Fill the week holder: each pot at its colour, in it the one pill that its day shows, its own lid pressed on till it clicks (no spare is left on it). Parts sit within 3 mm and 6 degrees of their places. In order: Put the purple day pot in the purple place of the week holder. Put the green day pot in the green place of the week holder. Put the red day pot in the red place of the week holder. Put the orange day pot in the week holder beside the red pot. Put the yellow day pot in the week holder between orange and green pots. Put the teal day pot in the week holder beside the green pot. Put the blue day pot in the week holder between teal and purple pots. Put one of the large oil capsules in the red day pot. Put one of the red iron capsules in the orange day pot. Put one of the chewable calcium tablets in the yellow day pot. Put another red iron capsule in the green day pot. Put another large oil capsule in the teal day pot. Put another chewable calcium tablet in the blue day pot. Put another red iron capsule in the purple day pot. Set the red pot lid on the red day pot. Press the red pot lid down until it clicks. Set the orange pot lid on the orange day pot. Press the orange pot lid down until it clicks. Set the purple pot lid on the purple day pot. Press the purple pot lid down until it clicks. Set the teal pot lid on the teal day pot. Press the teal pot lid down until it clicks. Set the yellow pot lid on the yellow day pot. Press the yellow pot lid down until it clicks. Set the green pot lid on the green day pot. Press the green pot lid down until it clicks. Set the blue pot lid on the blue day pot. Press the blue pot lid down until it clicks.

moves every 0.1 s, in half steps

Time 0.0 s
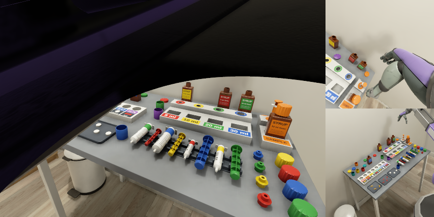C524 R586492371500600500535500594093t515490622i521603619m504605623r487605619l472601598e563451326

R499498497
hold
Ri501500500r500493502l500498501
Ri502500500m501500500r500464501l501481507
Rm502500500r501442485l504457503
Rm502500500r503440464l509440482
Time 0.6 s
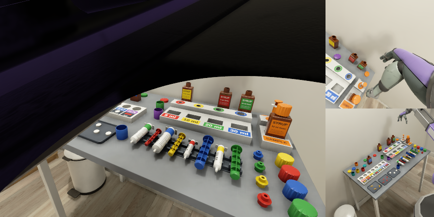C524 R586492370500600500535500594093t515490622i523603619m505605623r487569620l473580605e563451326

Ri501500500r504463462l509453467
Rr503485473
Rl502495488
Rr500499495l502498494
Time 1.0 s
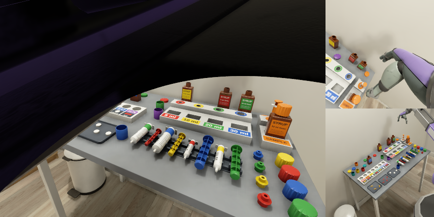C524 R586492370500600500535500594093t515490622i524603619m506605623r491532581l481534574e563451326

R489504502t500504500i500497501m500496500r500500497
R471514504t500507500i500494502m500493500
R448526509500498500500t500510500i500491503m500490500
R429536512t500511500i500492502m500489500
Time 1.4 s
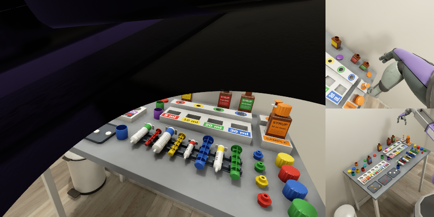C524 R582495371500600500535500594089t515495622i524599621m506600623r491532578l482532571e558454327

R417544516500498500500t500511500i500491502m500489500
R408548518500496500500t500511500i500491501m500489500
R404550517t500510500i500490501m500489500
R404550517t500507500i500490500m500495500
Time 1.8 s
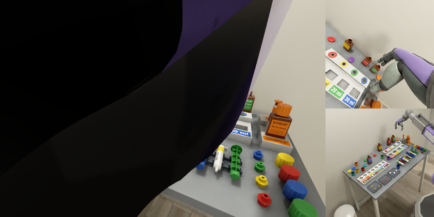C524 R561506376500600500533500595059t515511622i524585623m506584623r491532578l482532571e542463329

R406550518502498501500t500505500i500496500m500495500
R404550520502496501500t500504500i500497500m500496500
R407548517t500501499i500497500m500495499
R407550517500496500500t501521495i499485499m500486497r500499496l501500497
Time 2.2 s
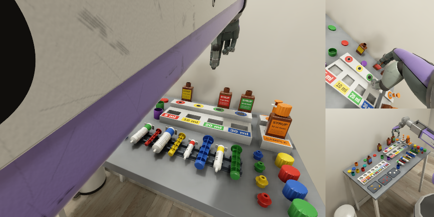C524 R541517380500600500531500595047t515516622i524579623m506578623r491532578l482532571e525473331

R406550518t500498500i500499500m501500500r500499500l500501500
R406550518t500496501i500502500m500503501
R406550518501496503500i500506500m500507501r500500501l500500502
R407550517
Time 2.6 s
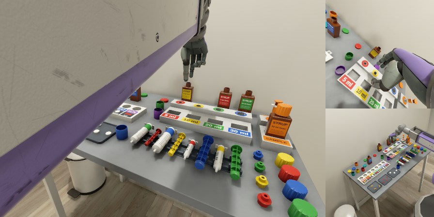C524 R521528384500600500529500596045t515517622i524577623m506577623r492531578l481533570e508483333

R409554516i500501500m500501500
R414562517500498500500
R431568513500496500500
R447574510
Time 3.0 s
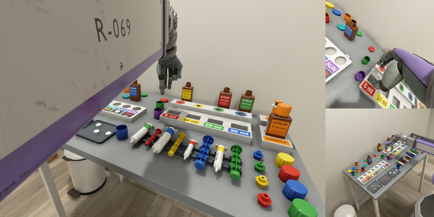C524 R504539388500600500528500596046t515517622i523578623m506578623r492531578l481532571e494493336

R468566505
R486550500
R496530499
hold
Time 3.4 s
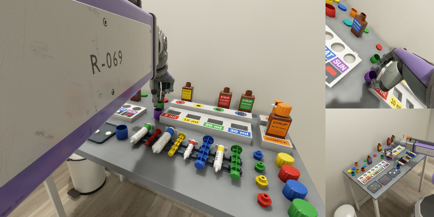C524 R498553389500600500527500596046t515517622i523578623m506578623r492531578l481532571e490503336

R501500498
hold
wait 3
R502496497
hold
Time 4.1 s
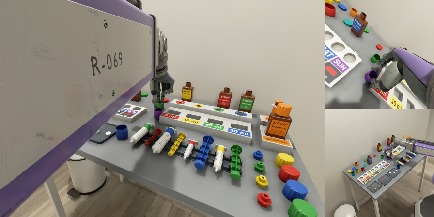C524 R498553389500600500527500596046t515517622i523578623m506578623r492531578l481532571e490503336

hold
R501500498
R502512497
R503524495
R503530495
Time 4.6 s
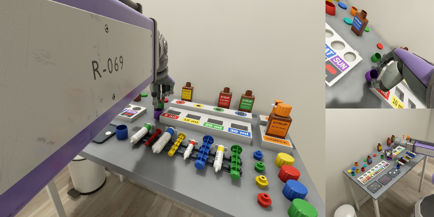C524 R498556388500600500527500596046t515517622i523578623m506578623r492531578l481532571e490505336

R502532497t500502500i500498500m500499500
R502526497t500505500i500495500m500495500
R501520498
R501510498t500504500i500495500m500495500
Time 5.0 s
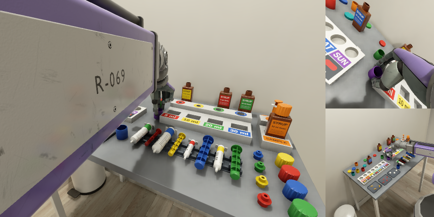C524 R499562388500600500527500596039t515520622i523574623m506574623r492531578l481532571e491510336

Rt500504500i500495500m500495500
Ri500495500m500495500
Rt499504500i500495500m500495500
Rt499500500i500499500m500495500
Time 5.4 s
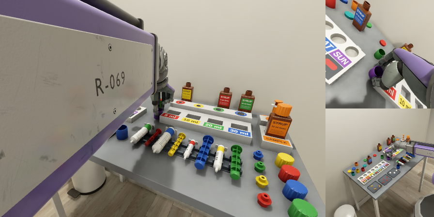C524 R499562388500600500527500596031t515523622i524569623m506569623r492531578l481532571e491510336

Rt500504499i500498500m500499500
R501496498t501510497i500495499m500497498r500500497l501500498
R500482500t502516495i499492498m500495497r500499496l502499496
R497464501t502516495i499492498m500493497r500499496
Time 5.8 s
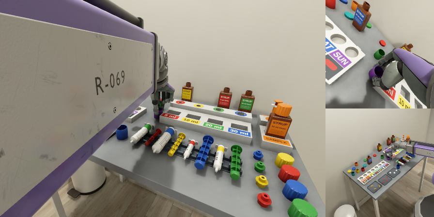C524 R498561388500600500527500596029t515524622i524568623m506568622r492531576l482532568e490509336

R481450507t502515496i499491498m500492498r500499496l502500496
R462448513r500499496l502500496
R441462523r500499496l501499496
R425480529t501515496r500499496l501499496
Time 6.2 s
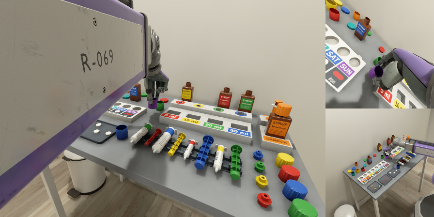C524 R491552391500600500527500596029t516524622i524568623m507568623r492529572l483531563e484502339

R425494529r500499496l501499496
R436504524r500499496
R458514515r500499496l500500498
R477520509
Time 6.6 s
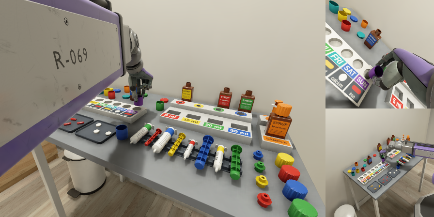C524 R477553397500600500527500596029t516524622i524568623m507568623r492528568l484530559e473503344

R492514502r500500497l500501499
hold
R502498497502500501500
Rr500501498l501501499
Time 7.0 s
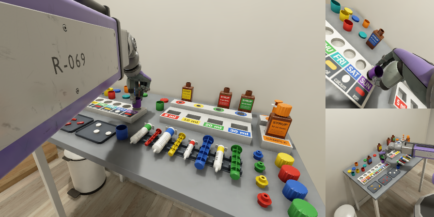C524 R476555397500600500527500596029t516524622i524568623m507568623r492528566l483531557e472504344

hold
hold
R501506498
R501512498
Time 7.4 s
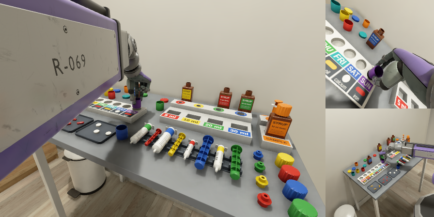C524 R476556397500600500527500596029t516524622i524568623m507568623r493529564l483531556e472505344

R501516498
R502518497
R502516497
R501514498t502511497i499493499m500494498
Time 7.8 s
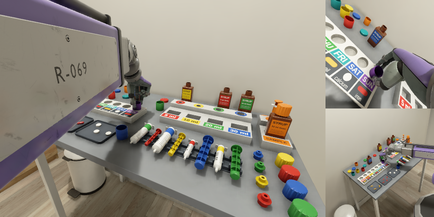C524 R476560397500600500527500596029t516524622i524568623m507568623r493529564l483531556e472508344

R501508498t501504499i499498499m500498499
R501504498t500499500i500501500m500501500
hold
Ri500501500m500501500
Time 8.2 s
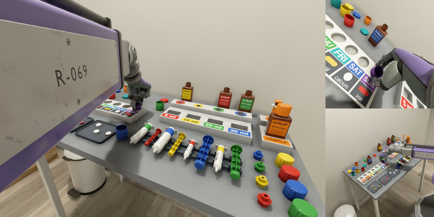C524 R476561397500600500527500596032t516523622i524570623m507569623r493529564l483531556e472509344

Rt500499500i500501500m500501500
Rt500497500i500503500m500503500
Rt499493500i500507500m500508500r500500503l500499504
Rt499495500r499501506l499500505
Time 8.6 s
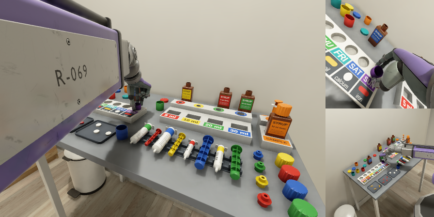C524 R476561397500600500527500596042t515518622i524575623m507575623r493529566l483531558e472509344

Rl499500509
R501494498i499502500l500500505
R501484498r500501503l500500506
R509472501r500501503l500500505
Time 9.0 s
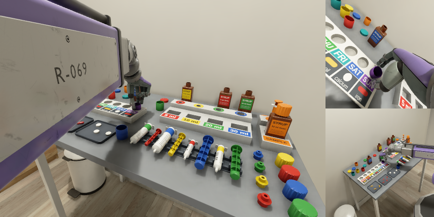C524 R476559397500600500527500596046t515517622i524578623m507578623r492530573l482531565e472508344

R523458508r500501503
R545456519r499501503l500501502
R568466531l501501502
R585482538r500500502
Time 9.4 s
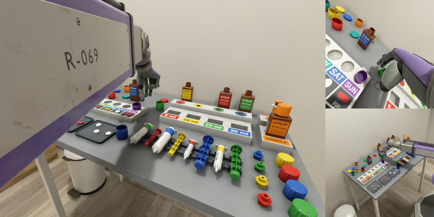C524 R487552402500600500527500596046t515516622i523578623m507578623r491532576l482531569e480502348

R585494538l500501502
R569506530r500500501
R543518519
R520520509
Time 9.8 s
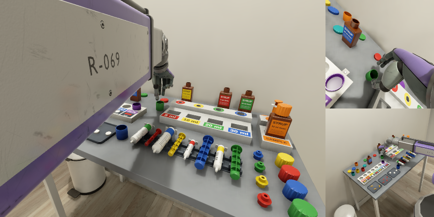C524 R499554408500600500526500596046t515516622i523578623m507578623r491532578l481532570e491503355

hold
R504502498
hold
hold
R499508497
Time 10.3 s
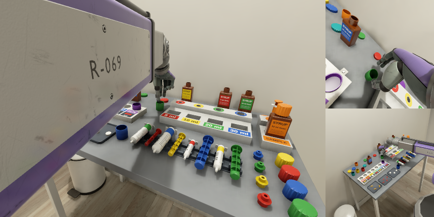C524 R500555409500600500527500596046t515516622i523578623m507578623r491532578l481532570e492504356

R501520498
R501526498
R501524498t500501500i500498500m500498500
R501520498t500504500i500495500m500495500
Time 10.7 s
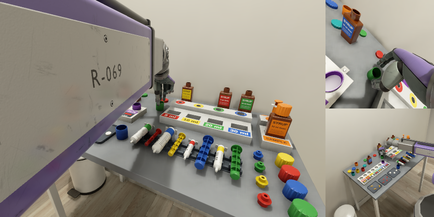C524 R500560409500600500527500596046t515517622i523578623m507578623r491532578l481532570e492509356

R501514498t500504500
R501506498t500504500i500496500m500495500
Rt500503500i500496500m500495500
Rt500503500i500496500m500495500
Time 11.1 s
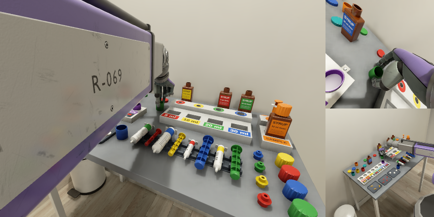C524 R500562409500600500527500596036t515521622i523572623m507572623r491532578l481532570e492511356

Rt500504500i500496500m500495500
Rt500504500i500496500m500495500
Rt500499500i500495500m499500500
R502496497t500504499i500499500m500498499
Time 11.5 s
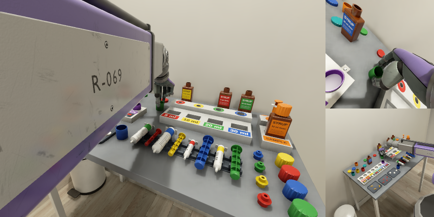C524 R500562409500600500527500596031t515522622i524568623m507568623r491532578l481532570e492511356

R499480497t501511497i500497499m500495498r500499497l501500498
R494460498t501514497m500494498r500499496l502499496
R477442502t501512497i499496499r500499496
R456438501t501511498i499494499m499493498r500499496l502500496
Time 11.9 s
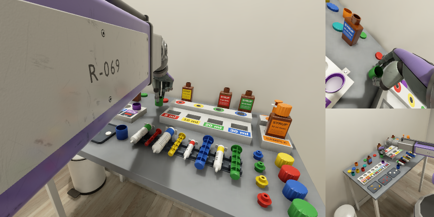C524 R498555409500600500527500596029t515524622i524568623m506568623r491531575l483531567e491505356

R429450505r500499496l502500496
R409468506m500493498r500499496l501500496
R399484507t501514497i499494499m500493498r500499496l501499496
R396492507t501515496i499493499r500499496l500499496
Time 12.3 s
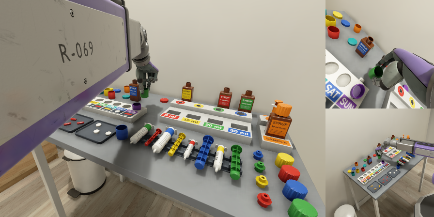C524 R480548410500600500527500596029t515523622i524568623m506567623r492529571l483531561e476499357

R397498510t501516496m500492497r500499496
R398498508r500499496l500500498
R396498507m500491497r500500496
R401500508r500500496l501501499
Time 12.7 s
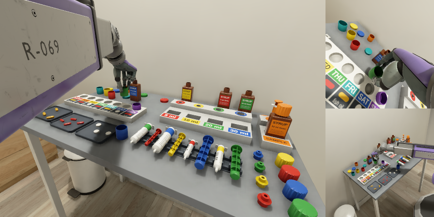C524 R458548412500600500527500596029t515524622i524568623m506567623r492528567l483530558e457498359

R411510507
R425520505
R453528502
R478530500
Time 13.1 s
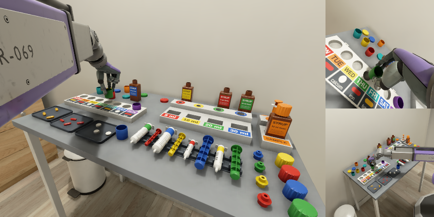C524 R442552414500600500527500596029t515524622i524568623m506567623r492528565l484531557e443502361

R496518499
R501506498
hold
hold
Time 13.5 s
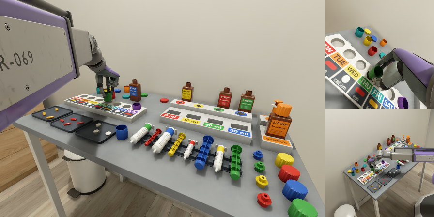C524 R441555414500600500527500596029t515524622i524568623m506567623r492528565l484531557e443504361

R501504498
R499512497
R499516497
R502518497
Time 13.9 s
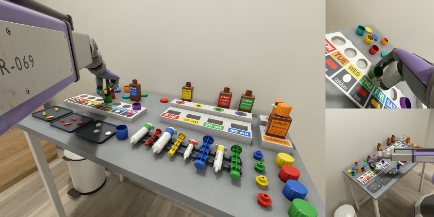C524 R441558414500600500527500596029t515524622i524568623m506567623r492528565l484531557e443506361

R503516499
R501512498t501512497i499494499m500494498
R501508498t500504499i500498499m500498499r500500499
R501504498t500499500i500501500m500501500r500499500
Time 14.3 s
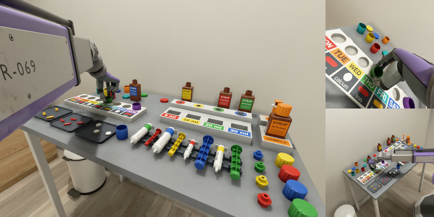C524 R441561414500600500527500596030t515523622i524568623m506568623r492528565l484531557e443509361

Rr499500500
Rt500499500i500501500m500501500r500500499
Ri500501500m500501500r500500499
Rt500497500i500503500m500503500
Rt500494500i500507500m500508500r500500503l500499503
Ri500508500m500508500l499500505
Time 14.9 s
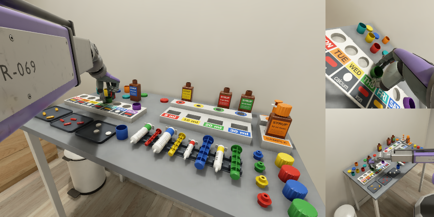C524 R441561414500600500527500596039t515519622i524573623m506573623r492528566l484531557e443509361

R501488498t500497500r499502507l499501510
R500478500t501500500r499502506
R499462509t500501500r500501505l500501504
R497450522r500501503l500501502
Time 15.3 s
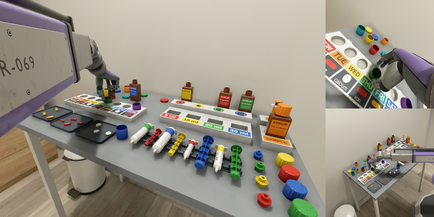C524 R441557415500600500527500596046t515516622i524578623m506578623r491530575l482531566e443506362

R494458544r500501503l500501502
R491476559l500501504
R491488557
R494494542
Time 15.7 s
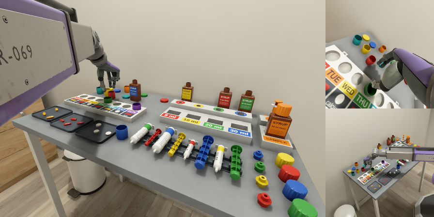C524 R439551426500600500527500596046t515517622i524578623m506578623r491531578l482532569e441501373

R498498521
R501498506l500500501
hold
Rl500500501
hold
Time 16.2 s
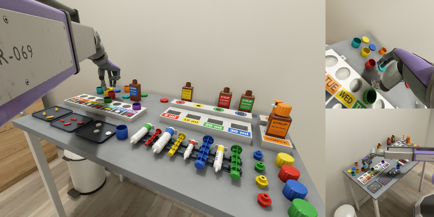C524 R438551429500600500527500596046t515517622i524578623m506578623r491531578l482532570e440501376

B500506500
B499516500
B498527500
B498537500
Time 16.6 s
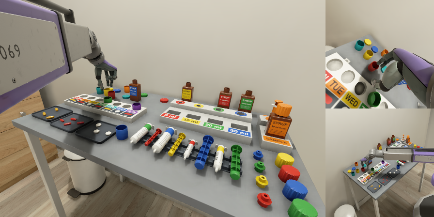C524 R434551430500600500527500596046t515517622i524578623m506578623r491531578l482532570e434501378

B498545500
B498552500
B497558500
B497562500
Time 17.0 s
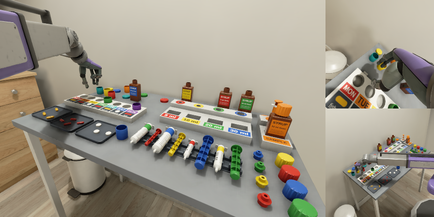C524 R411551438500600500527500596046t515517622i524578623m506578623r491531578l482532570e412501385

B497563500
B497564500
B497561500
B497557499
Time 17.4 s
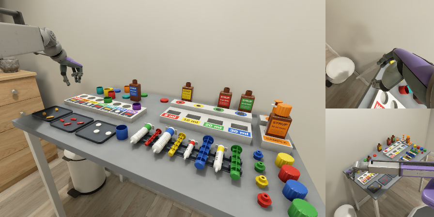C524 R384551446500600500527500596046t515517622i524578623m506578623r491531578l482532570e386501393

B497550499
B498543500
B498534500
B499523500
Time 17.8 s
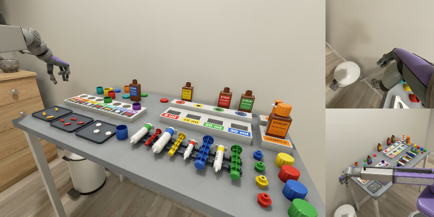C524 R366551452500600500527500596046t515517622i524578623m506578623r491531578l482532570e368501399

B499513500
hold
hold
hold
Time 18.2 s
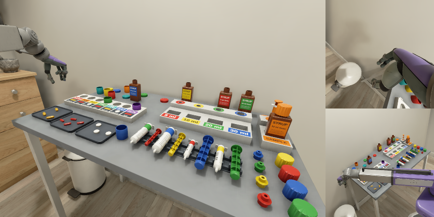C524 R363551453500600500527500596046t515517622i524578623m506578623r491531578l482532570e365501400

hold
R521498495
R546496490
R569496487
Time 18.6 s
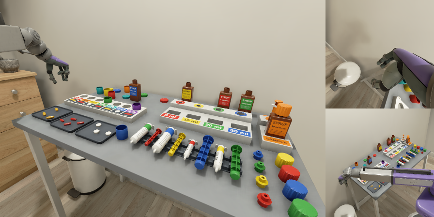C524 R368551452500600500527500596046t515517622i524578623m506578623r491531578l482532570e369501399

R588496484
R601496483
R607496481
R610498480
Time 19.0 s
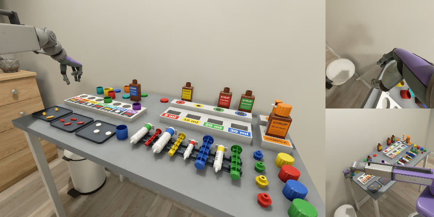C524 R388551449500600500527500596046t515517622i524578623m506578623r491531578l482532570e386501396

R610498480
R609498482
R610498480
R609498482
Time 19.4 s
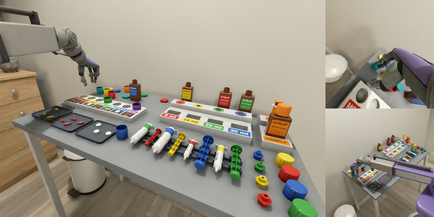C524 R408551446500600500527500596046t515517622i524578623m506578623r491531578l482532570e406501392

R607498481
R602500482
R589506483
R561516488
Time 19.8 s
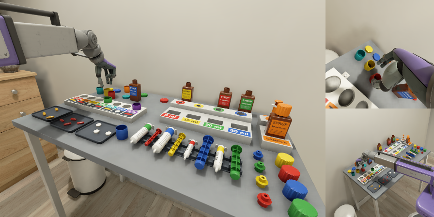C524 R432551442499600500527500596046t515517622i524578623m506578623r491531578l482532570e424502389

R534522492
R512516496
R504506498
hold
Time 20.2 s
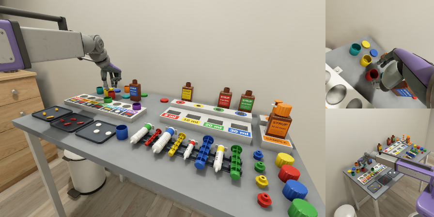C524 R436555441500600500527500596046t515517622i524578623m506578623r491531578l482532570e427505388

hold
R501508498
R501520498
R502526497
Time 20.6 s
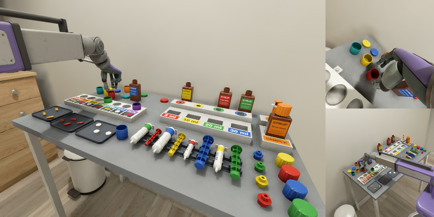C524 R436557441500600500527500596046t515517622i524578623m506578623r491531578l482532570e427507388

R502524497t500501500i500498500m500498500
R501520498t500505500i500495500m500494500
R501514498i500495500
R501506498t500504500i500494500m500494500
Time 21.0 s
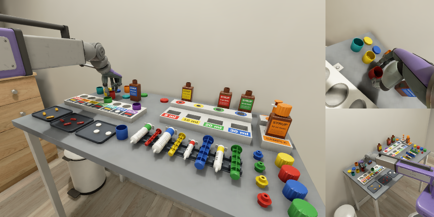C524 R436562441500600500527500596038t515520622i524574623m506573623r491531578l482532570e427511388

Rt500504500i500494500m500494500
Rt500504500i500494500m500494500
Rt500504500i500494500m500494500
Rt500502499i500498500m500498499
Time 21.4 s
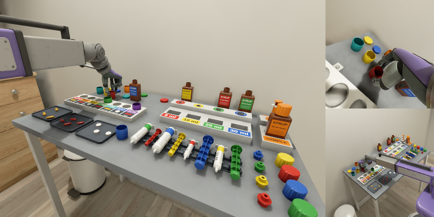C524 R436562441500600500527500596031t515522623i524568623m506568624r491531578l482532570e427511388

Rt501508498i499497499m500496498r500500498l501500500
R499494497t501515496i499495499m500494497r500499496l501499497
R498478496t501517495i499493498m499492497l502499496
R492458494500498500500r500499496l502499496
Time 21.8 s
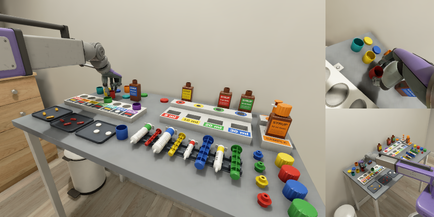C524 R436562441500600500527500596029t515523622i524568623m507568623r492531576l482532568e427509388

R467448488500494500500t501516496i499491498m500491497r500499496l502499496
R440450479500490500500r500499496l501499496
R416464470500486500500r500499496l501499496
R403484466500484500500r500499496l501500497
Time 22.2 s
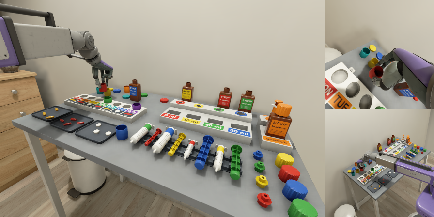C524 R425552437500600500520500598029t515524622i524567623m507567623r492529572l484530562e419502384

R404496467500484500500i498492499r500499496l500500497
R415502469500486500500r500499496
R442512478499490502500r500499496l500500498
R469522489499494502500
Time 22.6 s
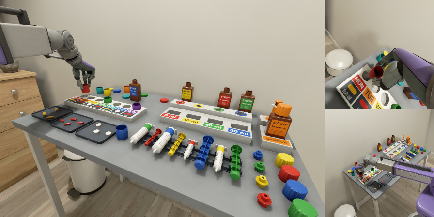C524 R407553431501600500511500599029t515524622i524567623m507567623r492528567l483530558e406502378

R486516495
Ri499492498r500500497l500501499
R502498497
hold
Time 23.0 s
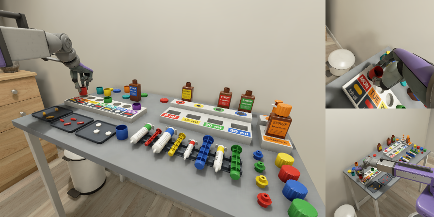C524 R405555431500600500510500600029t515524622i524567623m507567623r492528565l483531556e405504378

R502500497
R501506498
R499512497
R499516497
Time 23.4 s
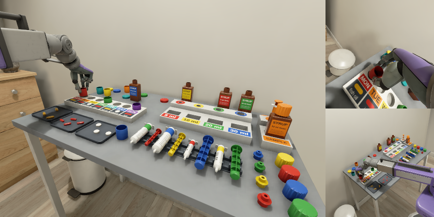C524 R405556431500600500510500600029t515524622i524567623m507567623r492528565l483531556e405506378

R502518497
R502516497
R501512498t501512497i499494499m499494498r500501499
R501508498t500504499i500498499m500498499
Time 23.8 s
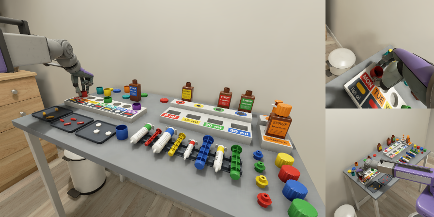C524 R405560431500600500510500600029t515523622i524567623m506567623r492528565l483531556e405509378

R501504498t500499500i500501500m500501500r500499500
Rr500499500
Rt500499500i500501500m500501500
Ri500501500m500501500
Rt500497500i500503500m500503500
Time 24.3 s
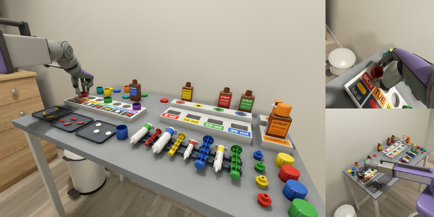C524 R405561431500600500510500600033t515521622i524569623m506569623r492527565l483531556e405509378

Rt500494500i500507500m500508500r500500503l500499504
Ri500508500m500508500r499503507l500500505
Rt500498500r499502507l499501510
Rr500501505l499501506
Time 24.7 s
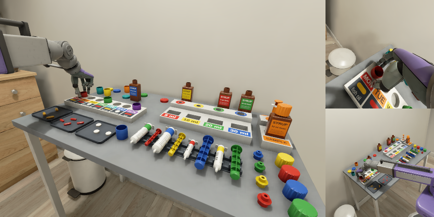C524 R405561431500600500510500600046t515516622i524577623m507578623r492529571l483531562e405509378

R501494498r500501503
R501482498r500501503l500501502
R508468503500502500500r499502504l500501505
R519452511500508500500l500501505
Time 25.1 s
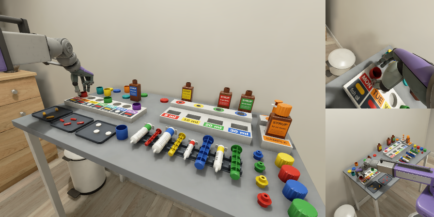C524 R406558431500600500510500599046t515517622i524578623m507578623r492530576l482532567e405507378

R536452525500518500500l500501502
R558468546502528501500l500501502
R573488559502536501500
R582496565500540500500
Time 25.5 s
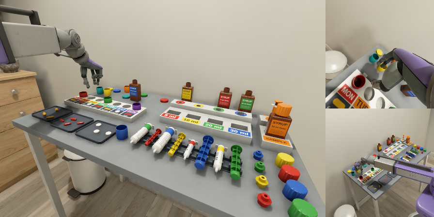C524 R414551438500600500525500597046t515517622i524578623m507578623r491532578l482533570e410501387

R582498565501540498500
R580498564501538498500
R582498565501540498500
R583498563501540498500
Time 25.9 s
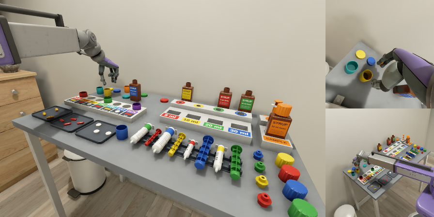C524 R434551454500600500554501584046t515517622i524578623m506578623r491532578l481533570e418501404

R578498563501538498500
R573500556501536498500
R559506545501530498500
R539516529500520500500
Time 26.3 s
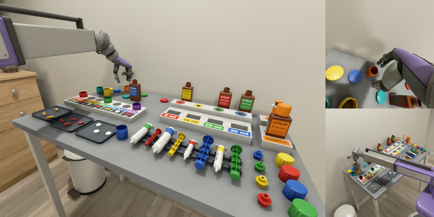C524 R448552466500600500574500567046t515517622i524578623m506578623r491532578l481533570e426502420

R522520515500510500500
R509512504
hold
hold
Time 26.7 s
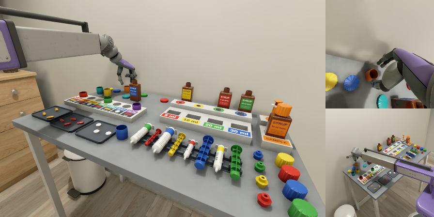C524 R451555468500600500577500564046t515517622i524578623m507578623r491532578l481533570e428504423

hold
R501510498
R499520497
R499524497
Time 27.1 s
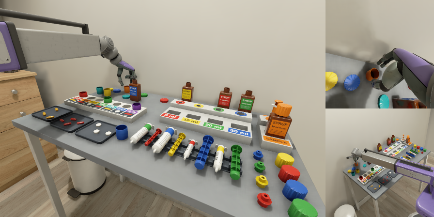C524 R451557468500600500577500564046t515517622i524578623m507578623r491532578l481533570e428506423

R501522498t500502500i500498500m500498500
R501520498t500505500i500495500m500494500
R501516498i500495500
Rt500504500i500495500m500494500
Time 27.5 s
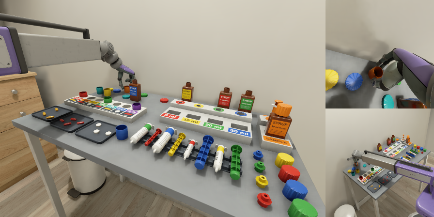C524 R451562468500600500577500564038t515520622i524574623m506573623r491532578l481533570e428511423

R502500497t500504500i500495500m500494500
Rt500504500i500495500m500494500
Rt500499500i500495500m500499500
Ri500495500
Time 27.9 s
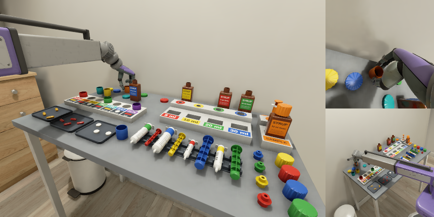C524 R451563468500600500577500564032t515522622i524569623m507569624r491532578l481533570e428511423

Rt501507498i499498499m500496498l501500500
R499494497t501514497i499497499m500493498r501499496l501499497
R499476497t501510498i499499500m500496499l502499496
R496454492500498500500t501510498i500497500m500495499r500499496
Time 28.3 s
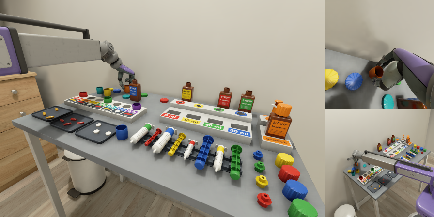C524 R451561468500600500577500564030t515523622i524569623m507569623r492531576l482532567e428509423

R482440473500490500500t501510498i499495499m499493498r500499496l502500496
R465436452500482500500t501511498r500499496l501499496
R448452431500474500500t501512497i499495499r500499496l501499496
R436472416500466500500t501513497i500494499m500493498r500499496l501499496
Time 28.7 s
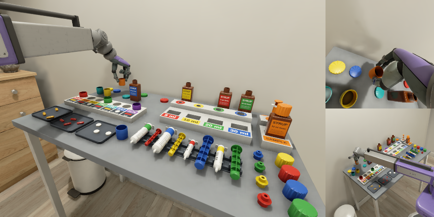C524 R446550461500600500571500571030t515523622i523568623m506568623r492530572l483531563e423499412

R432488411500464500500t501515496m500492497r500499496l501500496
R432496408500464500500t501516496i499493499m500491497r500499496
R432500408499464502500r500499496l500500498
R433500409499464502500r500500496l500500498
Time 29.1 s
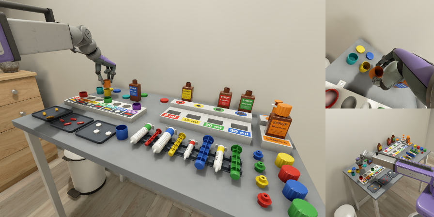C524 R429548441501600500547500588029t515524622i524568623m506568623r492528567l484531558e416499389

R438508417501466503500
R446520427499470502500
R465530452499480502500r500500497
R482534476
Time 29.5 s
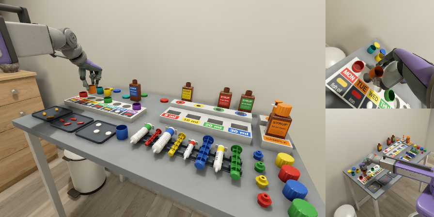C524 R418552426501600500528500596029t515524622i524568623m506568623r492529565l483531556e411502373

R496522492
hold
R501498498500498500500
hold
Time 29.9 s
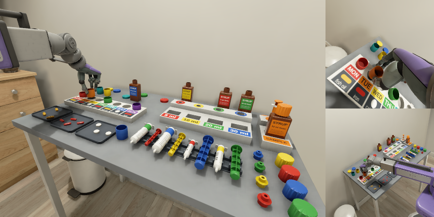C524 R417555425500600500527500596029t515524622i524568623m506568623r492528564l483531556e410505372

hold
R501506498
R499514497
R501518498
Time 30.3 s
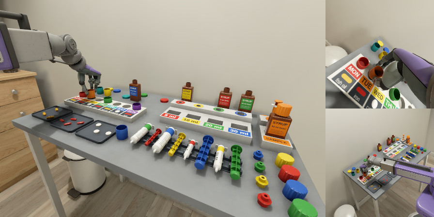C524 R417557425500600500526500596029t515524622i524568623m506568623r492528564l483531556e410506372

R501516498
R502516497t500515496
R502514497t500511497i499495499m500493498
R501508498t500504499i500498499m500498499r500500499
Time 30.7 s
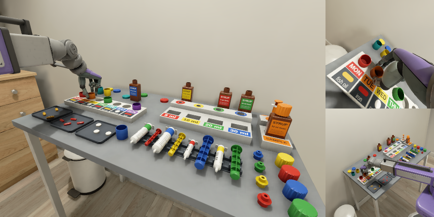C524 R417560425500600500526500596029t514524622i523568623m506568623r492528564l483531556e411509372

R501502498t501500500i500501500m500501500r500500501
R501500498t501500500r499500500
Rt501499500i500501500m500501500r500500499
Rt500499500i500501500m500501500r500500499
Rt500497500i500503500m500503500
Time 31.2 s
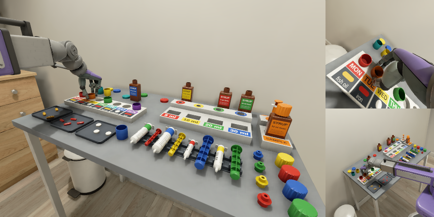C524 R417561425500600500526500596034t515521622i524570623m506570623r492528565l483531556e411510372

Rt500494500i500507500m500507500r500500503l500500502
Ri500507500m500507500l499500508
Rt500498500i500505500r499502507l499500507
Rr499501506l500501509
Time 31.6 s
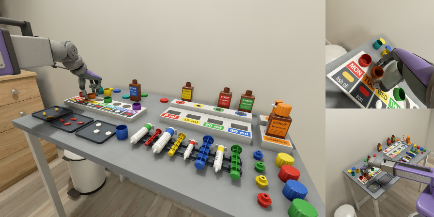C524 R417561425500600500526500596046t515516622i524577623m506577623r492529569l482530562e411510372

R501492498
R501482498r500501503l500502505
R504466505r500501503l500502504
R510450521r500501503l500501502
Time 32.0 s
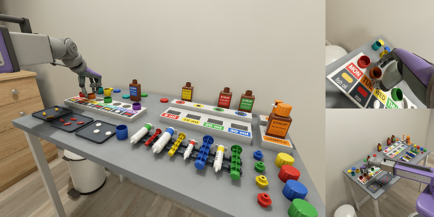C524 R417558426500600500526500596046t515517622i524578623m506578623r492530576l482532568e411507373

R519452547l500501502
R532472577
R538490593
R537498595
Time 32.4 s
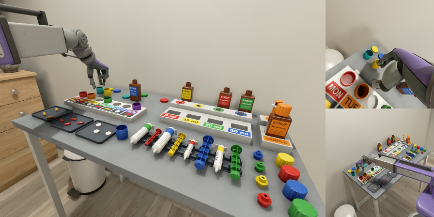C524 R423551440500600499526500596046t515517622i524578623m506578623r492531578l482533570e416501388

R529506575
R521518548
R510520521
R504510505
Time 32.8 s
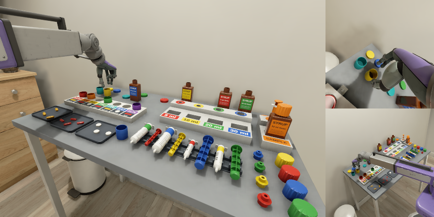C524 R427555452500600500526500596046t515517622i524578623m506578623r492531578l482533570e420504400

hold
hold
hold
hold
R501508496
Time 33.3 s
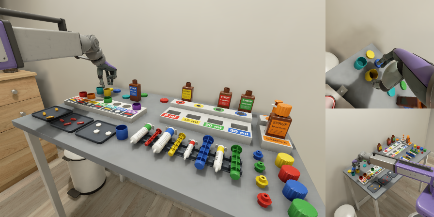C524 R427555452500600500526500596046t515517622i524578623m506578623r492531578l482533570e420504400

R501520496
R501524498
R501524498t500502500i500498500m500497500l501500501
R499520497t500505500i500495500m500494500
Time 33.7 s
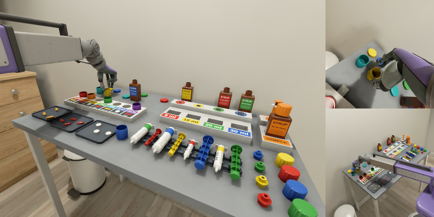C524 R427560452500600500526500596045t515517622i524578623m506577623r492531578l482533570e420509399

R499514497i500495500m500494500
R501506498t500504500i500494500m500494500
Rt500504500i500494500m500494500
Rt500504500i500494500m500494500
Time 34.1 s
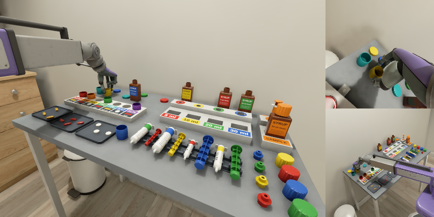C524 R427563452500600500526500596033t515522622i524570623m506569623r492531578l482532570e420511399

Rt500500499i500494500m500499500
Rt500503499i500498500m500497499
Rt501510498i499496499m500495498r500500498l501500499
R501496498t501514497i499496499m500494498r500499496l501499496
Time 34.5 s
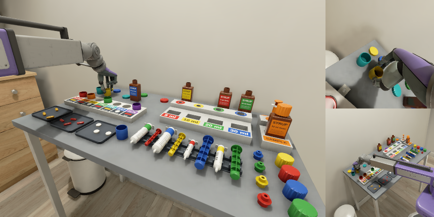C524 R427562452500600500526500596031t515522622i524568623m506568623r492531578l482532570e420511399

R502480497i499495499
R502462494i499494499m500493498r500499496l502499496
R502446479r500499496l502500496
R502438461i499493499r500499496l501500496
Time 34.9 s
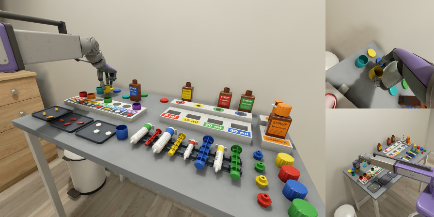C524 R427556451500600500526500596029t515523622i524568623m506567623r492530573l483531564e420505398

R505448436t501513497r500499496l501499496
R505464414t501514496m500492497r500499496l500499496
R504482404t501516496i499492498r500499496l500500496
R506496402t501517496m500491497r500499496
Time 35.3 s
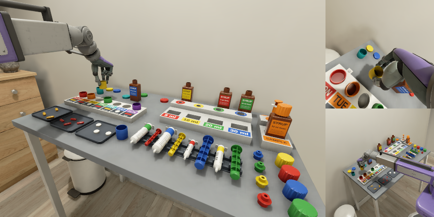C524 R428548435500600500526499596029t515523622i524567623m506567623r492528568l483530559e420499382

R507512415r500500496l500501498
R505522431
R504530459r500500497
R502528479
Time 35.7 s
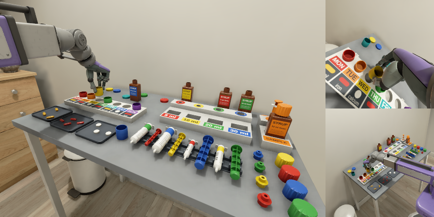C524 R429552421500600500526499596029t515523622i524567623m506567623r492528565l483531557e420503368

R502518494
hold
R501498498
hold
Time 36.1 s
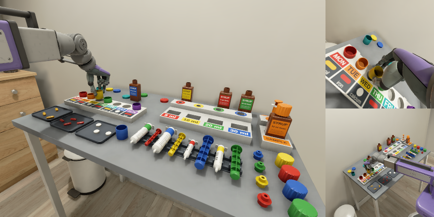C524 R429555420500600500526500596029t515523622i524567623m506567623r492528564l483531557e420504367

hold
hold
R501506498
R499514497
R499518497
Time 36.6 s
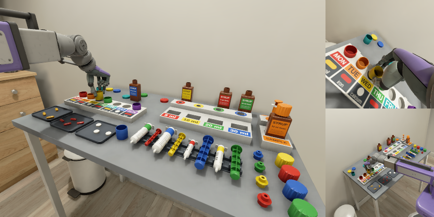C524 R429557420500600500526500596029t515523622i524567623m506567623r492528564l483531557e420506367

R501518498
R502516497
R502514497t501513497i499494499m499494498r500501499
R501508498t500504499i500498499m500498499r500500499
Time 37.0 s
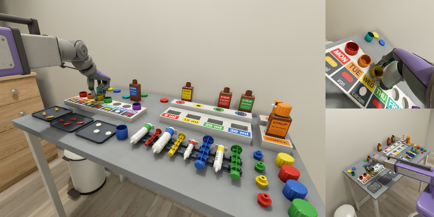C524 R429560419500600500526500596029t515523622i524567623m506567623r492528564l483531557e420509367

R500504500t500499500i500501500m500501500r500499500
Rr500499500
Rt500499500i500501500m500501500
Ri500501500m500501500
Rt500497500i500503500m500503500
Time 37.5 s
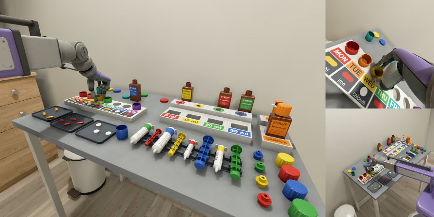C524 R429561420500600500526500596033t515521622i524569623m506569623r493528565l483531557e420510367

Rt500494500i500507500m500508500r500500503l500499504
Ri500508500m500509500r499502507l500500504
Rt500498500l500500508
Rr499501504l500500505
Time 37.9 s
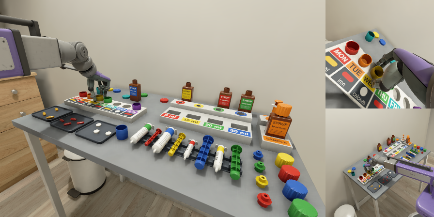C524 R429561420500600500526500596046t515516622i524577623m506577623r492528570l483531560e420510367

R501494498r500501503l500500506
R501486498r500501503l500500505
R500472500m500499500r500501503
R498456506r500501503
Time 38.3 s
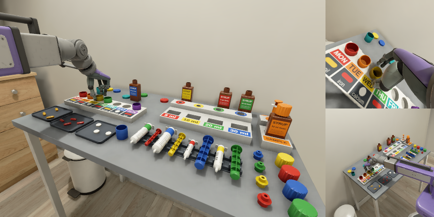C524 R429558420500600500526500596047t515517622i524578623m506579623r492530576l482531567e420507367

R489454527500502500500l500501502
R479466556500504500500
R471482579500506500500l500501502
R468490590500506500500
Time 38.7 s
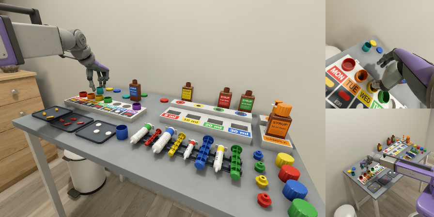C524 R425551431500600500529500596046t515517622i524578623m506578623r492531578l482531569e416502378

R467496591502506501500
R466498590502506501500l500501501
R468500582502506501500
R471502575502504501500
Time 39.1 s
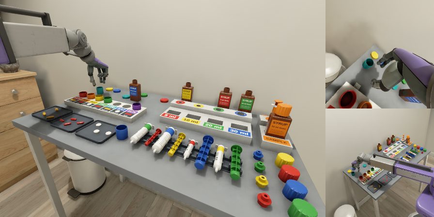C524 R418551450500600499533501594046t515517622i524578623m506578623r492531578l482532570e410501397

R481508557501504498500
R488516533
R494518513
R499510502502500501500
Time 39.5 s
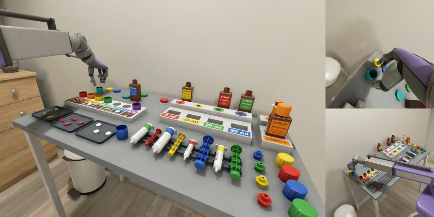C524 R415554459501600499535500594046t515517622i524578623m506578623r492531578l482532570e407504406

hold
hold
R504508498
R503518499
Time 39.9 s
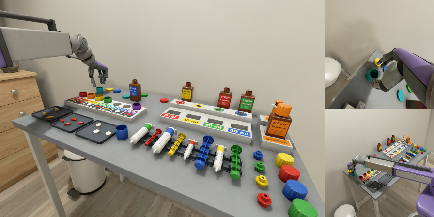C524 R414556459500600500535500594046t515517622i524578623m506578623r492531578l482532570e407505406

R503524499
R501524498t500502500i500498500m500497500
R502520497t500505500i500495500m500494500
R502514497m500494500
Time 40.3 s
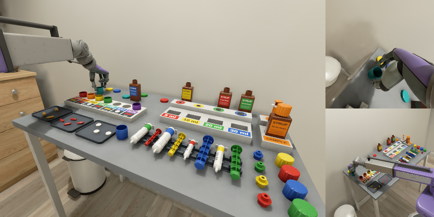C524 R415561459500600500535500594044t515518622i524577623m506576623r492531578l482532570e407510406

R501506498t500505500i500495500m500494500
Rt500504500i500495500m500494500
Rt500505500i500495500m500494500
Rt500500499i500495500m500498499
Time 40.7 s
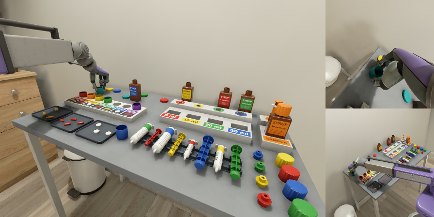C524 R415563459500600500535500594031t515523623i524570623m506569624r492531578l482532570e407511406

Ri500495500
Rt500507499i499499500m500496499
R502494497t501514497i499498499m500493498r500499497l501499498
R502474497t501515497i499497499m500493498r500499496l502499496
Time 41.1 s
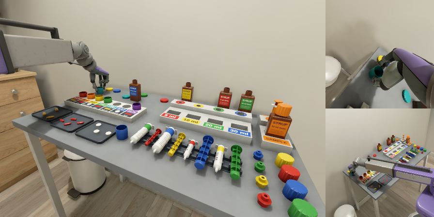C524 R415562459500600500535500594030t515523622i524569623m506568623r492531578l482532570e407511406

R506452492i499494499m500492498r500499496
R516434477r500499496l502499496
R531428458m499491497r500499496l501499496
R548440436r500499496l501499496
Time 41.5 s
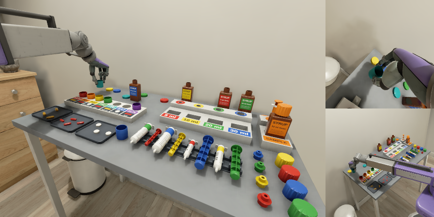C524 R418550455500600500535500594029t515524622i523568623m506567624r492529573l484530564e410501402

R559460419t501515496i499493499m500491497r500499496l501499496
R567478408t501517495m500490496r500499496
R570490407r500499496l500500498
R570496407r500499496
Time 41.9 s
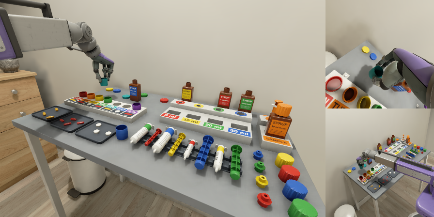C524 R431545437500600500535500594029t515524622i523568623m506567623r492528569l484530560e421496384

R569498409r500500496l500501499
R570500407
R568506411l500501499
R558520421r499500497l500501499
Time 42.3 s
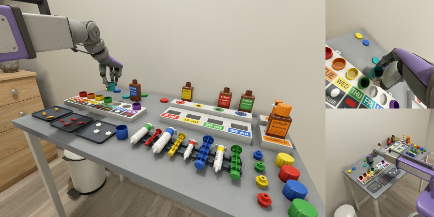C524 R446546418500600501535500594029t515524622i523568623m506567623r492528566l483530558e432497366

R548536436
R531542458
R513540480
R504524493
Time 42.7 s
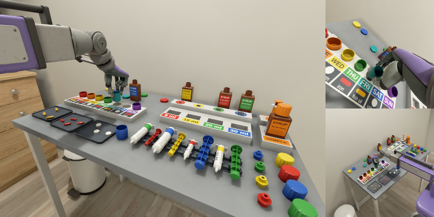C524 R453554408500600500535500594029t515524622i523568623m506567623r492528564l483531557e437504357

hold
hold
Rt500516495r500501498
R500498500502500501500
R500500500506500506500
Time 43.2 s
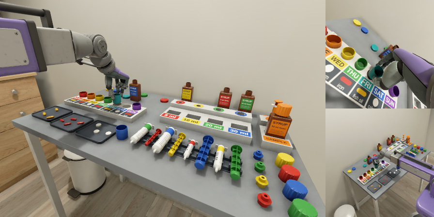C524 R453555408500600500535500594029t515524622i523568623m506567623r492529564l483531556e437505357

R499502497510500509500
R499506497
R499510497
R500514500501500503500
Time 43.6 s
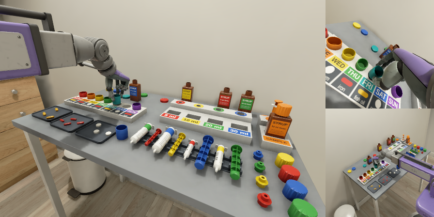C524 R452556408496600505535497594029t515524622i523568623m506567623r492529564l483531556e439507355

R501516498
R501516498500500500500
R501518498t501513497i500495499m500493498r500500499
R497514501t501504500i500499500m500497500
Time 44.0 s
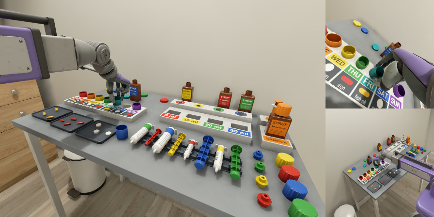C524 R453560408495600505535497594029t514523622i523567623m506567623r492529564l483531556e439509355

R497508501t501500500i500501500m500501500r499500500l499500500
Rt501500500r499500500l500500499
R501500498t501500500i500501500r500500499l501500500
Rt500499500i500502500m500501500r501500500l501500500
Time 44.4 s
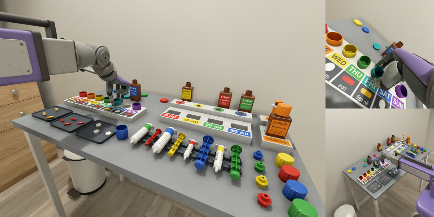C524 R452561408495600505535497594032t514521622i524569623m506568623r492529564l482531556e439510355

Rt500497500i499504500m500503500
Rt500494500i500508500m500509500r500500503l500500502
Ri500508500m500509500l500500508
Rt500497500r499501509l500500510
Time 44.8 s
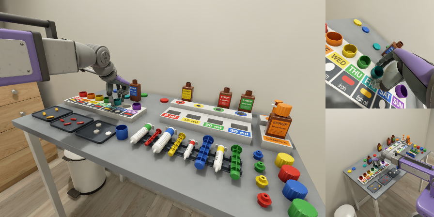C524 R452561408495600505535497594042t514517622i523575623m506575623r492529566l482531557e439511355

Rt501500500r499501506l500501510
R501492498l500501506
R501484498r500501503l500502504
R502470494500504500500t500501500r500501503l500501502
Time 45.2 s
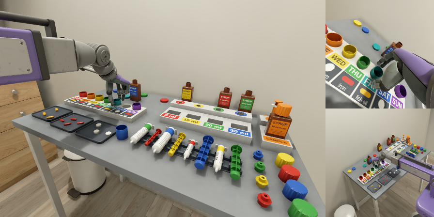C524 R453560408495600505535497594047t515516622i523578623m506579623r491530574l482532567e439509355

R505452486500512500500r500501503l500501502
R506452477500522500500r500501502
R509468470500530500500l501500501
R511486466498534499500l501500502
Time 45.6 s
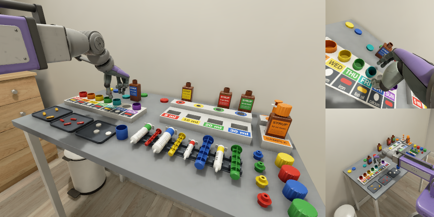C524 R454552404496600506548497588046t515517622i523578623m506579623r492531577l482532569e436503352

R513494463498538499500
R513496463498538499500
R513498463498538499500
R511500462498536499500
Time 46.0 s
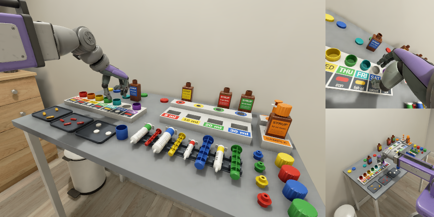C524 R456551397498600505570498571046t515517622i523578623m506579623r492532578l482532570e432502348

R511500462498536499500
R513498463498538499500
R513498463498538499500
R513498463498538499500
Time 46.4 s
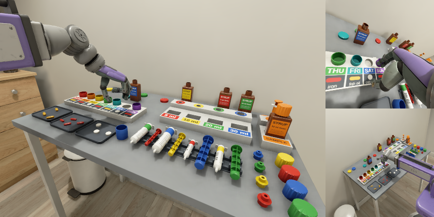C524 R459551389500600505587498549046t515517622i523578623m506579623r492532578l482532570e429502345

R510500463497538501500
R512500465497536501500
R512500465497536501500
R513498463497538501500
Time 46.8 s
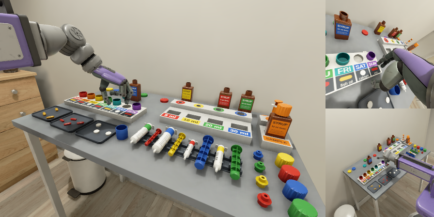C524 R461551382500600504596498527046t515517622i523578623m506579623r492532578l482532570e427502345

R511498462497538501500
R512498465497536501500
R512500465497536501500
R513500463497538501500
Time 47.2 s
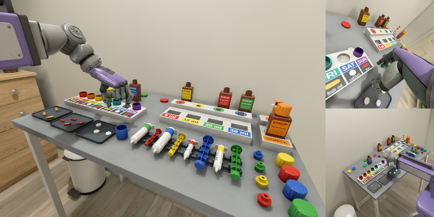C524 R464551374501600503600499497046t515517622i523578623m506579623r492532578l482532570e427502346

R513500463497538501500
R513498463497538501500
R513498463499536502500
R513500463499536502500
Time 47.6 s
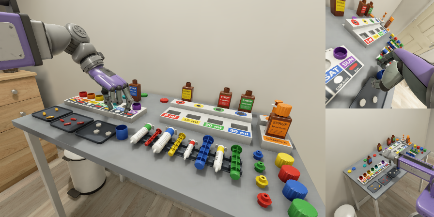C524 R466551366501600502595500469046t515517622i523578623m506579623r492532578l482532570e430501346

R513500463497538501500
R512500465497538501500
R513498463499538502500
R512500465499534502500
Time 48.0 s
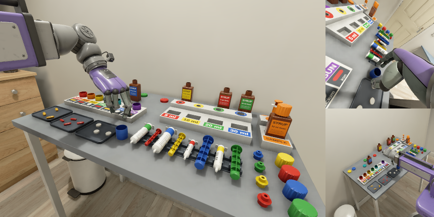C524 R469551358500600501583500444046t515517622i523578623m506579623r492532578l482532570e434501347

R512500467499532502500
R510508475499526502500
R507520483500516500500
R504522491498508499500
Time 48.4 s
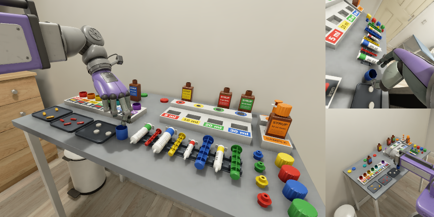C524 R471552353500600500572500430046t515517622i523578623m506579623r492532578l482532570e438503346

hold
hold
hold
R501510498
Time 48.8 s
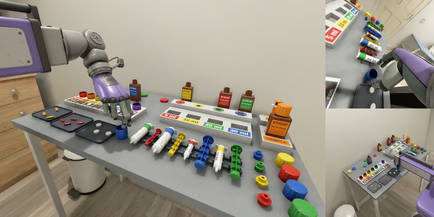C524 R471555352500600500570500429046t515517622i523578623m506579623r492532578l482532570e438504347

R503522499
R503526499
R503526499t500501500i500502500m501498500
R501522498t500505500i500498500m501494500
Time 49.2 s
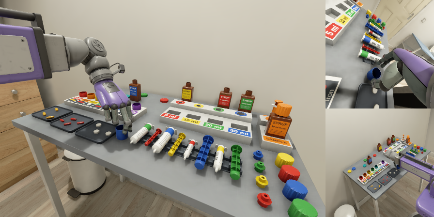C524 R471560352500600500570499429046t515517622i523579623m506578623r492532578l482532570e439509347

R500516500i500498500
Rt500504500m500494500
Rt500504500i500497500m500494500
Rt500504500i500494500m500494500
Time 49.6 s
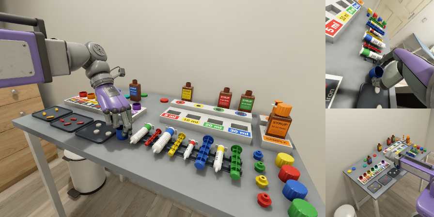C524 R471562353500600500570500429036t515522622i523576623m507571623r492532578l482532570e439511347

Rt500501500i500492500m500497500
R501500498t500499499i500492499m500500499
Ri500492499
Ri500495500
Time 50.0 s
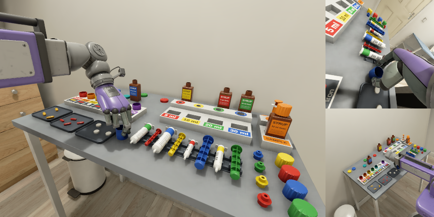C524 R471562353500600500570500429033t515521622i524568623m507569623r492532578l482532570e439511347

Rt500508499i500499500m499496499r500499499
R501488498t501513498i500498500m499494499r500499496l501499496
R500466500i499497499
R498444506500494500500t501511498i499495499m500494499r500499496l502499496
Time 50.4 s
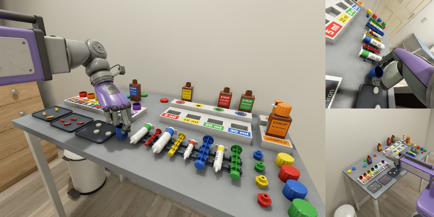C524 R471559353500600500570500429030t515523622i524568623m506569623r492531576l482531567e439508347

R497426515500486500500i499494499m500493498r500499496l502500496
R497430527500476500500t501512497r500499496l501500496
R494450537500468500500t501514496i499493498m500492497r500499496l501499496
R495472543500462500500t501516496i499492498m500491497r500499496l500499496
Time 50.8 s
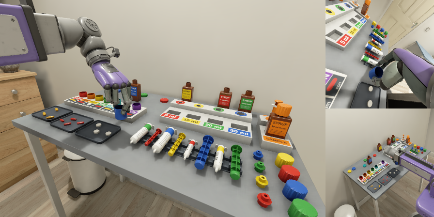C524 R470546358500600500581500441029t515523622i524567623m506568623r492530571l484531562e436497349

R494490544502462501500r500499496l500500496
R494496544502462501500i499493499r500499496
R495498543500462500500r500499496l500501498
R495498543501460498500
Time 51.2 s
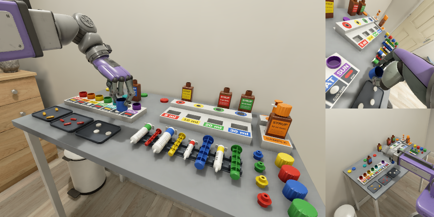C524 R469545367500600499593500463029t515523622i524567623m506568623r492528567l483531558e433496351

R493500543503460499500r500500497
R493500543502462501500
R494500544500462500500
R495498543502462501500
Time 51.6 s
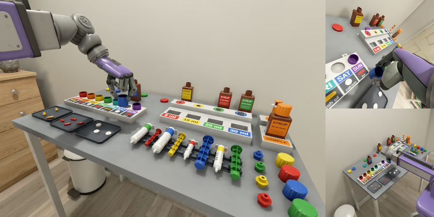C524 R468545376500600499600500490029t515523622i524567623m506568623r492528565l483531557e432496352

R495498543502462501500t501515496r500501498
R495498543503462499500
R493500543503462499500
R494498542502462501500
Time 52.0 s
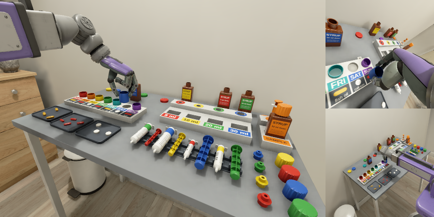C524 R467545386500600500598500519029t515523622i524567623m506568623r492529564l483531557e432496354

R495498543500462500500
R495500543500462500500
R494502542502462501500
R495512540502464501500
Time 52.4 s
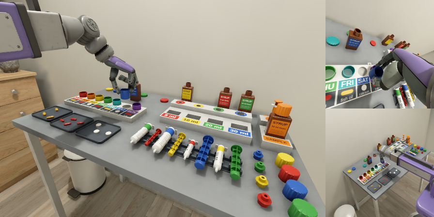C524 R465545397500600499587500549029t515523622i524567623m506568623r492529564l483531557e434496357

R495528535502468501500
R497542527502476501500
R498542513503488499500
R501532503503494499500
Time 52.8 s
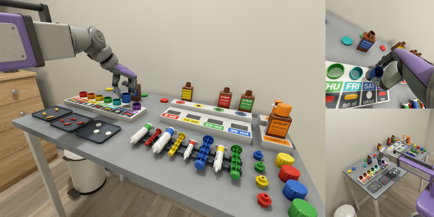C524 R464553403500600500578500563029t515523622i524567623m506568623r492529564l483531557e436503359

R501514498
R501502498500500500500
Rt501510498i499495499m500493498l501500500
hold
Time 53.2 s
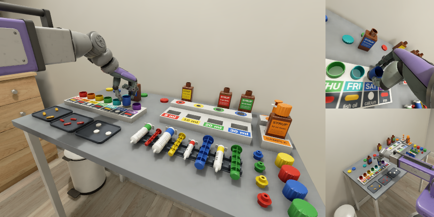C524 R464555403500600500577500564029t515523622i524567623m506568623r492529564l483531557e436504359

R499502497
R501510498m500494498
R501516498
R501518498
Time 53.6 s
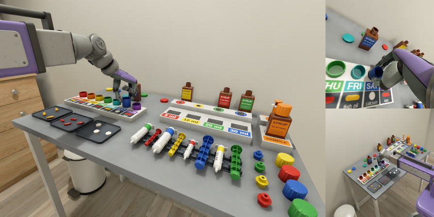C524 R464557403500600500577500564030t516522622i524567623m506568623r492529564l483531556e436506359

R501516498
R500516500
R500512500t500506499i500498500m500497499
R499506497t501500500i500499500m499500500r500500501
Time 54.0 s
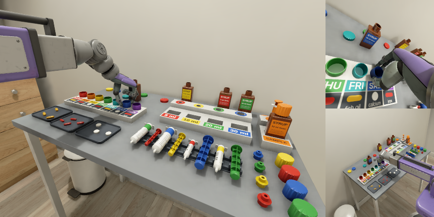C524 R464561403500600500577500564030t516522622i524567623m506568623r492529564l483531556e436509359

R499502497t500499500i500501500m500501500r500500501
Rr500500499
Rt500499500i500501500m501501500r500500499
Rt500499500i500501500m500501500
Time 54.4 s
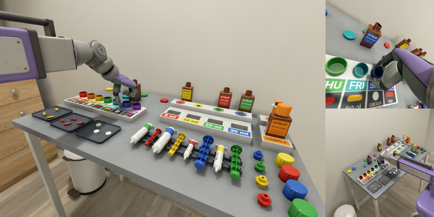C524 R464561403500600500577500564033t516521622i524568623m506569623r493529565l483531557e436509359

Rt500495500i500505500m500505500r500500501l500500501
R501498498t500494500i500509500m500509500r499500503l499500502
R501492498t499496500r499501509l499500509
R501484498t499500500l500499508
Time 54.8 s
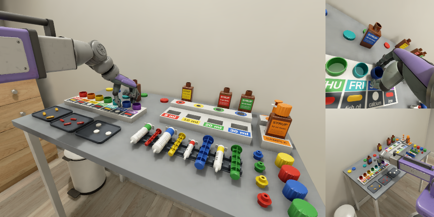C524 R464561403500600500577500564046t516516622i524577623m507577623r492529569l482531560e436509359

R501470498r499501506l500501508
R501452498r500501503
R501448498r500501503l500502504
R501454498r500501503
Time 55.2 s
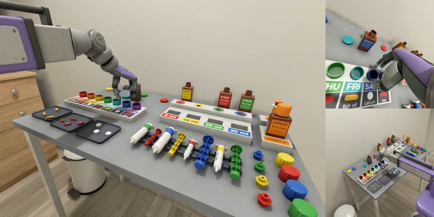C524 R464552403500600500577500564046t515517622i524578623m507579623r492531576l482532568e436502359

R501470498
Rl500500502
hold
hold
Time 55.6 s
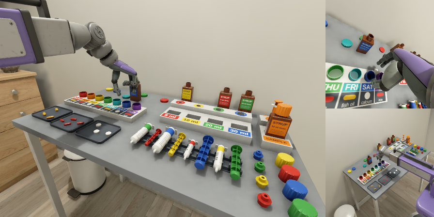C524 R464549403500600500577500564046t515517622i524578623m507579623r492531578l482532570e436499359

Rl500500501
B500496500
B499487500
R502498497 B497475500
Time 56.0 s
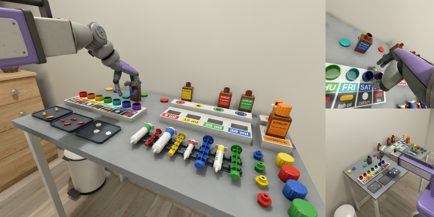C524 R467549402501600500577500564046t515517622i524578623m507579623r492531579l482532570e439499358

B496462500
B496452500
B495445500
B494441500
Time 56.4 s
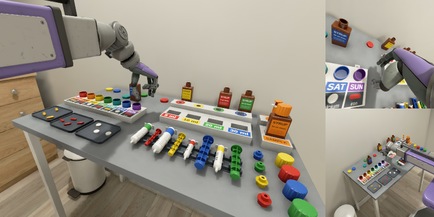C524 R485549393500600500577500564046t515517622i524578623m507579623r492531579l482532570e457499349

B494438500
B495438501
B495441501
B495448500
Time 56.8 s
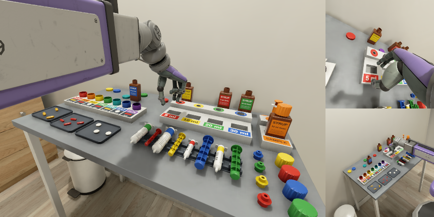C524 R511549380500600500577500564046t515517622i524578623m507579623r492531579l482532570e481499337

B496457500
B497467500
B498479500
hold
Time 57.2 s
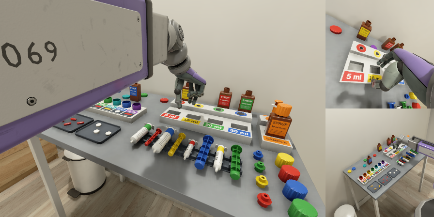C524 R523548374500600500577500564046t515517622i524578623m507579623r492531579l482532570e494499331

hold
hold
hold
hold
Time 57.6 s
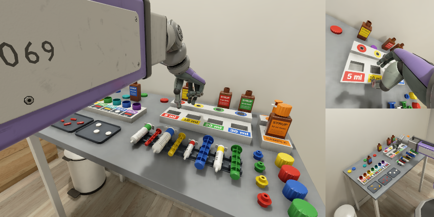C524 R522548375500600500577500564046t515517622i524578623m507579623r492531579l482532570e494499331

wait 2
Ri500502500m500499500
Rt500494501i498508500m499490497
Rt500484501i495517498m498474487
Rt500478500i494521496m499468478
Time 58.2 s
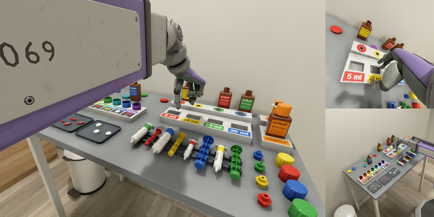C524 R522548375500600500577500564051t515510624i522587623m505566619r492531579l482532570e494499331

Rt500480498i494517495m501471470
Rm502483477
Rm501493488
Rt500498500m500498495
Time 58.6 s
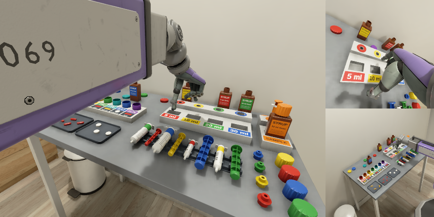C524 R522548375500600500577500564064t515491622i516603619m506537589r492531579l482532570e494499331

hold
R488500499t501505500i500497501m500499498
R468500500499500502500t501509500i500494502
R443502502t500511500i499491503
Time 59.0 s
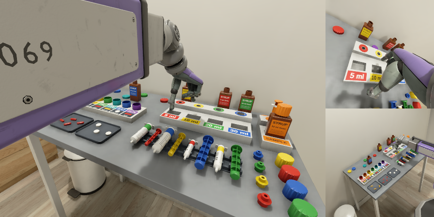C524 R520549375500600500577500564061t515493622i516602619m506536587r492531579l482532570e492499331

R420504504498500503500t500510499i500490502
R402506506498500503500t500510493i500490498
R393506508498500503500t500511487i500490491
R389508507497500505500t500510487i500490486
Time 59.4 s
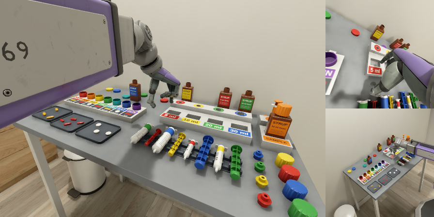C524 R503550376499600498577502564040t516507618i515589620m506536587r492531579l482532570e476500332

R389508507497500505500t501509491i501490487
R389508507497500505500t501509494i501490492
R389506507497500505500t501510496i501490497
R388506509497500505500t501510498i501491499
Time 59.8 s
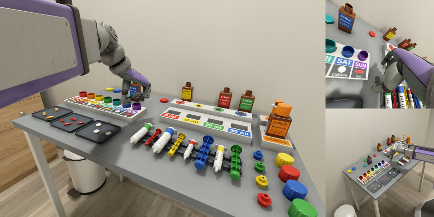C524 R476552378496600496577506563019t517521605i517574606m506536587r492531579l482532570e458501335

R388506509497500505500t501509499
R389508507498500506500t501502499i501495499
R389506507498500506500t500499500i501495500
R391506508497498505500t500499500
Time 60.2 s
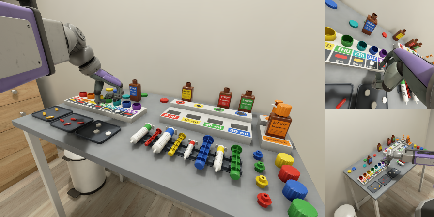C524 R451554380493600494577509563009t518528604i518566605m506536587r492531579l482532570e439502338

R389506507496498507500t500502500i500498500
R391506508t500500499i500499499
R389506507497500505500t500503499i500496498m500500498r500500498l501500499
R389506507497500505500t500502500i499500500m500501500r500500499l500500501
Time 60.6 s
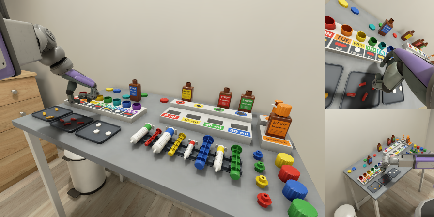C524 R427556382491599492576513563006t518529603i518564604m506536586r492531578l482532570e420502341

R389506507497500505500t500502500i500498500m500500499l501500500
R391506508497500505500i500502501m500500501l500500501
R391506508497500505500
R397512505497500505500
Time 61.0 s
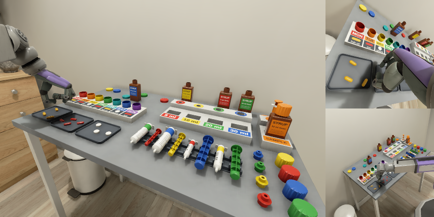C524 R403557384488599489576516563004t518531603i518564605m506536586r492531578l482532570e401503346

R406518507498500506500
R429526505t500500501
R460532502
R484526499499500502500
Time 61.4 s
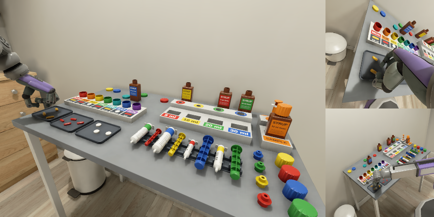C524 R388562385486598488576518562004t518531604i518564605m506536586r492531578l482532570e388508348

R497512498
hold
R503498499
hold
hold
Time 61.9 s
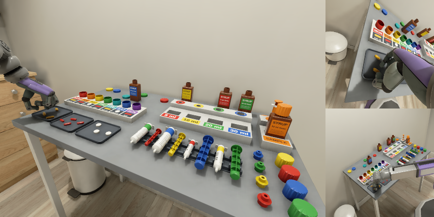C524 R387565385486598488576519562004t518531604i518564605m506536586r492531578l482532570e388509349

R503512499
R503526499
R503528499
R501520498
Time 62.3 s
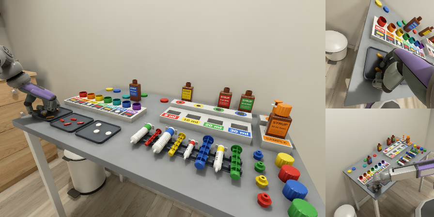C524 R387570385486598488576519562004t518531604i518564605m506536586r492531578l482532570e388513349

R501510498
hold
Rt500502500i500499501
Rt500505499i500496500
hold
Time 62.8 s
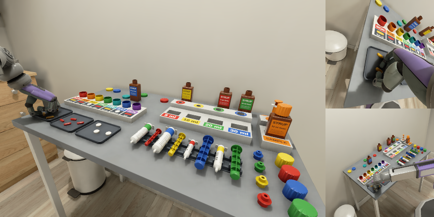C524 R387570385486598488576519562000t518534604i519561604m506536586r492531578l482532570e388514349

R499502497t500504500i500496500
Ri501496500
Rt500502500i501496500
Rt500502500i501496500
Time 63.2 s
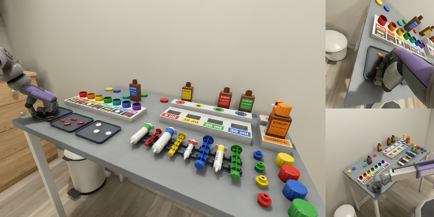C524 R387571385486598488576519562000t518537604i519557603m506536586r492531578l482532570e388514349

Rt500500499i500499500
Rt501502497i500498498m500499496r500499496l501500497
Rm500498496l502499496
Rt500504498i500496498m500498496r500499496
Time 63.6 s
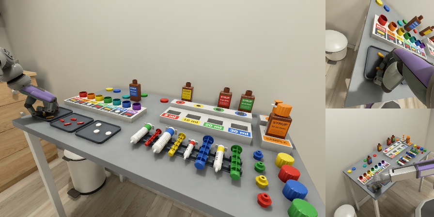C524 R387571385485598488576519562000t518537603i519556603m506535584r492531576l482531568e388514349

R501490498t500503499m500498496r500499496l502499496
R501482498m500498496r500499496l501499496
R501480498m500499496r500499496
R503478499m500499496r500499496l501500497
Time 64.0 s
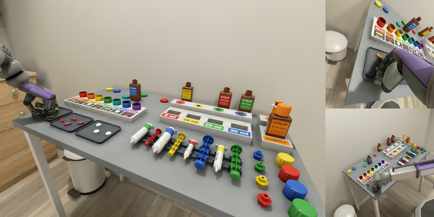C524 R387568385485598488576519562000t518537604i519556603m507533579r492529572l483530563e388512349

R503474499m500499496r500499496
R501470498
R501478498m500500497r500500496l500501499
hold
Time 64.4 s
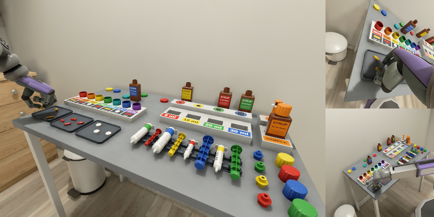C524 R387563385485598488576519562000t518538604i519556603m507532574r492529568l483530560e388508349

hold
hold
R502480504500498500500m500500499r500500497l501500500
R507462512501494498500
R515456532504486498500
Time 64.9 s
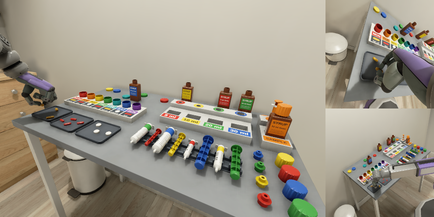C524 R388560386486598488575518564000t518538604i519556603m507533573r492529566l483531559e388505350

R524460555505478496500
R530476573506472494500
R536488582509468494500
R537496585509466494500
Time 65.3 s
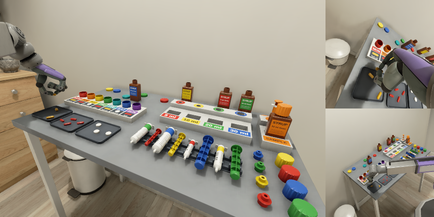C524 R394554401492599490562513578000t518538604i519556603m507533573r492529566l483531558e394501359

R538498583511466495500
R537500585512466493500
R538498583512466496500
R535500577511470498500
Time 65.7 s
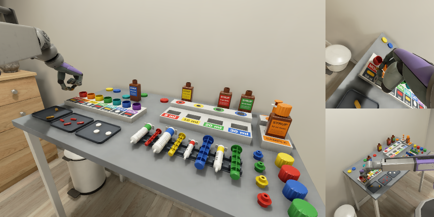C524 R401554417498600494543506590000t518538604i519556603m507533573r492529566l483531558e403503371

R531504565509474497500
R520514545508482498500
R512522522506490499500
R504516508
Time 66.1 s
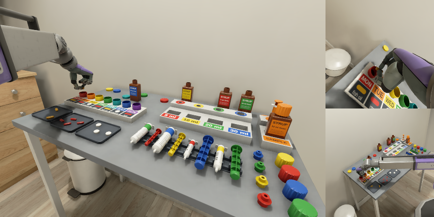C524 R406557430500600499528501596000t518538604i519556603m507533573r492529566l483531558e409506378

R502504501502498501500
hold
hold
R502504497
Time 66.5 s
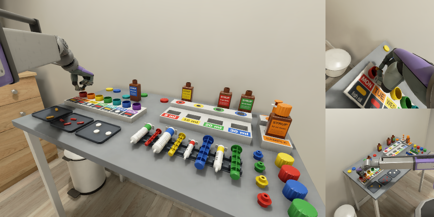C524 R406558430500600500527500596000t518538604i519556603m507533573r492529566l483531558e410507378

R502512497i501498499
R501512498t500501500i500499500r500500499
R501506498t500499500i500501500r500500499l500500499
Rr499500500l499500500
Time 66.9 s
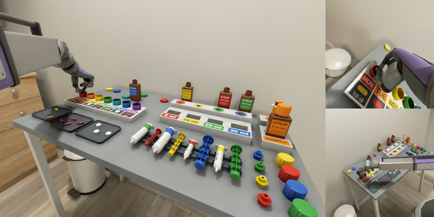C524 R406561430500600500527500596000t518538604i519556603m507533573r492529566l483531558e410509378

Rt500498500r499500500l500500501
R501498498t500496500i499505501m500500505r500500504l500500506
Rt500493501i499508502m500500507r500500506l500501506
Ri499508502m500503510r500500506l500500504
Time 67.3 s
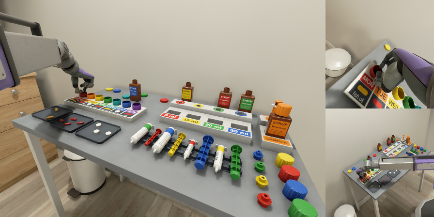C524 R406561430500600500527500596000t518533604i519561604m507532577r492529570l482531562e410510378

Rt499497500r500501503l500501507
Rm500503505r499502506l500501506
R502492497m500501503l500502506
R502482494t500501500i500499500m499501503
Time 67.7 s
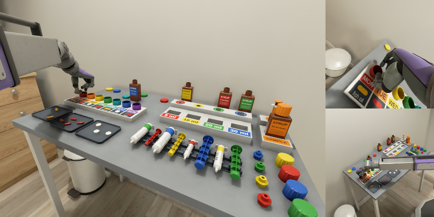C524 R406561430500600500527500596006t517530604i518565605m507536585r491531577l482532569e410509378

R502472482500504500500t500502499i500498499
R505466465497506501500t501504498i501496498m500499498r500500497l501500498
R507470440494510501500t500501499i500499499m500501500r500500499l500500501
R509480415492514502500t500500501m500501501
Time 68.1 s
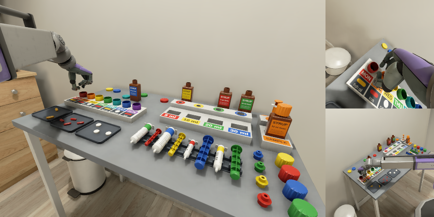C524 R407555423499600498531502595001t518533603i519563604m506536585r491531577l482532569e410504372

R511492399491518503500i499501501m500501502r500500501
R510496396489518505500
R511498394489518505500
R511498394489518505500
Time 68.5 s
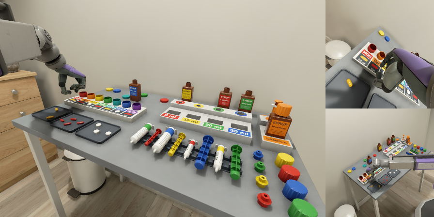C524 R409554402496600492543509590003t517532604i518564605m506536587r491531578l481532570e411502355

R511502394489520505500
R512506397489518505500
R511518406491516503500
R509534422492514504500
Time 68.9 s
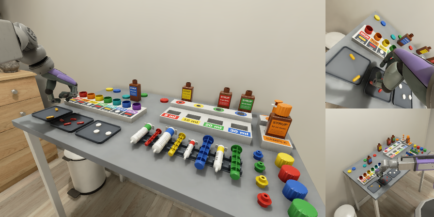C524 R411555383491599487552515584003t517532604i518564605m506536587r491531578l481532570e413502338

R506544448493510503500
R503542473
R501528491
hold
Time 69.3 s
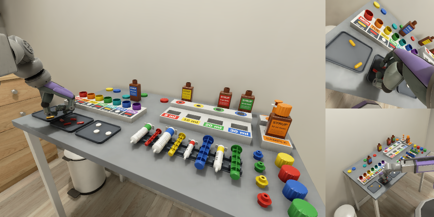C524 R411564373489598485557519580003t517532604i518564605m506536587r491531578l481532570e414509333

hold
R503500499
R501512498
R501524498
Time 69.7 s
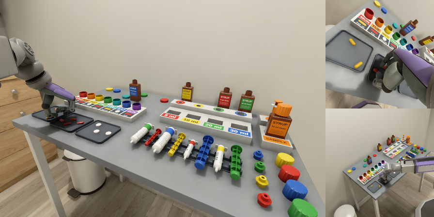C524 R412565373489598484557519580003t517532604i518564605m506536587r491531578l481532570e414510333

R501526498
R501522498
R501512498
hold
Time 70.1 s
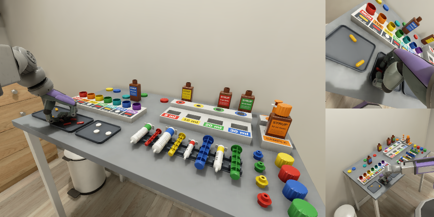C524 R412570373489598485557519580003t517532604i518563604m506536587r491531578l481532570e414513333

hold
Rt500502500i500499501
Rt500505499i500496500
hold
Rt500504500i500496500
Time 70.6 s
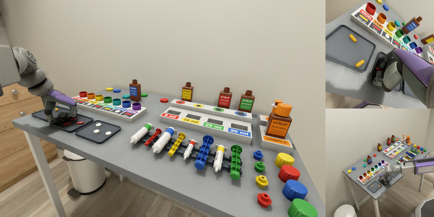C524 R412571373489598485557519580000t517536604i519560603m506536587r491531578l481532570e414514333

Ri500496500
Ri500496499
Rt500502500i501496499
Rt500499499i500499500
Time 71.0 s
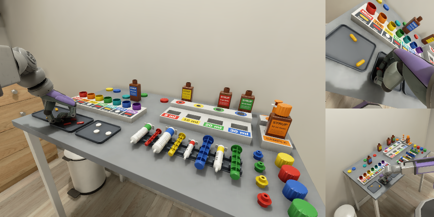C524 R411571373489598484557519580000t517538604i519556603m506536587r491531578l481532570e413514333

Rt500501498i500498499m500499498r500500497l501500498
Rt501503497m500498496r500499496l502499496
Rt501504498i501496498m500498496r500499496
R501490498m500498496r500499496l502499496
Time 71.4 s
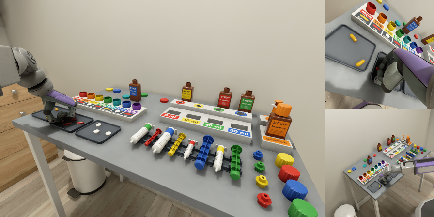C524 R411571373489598484557519580000t518538603i519555603m506535584r491530575l482531567e413514333

R501484498m500498496r500499496l501499496
R501480498t500504498m500498496r500499496l501499496
R503478499m500499496r500499496l501500497
R503474499m500499496r500499496l501500498
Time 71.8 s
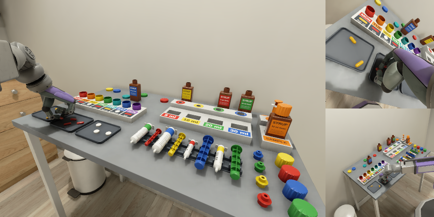C524 R412567373489598484557519580000t518538604i520555603m506533579r492529571l483530562e414511333

R501472498m500499496r500499496l501501498
R501480498
R501490498m500500497r500500497l500501499
hold
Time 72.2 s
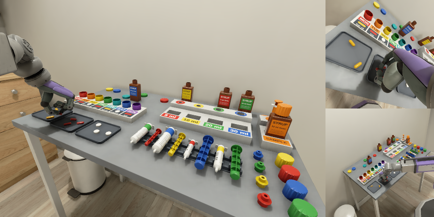C524 R412563373489598484557519580000t518538604i520555603m507532575r492529568l483531559e414508333

hold
R501478506500498500500m500501499r500500497
R503458517503494499500
R506454541504484498500
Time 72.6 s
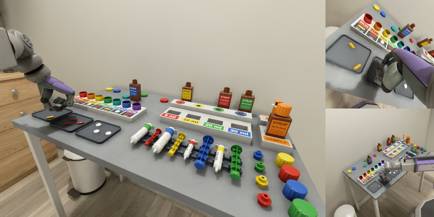C524 R412559375490598485555518581000t518538604i520555603m507533573r492529567l483531559e414504334

R508464566507474497500
R509480586508466496500
R511490592509464497500
R512498593511464498500
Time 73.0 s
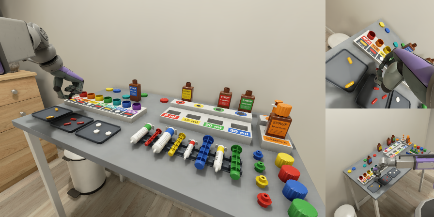C524 R414554391496599487536513592000t518538604i520555603m507533573r492529566l483531559e417501347

R514498594511462498500
R513498595511462498500
R512498593513464499500
R512500585513466499500
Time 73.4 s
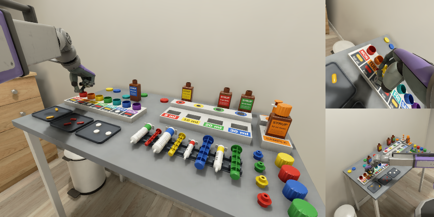C524 R416554412500600494510506599000t518538604i520555603m507533573r492529566l483531559e423502362

R510504574512470501500
R507514553509478501500
R505522532506486502500
R504518512
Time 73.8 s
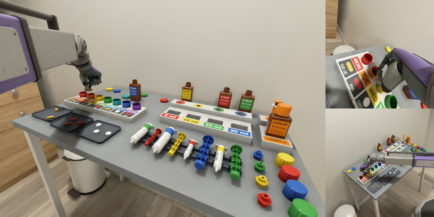C524 R418557425500600499493501600000t518538604i520555603m507533573r492529566l483531559e428506372

R503504502502498501500
hold
hold
R499506497
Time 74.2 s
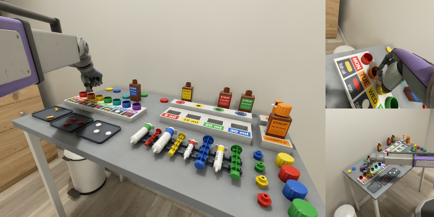C524 R418558425500600500492500600000t518538604i520555603m507533573r492529566l483531559e429507373

R499512497t500503498i500498499
R499512497t500501500i500499500r500500499
R501508498t500499500i500501500r500500499l500500499
Rr499500500l500500499
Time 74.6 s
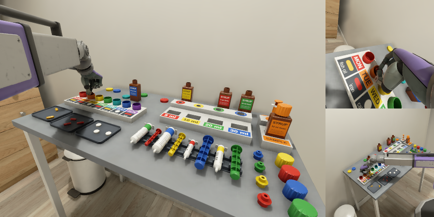C524 R418561425500600500492500600000t518538604i520555603m507533573r492529566l483531559e428509373

Rt500498500r499500500l500500501
Rt500496500i499505501m500501503r500500503l500500502
Rt500493501i499509502m500502510l500499506
Ri499508502r500501503l500499508
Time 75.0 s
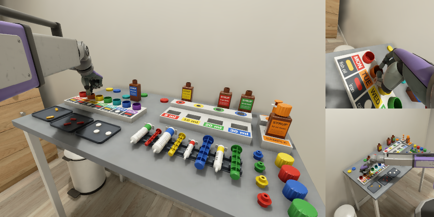C524 R418561425500600500492500600000t518535604i519558603m507534575r492529568l482531559e428510373

Rt500497500i499504501m500502505r500501503l500501508
Rm500501503r500501503
Rm500501504r500501503l500502505
Rr500501503l501501502
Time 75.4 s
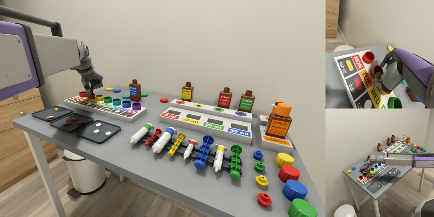C524 R418561425500600500492500600004t518531604i518564605m507536584r492530574l482531568e428510373

Rr500501503l501501502
R501492496m500501501r499501503l501501502
R502482494
R508472484500494500500t499497500i499504500
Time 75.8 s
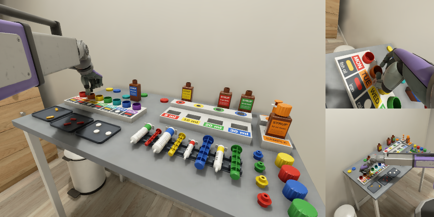C524 R418560425500600500492500600004t518531604i518564605m507536586r491532578l482532570e428508372

R517466468502486501500t499496500
R529468447502478501500t500497500
R538482429503470499500
R543494418503464499500
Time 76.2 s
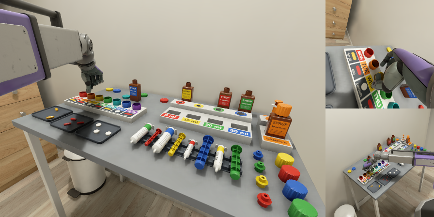C524 R423554415500600502477499597010t517527604i518568605m507537586r491532578l482532570e437504363

R544498414503462502500
R547498413502462504500
R547498413502464501500
R547498413502462501500
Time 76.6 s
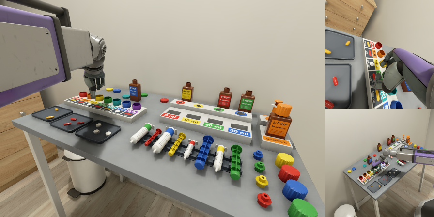C524 R432554397498600504452496587010t518527604i518568605m507537586r491532578l482532570e451505347

R547498413501462503500
R545500415501462503500
R545504415501462503500
R542516420501464503500
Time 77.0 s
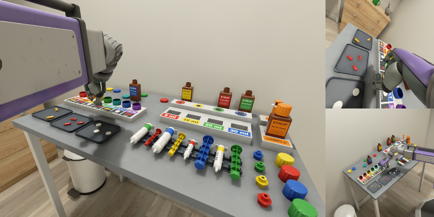C524 R441554379496600505430493571010t518527604i518568605m507537586r491532578l482532570e464506334

R538534429501470503500
R529544450499478502500
R516544472497488501500
R507532490
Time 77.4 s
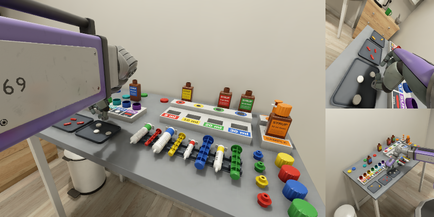C524 R447563368493600505419492558010t518527604i518568605m507537586r491532578l482532570e471513328

hold
R501502498500500500500
hold
hold
R501512498
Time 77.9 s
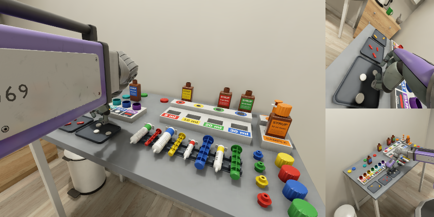C524 R447565368493600505419492558010t518527604i518568605m507537586r491532578l482532570e471514328

R501526498
R501528498
R501522498
R501512498
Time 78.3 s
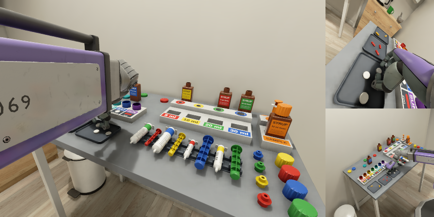C524 R447570368493600504419492558010t518527604i518568605m507537586r491532578l482532570e471519328

hold
Rt500501500i500499500
Rt500505501i501496500
Ri501496500
Rt500504500i501495499
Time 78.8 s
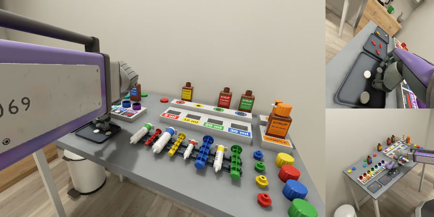C524 R447571368494600504419492558007t517529604i518566605m507537586r491532578l482532570e471519328

Rt500503500i500495499
Ri500495499
Rt500503500i500496499
Rt500499500i500499500
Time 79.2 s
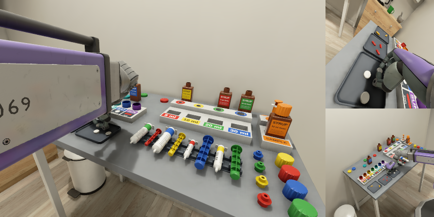C524 R447571368494600504419492558001t517532604i519560604m507537586r491532578l482532570e471519328

Rt500502498i500498498m500499498r500499497l501499498
Ri501497498m500498496r501499496l501499496
R501498498t501504498i501496498m500498496r501499496l502499496
R501490498t501503499m500498496r500499496l502499496
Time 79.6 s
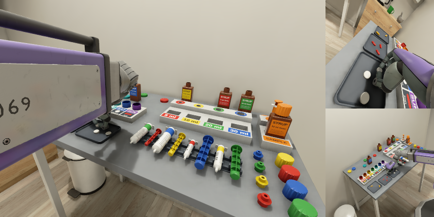C524 R447570368493600504419492558000t518533603i519560603m507535583r492531575l483531566e471519328

R503484499t500503499m500498496r500499496l501499496
R503480499m500499496r500499496l501499496
R501478498m500499496r500499496l501500497
R499474497m500499496r500499496l501500498
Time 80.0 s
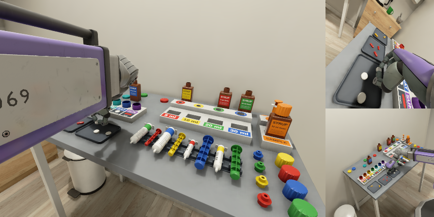C524 R447566368494600504419492558000t518534604i519560604m507533578r492529571l484530561e471516328

R501472498m500499496r500499496l500501498
R501480498
Rm500500497r500500497
hold
hold
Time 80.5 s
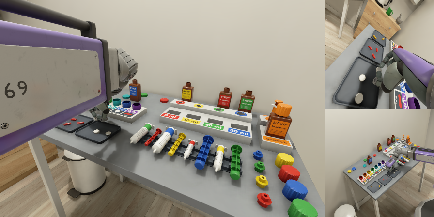C524 R447563368494600504419492558000t518534604i519560604m507533573r492529567l483531559e471513328

R499478504500502500500r500500497
R497458515500506500500
R488454540498516499500
R478464565498526499500
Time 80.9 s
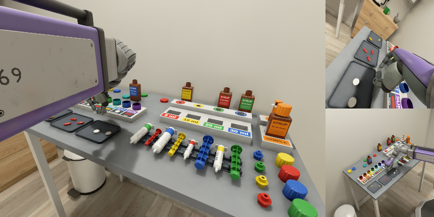C524 R446557372494600504422493563000t518534604i519560604m507533573r492529566l483531559e469508331

R470478584499532497500
R469492592498536496500
R467498596498538496500
R466498597499540497500
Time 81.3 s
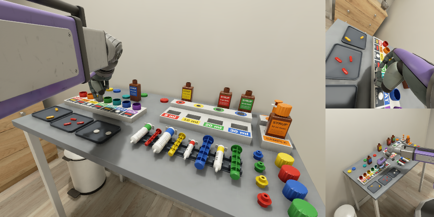C524 R439554391498600502440497580000t518534604i519560604m507533573r492529566l483531559e459505345

R467498596498540499500
R468498594498538499500
R471500589498536499500
R473502579499530497500
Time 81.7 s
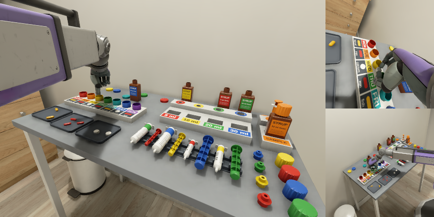C524 R433554411499600500464499593000t518534604i519560604m507533573r492529566l483531559e448504361

R482514555499522497500
R490522529500514500500
R496516509
R499504502
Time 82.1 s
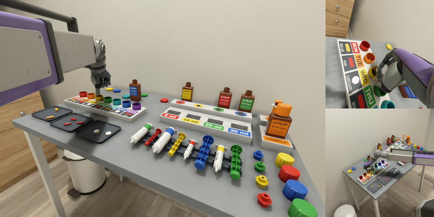C524 R430558419500600499475501597000t518534604i519560604m507533573r492529566l483531559e443507368

hold
hold
R502506497
R502512497i500497499
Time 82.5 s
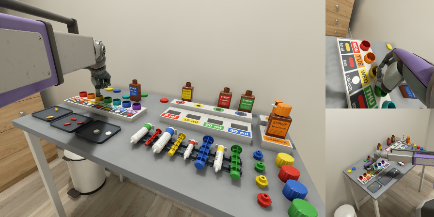C524 R430559419500600500475500597000t518534604i519560604m507533573r492529566l483531559e443508368

R501512498t500500499i500499500r500500499l501500500
R501508498t500499500i500501500r500500501l501500500
Rr499500500l500500501
Rt500497500i500503500m500501503r500500503l500500502
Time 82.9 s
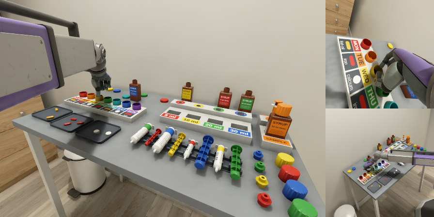C524 R430561420500600500475500597000t518534604i519561604m507533573r492529567l483531559e443510368

Rt500494501i499506501m500502505r500500505l499500506
Rt500493501i499507501m500502509r500500505l499501505
Rm499502508l499501505
Ri499503500m500501504r499502506l500501506
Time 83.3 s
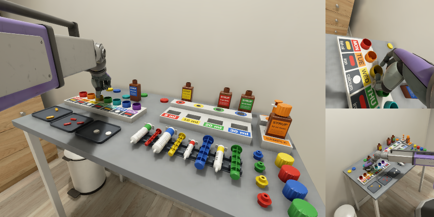C524 R430561419500600500475500597010t518526605i518568605m506535582r492529573l482532565e443510368

Rt499500499m500501505
R499494497m500501504r500501503l500501502
R501486496r500501501l500501502
R499474487498498499500t500503500i500497500r500501501l500500502
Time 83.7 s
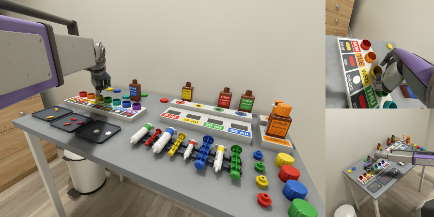C524 R430559419500600500475500597011t517527604i517569605m507536586r492531577l482533569e443509368

R496466471497494498500t500505500i500495500
R490468447494488498500t500502500i500499500
R485480422492482497500t500502499i500498499m500500499r500499498l501500499
R482490406491478496500t500498500i500499500m500500501r500500499l501500500
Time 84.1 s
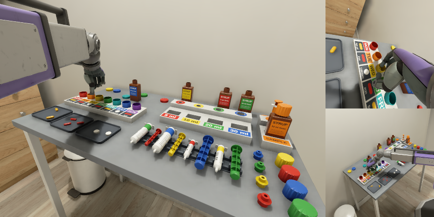C524 R427554407502600495465505594006t517530603i518566605m507536586r492531578l482532570e442503361

R479496399488478497500t500502501i500498500
R479500399486478495500t500501500i500498499m499500500
R479504399487476494500t501500500i500499500m499500500
R481514407489478495500t500499500i500499500
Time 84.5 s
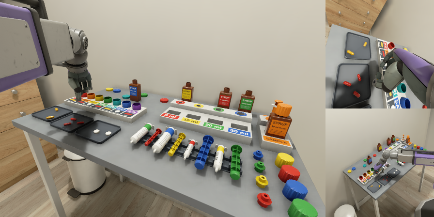C524 R422555385508599488451514586005t518530604i518564605m506536586r492531578l482532570e439502346

R485532425491482496500t500502499i500497499m500500498r500499498l500500499
R490544447492488497500t500501500i500501500m501500500r499500500l500500501
R495542472494494498500i500501500
R499530487r500500501
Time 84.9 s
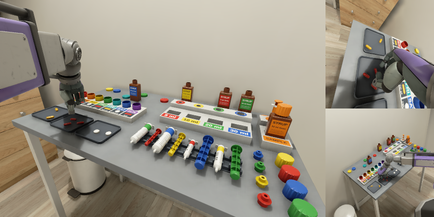C524 R420564376511598484445519581004t518531604i518564605m507536586r491531578l482532570e438507338

R501514496
hold
hold
hold
R504502501500504500500
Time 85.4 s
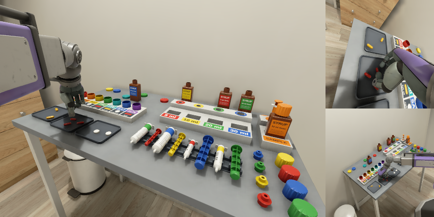C524 R420565376511598484445519581004t518531604i518564605m507536586r491531579l482532571e438509338

R505510503500508500500
R505516503502512501500
R503518502502512501500
R503518499
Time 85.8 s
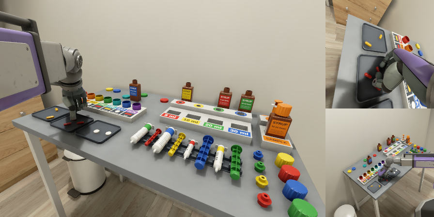C524 R421568376509598483451519585004t518531604i518564605m507536586r491531579l482532571e437512338

R503518499
R503510499
hold
Rt500502500i500500501
Rt500505500i500497501
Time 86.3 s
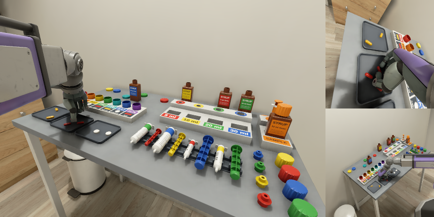C524 R421570377509598484451519585003t518532604i519563603m507536586r491531579l482532571e438514338

hold
Rt500504500i500496500
Ri501496500
Rt500502500i501496500
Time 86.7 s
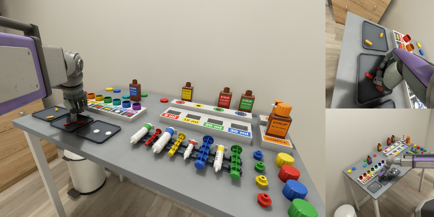C524 R421571377509598484451519585000t518537604i519559603m507536586r491531579l482532571e438514338

Rt500502500i501496500
Rt500501500i500498500
Rt500500499i500499499m500500499r500500498l501500499
Rt500502498i500497498m500498496r500499496l501500497
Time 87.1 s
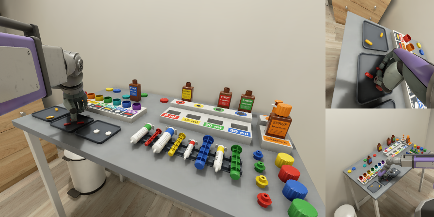C524 R421571376509598483451519585000t518537604i519556603m507536586r491531578l482532570e438514338

R501498498l502499496
R501492498t501504498i501496498m500498496r500499496l502499496
R501484498m500498496r500499496l502499496
R501478498t500504498m500498496r500499496l501499496
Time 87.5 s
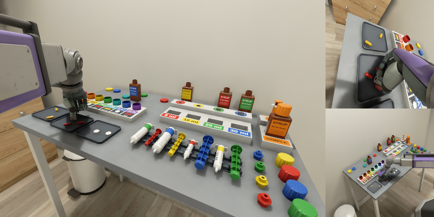C524 R421569376509598483451519585000t518538604i520555603m507533581r492530574l483531565e438513338

R501478498t500505498m500499496r500499496l501500497
R501474498m500499496r500499496l501500497
R501470498r500499496
R501480498m500500497r500499496l500500498
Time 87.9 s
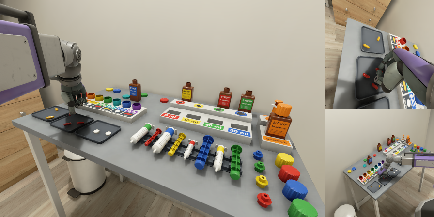C524 R421563376509598484451519585000t518538604i520555603m507532576r492529569l484530560e438508338

hold
R501498498
Rm500501498r500500498
R502494501
R504480505500502500500
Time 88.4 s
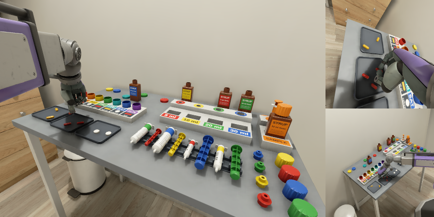C524 R421563377509598483451519585000t518538604i520555603m507533573r492528568l483530559e438507338

R508464510502506501500
R520458531504512501500
R534462554508518503500
R543476575511526505500
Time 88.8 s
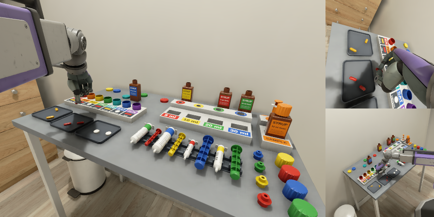C524 R426555385506599486460515591000t518538604i520555603m507533573r492528567l483530559e440502342

R548488586514530505500
R551496590514530505500
R552498588515530503500
R547500580513530502500
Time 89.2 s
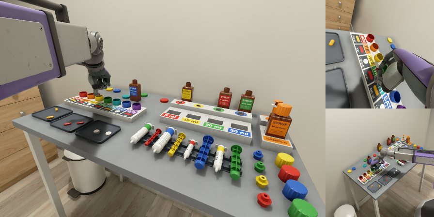C524 R436554405501600495481505598000t518538604i520555603m507533573r492528567l483530559e446502354

R541504568512526501500
R527514545509516501500
R515522524507508500500
R506516509t501505496i500497499r500501498l501501500
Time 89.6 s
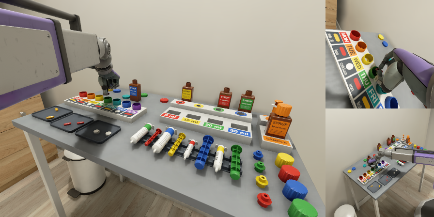C524 R441557413500600499491501600000t518538604i520555603m507533573r492528567l483530559e449506361

hold
hold
hold
Rt501505497r499500497l500500501
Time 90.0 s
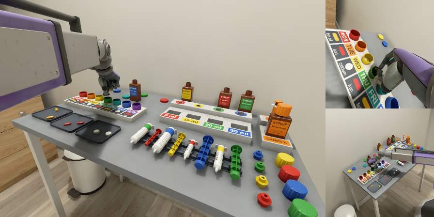C524 R441558414500600500492500600000t518539603i520555604m507533573r492529567l484531558e449507361

R501500498
R501506498
R501512498500502500500t500504498i500497498r500500499
R499512497t500501499i500499499l501500500
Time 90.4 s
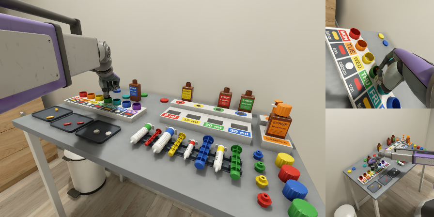C524 R441560414500600500492500600000t518539604i519555604m507533573r492529566l483531558e448508361

R499508497500500500500t500499500i500501500r500500501l501500500
Rr500501500
Rt500499500i500501501r500500499
Rt500496501i499505501m500500505r500500503l500499504
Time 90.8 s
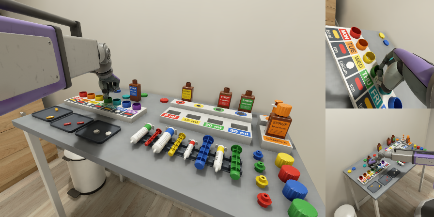C524 R441561414500600500492500600000t518538603i519556604m507533573r492529567l483531558e448510361

Rt500493500i499508501m500501505r500500506l499501508
Ri499507501m500500508r500500506l499501508
Rm500500507r500500505l500501504
Rm499501506r499501503l500501502
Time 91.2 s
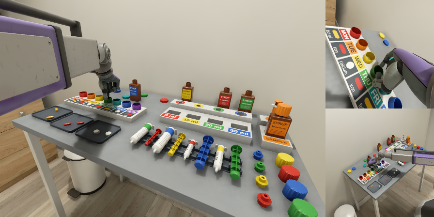C524 R441561414500600500492500600003t518531603i518564605m507533582r492529574l482531566e448510361

Rr499501502l500501502
Rm500501502r500501502l500501502
Rm500501502r500501502l500501502
R501492496m500501502r500501502l500500502
R497484493500498500500m500502502l500500503
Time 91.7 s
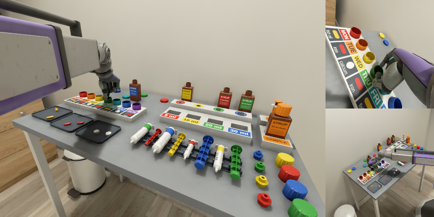C524 R441561414500600500492500600004t518531603i518564605m506535586r491531577l482532568e448509361

R484480484497494501500
R464482468496486499500
R441488451493480500500
R426492438491474499500
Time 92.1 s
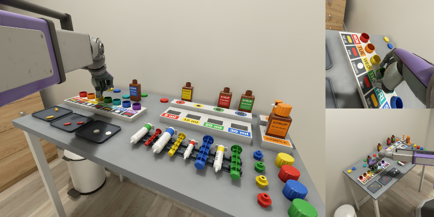C524 R434558408501600497483503599004t518531603i518564605m506536587r491531578l482532570e444506357

R416496431489470498500
R414498427488468497500
R412498426488468497500
R411498428488468497500
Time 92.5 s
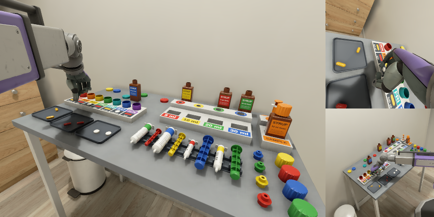C524 R415557393505599490462511592004t518531603i518564605m506536587r491531578l482532570e432504349

R416506431488470497500
R426518438491474496500
R445528453494480498500
R467534473496488499500
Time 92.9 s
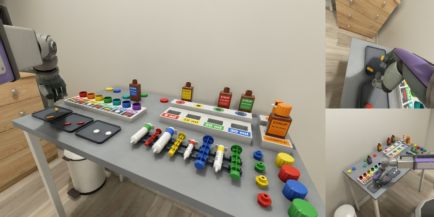C524 R400561380510598485446518582004t518531603i518564605m506536587r491531578l482532570e420506342

R488528489
R498514496
hold
hold
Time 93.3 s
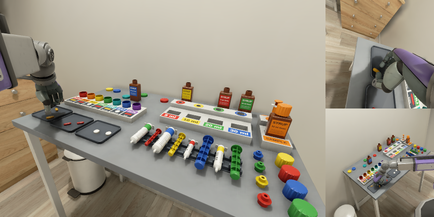C524 R398565379511598484445519581004t518531603i518564605m506536587r491531578l482532570e419509342

R501512498
R501524498
R501526498
R501522498
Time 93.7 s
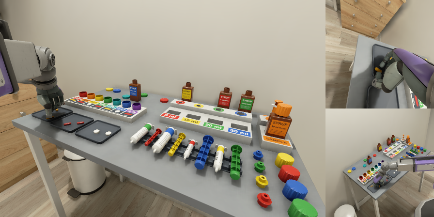C524 R398568379511598484445519581004t518531603i518564605m506536587r491531578l482532570e419512342

R501512498
hold
Rt500501501i500499501
Rt499505501i500496500
R502502497
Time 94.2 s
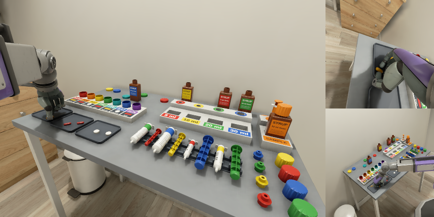C524 R398570379510598485445519581002t518532604i519562604m506536587r491531578l482532570e419514342

Rt500504500i501496500
Rt500503500i500496500
Ri500496499
Rt500502500i501496499
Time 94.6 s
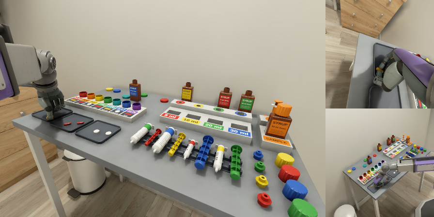C524 R398571379511598484445519581000t518537604i519557604m506536587r491531578l482532570e419514342

Rt500500499i500499499m500500499r500500499
Rt500502498i500497498m500498496r500499496l501499497
Rm500498496
Rt501504498i501496498m500498496r500499496l502499496
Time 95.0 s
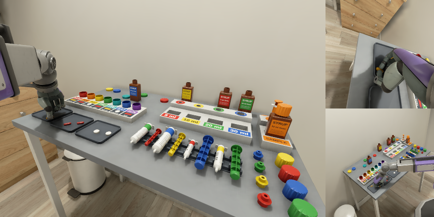C524 R398571379511598484445519581000t518537603i519556603m507535584r492530576l482531568e419514342

R501490498m500498496r500499496l502500496
R501484498m500498496r500499496l501500496
R501480498t500503498m500499496r500499496l501499496
R501478498m500499496r500499496l500500497
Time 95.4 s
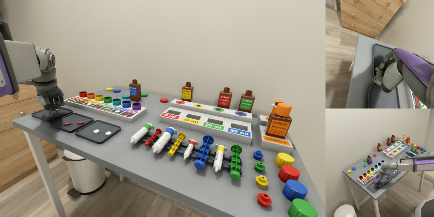C524 R398569379511598484445519581000t518538604i520556603m507533580r492529572l483531563e419512342

R501472498m500499496r500499496l500500497
R501470498
R503480499m500500497r500500497
R503492499
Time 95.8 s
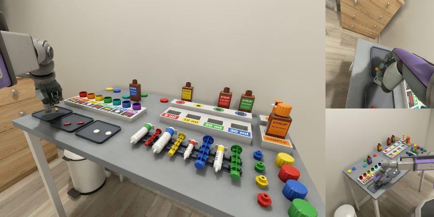C524 R398563379511598484445519581000t518538604i520556603m507532575r492528568l483531559e419508342

hold
Rm500500498r500500497
R501496498
R504480501
R513464506502502501500
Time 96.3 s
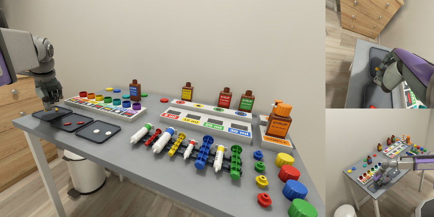C524 R399561379511598484445519581000t518538604i520556603m507532572r492529566l483531559e419507342

R535458516503508502500
R557462526505516503500
R576474537505522503500
R586488544508524503500
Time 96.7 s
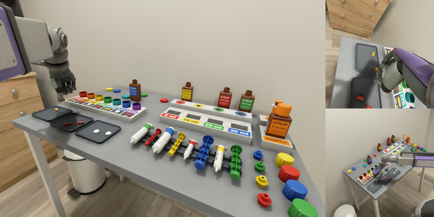C524 R411554386506599487455515588000t518538604i520556603m507532572r492529566l483531559e428501344

R591496547508524503500
R592498545509524504500
R591498544511524502500
R591498544509524501500
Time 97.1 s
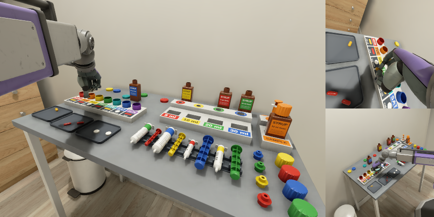C524 R428554395502600491469509595000t518538604i520556603m507532572r492529566l483531559e442502349

R590498546509524501500
R591498544509526501500
R581500540510524500500
R569504534508520498500
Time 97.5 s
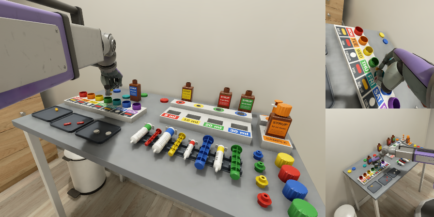C524 R448555406500600498488502599000t518538604i520556603m507532572r492529566l483531559e454503354

R546514521506512499500
R527522511504506501500
R511516502
hold
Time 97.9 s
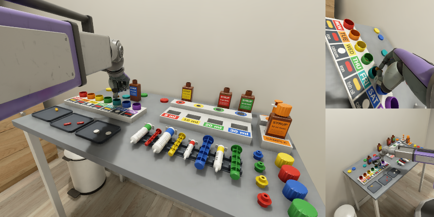C524 R453558408500600500492500600000t518538604i520556603m507532572r492529566l483531559e459507356

hold
hold
R502504497
R502512497i500498499
R501512498t500501500i500499500r500500499
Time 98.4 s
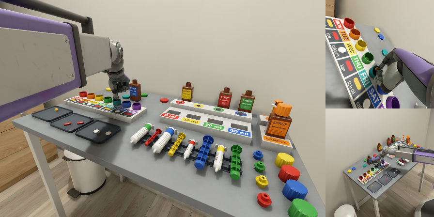C524 R453560408500600500492500600000t518538604i520556603m507532572r492529566l483531559e459508355

R501508498t500499500i500501500r500499500l500500499
Rr499500500l500500499
Rt500498500r500501500l500500501
Rt500496500i499505501m500501503r500501505l500500502
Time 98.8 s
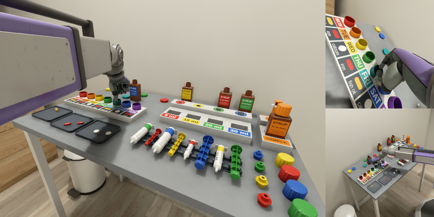C524 R453561408500600500492500600000t518537604i520557603m507532572r492528567l483531558e459510355

Rt500493501i499508502m500502509r500501506l500501508
Rm500501505r499501506
Rt499497500i499504501m500500507r499502506l500501507
Rm499502507r500501503l500501502
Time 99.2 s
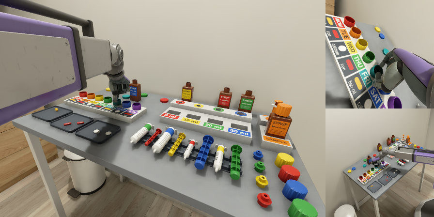C524 R453561408500600500492500600004t518530604i518564605m507534580r491530575l482532566e459509355

Rm499503507r500501503l500501502
R501494498m500501503l500501502
R501486498500502500500m500501502l500500504
R502478494500504500500t500498500i499502500l500500503
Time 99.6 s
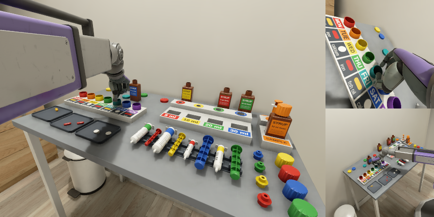C524 R453560408500600500492500600005t517530604i518565605m506535586r491531577l482532568e458509355

R501468484500510500500t500497500i499503500
R500466476500518500500
R499476466503528499500
R499490458503534499500i500501500
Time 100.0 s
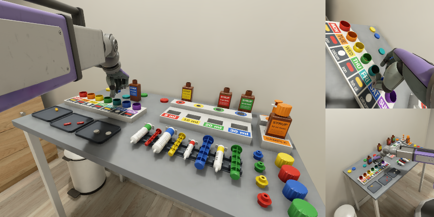C524 R453554405500600500502500600009t517527604i518568605m506536587r491531578l482532570e455504350

R497496454503538499500
R497498454500538500500
R497500454500536500500
R499500456501536498500
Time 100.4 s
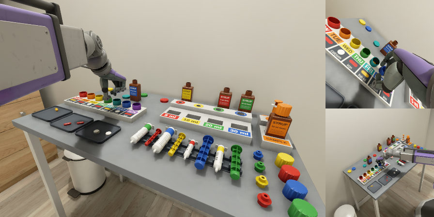C524 R452554396500600502529498596010t517527604i518568605m506536587r491531578l482532570e448504341

R499498456501538498500
R499498456501538498500
R497498457503538499500
R497498457501538498500
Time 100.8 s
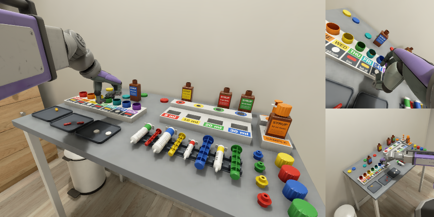C524 R452554386502600503557496582010t517527604i518568605m506536587r491531578l482532570e441505334

R499498456501536498500
R499498456501536498500
R497498454501538498500
R496498456500538500500
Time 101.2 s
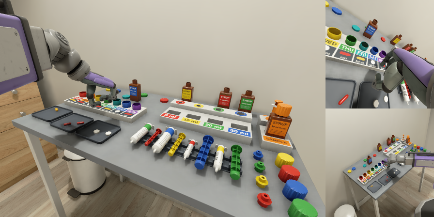C524 R451554378504600504574495567010t517527604i518568605m506536587r491531578l482532570e435505329

R497498457498538499500
R497498457498538499500
R497500457499536497500
R497500457499536497500
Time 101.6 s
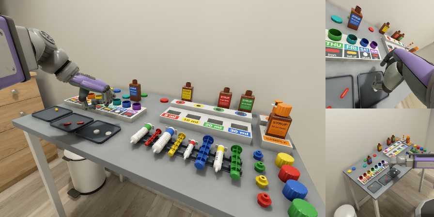C524 R450554367506600503591493541010t517527604i518568605m506536587r491531578l482532570e430505326

R497502457498538499500
R497508457500536500500
R497526462500532500500
R499542470498526499500
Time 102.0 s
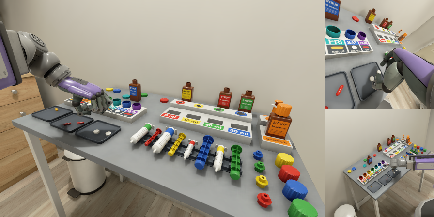C524 R450557359508600502598492516010t517527604i518568605m506536587r491531578l482532570e426508325

R501546481498518499500
R501538491
R501520496499502502500
R501506498
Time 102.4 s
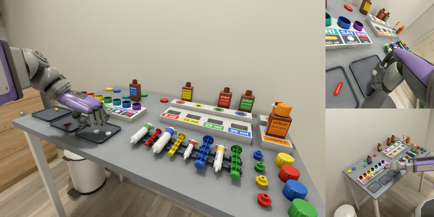C524 R449565356508600501599492508010t517527604i518568605m506536587r491531578l482532570e425514326

hold
hold
R503512499
R502526501
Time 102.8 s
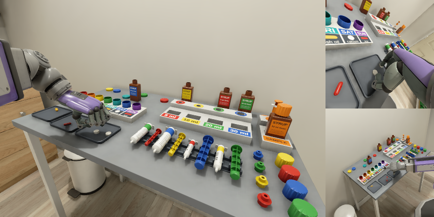C524 R450566356508600501599492508010t517527604i518568605m506536587r491531578l482532570e426515326

R502528501
R503520499
R501510498
R501502498
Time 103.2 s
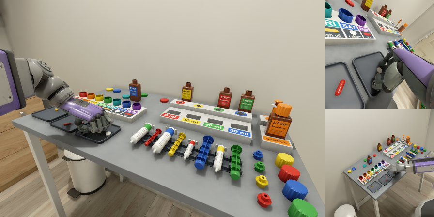C524 R450571356508600501599492508010t517527604i518568605m506536587r491531578l482532570e426519326

hold
Rt500501500i500498500
Rt500505500i500495499
hold
Ri501495499
Ri500496500
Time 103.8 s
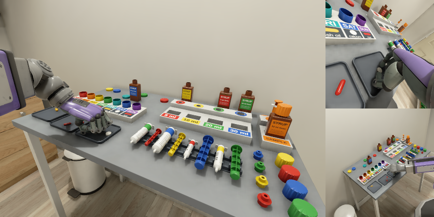C524 R450571356508600501599492508003t517532604i518564604m506536587r491531578l482532570e426519326

Rt500502500i500496500
Ri501496499
Rt500499499i500499499
Rt501502498i501497498m500499497r500499497l501500499
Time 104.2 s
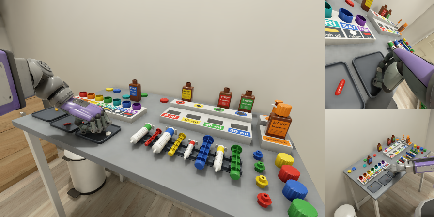C524 R450570356508600501599492508001t517532604i519560604m506536587r491531578l482532570e426519326

Rm500498496r500499496l501499496
Rt501504499i501496499m500498496r500499496
R501492498t500503499m500498496r500499496l501499496
R501486498m500498496r500499496l501500496
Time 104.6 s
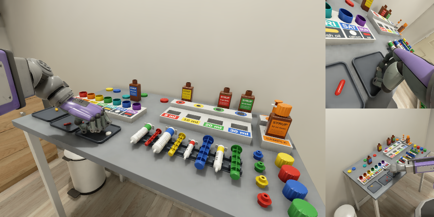C524 R450570356508600501599492508000t518534603i519560604m506534583r491530575l483531566e426518326

R501482498i500496498m501499496r500499496l501500496
R503478499t500503499i501494497m501499496r500499496l501500497
R503474499i501494497m500499496r500499496l501500497
R501470498m500499496r500499496
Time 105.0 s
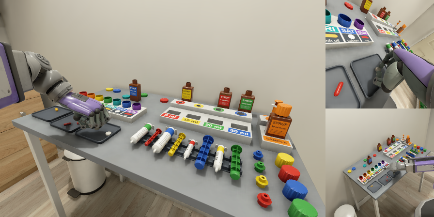C524 R450566356508600501599492508000t518535604i519560605m507532577r492529570l483531561e426515326

R501480498
R500492500
Rm500501498r500500498
hold
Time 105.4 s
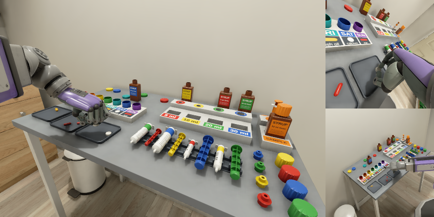C524 R450563356508600501599492508000t518535605i519560605m507532574r492528568l484531559e426513326

R503496499
R503482502500498500500
R506466509500496500500
R513458531499488502500
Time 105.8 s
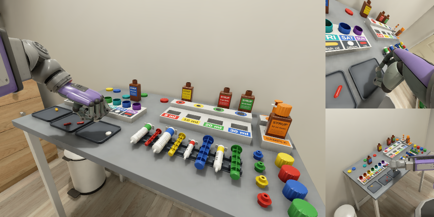C524 R450560357508600501599492509000t518535605i519560605m507533573r492528568l484531559e426510327

R521462555501478503500
R526474576501470503500
R529490582499466504500
R531496586499466504500
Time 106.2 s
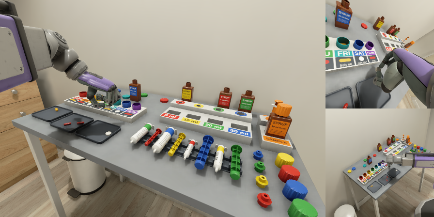C524 R456554374504600501595496531000t518535605i519560605m507533573r492528568l484531559e432505335

R531498586499466504500
R532498589499464504500
R533500587502464504500
R528502579501468503500
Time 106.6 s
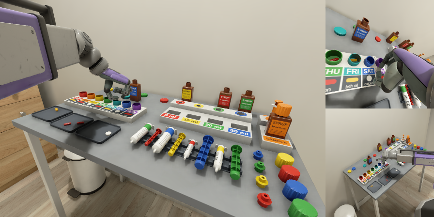C524 R461554391502600500586498552000t518535605i519560605m507533573r492528568l484531559e441504348

R523506566501474503500
R517516546501482503500
R510522524502490501500
R504516508502494501500t499504497r500501498
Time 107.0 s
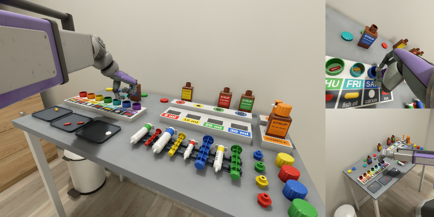C524 R465558402500600500577500563000t518535605i519560605m507533573r492528568l484531559e447506356

R502504501
hold
hold
R501506498t500502498i500496498m500500501l500500501
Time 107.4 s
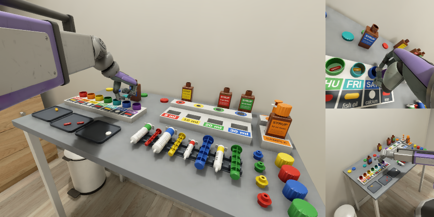C524 R465558402500600500577500564000t518535604i519560605m507533573r492529567l484531559e447507356

R501514498i500497499r500500499
R501512498t500500499i500499500r500500499
R501506498t500499500i501500500m500500499r500500501l501500500
R501502498i501501500m500500499r499500500
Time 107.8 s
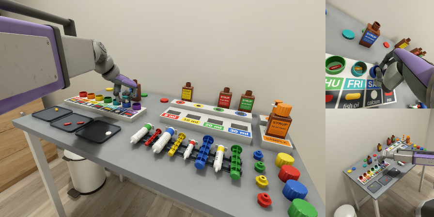C524 R465561402500600500577500564000t518534604i519560605m507533573r492529568l483531559e447509356

Rt500498501i500502500m500500501r500500501l500500501
Rt500495500i499505500m500501507r500500503l499501504
Rt500492501i498508500m499502509r500501507l499500505
Rm499503509
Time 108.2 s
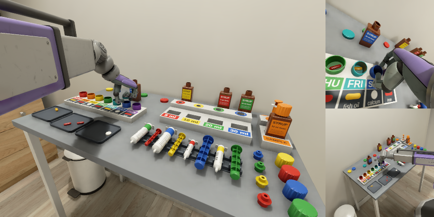C524 R465561402500600500577500564008t518528605i518567605m506534580r492529573l482531563e447510356

Rt500497499m499502507r499502506l500501508
Rt500500499m500501504
R499492497m500501503
R501482496r500500501
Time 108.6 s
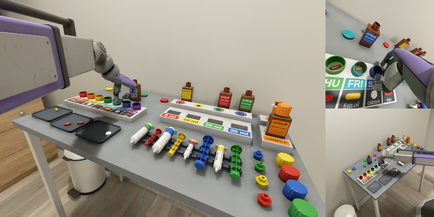C524 R465560402500600500577500564011t518526604i517569605m506536586r491531578l482532569e447509356

R496474492500494500500t500504500i500496500l500501502
R487466487499486502500t500505500i501495500
R477470480498478503500t500501500i500499500l500500501
R469482474498472503500t500503499i500497499m500499498r500500497l500499499
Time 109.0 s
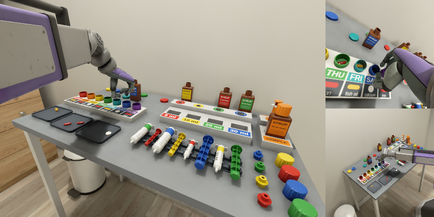C524 R461554399499600499569501573006t518530604i518566605m506536586r491531579l482532570e447504352

R464494471496466502500t500500499i500498500m500500501r500500499l500500501
R462498467495464504500t500499500i500498499m500500501l500500501
R462498467495464504500t500502499i501496498m500500499r500499498l501500499
R462498467495464504500t500500501i500500499m500501500r500500499l500501501
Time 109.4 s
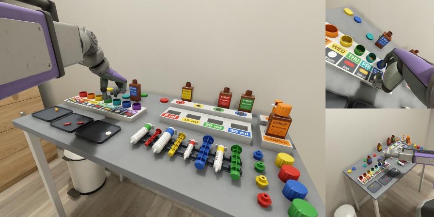C524 R453554392498600495548505588002t518531603i518562604m506535586r491531577l482532569e446503344

R461498469496462502500t500502500i500498500m500500499r500500499l501500500
R461498469496464502500t500500501i500502501m500501501r500500501l500501501
R462498470495464504500i500501501
R462498470495464504500
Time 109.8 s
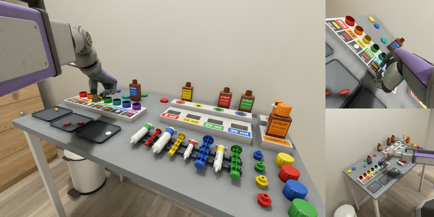C524 R444554386498600491522509597003t518532604i518564605m506536586r491531578l482533570e445502338

R461498469496464502500
R462498467494464501500
R462498467494464501500
R461498469494464501500
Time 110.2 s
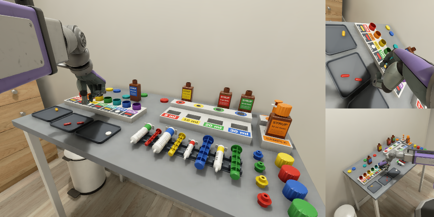C524 R437554380501599488499512599003t518532604i518564605m506536586r491531579l482533570e443501333

R461498469494464501500
R461498469494464501500
R459500468494464501500
R461502469494464498500
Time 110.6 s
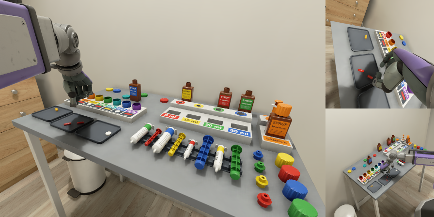C524 R428554373504599485473516595003t518532604i518564605m506536586r491531579l482533570e440501330

R462514470494466498500
R467534473496470499500
R479544481497478501500
R490544491499488502500
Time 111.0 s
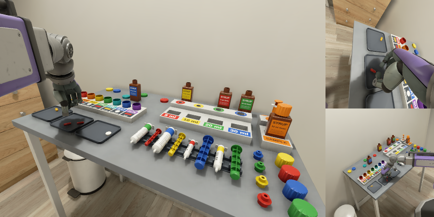C524 R421562368509598484452519586003t518532604i518564605m506536586r491531579l482533570e437505329

R496530495
R499512497500500500500
hold
hold
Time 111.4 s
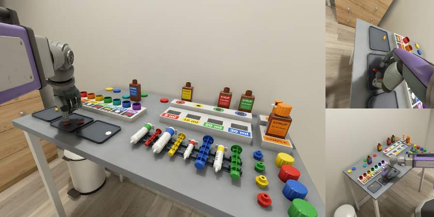C524 R421565368510598483452519586003t518532604i518564605m506536586r491531579l482533570e437509329

R503512499
R503526499
R501528498
R501522498
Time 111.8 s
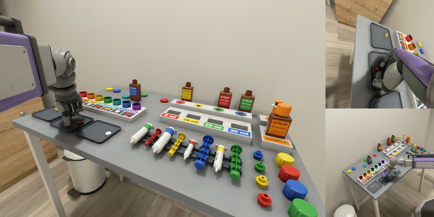C524 R421569368509598483452519586003t518532604i518564605m506536586r491531579l482533570e437512329

R501510498
hold
Rt500502500i500499501
Rt500505500i500496500
R502502497
Rt500504500i500496500
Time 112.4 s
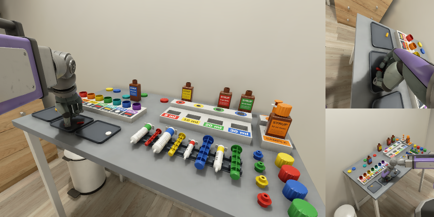C524 R421570368509598484452519586000t518535604i519561604m506536586r491531579l482533570e437513329

Ri501496500
Ri501496499
Rt500502500i501496499
Rt500500499i500499499
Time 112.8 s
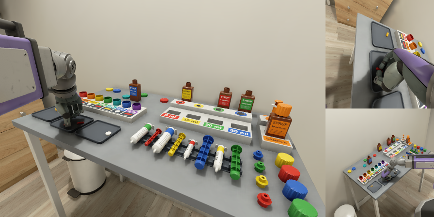C524 R421571368509598483452519586000t517537605i520556603m506536586r491531579l482533570e437514329

Rt500501498i500498499m500499499r500500497l501499499
Rt500503497i500497498m500498496r500499496l501499496
Rr500499496l502499496
R501492498t501504499i501497499m500498496r500499496l502499496
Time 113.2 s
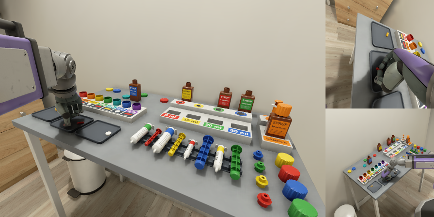C524 R421571368509598483452519586000t517538603i519555603m506535583r492530575l483532567e437514329

R501484498m500498496r500499496l501499496
R501478498t501504498m500499496r500499496l501499496
R500478500i500496498m500499496r500499496l501500497
R500474500t500504497m500499496r500499496l501500497
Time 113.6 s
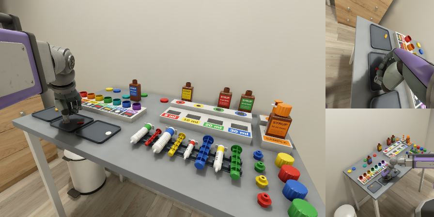C524 R421567368509598484452519586000t518538604i520554603m506533579r492529571l484530562e437511329

R501470498m500499496r500499496
R501478498
Rt500505497m500500497r500500497
hold
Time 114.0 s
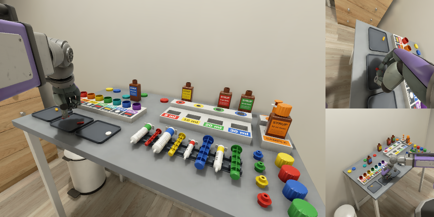C524 R420563368509598484452519586000t518538604i519554603m507532575r492528568l484530559e437507329

hold
R507482500
R515464506502504501500
R535456516503510502500
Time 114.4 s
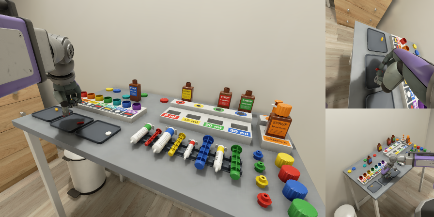C524 R421561368509598484452519586000t518538604i519554603m507533573r492528568l484530559e438505329

R559460528505518503500
R579476537506524502500
R587490542508526503500
R591496544508528503500
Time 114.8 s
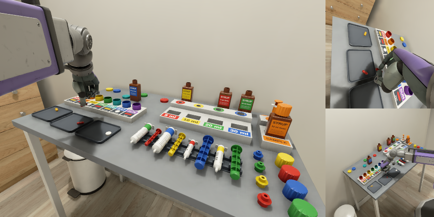C524 R436554376504599487466514593000t518538604i519554603m507533573r492528568l484530559e449501333

R592498545509530501500
R594498547510530500500
R592498545510528500500
R593498544510528500500
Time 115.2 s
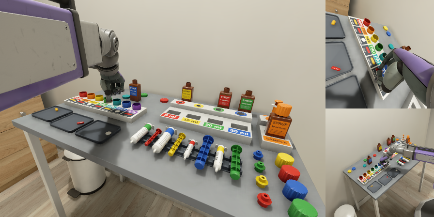C524 R453554385501600491484509598000t518538604i519554603m507533573r492528568l484530559e461502338

R589500543510528500500
R582502539510526500500
R570504533508522498500
R549514524506516499500
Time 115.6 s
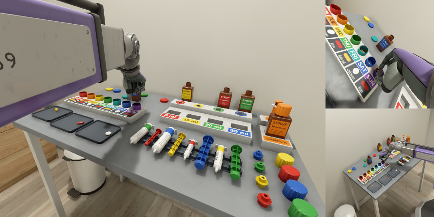C524 R473555395499600498506502600000t517538604i519554603m507533573r492528568l484530559e472504343

R527522513504508498500
R512516503503504499500
hold
hold
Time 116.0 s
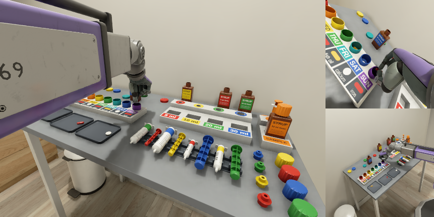C524 R477558397500600500510500600000t517538604i519554603m507533573r492528568l484530559e474507344

R499498497
hold
hold
R501506498
R501512498t500504497i500498499
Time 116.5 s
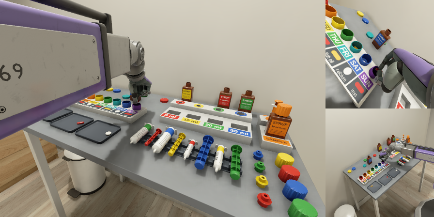C524 R476559397500600500510500600000t517538604i519554603m507533573r492528568l484530559e474508344

R501512498t500501499i500499500r500500499
R501508498t500499500i500501500r500500499
Rr499500500
Rt500498500i500501500r499500500
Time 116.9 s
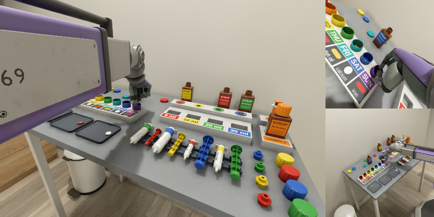C524 R476561397500600500510500600000t517537604i520555603m507533573r492528568l484530559e474509344

Rt500496500i499505501m500500504r500501503l500500502
Rt500493500i498508502m500500506l499501508
Rt500494501i498508501m500503510r500501503
Rt500497500i499505501r500501503l499501504
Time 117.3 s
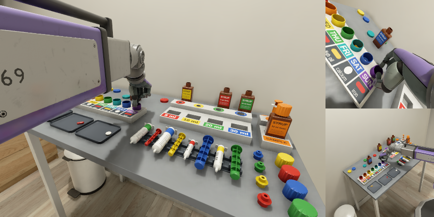C524 R476561397500600500510500600002t517531604i518562605m507533580r492530572l483531565e474509344

Rm500503506r499501503l500501502
Rt500501499r499501503l500501502
Rt500501500m500501503r500501503l500501502
R499494497r500501503l500501502
R499490497l500501502
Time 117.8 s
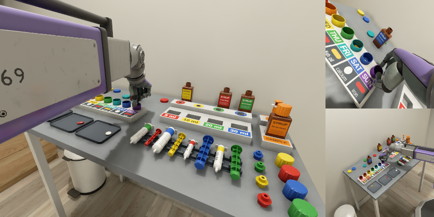C524 R476561397500600500510500600004t517531604i518564605m507536586r491531577l482532568e474509344

R501484498l500500503
R501478498
R502482497
hold
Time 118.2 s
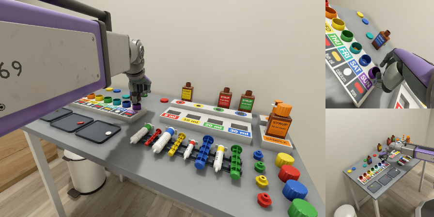C524 R476557397500600500510500600004t517531604i518564605m507536587r491532578l482532570e474506344

R501496498
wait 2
Rt500499501i500502502m499501501
Rt501492507i499511510m499506508
Rt501479515i500524515m498528530
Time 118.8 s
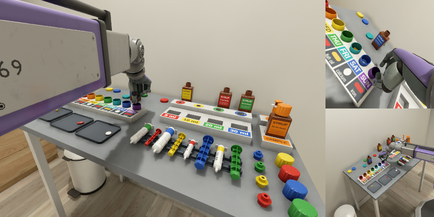C524 R476557397500600500510500600009t518529606i518568609m506538589r491532579l482532570e474506344

Rt498466516i503532511m499549534
Rt498469509i505524504m501558523
Rt499480503i506512500m502539507
Rt500491500i504506498m501522500
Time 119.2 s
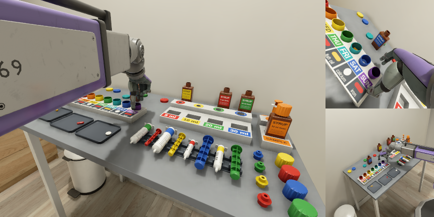C524 R476557397500600500510500600090t516494622i522600620m506597623r491532579l482532570e474506344

Rt499496500
Rt498499500i500501500m500501500
R504488501t499504500i500496501m500494500
R508472506t499508500i500493502m500490500
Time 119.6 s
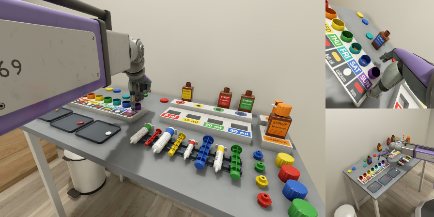C524 R476556397500600500510500600093t515491622i524602620m506602623r491532579l482532570e474506344

R519464522500498500500t500510500i500491503m500489500
R534466542500496500500t500511500m500489500
R548476561500496500500t500511500i500493502m500489500
R557488572500496500500t500511500i500492501m500489500
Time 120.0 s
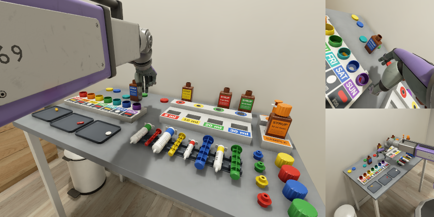C524 R483550405500600500508500600070t515504622i524592622m506588623r491532579l482532570e480500353

R559498576500494500500t500509500i500490501m500495500
R561498577t500507500i500495500m500496500
R561502577503496499500t500505500i500496500
R561506577503494499500t500499500i500497500
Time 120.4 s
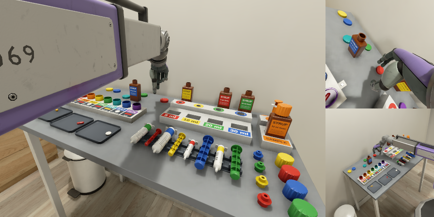C524 R496550422500600499504501600053t515514622i524583623m506581623r491532579l482532570e492500370

R553520567t500499500i500496500
R542534552500498500500i500501500m500499500
R525540531501498498500t500504499i500499500m500496499r500499498l501500499
R513538513t500501500m500499500r500500499l500500501
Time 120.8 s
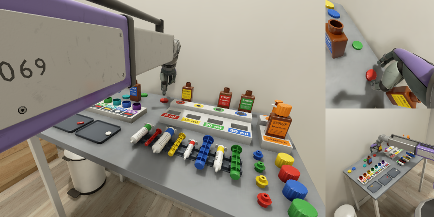C524 R504557434500600499501501600051t515514622i524581623m506579623r491531578l482532570e501506382

R506524502t500502500i500499500m500499500l500500501
R502508497502500501500t500506499i500498500m500498500r500499497l501500498
R499500497t500499500i500501500m500501500r500500499l500500501
Rt500503500i500498500m500499500r500500499l501500500
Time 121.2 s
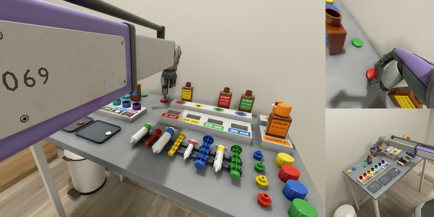C524 R505560435500600500501500600047t515517622i524580623m506578623r491531577l482532569e502509383

Rt500497500i500499500m500502500r500500501l500501502
Ri500499500
R501500498
R499508497i500501500
R499518497
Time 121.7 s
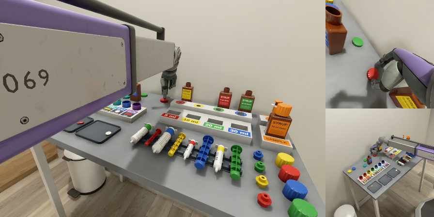C524 R505562435500600500501500600049t515516622i524579623m506579623r491531578l482533570e502510383

R499522497
R499522497t500501500i500499500m500498500
R499518497t500504500i500497500m500495500
R501512498
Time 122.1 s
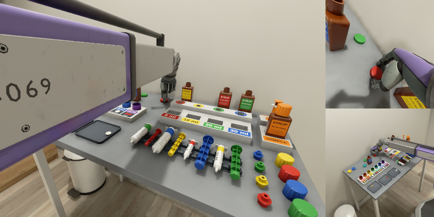C524 R505567435500600500501500600044t515518622i524578623m506576623r491531578l482533571e501514382

R501506498i500496500m500495500
Rt500502500i500494500m500495500
Ri500494500m500495500
Rt500503500i500493500m500495500
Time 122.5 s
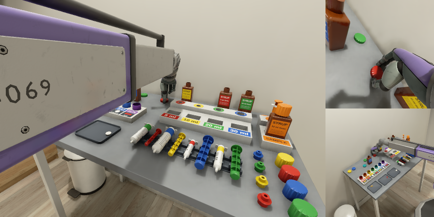C524 R505567435500600500501500600038t515519622i524572623m506571623r491531578l482533571e501515383

Rt500499500i500493500m500501500
Rt500505499i500497499m500498499r500500499l501500500
Rt501513498i499495499m500495498r500499496l501499497
Rt502520495i499492498m500491497l502499496
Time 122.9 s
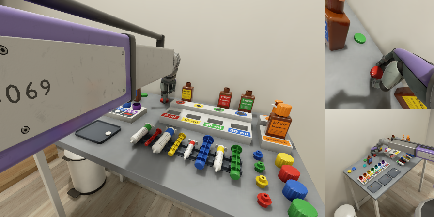C524 R505567435500600500501500600036t515519622i524570623m506570622r491531577l482532570e501515383

R501494498i499491498r500499496l502499496
R501478498t502519495i499489498m500491498r500499496l502499496
R499454497r500499496l501499496
R495428497r500499496l501499496
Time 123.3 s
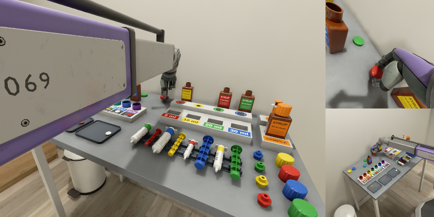C524 R505563435500600500501500600034t515520621i524570623m506570623r492530573l483531564e501511382

R485412497m500491497r500499496l501499496
R465408495r500499496l501500497
R445414496r500499496
R423428496r500499496l500501498
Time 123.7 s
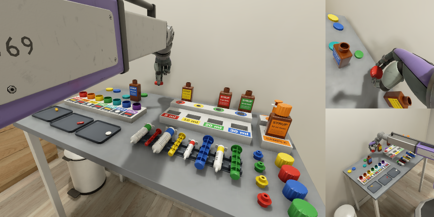C524 R495543434500600500501500600034t515520622i524570623m506569623r492528568l484530559e495496382

R410446494
R401462493r500500496l500501499
R398474494
R395486494
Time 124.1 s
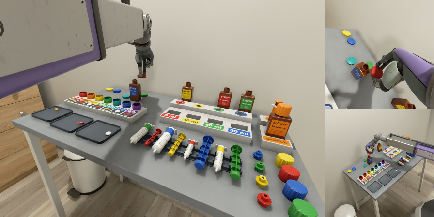C524 R474536434500600500501500600034t515520622i524570623m506569623r492528565l483531557e477488381

R394492493
R394494493
R394496493
R394496493
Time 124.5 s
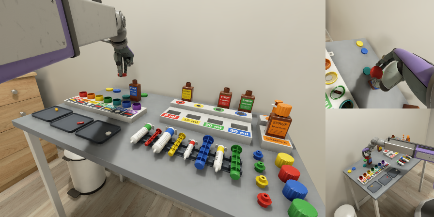C524 R454536433500600500501500600034t515520622i524570623m506569623r492528565l483531557e457488380

R394498493
R394498493
R394498493
R395502494
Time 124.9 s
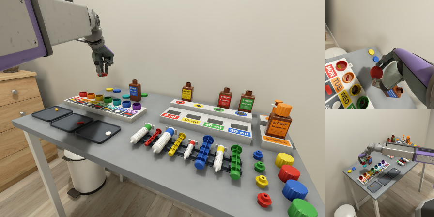C524 R429536432500600500501500600034t515520622i524570623m506569623r492528565l483531557e438488379

R395510494
R401526493
R412544494
R438562495
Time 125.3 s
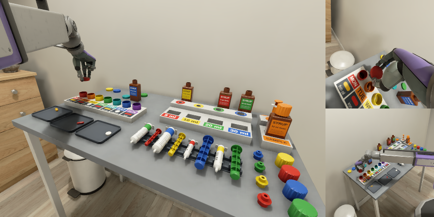C524 R408543431500600500501500600034t515520622i525570623m506569623r492528565l483531557e419493379

R466566496
R485558497
R497542498
R501518498
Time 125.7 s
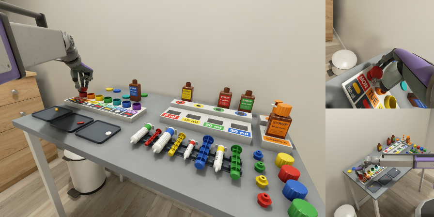C524 R405555431500600500501500600034t515520622i525570623m506569623r492528565l483531557e415504379

hold
R501498498
hold
R502500497
R502506497
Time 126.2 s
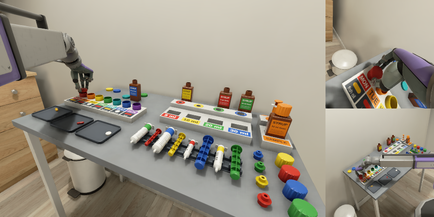C524 R405555431500600500501500600034t515520622i525570623m506569623r492528565l483531557e415505379

R502512497
R504512498
R502508497t502513497i498492499m500494498
R501504498t501504500i499498500m500498500r500500499l501500500
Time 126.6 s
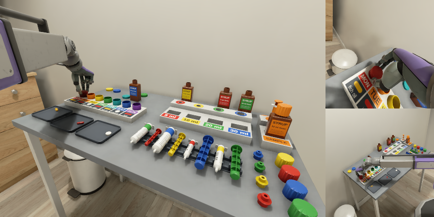C524 R405558431500600500501500600035t516520622i524570623m506570623r492528565l483531557e416507378

R501502498t500499500i500501500m500501500r500500499l501500500
Rr499500500l499500500
Ri500501500m500501500r499500500l500500501
Rt500499500i500501500m500501500r501500500
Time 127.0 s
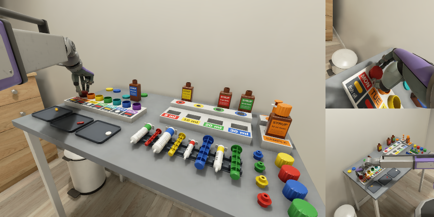C524 R406559431500600500501500600038t516518622i524572623m506571623r492528565l483531557e416508378

Rt500497500i500503500m500504500r501500500l501500500
Rt499494500i500508500m500508500r500500503l500500502
R501492498t499496500r499500505l499500509
R501480498t500499500r499502508l499500506
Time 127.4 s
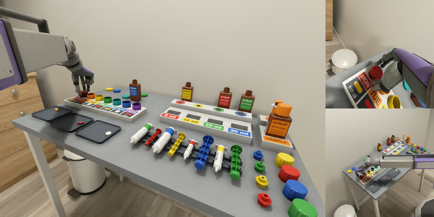C524 R406558431500600500501500600050t515513622i524579623m506579623r492528570l482531562e416507378

R501472488t500502500l500500506
R499476466r500501503l500501506
R496486452r500502504l500502506
R499498458r500501503l500501505
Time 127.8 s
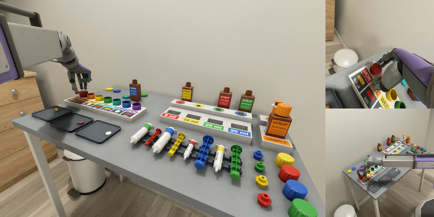C524 R405554425500600500501500600049t515515622i524580623m506579623r492530576l482532568e415504373

R500510476
R501518488r500500501
R501518496
R499520497l500501501
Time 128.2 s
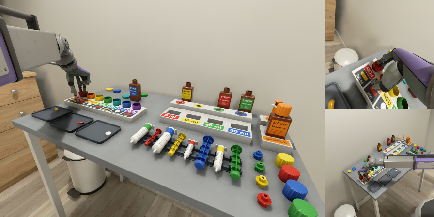C524 R405556422500600502501498600049t515515622i524580623m506580622r492531578l482532570e416506370

R501526498
R501528498i499499499m501500501
R501530498
R501530498
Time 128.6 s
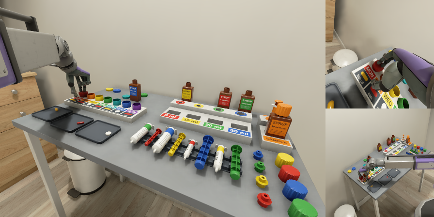C524 R405557422500600504501496600049t515515622i524580622m506579621r492531579l482532571e415507369

Ri499499500m501501502
hold
Rm501501503
R501520498
R501500498
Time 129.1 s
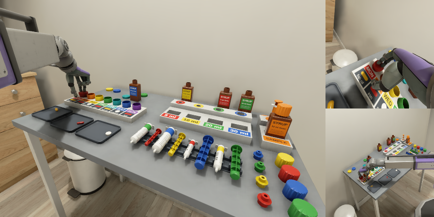C524 R405557422500600504501496600049t515515622i524580623m506579622r492531579l482532571e415507369

R501472498m501501503
R506434499
R522406496497502501500m500499500
R554408491497508501500m499499498
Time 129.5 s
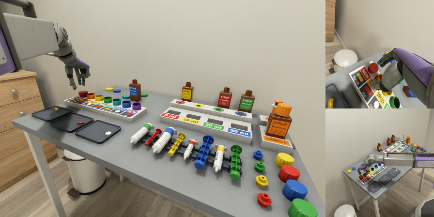C524 R407546422500600501501499600049t515515622i523579623m507580625r492531579l482532571e417497369

R582428486497512501500
R601456483500514500500
R609476482500516500500
R612490481500518500500
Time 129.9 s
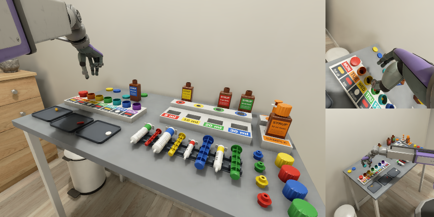C524 R426535419500600500512500599049t515515622i523579623m506579623r492531579l482532571e432487366

R614496481500518500500
R614498481500516500500
R614498481498516499500
R613498480499518497500
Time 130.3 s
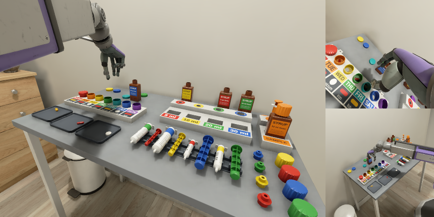C524 R448535416499600500522500597049t515515622i523579623m506579623r492531579l482532571e449487362

R613498480501518498500
R614498481501516498500
R614500481500516500500
R614500481498518499500
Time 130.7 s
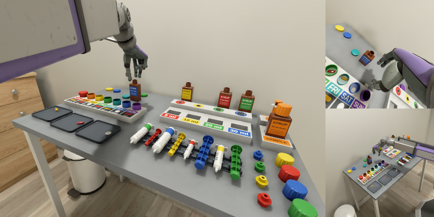C524 R475535411499600500536500593049t515515622i523579623m506579623r492531579l482532571e467487359

R614498481499518497500
R613496482501516498500
R614498481500516500500
R614498481500518500500
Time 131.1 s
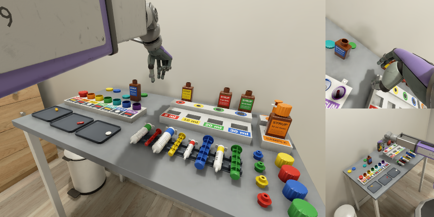C524 R499535408499600500547500588049t515515622i523579623m506579623r492531579l482532571e484487357

R613498480501518498500
R616498479501518498500
R616498479498516499500
R614498481498516499500
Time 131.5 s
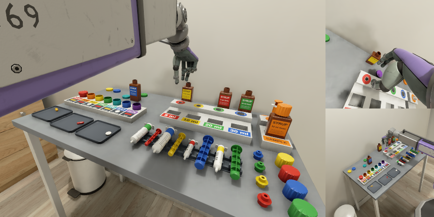C524 R523535404499600500558501582049t515515622i523579623m506579623r492531579l482532571e502487355

R612498481501518498500
R613498480501518498500
R613498480501516498500
R614498481499518497500
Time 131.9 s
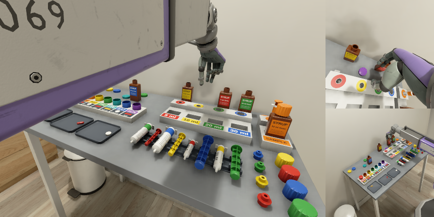C524 R544535401499600500566500575049t515515622i523579623m506579623r492531579l482532571e521487354

R613498480498518499500
R613498480500516500500
R614498481501516498500
R612500481501518498500
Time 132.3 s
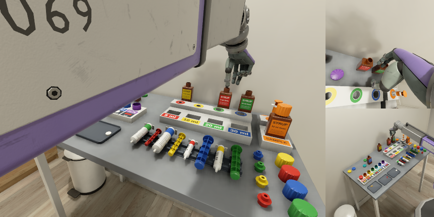C524 R569535397499600500575501566049t515515622i523579623m506579623r492531579l482532571e540487354

R612504481501518498500
R610514480501516498500
R607530481498516499500
R596550483498514499500
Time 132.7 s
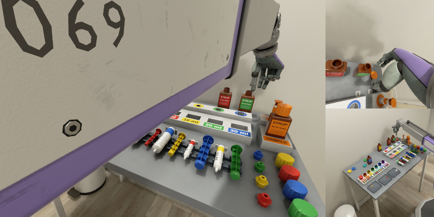C524 R595539393499600500584501555049t515515622i523579623m506579623r492531579l482532571e559490354

R578566488501512498500
R553580490501508498500
R526578493501504498500
R508564496
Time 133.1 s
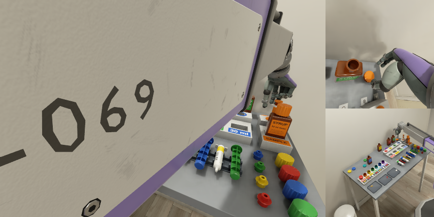C524 R607553391499600500587501550049t515515622i523579623m506579623r492531579l482532571e569504355

R499542497
R498518499
hold
hold
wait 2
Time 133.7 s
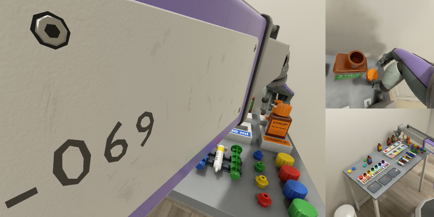C524 R608560391500600500587500550049t515515622i523579623m506579623r492531579l482532571e569509355

R497498498
hold
hold
hold
R498508499
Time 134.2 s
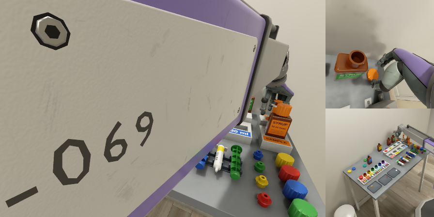C524 R608560391500600500587500550049t515515622i523579623m506579623r492531579l482532571e569509354

R498518499
R499522497
R499520497t500501500i500498500m500499500
R499518497t500504500i500495500m500495500
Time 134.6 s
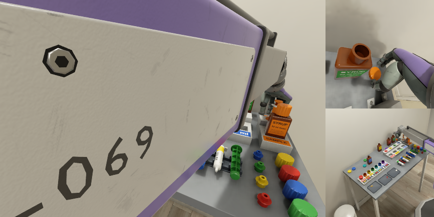C524 R607565391500600500587500550048t515516622i523579623m506579623r492531579l482532571e569513354

R498514499
Rt500503500i500495500m500496500
Rt500502500m500496500
Ri500497500m500496500
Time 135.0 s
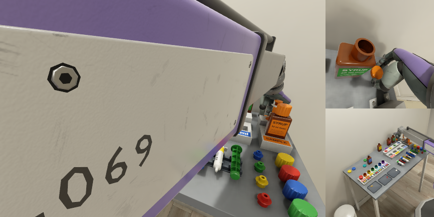C524 R607567391500600500587500550039t515519622i523573623m506574623r492531579l482532571e568515355

Rt500504500i500497500m500496500
Rt500499500m500496500
Rt500504499i500501500m500499499
Rt501511498i500498500m500496499r500499497l501499498
Rt502519496i499494499m500493498r500499496l501499496
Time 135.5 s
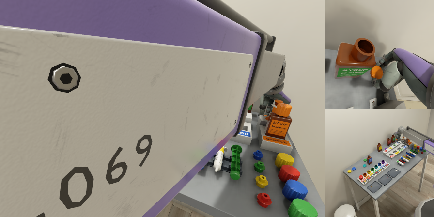C524 R607567391500600500587500550037t515520622i523572623m506571623r492531578l482532570e568515355

R501496498t501512497i500495499m500494498r500499496l502499496
R501478498t500512498i499493499m500492498r500499496l502499496
R499452497r500499496l502500496
R498424499t500512497r500499496l501499496
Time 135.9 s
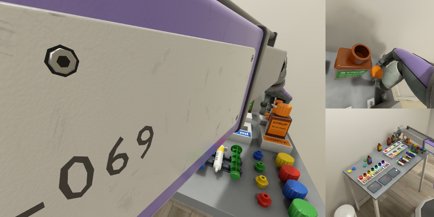C524 R607563391500600500587500550035t515521622i523571623m506571623r492530573l484531564e569511354

R496404499t501514497r500499496l501499496
R487394501r500499496l500499496
R472396503500496500500r500499496
R438420509500492500500t501515496i499493499m500492497r500499496
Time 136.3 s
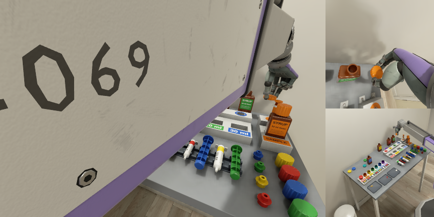C524 R606545391500600500587500550035t515521622i523571623m506571623r492529569l484530560e566493354

R411448514500488500500t501517496i499492499m500491497r500500496l500501499
R391472518500486500500t501518495i499491499m500490497l500501499
R388490519500486500500r500500497l500501499
R386498519499486502500r500500497
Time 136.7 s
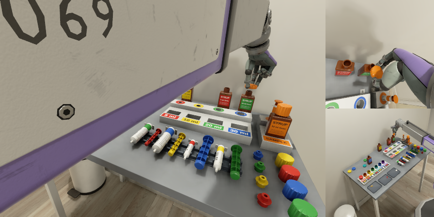C524 R584535395501600500581499558034t515521622i523571623m506571623r492528566l483531557e548488355

R388498519499484502500
R388498519500484500500
R388498519502486501500
R390498517501486503500
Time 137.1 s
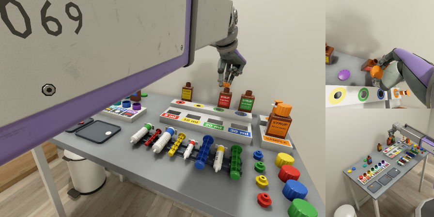C524 R560535399501600500574499567034t515522622i523571623m506571623r492528565l483531557e529488356

R390498517499484502500
R388498519500484500500
R388498519502486501500
R390496517501486503500
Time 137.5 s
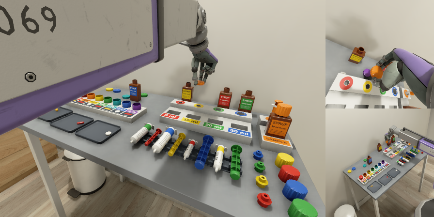C524 R536536404501600500567499575034t515522622i523571623m506571623r492528565l483531557e510488357

R390496517499484502500
R390498517500484500500
R390498517502486501500
R390498517501486503500
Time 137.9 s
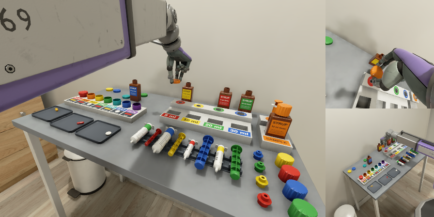C524 R512535408501600500558500581034t515522622i523571623m506571623r492528565l483531557e492488359

R390498517499484502500
R388498519500484500500
R391498518502486501500
R391498518501486503500
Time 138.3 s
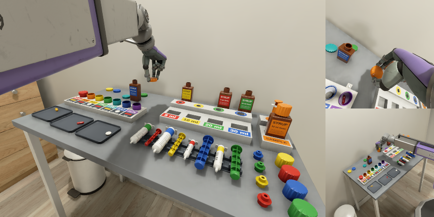C524 R488535412501600500549500587034t515522622i523571623m506571623r492528565l483531557e474488361

R390498517499484502500
R390498517500484500500
R390498517502486501500
R391498518501486503500
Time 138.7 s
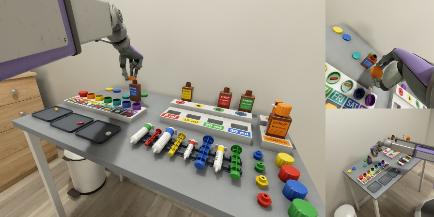C524 R464536417501600500539500592034t515522622i523571623m506571623r492528565l483531557e456488364

R391496518501484503500
R390496517500484500500
R390498517500486500500
R390498517501486503500
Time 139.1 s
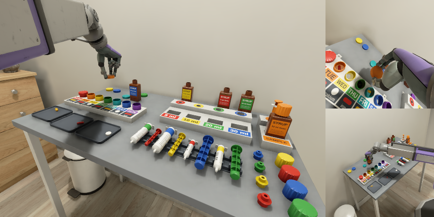C524 R440536421501600500529500596034t515522622i523571623m506571623r492528565l483531557e439488368

R391500518501484503500
R399514517502486501500
R418534514502490501500
R452562506500494500500
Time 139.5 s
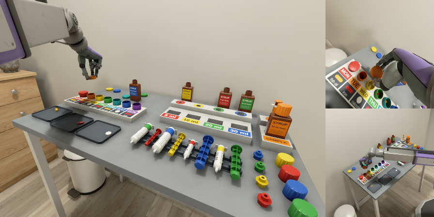C524 R419539425501600500520500598034t515522622i523571623m506571623r492528565l483531557e423491372

R483580500
R501570498
R504548498501500503500
R502522497
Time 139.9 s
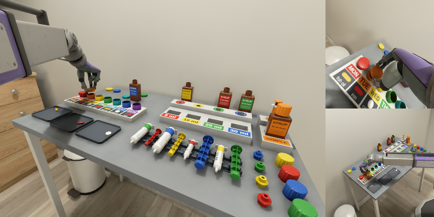C524 R417554425500600500518500598034t515522622i523571623m506571623r492528565l483531557e421503373

R502506497
hold
hold
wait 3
R504496498
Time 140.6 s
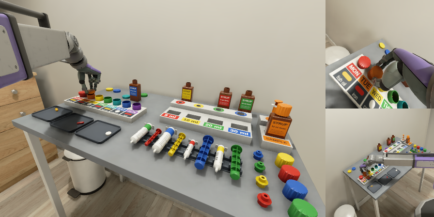C524 R417555425500600500518500598034t515522622i523571623m506571623r492528565l483531557e421504373

hold
hold
hold
R501506498
R502514497
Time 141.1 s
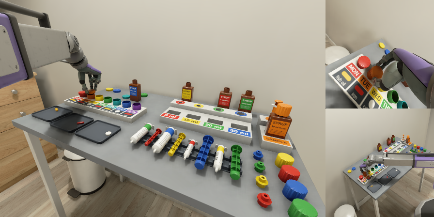C524 R417555425500600500518500598034t515522622i523571623m506571623r492528565l483531557e422505373

R502514497
R501508498t500513497i499493499m500493498
R501504498t500504499i500498499m500498499
R499502497t500499500i500501500m500501500r500500501
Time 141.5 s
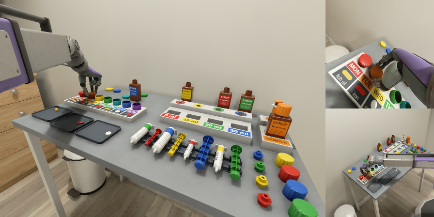C524 R417558425500600500518500598035t515521622i524571623m506571623r492528565l483531557e422507372

Rr500500501
Ri500501500m500501500r500500499
Rt500499500i500501500m500501500r500500499
Rt500497500i500503500m500503500
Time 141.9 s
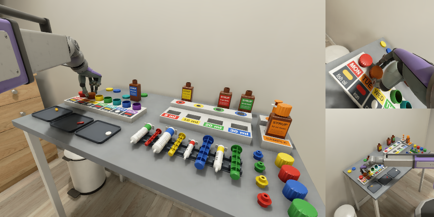C524 R417558425500600500518500598039t515519622i524573623m506573623r492528565l483531557e422507372

Rt500493500i500507500m500507500r500500503l500500503
R501494498t500495500r500500505l500499506
R501482498t500499500r499502508l500500509
R501474491i500501500r499501506l500501505
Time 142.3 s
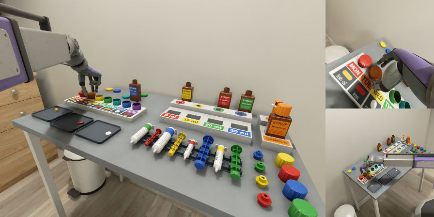C524 R417556425500600500518500598050t515515622i524580623m506580623r492529572l483530564e422506372

R496476471l500501503
R491484456r500501503l500501502
R491498460l500501502
R496508473r500501502l500501502
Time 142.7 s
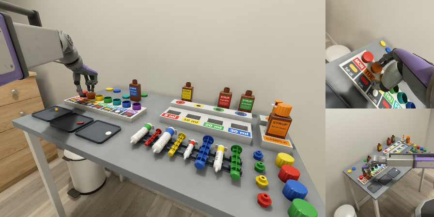C524 R415555418500600500518500598049t515515622i524580623m506580623r492530576l482532567e421504366

R499516487r500501502l500501504
R501518496
R499520497
R500524500
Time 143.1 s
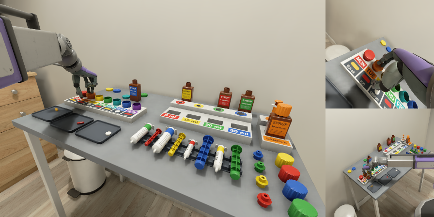C524 R415556417500600502518498598049t515515622i524580623m506580622r492531578l482532570e420506364

R501528498m501500501l500500501
R501530498
R501530498m501500502
Ri500499500
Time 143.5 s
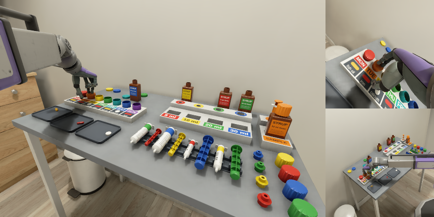C524 R416557417500600504518496598049t515515622i524580623m506580622r492531578l482532570e420507363

hold
R500530500m501500503
R500524500
R500504500
R500476500
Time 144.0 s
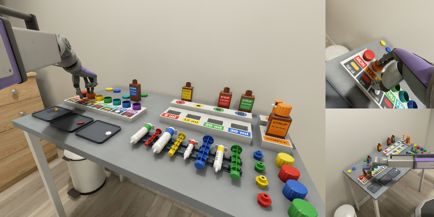C524 R416556417501600503519497598049t515515622i524579623m506579623r492531578l482532570e420507363

R500440500m501500502
R516414498496496502500m500500499
R552428494499490502500
R587456493500486500500
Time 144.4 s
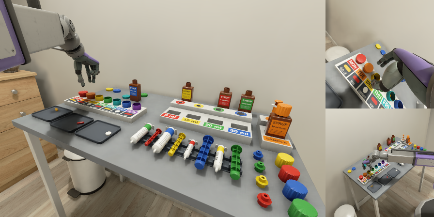C524 R422542417500600500514500599049t515515622i524579623m507580623r492531578l482532570e425494364

R607482492500482500500
R614494492500482500500
R614498492500482500500
R614498492500480500500
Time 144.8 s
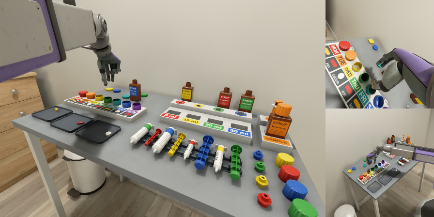C524 R446541415500600500500500600049t515515622i524579623m507580623r492531578l482532570e448493362

R614498492500480500500
R614498492500480500500
R614498492500482500500
R614498492500482500500
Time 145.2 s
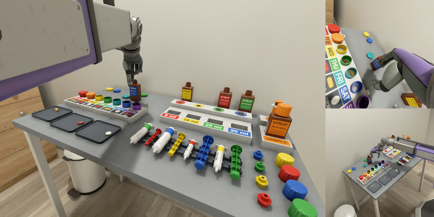C524 R470541414499600500486500599049t515515622i524579623m507580623r492531578l482532570e471493362

R615498491498480499500
R615498491499480497500
R614498492501482498500
R614498492500482500500
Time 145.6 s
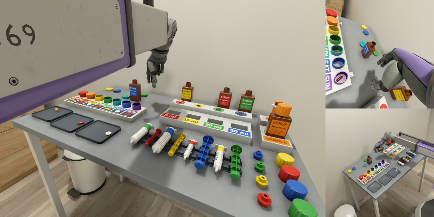C524 R494541413500600500472500596049t515515622i524579623m507580623r492531578l482532570e495493363

R614498492500480500500
R612498491500480500500
R615498491500480500500
R615498491500482500500
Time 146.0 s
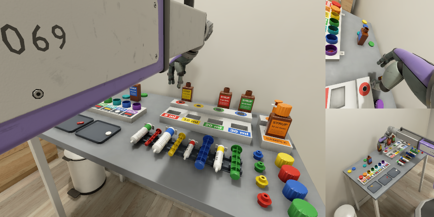C524 R518541411500600500458500591049t515515622i524579623m507580623r492531578l482532570e520492365

R612498491500482500500
R611504493500482500500
R607522492498482499500
R591544494498484499500
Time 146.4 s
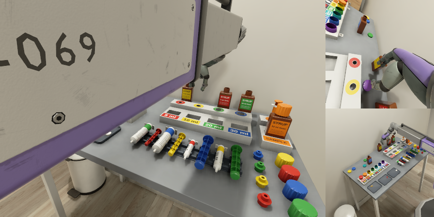C524 R541544410500600500446500584049t515515622i524579623m507580623r492531578l482532570e543494367

R557566495501490498500
R524574497501496498500
R507564497
R501544498
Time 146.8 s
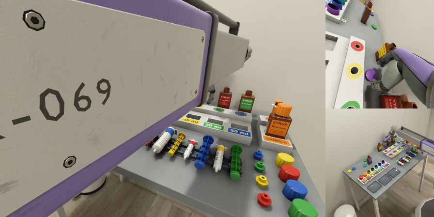C524 R546557410500600500443500582049t515515622i524579623m507580623r492531578l482532570e551507368

R499520497500500500500
hold
hold
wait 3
R498498499
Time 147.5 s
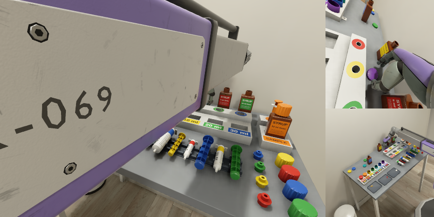C524 R546560410500600500443500582049t515515622i524579623m507580623r492531578l482532570e551509368

hold
hold
R499510497
R499520497
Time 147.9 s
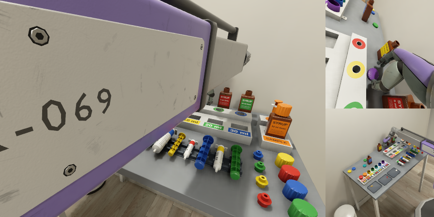C524 R546562410500600500443500582049t515515622i524579623m507580623r492531578l482532570e551510368

R499524497
R498522499t500501500i500498500m500497500
R498518499t500504500i500495500m500494500
R499514497i500495500
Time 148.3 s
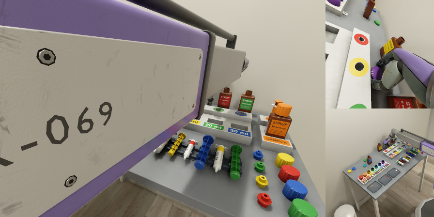C524 R546567410500600500443500582043t515517622i524576623m507575623r492531578l482532570e551514368

Rt500503500i500495500m500494500
Rt500502500i500494500m500494500
Rt500502500i500495500m500494500
Rt500499500i500494500m500494500
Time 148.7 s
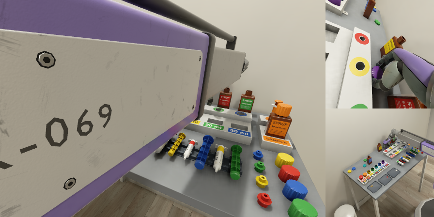C524 R546567410500600500443500582037t515518622i524570623m507571624r492531578l482532570e551515368

Rt500504499i500498500m500497499
Rt501513497i499496499m499495498r500499497l501500498
Rt502520495i499494498m499493497r500499496l501499496
R501500498t502520495i499491498m499491497r500499496l502499496
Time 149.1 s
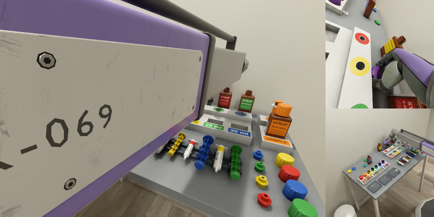C524 R546567410500600500443500582034t515520621i524570623m506570623r492530575l483532567e551515368

R500496500i499490498m500490497r500499496l502499496
R501478498r500499496l501499496
R498454499r500499496l501499496
R492426497500502500500r500499496l501499496
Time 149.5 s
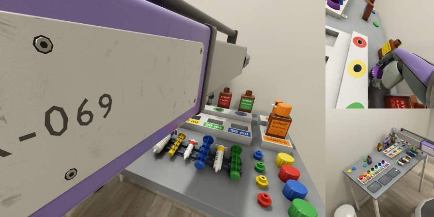C524 R546563410500600500443500582034t515520622i524569623m506570623r492529572l484530563e551511368

R480412494500506500500r500499496
R447428489500518500500r500499496l500500498
R413454482500528500500r500499496
R393476481500534500500
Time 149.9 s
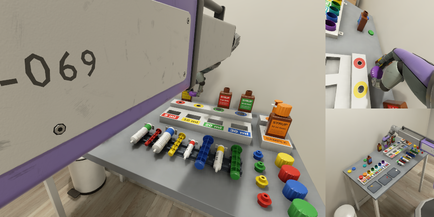C524 R533548407500600500456500590034t515520622i524569623m506570623r492528567l483530559e538499363

R389492478500534500500r500500497l500501499
R386498479500536500500
R389498478502536501500
R388498477502536501500r499501498l501501499
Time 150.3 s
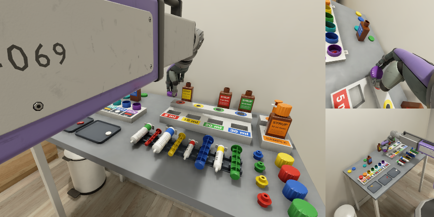C524 R509548403500600500482500598034t515520622i524569623m506570623r492528566l483531557e511499354

R388498477500536500500
R389498478500534500500
R389498478500534500500r500500498
R400506481500532500500
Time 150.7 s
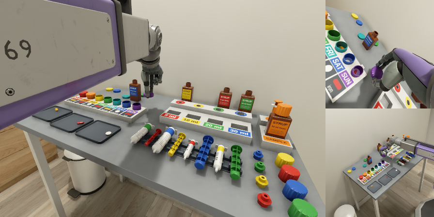C524 R488548399500600500504500600034t515520622i524569623m506570623r492529565l483531556e484499347

R415516483502528501500
R449528490501518503500
R479534495
R498524499
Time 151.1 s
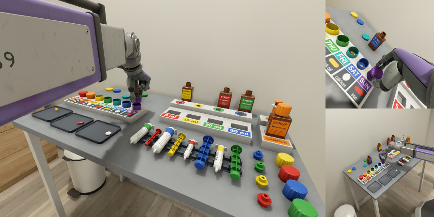C524 R476554397500600500518500598034t515520622i524569623m506570623r492529564l483531556e471503344

R501508498500500500500
hold
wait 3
R502498497
R504498498
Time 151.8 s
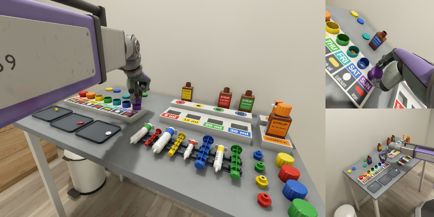C524 R476555397500600500518500598034t515520622i524569623m506570623r492529564l483531556e471504344

hold
hold
hold
R499506497
R499512497
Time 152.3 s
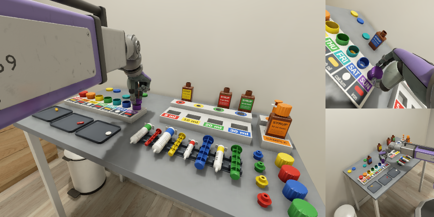C524 R476556397500600500518500598034t515520622i524569623m506570623r492529564l483531556e471505344

R501514498
R501510498t500514497i499493499m500493498
R502506497t500505499i500498499m500498499r500500499
R502502497t500499500i500501500m500501500r500500501
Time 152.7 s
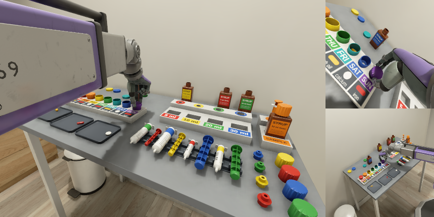C524 R476558397500600500518500598035t515520622i524569623m507570623r492529564l483531556e471507344

R501500498r499500500
Rt500499500i500501500m500501500r500500499
Ri500501500r500500499
Rt500497500i500503500m500503500
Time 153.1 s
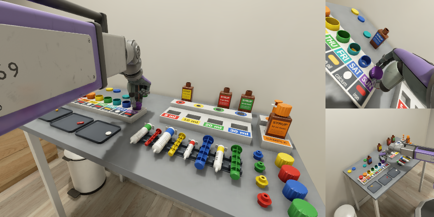C524 R476558397500600500518500598039t515518622i524571623m507572623r492528565l483531556e471507344

Rt500494500i500507500m500507500r500500503l500499504
R501494498t500496500i500507500m500507500r499501506l499500505
R501484498t500499500l499501510
R500476490t500502500i499502500l500500507
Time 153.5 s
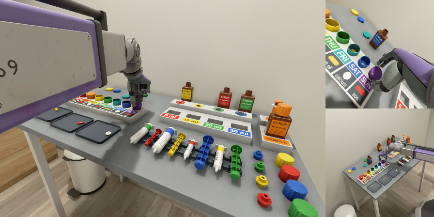C524 R476557397500600500518500598050t515514622i524579623m507579623r492529571l482531563e471506344

R495476468r500501503l500500503
R493484454r500501503l500500505
R494498459r500501503
R495510475r500501503
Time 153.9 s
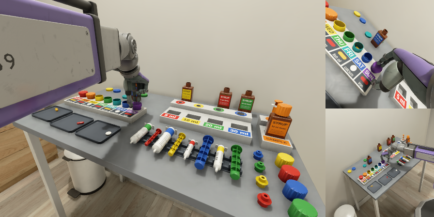C524 R474554390500600500518500598049t515516622i523579623m507579623r492531575l482531568e470504337

R499516487r500501503l500501502
R501518496l500501502
R501520498
R501526498
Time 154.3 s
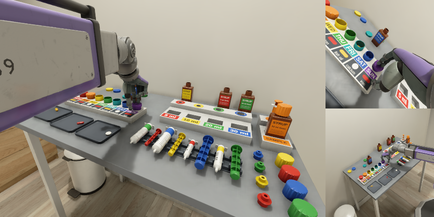C524 R474556389500600502518498598049t515516622i523579623m506579622r492532578l482532570e469506335

R501530498
R501530498i500501500
R501530498
Rm500501502
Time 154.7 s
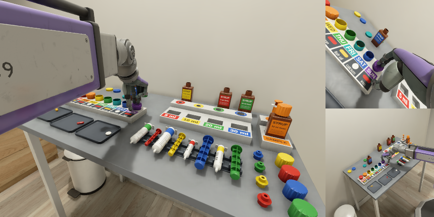C524 R474557389501600504518496598049t515516622i523579623m506579621r492532578l482532570e469507335

hold
Ri501501501m500500503
R503524499
R503506499m500501503
R502482501i501502500
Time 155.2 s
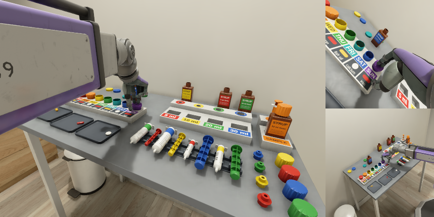C524 R474557389501600504518496598049t515516622i524579624m507579622r492532578l482532570e469507335

R501450503
R498422511494496501500i500500499
R490414529497490501500m500499498
R481422553500482500500
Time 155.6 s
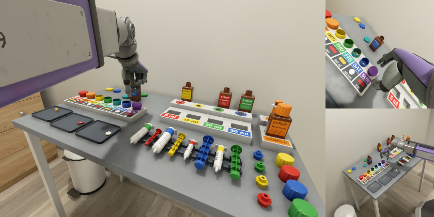C524 R473543392500600500515500599049t515516622i524580623m506580624r492532578l482532570e469495339

R474444574500476500500
R470466588499472502500
R467484596500470500500
R467496596502470501500
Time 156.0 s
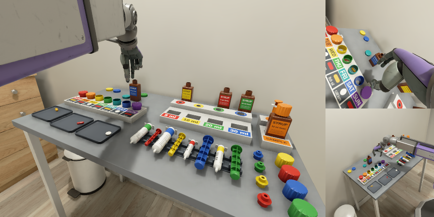C524 R467535410501600499495501600049t515515622i524580623m506579623r492532578l482532570e469487358

R467504596502470501500
R467512596502468501500
R466522593502470501500
R470536588502472501500
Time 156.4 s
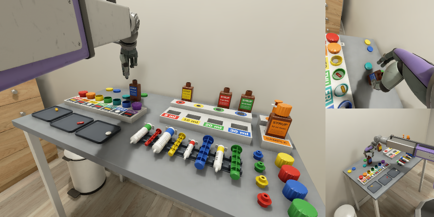C524 R460536428501600499476501597049t515515622i524580623m506579623r492532578l482532570e468489380

R475556577502476501500
R479572560502480501500
R487578537502486501500
R494574515
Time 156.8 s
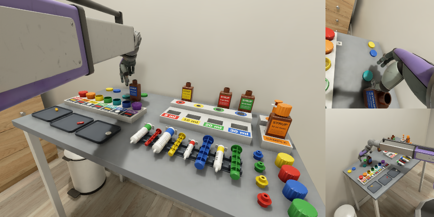C524 R454551444500600499459501591049t515515622i524580623m506579623r492532578l482532570e468501395

R498558503
R498538499
R501516498
R502504497
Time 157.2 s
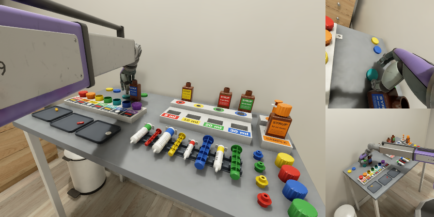C524 R454560445500600500459500591049t515515622i524580623m506579623r492532578l482532570e467509396

hold
hold
R501500498
R501508498
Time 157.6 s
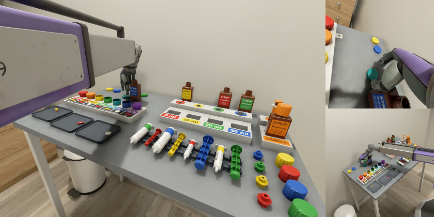C524 R454560445500600500459500591049t515515622i524580623m506579623r492532578l482532570e467509396

R501518496
R501522496
R499522497t500501500i499497500m500499500
R501516498t500504500i499494500m500496500
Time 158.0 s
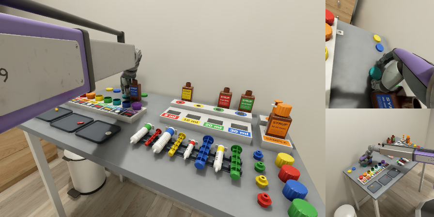C524 R454565445500600500459500591049t515516622i524579623m506579623r492532578l482532570e467513396

R501512498
R502506497i500495500m500496500
Rm500496500
Rt500501500i500497500m500496500
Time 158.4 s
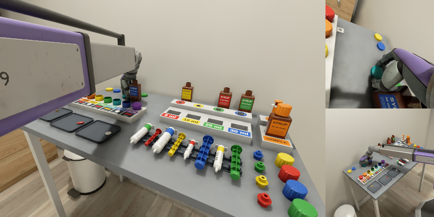C524 R454567445500600500459500591039t515519622i524573623m506574623r492532578l482532570e467515396

Rt500503500i500497500m500496500
Rt500499500i500502500m500496500
Rt500501500i500501500m500501500
Rt501508499i500497500m500497499r500499498l501500499
Rt501516497i499492499m500494498r500499496l501500497
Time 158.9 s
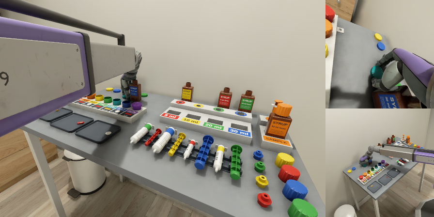C524 R454567445500600500459500591037t515520622i524572623m506572623r492531578l482532569e467515396

R501496498t502519496i499491499m500491498l502499496
R501478498r500499496l502499496
R501454498t501518495i499490498m499490497r500499496l502500496
R499426497r500499496l501499496
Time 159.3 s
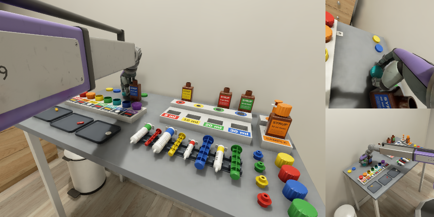C524 R454561445500600500459500591034t515522622i524571623m506571623r492530573l484531564e467511396

R501408496r500499496l501499496
R499406480500506500500m500490497r500499496l501499496
R500412461500514500500i499491499r500499496
R498444436500526500500r500499496
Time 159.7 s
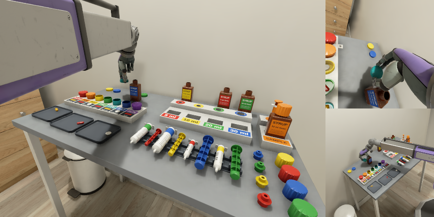C524 R454543440500600500465500594034t515522622i524571623m506571623r492529569l484530559e466495391

R498474417500534500500r500499496l500501499
R498494407500538500500
R499498405500538500500
R496500406500538500500r500500497l500501499
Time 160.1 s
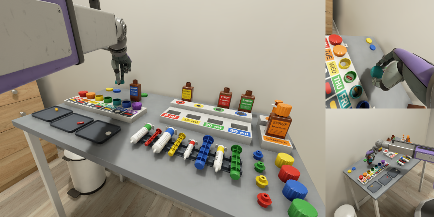C524 R453542423500600500489500599034t515522622i524571623m506571623r492528566l484530558e459493370

R497506411500536500500
R498532436500526500500
R499558463498514499500
R501560484498506499500r500501498
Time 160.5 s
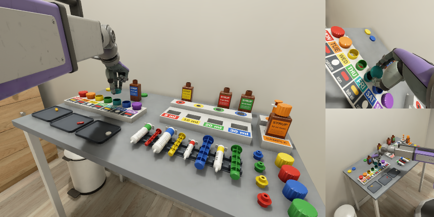C524 R452549409500600500509500600034t515522622i524571623m506571623r492528565l483531556e454499355

R502544494
R501522498
R501506498
hold
hold
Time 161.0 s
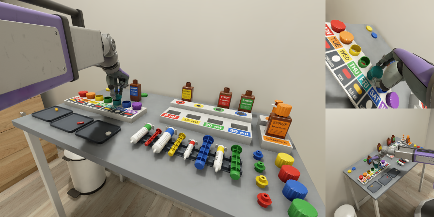C524 R452555408500600500509500600034t515522622i524571623m506571623r492529564l483531556e454504355

R501506496
R501514496
R499514497
R501510498t500513497i499493499m500493498
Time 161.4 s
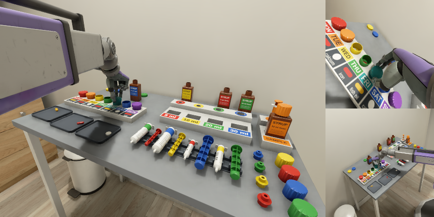C524 R452558408500600500509500600034t515522622i524571623m506571623r492529564l483531556e454506355

R501506498t500505499i500498499m500498499r500500499
Rt500499500i500501500m500501500r500500499
Rr499500500
Ri500501500m500501500r499500500
Rt500499500i500501500r500500499
Rt500497500i500503500m500503500r500500499
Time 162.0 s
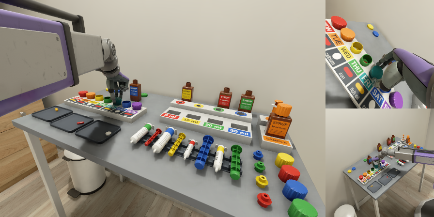C524 R452558408500600500509500600039t515519622i524574623m506573623r492529564l483531556e454507355

Rt500494500i500507500m500506500r500500503l500499504
R502494497t500495500i500506500l499500505
R502482497t500498500r499502509l500499508
R500474490l500501508
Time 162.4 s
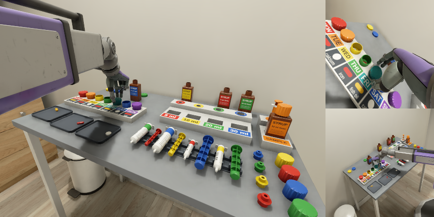C524 R452556408500600500509500600050t515515622i524580623m506579623r492530571l482530563e454506355

R497476469r500501504l500501504
R494486455r500501503l500501502
R496500459r500501503l500501502
R497510476
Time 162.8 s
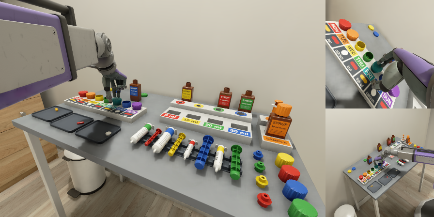C524 R451555401500600500509500600050t515515622i524580623m506579623r492531576l482532567e453504348

R500516490r500500502l500501504
R502518497
R502520497
R501526498
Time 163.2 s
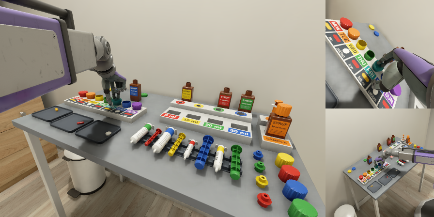C524 R451556400500600502509498600050t515515622i524580623m506579622r492531578l482532570e453506346

R501530498i500499500m501501501l500500501
R501530498m501501502
Ri499499500
hold
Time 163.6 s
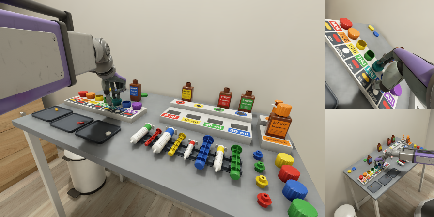C524 R451557400501600504509496599050t515515622i524580623m506579622r492531578l482532570e453507345

Rm500501503
hold
R501524498m501502503
R501512498i499499500
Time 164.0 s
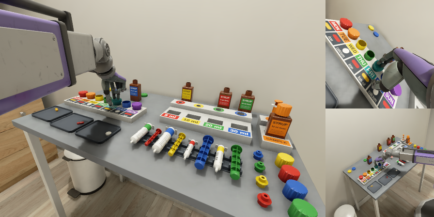C524 R451557400501600504509496599049t515515622i524580623m506579622r492531578l482532570e453507345

R501496498m501502503
R500478500
R502466501i501500500
R502462501m500500499
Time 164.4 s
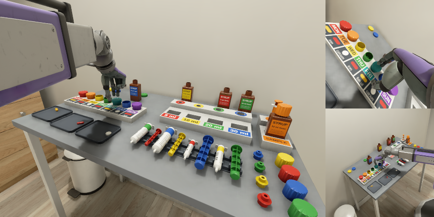C524 R451553400500600501509499600050t515515622i523579623m507581625r492531578l482532570e453503346

R501472498m499499498
R501484498
hold
hold
hold
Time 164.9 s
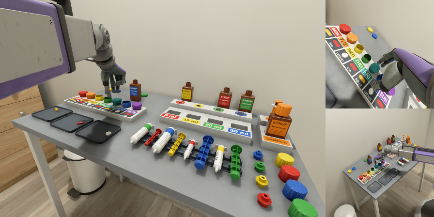C524 R451549400500600500509500600049t515515622i524579623m506580623r492531578l482532570e453500347

B501505500
B502516500
B503528500
B504540500
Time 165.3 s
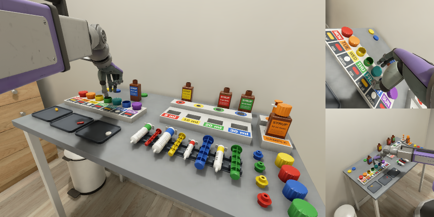C524 R446549403500600500509500600049t515515622i524579623m506580623r492531578l482532570e447500350

B505550500
B506556500
B506561500
B506562500
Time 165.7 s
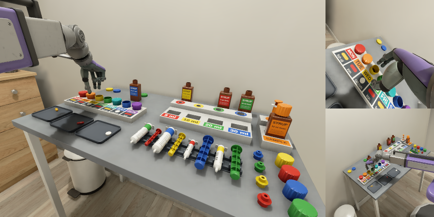C524 R424549414500600500509500600049t515515622i524579623m506580623r492531578l482532570e425500360

B506560500
B506557500
B505551500
B505542500
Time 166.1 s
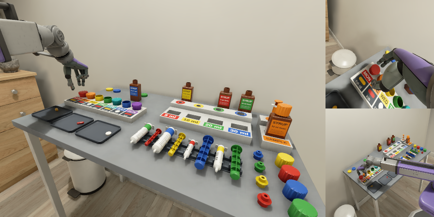C524 R401549425500600500509500600049t515515622i524579623m506580623r492531578l482532570e403500372

R502498497 B504530500
B502519500
hold
hold
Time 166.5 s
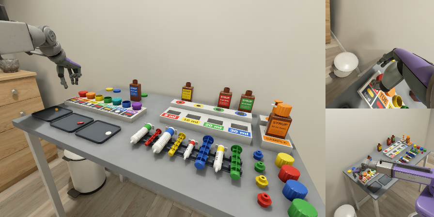C524 R393549429500600500509500600049t515515622i524579623m506580623r492531578l482532570e395500376

hold
hold
R509500516
R522502532500502500500
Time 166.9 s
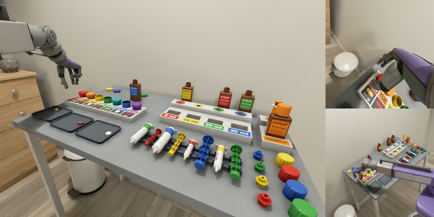C524 R394549430500600500509500600049t515515622i524579623m506580623r492531578l482532570e395500377

R536504551500504500500
R543506565500504500500
R549508577500504500500
R553508582502504501500
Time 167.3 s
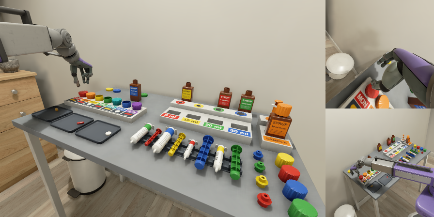C524 R402551443500600499512501599049t515515622i524579623m506580623r492531578l482532570e402501390

R555508583503504499500
R554508585503506499500
R554508585
R553508582500504500500
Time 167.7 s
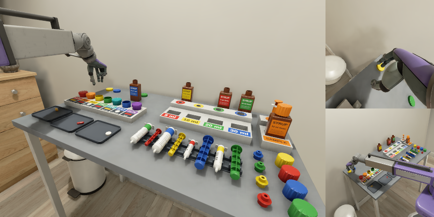C524 R413554462500600500515500599049t515515622i524579623m506580623r492531578l482532570e411503409

R548514571501504498500
R542520560503504499500
R526526537
R513526516
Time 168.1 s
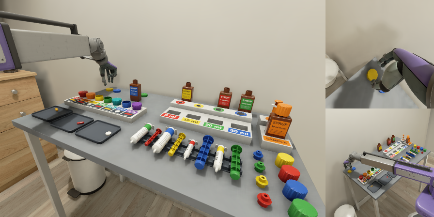C524 R421557474500600500517500598049t515515622i524579623m506580623r492531578l482532570e418507422

R505516503500502500500
R501504498
hold
hold
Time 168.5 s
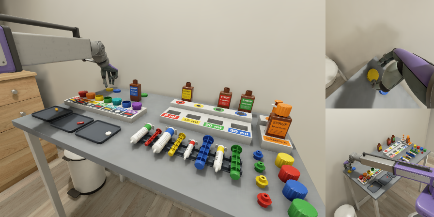C524 R422561476500600500518500598049t515515622i524579623m506580623r492531578l482532570e418509423

R502508497
R502518497
R502522497
R499520497t500501500i500498500m500498500
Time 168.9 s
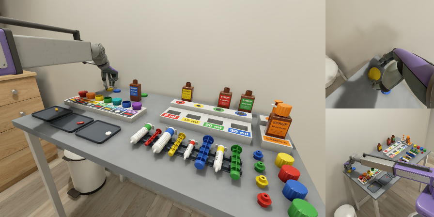C524 R422564475500600500518500598049t515515622i524579623m506580623r492531578l482532570e418512422

R499516497t500504500i500495500m500495500
R501514498
Rt500504500i500495500m500495500
R502500497i500495500m500495500
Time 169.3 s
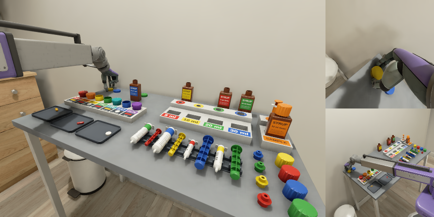C524 R422567475500600500518500598041t515518622i524574623m506575623r492531578l482532570e418515423

Ri500495500m500495500
Rt500504500i500495500m500495500
Rt500499500m500495500
Rt500505499m500498499
Rt501512497i499495499m500496498r500499497l501500498
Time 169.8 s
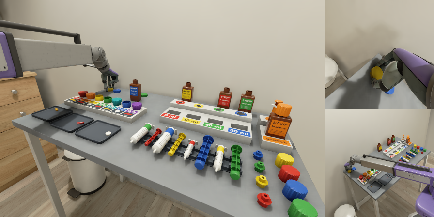C524 R422567475500600500518500598037t515518622i524569623m506570623r492531578l482532570e418515422

Rt502520495i499493498m500493497r500499496l502499496
R501496498t502520495i498492498m500492497r500499496
R501478496i498490498m500491497r500499496l502499496
R501454491r500499496l501499496
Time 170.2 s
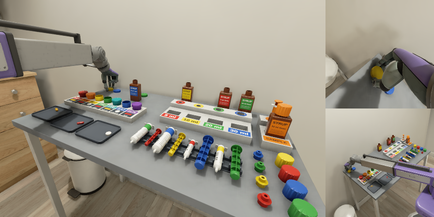C524 R422566475500600500518500598034t515520621i524569623m506570622r492530574l483531566e418514422

R504434469r500499496l501499496
R508428445i499490498r500499496l501499496
R510444417r500499496l501500497
R512464397r500499496
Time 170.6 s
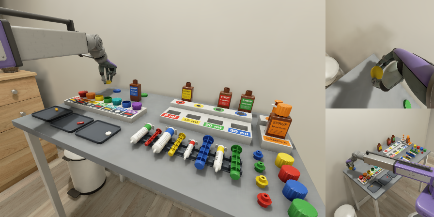C524 R423554468500600500518500598034t515520621i524569623m506570622r492529570l484530561e419503412

R514482386r500499496l500500498
R514492386
R515498385
R514498386r500500497l500501499
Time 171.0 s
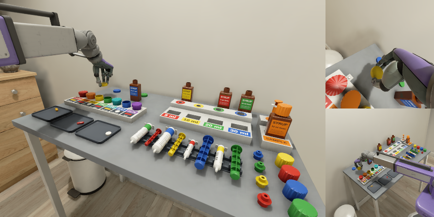C524 R426551441500600500518500598034t515520621i524569623m506570622r492528567l483530558e421501388

R512500392
R512502404
R510514432
R505522460
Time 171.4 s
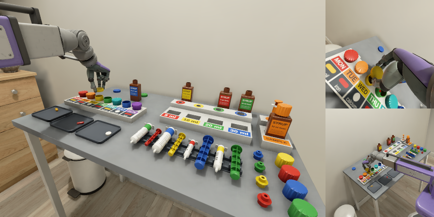C524 R428552423500600501518499598034t515520621i524569623m506570622r492528565l483531557e422503369

R504518483r499501498
hold
hold
hold
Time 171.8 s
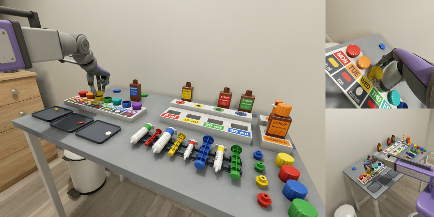C524 R429555420500600500518500598034t515520621i524569623m506570622r492528564l483531556e422504367

R499506497
R501512496
R501514496
R499510497t501514497i499492499m500493498
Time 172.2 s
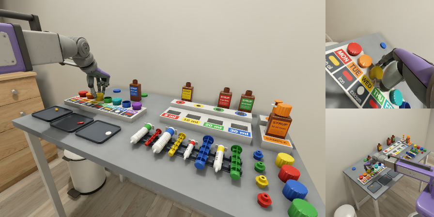C524 R429557420500600500518500598034t515520621i524569623m506570622r492528564l483531556e422506367

R501506498t500505499i500497499m500498499r500500499
R501504498t500499500i500501500m500501500r500500499l501500500
Rr499500500l499500500
Ri500501500m500501500r499500500l499500500
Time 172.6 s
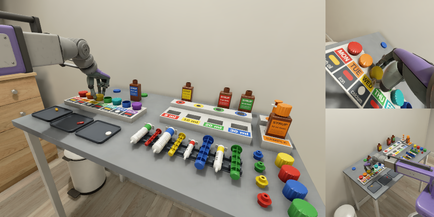C524 R428559420500600500518500598038t515518622i524571623m506572623r491528564l482531556e422507367

Rt500499500i500501500m500501500r500501500l500500501
Rt500497500i500503500m500503500r501500500l501500500
Rt500494500i500508500m500507500r500500503l501500504
R501496498t500496500r500501506
R501484498t500499500i499505500l500501509
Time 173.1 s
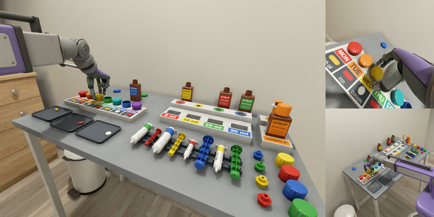C524 R428558420500600500518500598049t515514622i524578623m506578623r492529568l483531559e422507367

R500474493t500502500l500500505
R496476471r500501503l500500506
R493484454r499501503l500500505
R495496458r499501503
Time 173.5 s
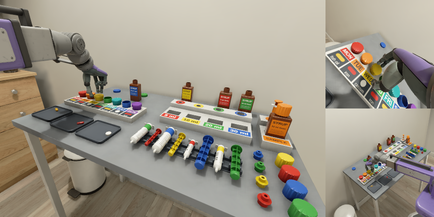C524 R427554414500600500518500598048t515516622i523579623m506579623r492530574l482531567e421504362

R496508473r499501503
R499516487r500501503l501501502
R499520494
R499520497l500501502
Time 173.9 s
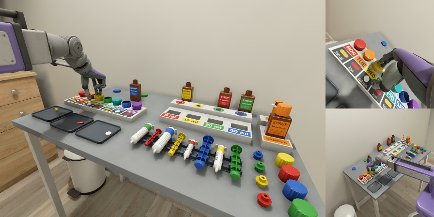C524 R427556411500600501518499598049t515516622i523580623m506579622r491532578l482531569e420506359

R501524498m500501501
R501528498
R501530498m501501502
R501530498
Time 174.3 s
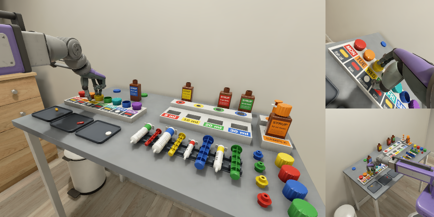C524 R427557411501600504518496598049t515516622i524580623m506579622r491532578l482532570e420507358

hold
Rm501501503
hold
R500524500
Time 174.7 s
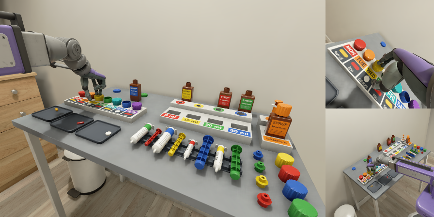C524 R427557411501600505518495598048t515516622i524579623m506579622r491532578l482532570e420507357

R500508500
R500482500
R500446500
R503414502
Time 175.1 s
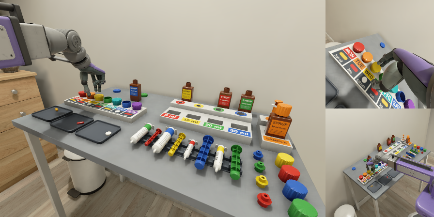C524 R427552411500600501518499598049t515516622i523579623m507580624r491532578l482532570e420502358

R512402508497498501500m499499499
R525412520
R551444542500494500500
R573480559500492500500m500500499
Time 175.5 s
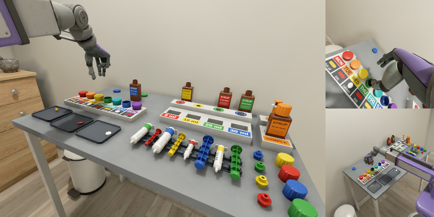C524 R434535418500600500515500599048t515516622i523579623m506579623r491532578l482532570e425488364

R584496569500492500500
R586498570502492501500
R586500570502492501500
R586500570501492498500
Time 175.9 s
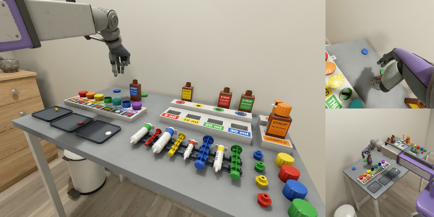C524 R452535433500600499509501600048t515516622i523579623m506579623r491532578l482532570e443487380

R584500569501492498500
R584500569503492499500
R584504569503492499500
R578516563501492498500
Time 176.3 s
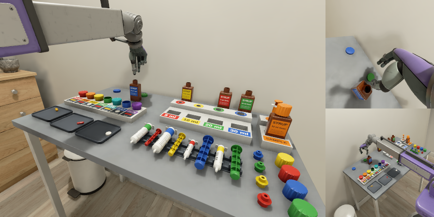C524 R468535446500600500504500600048t515516622i523579623m506579623r491532578l482532570e461488395

R558548546
R534578525500498500500
R515590510
R504586501
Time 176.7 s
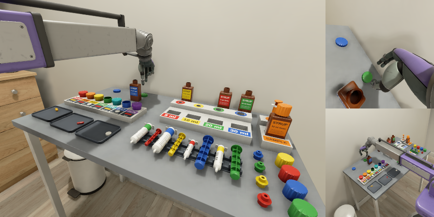C524 R477550454500600499501501600048t515516622i523579623m506579623r491532578l482532570e469500403

R499566497
R497544498
R498520499
hold
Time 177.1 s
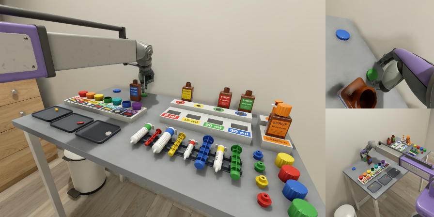C524 R477560454500600500501500600048t515516622i523579623m506579623r491532578l482532570e469509403

hold
R499500497
R499508497
R499518497
R499522497
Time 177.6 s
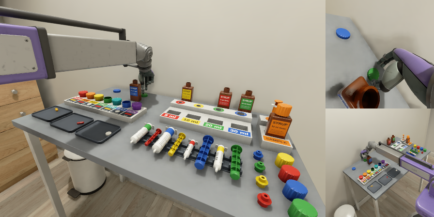C524 R477563454500600500501500600048t515516622i523579623m506579623r491532578l482532570e469511403

R499522497t500501500i500498500m500499500
R499518497t500504500i500495500m500495500
R501514498
R501506498i500495500m500495500
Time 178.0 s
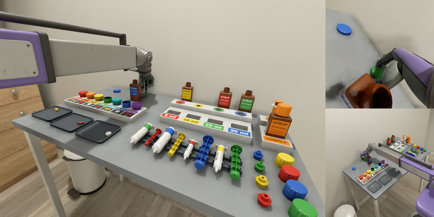C524 R477567454500600500501500600042t515519622i523575623m506575623r491532578l482532570e469515403

Ri500495500m500495500
R499500497t500502500i500495500m500495500
Rt500499500i500494500m500495500
Rt500501500i500498500m500499500
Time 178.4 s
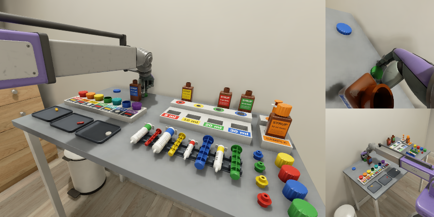C524 R477567454500600500501500600037t515519622i524571623m506572623r491532578l482532570e469515403

Rt501508499i500496499m500497499r500499499l501500500
Rt501516497i499494499m500495498r500499496l501500497
Rt502520495i499491498m500492497l502499496
R501496498r500499496
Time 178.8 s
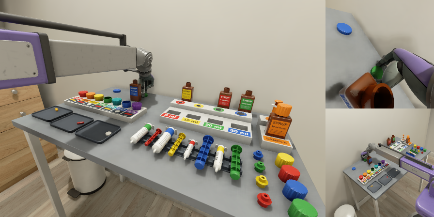C524 R477567453500600499501501600035t515520622i524570623m506570622r492531575l482531567e469515403

R501480498t502519495i499490498m500491497r500499496l502500496
R501456498r500499496l501500496
R499430497r500499496l501499496
R498412496m499492498r500499496l501499496
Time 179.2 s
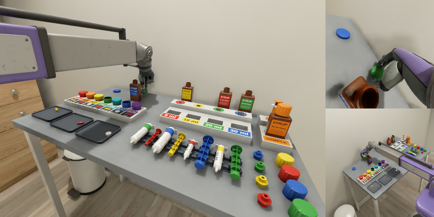C524 R477559453500600500501500600034t515521622i524570623m507570622r492530571l483531562e469508403

R494400494r500499496
R487400484r500499496l501500498
R468416462500504500500r500499496l500501498
R448440441502508501500
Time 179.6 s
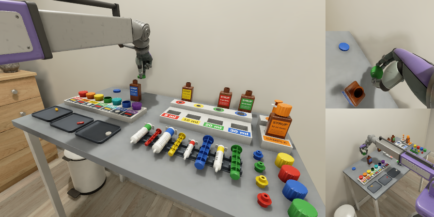C524 R473540450500600500502500600034t515521622i524570623m506570623r492528567l484530558e465491399

R436466428502510501500r500500496l500501499
R430486421500510500500
R428496420500510500500
R428498417500510500500
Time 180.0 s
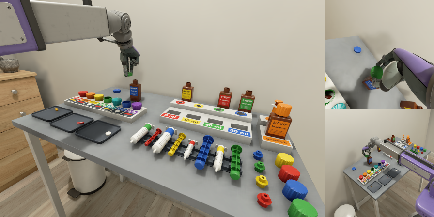C524 R460536436500600501509499600034t515521622i524570623m506570623r492528565l483531557e450488382

R429498419497510501500
R428502420497508501500
R438522431499508502500
R454546447499506502500
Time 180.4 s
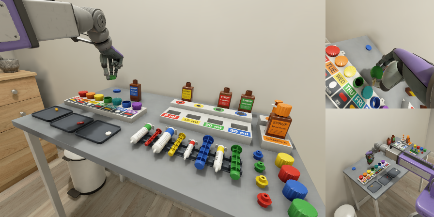C524 R444537418500600500517499599034t515521622i524570623m506570623r492528565l483531557e435490366

R475566469
R492574487
R501564498500500500500
R502544501
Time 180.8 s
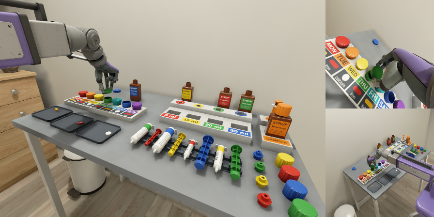C524 R441552414500600500518500598034t515521622i524570623m506570623r492528565l483531557e432502362

R501522498
hold
hold
hold
R501506498
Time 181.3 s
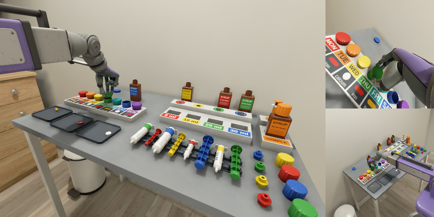C524 R441555414500600500518500598034t515521622i524570623m506570623r492528565l483531557e432504362

R499514497
R499514497
R501510498t501514497i498492499m500494498
R501506498t500505499i499497499m500498499r500500499
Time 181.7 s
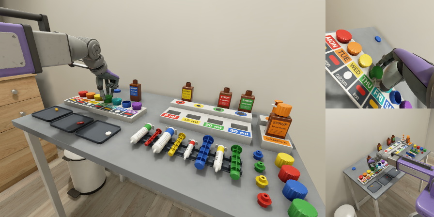C524 R440558414500600500518500598034t515521622i524570623m506570623r492528565l483531557e431507362

R501504498t500499500i501500500m500501500r500500501
Ri501501500r499500500
Rm500501500r500500499
Rt500499500i500501500m500501500r500500499
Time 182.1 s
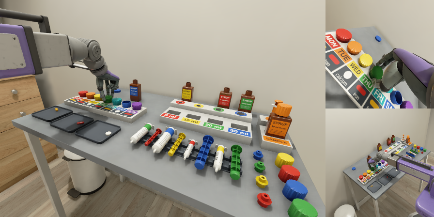C524 R440558414500600500518500598038t515519622i525571623m506572623r492528565l483531557e432507362

Rt500497500i500503500m500503500
Rt500494500i499507500m500507500r500500503l500500503
R501494498t500496500i499507500r500501506l499500505
R501482498t500499500l499501510
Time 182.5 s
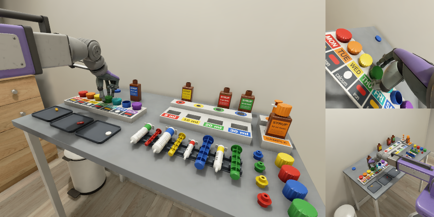C524 R440558414500600500518500598049t515514622i524577623m506578623r492529568l483531559e432507362

R500474490t500501500l500501506
R494476469r499502507l500501505
R491486456t500501500r499502505
R492500458m501501500r499501503
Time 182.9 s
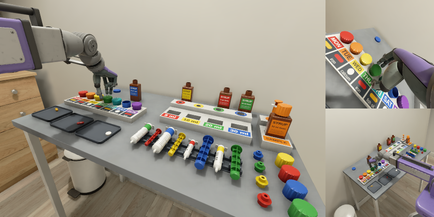C524 R439554409500600500518500598049t515515622i524579623m506579623r492531576l482532567e430504357

R495510475r500501502l500501504
R498516489
R501518496l500500502
R501520498l500500501
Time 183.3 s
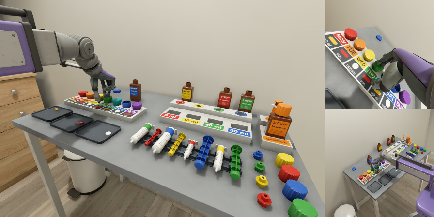C524 R439556406500600501518499598049t515516622i524580623m507580622r492532578l482532570e429506354

R501524498
R501528498
R501530498m499500502
R501530498
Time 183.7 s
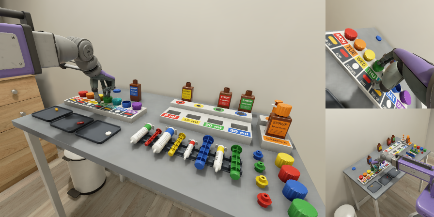C524 R439557406501600504518496598049t515516622i524579623m507580622r492532578l482532570e429507353

hold
hold
R503508499m500500503
R502488504
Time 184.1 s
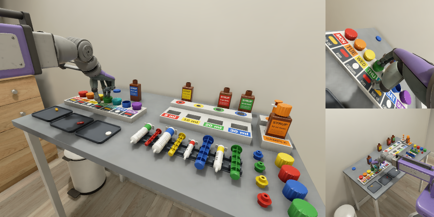C524 R439557406501600504518496598049t515516622i523580623m506580622r492532578l482532570e429507352

R500470529492504502500m500499502
R497458558494508501500
R495470586497510501500m500500499
R496488603500512500500
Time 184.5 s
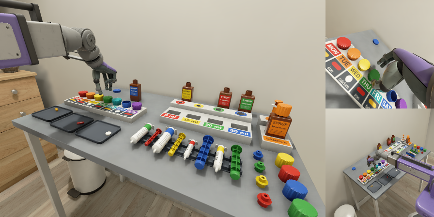C524 R438550417500600500522500597049t515516622i524579623m506579624r492532578l482532570e428501364

R495498610500514500500
R495498610500514500500m500500499
R495498610502514501500
R494498609503512499500
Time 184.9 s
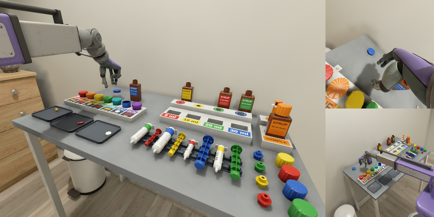C524 R437550440500600499532501595049t515516622i524579623m506579623r492532578l482532570e426500388

R494502609503514499500
R495506608503514499500
R495520593502512501500
R497536573502508501500
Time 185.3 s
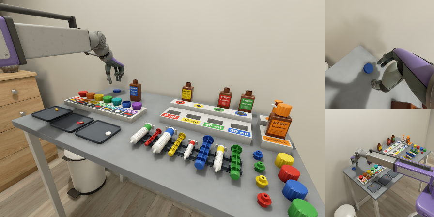C524 R436553463500600499541501591049t515516622i524579623m506579623r492532578l482532570e424502411

R499542545
R499538519501502498500
R501520503
hold
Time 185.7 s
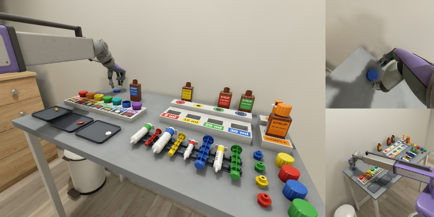C524 R435560470500600499543500590049t515516622i524579623m506579623r492532578l482532570e423509418

hold
hold
R502510497
R502520497
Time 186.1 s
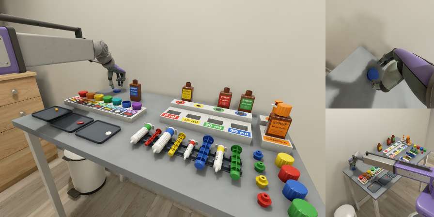C524 R435562469500600500543500590049t515516622i524579623m506579623r492532578l482532570e423510418

R501524498
R499520497t500501500i500498500m500499500
R501518496t500504500i500495500m500495500
R502514497
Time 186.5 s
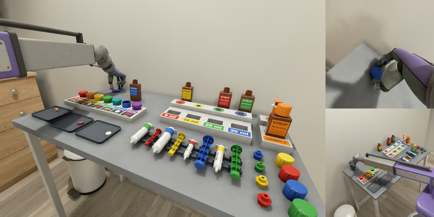C524 R435566469500600500543500590046t515517622i524577623m506578623r492532578l482532570e423514418

R501506498i500495500m500495500
Rt500502500i500495500m500495500
Ri500495500m500495500
R501500498t501500500i500495500m500495500
Rt501503500i500498500m500499500
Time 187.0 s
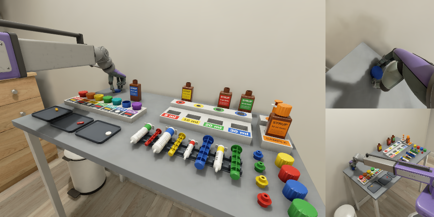C524 R435567469500600500543500590037t515518622i524571623m506571623r492532578l482532570e423515418

Rt501511498i499496499m500497499r500499497l501500498
Rt502518496i499493499m500494498r500499496l502499496
Rt502519495i499491498m500492497r500499496
R501496498t502519495i499489498m500490497r500499496l502499496
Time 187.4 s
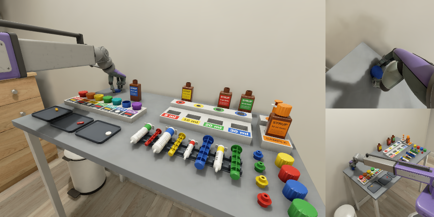C524 R435567469500600500543500590035t515521621i524571623m507570623r492531575l483531566e423515418

R501480498r500499496l501499496
R502458494r500499496l501499496
R506436485502498501500r500499496l501499496
R511420473502496501500r500499496l501500497
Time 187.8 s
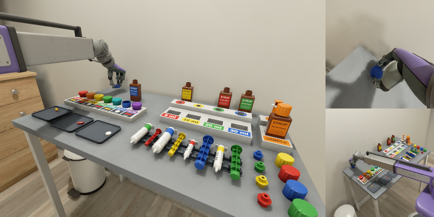C524 R436560468500600500542500591035t515520621i524570623m507570623r492529571l484530561e423509416

R521420454500494500500r500499496
R528426434500490500500r500499496l500501498
R536444418500488500500
R540460409500488500500r500500496l500501498
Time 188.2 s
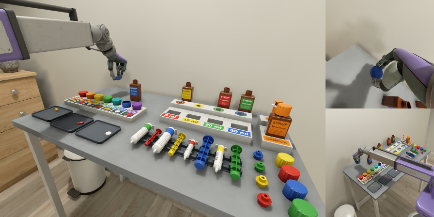C524 R441545456500600500536499593035t515520621i524570623m507570623r492528567l483531558e429496403

R541474407500486500500
R543484404499484502500
R543494404497486501500
R542496403498486499500
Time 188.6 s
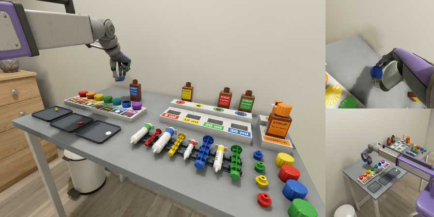C524 R450542436500600500526500596035t515520621i524570623m507570623r492529565l483531556e439493384

R543498401500486500500
R543500401500486500500
R542508405500486500500
R540520409497486501500
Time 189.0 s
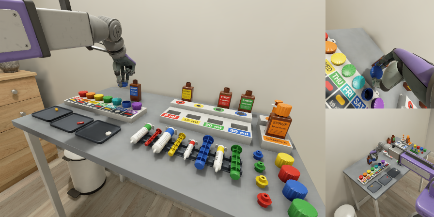C524 R460543413500600501515499599035t515520621i524570623m507570623r492529565l483531556e447494364

R533538426497488501500
R523550445500492500500
R514550468500496500500
R507538486
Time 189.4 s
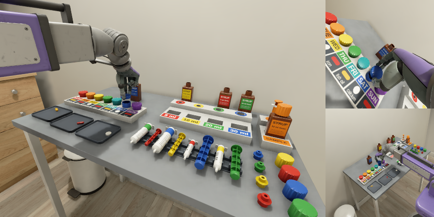C524 R464553403500600501510499600035t515520621i524570623m507570623r492529565l483531556e453502353

R502520497
R499506497
hold
hold
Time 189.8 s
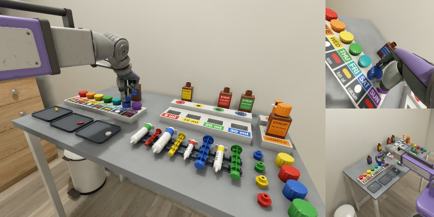C524 R464555403500600500510500600035t515520621i524570623m507570623r492529565l483531556e453505353

R501506498
R501514498
R501514498
R501510498t501514497i499492499m499493498r500500498
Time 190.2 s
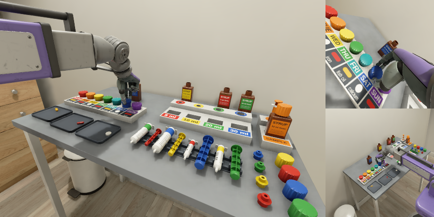C524 R464558403500600500510500600035t515520621i524570623m507570623r492529565l483531556e453506353

R501506498t500505499i500497499m500498499r500500499
R499504497t500499500i500501500m500501500r500500501
Rr500500501
Ri500501500m500501500
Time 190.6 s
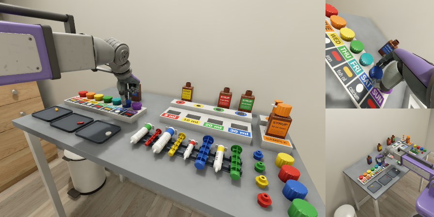C524 R464558403500600500510500600038t515519622i524572623m507571623r492529566l483531557e453507353

Rt500499500i500501500m500501500r500500499
Rt500497500i500503500m500503500
Rt500494500i500507500m500507500r500500503l500499504
R500496500t500496500r499501505l499500505
R500484500t500499500r499501505l499501509
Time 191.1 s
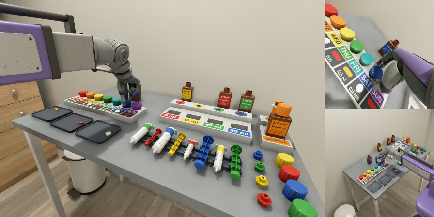C524 R464558403500600500510500600049t515514622i524578623m507578623r492529568l483531560e453507353

R498474492t500501500l499501506
R497476469r500501503
R494486455t500501500r500501503l500501502
R494498459r500501503l500501502
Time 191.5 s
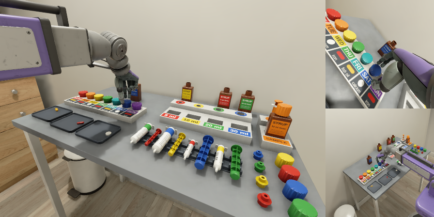C524 R464554398500600500510500600049t515515622i524579623m507579623r492530573l482532565e452504348

R496508473r500501503l500501502
R499518487r500501504l500500504
R499520497
R501520498l501500503
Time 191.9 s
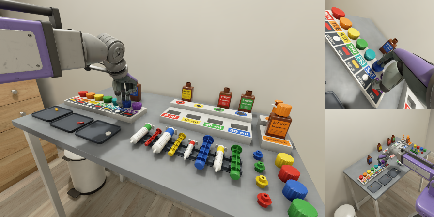C524 R463556394500600501510499600049t515516622i524579623m507579622r492531577l482532568e451506344

R501526498m500501501
R501528498
R501530498
R500530500i499500500m499501502
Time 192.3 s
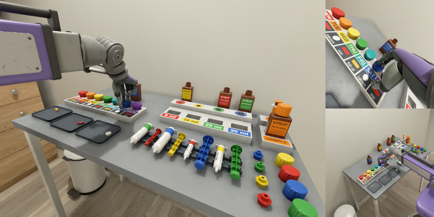C524 R463557394501600504510496599049t515516622i524580623m507579622r492532579l482532570e451507343

hold
Rm499501503
hold
R503524499
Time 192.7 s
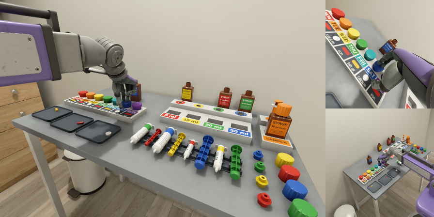C524 R463557395501600505510495599048t515516622i523579623m506579622r492532579l482532570e451508343

R503508499m500502503
R501486498
R500458500
R500428500t500497500i501502500m500503500
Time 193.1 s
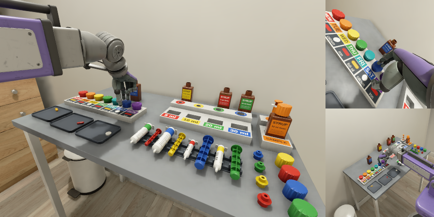C524 R463553394500600502510498600050t515516622i523580623m506581625r492532579l482532570e451503344

R499410497t500494500i501506500m500505499
R497408491t500491500i500509500m500508498
R492418483t500492500i500508500m500507499
R491440474
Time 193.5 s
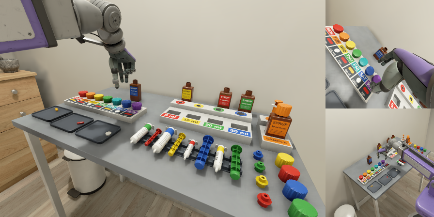C524 R462535393500600500510500600066t515507622i524589623m506588623r492532579l482532570e450488343

R489468471
R487490472
R492500483
R497500493
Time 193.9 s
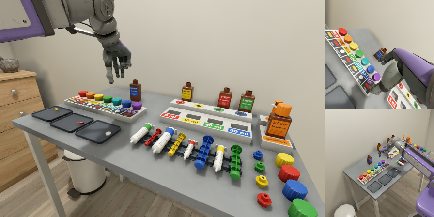C524 R460531388500600500510500600070t515505622i524590623m506590623r492532579l482532570e448485338

hold
hold
hold
hold
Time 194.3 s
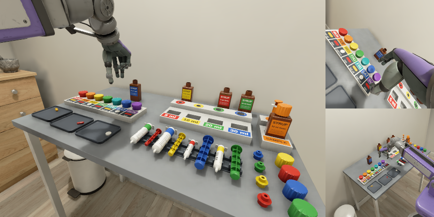C524 R460531388500600500510500600070t515505622i524590623m506590623r492532579l482532570e448485338

hold
hold
hold
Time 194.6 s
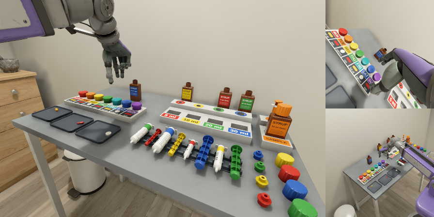C524 R460531388500600500510500600070t515505622i524590623m506590623r492532579l482532570e448485338

hold
hold
R501500498
done
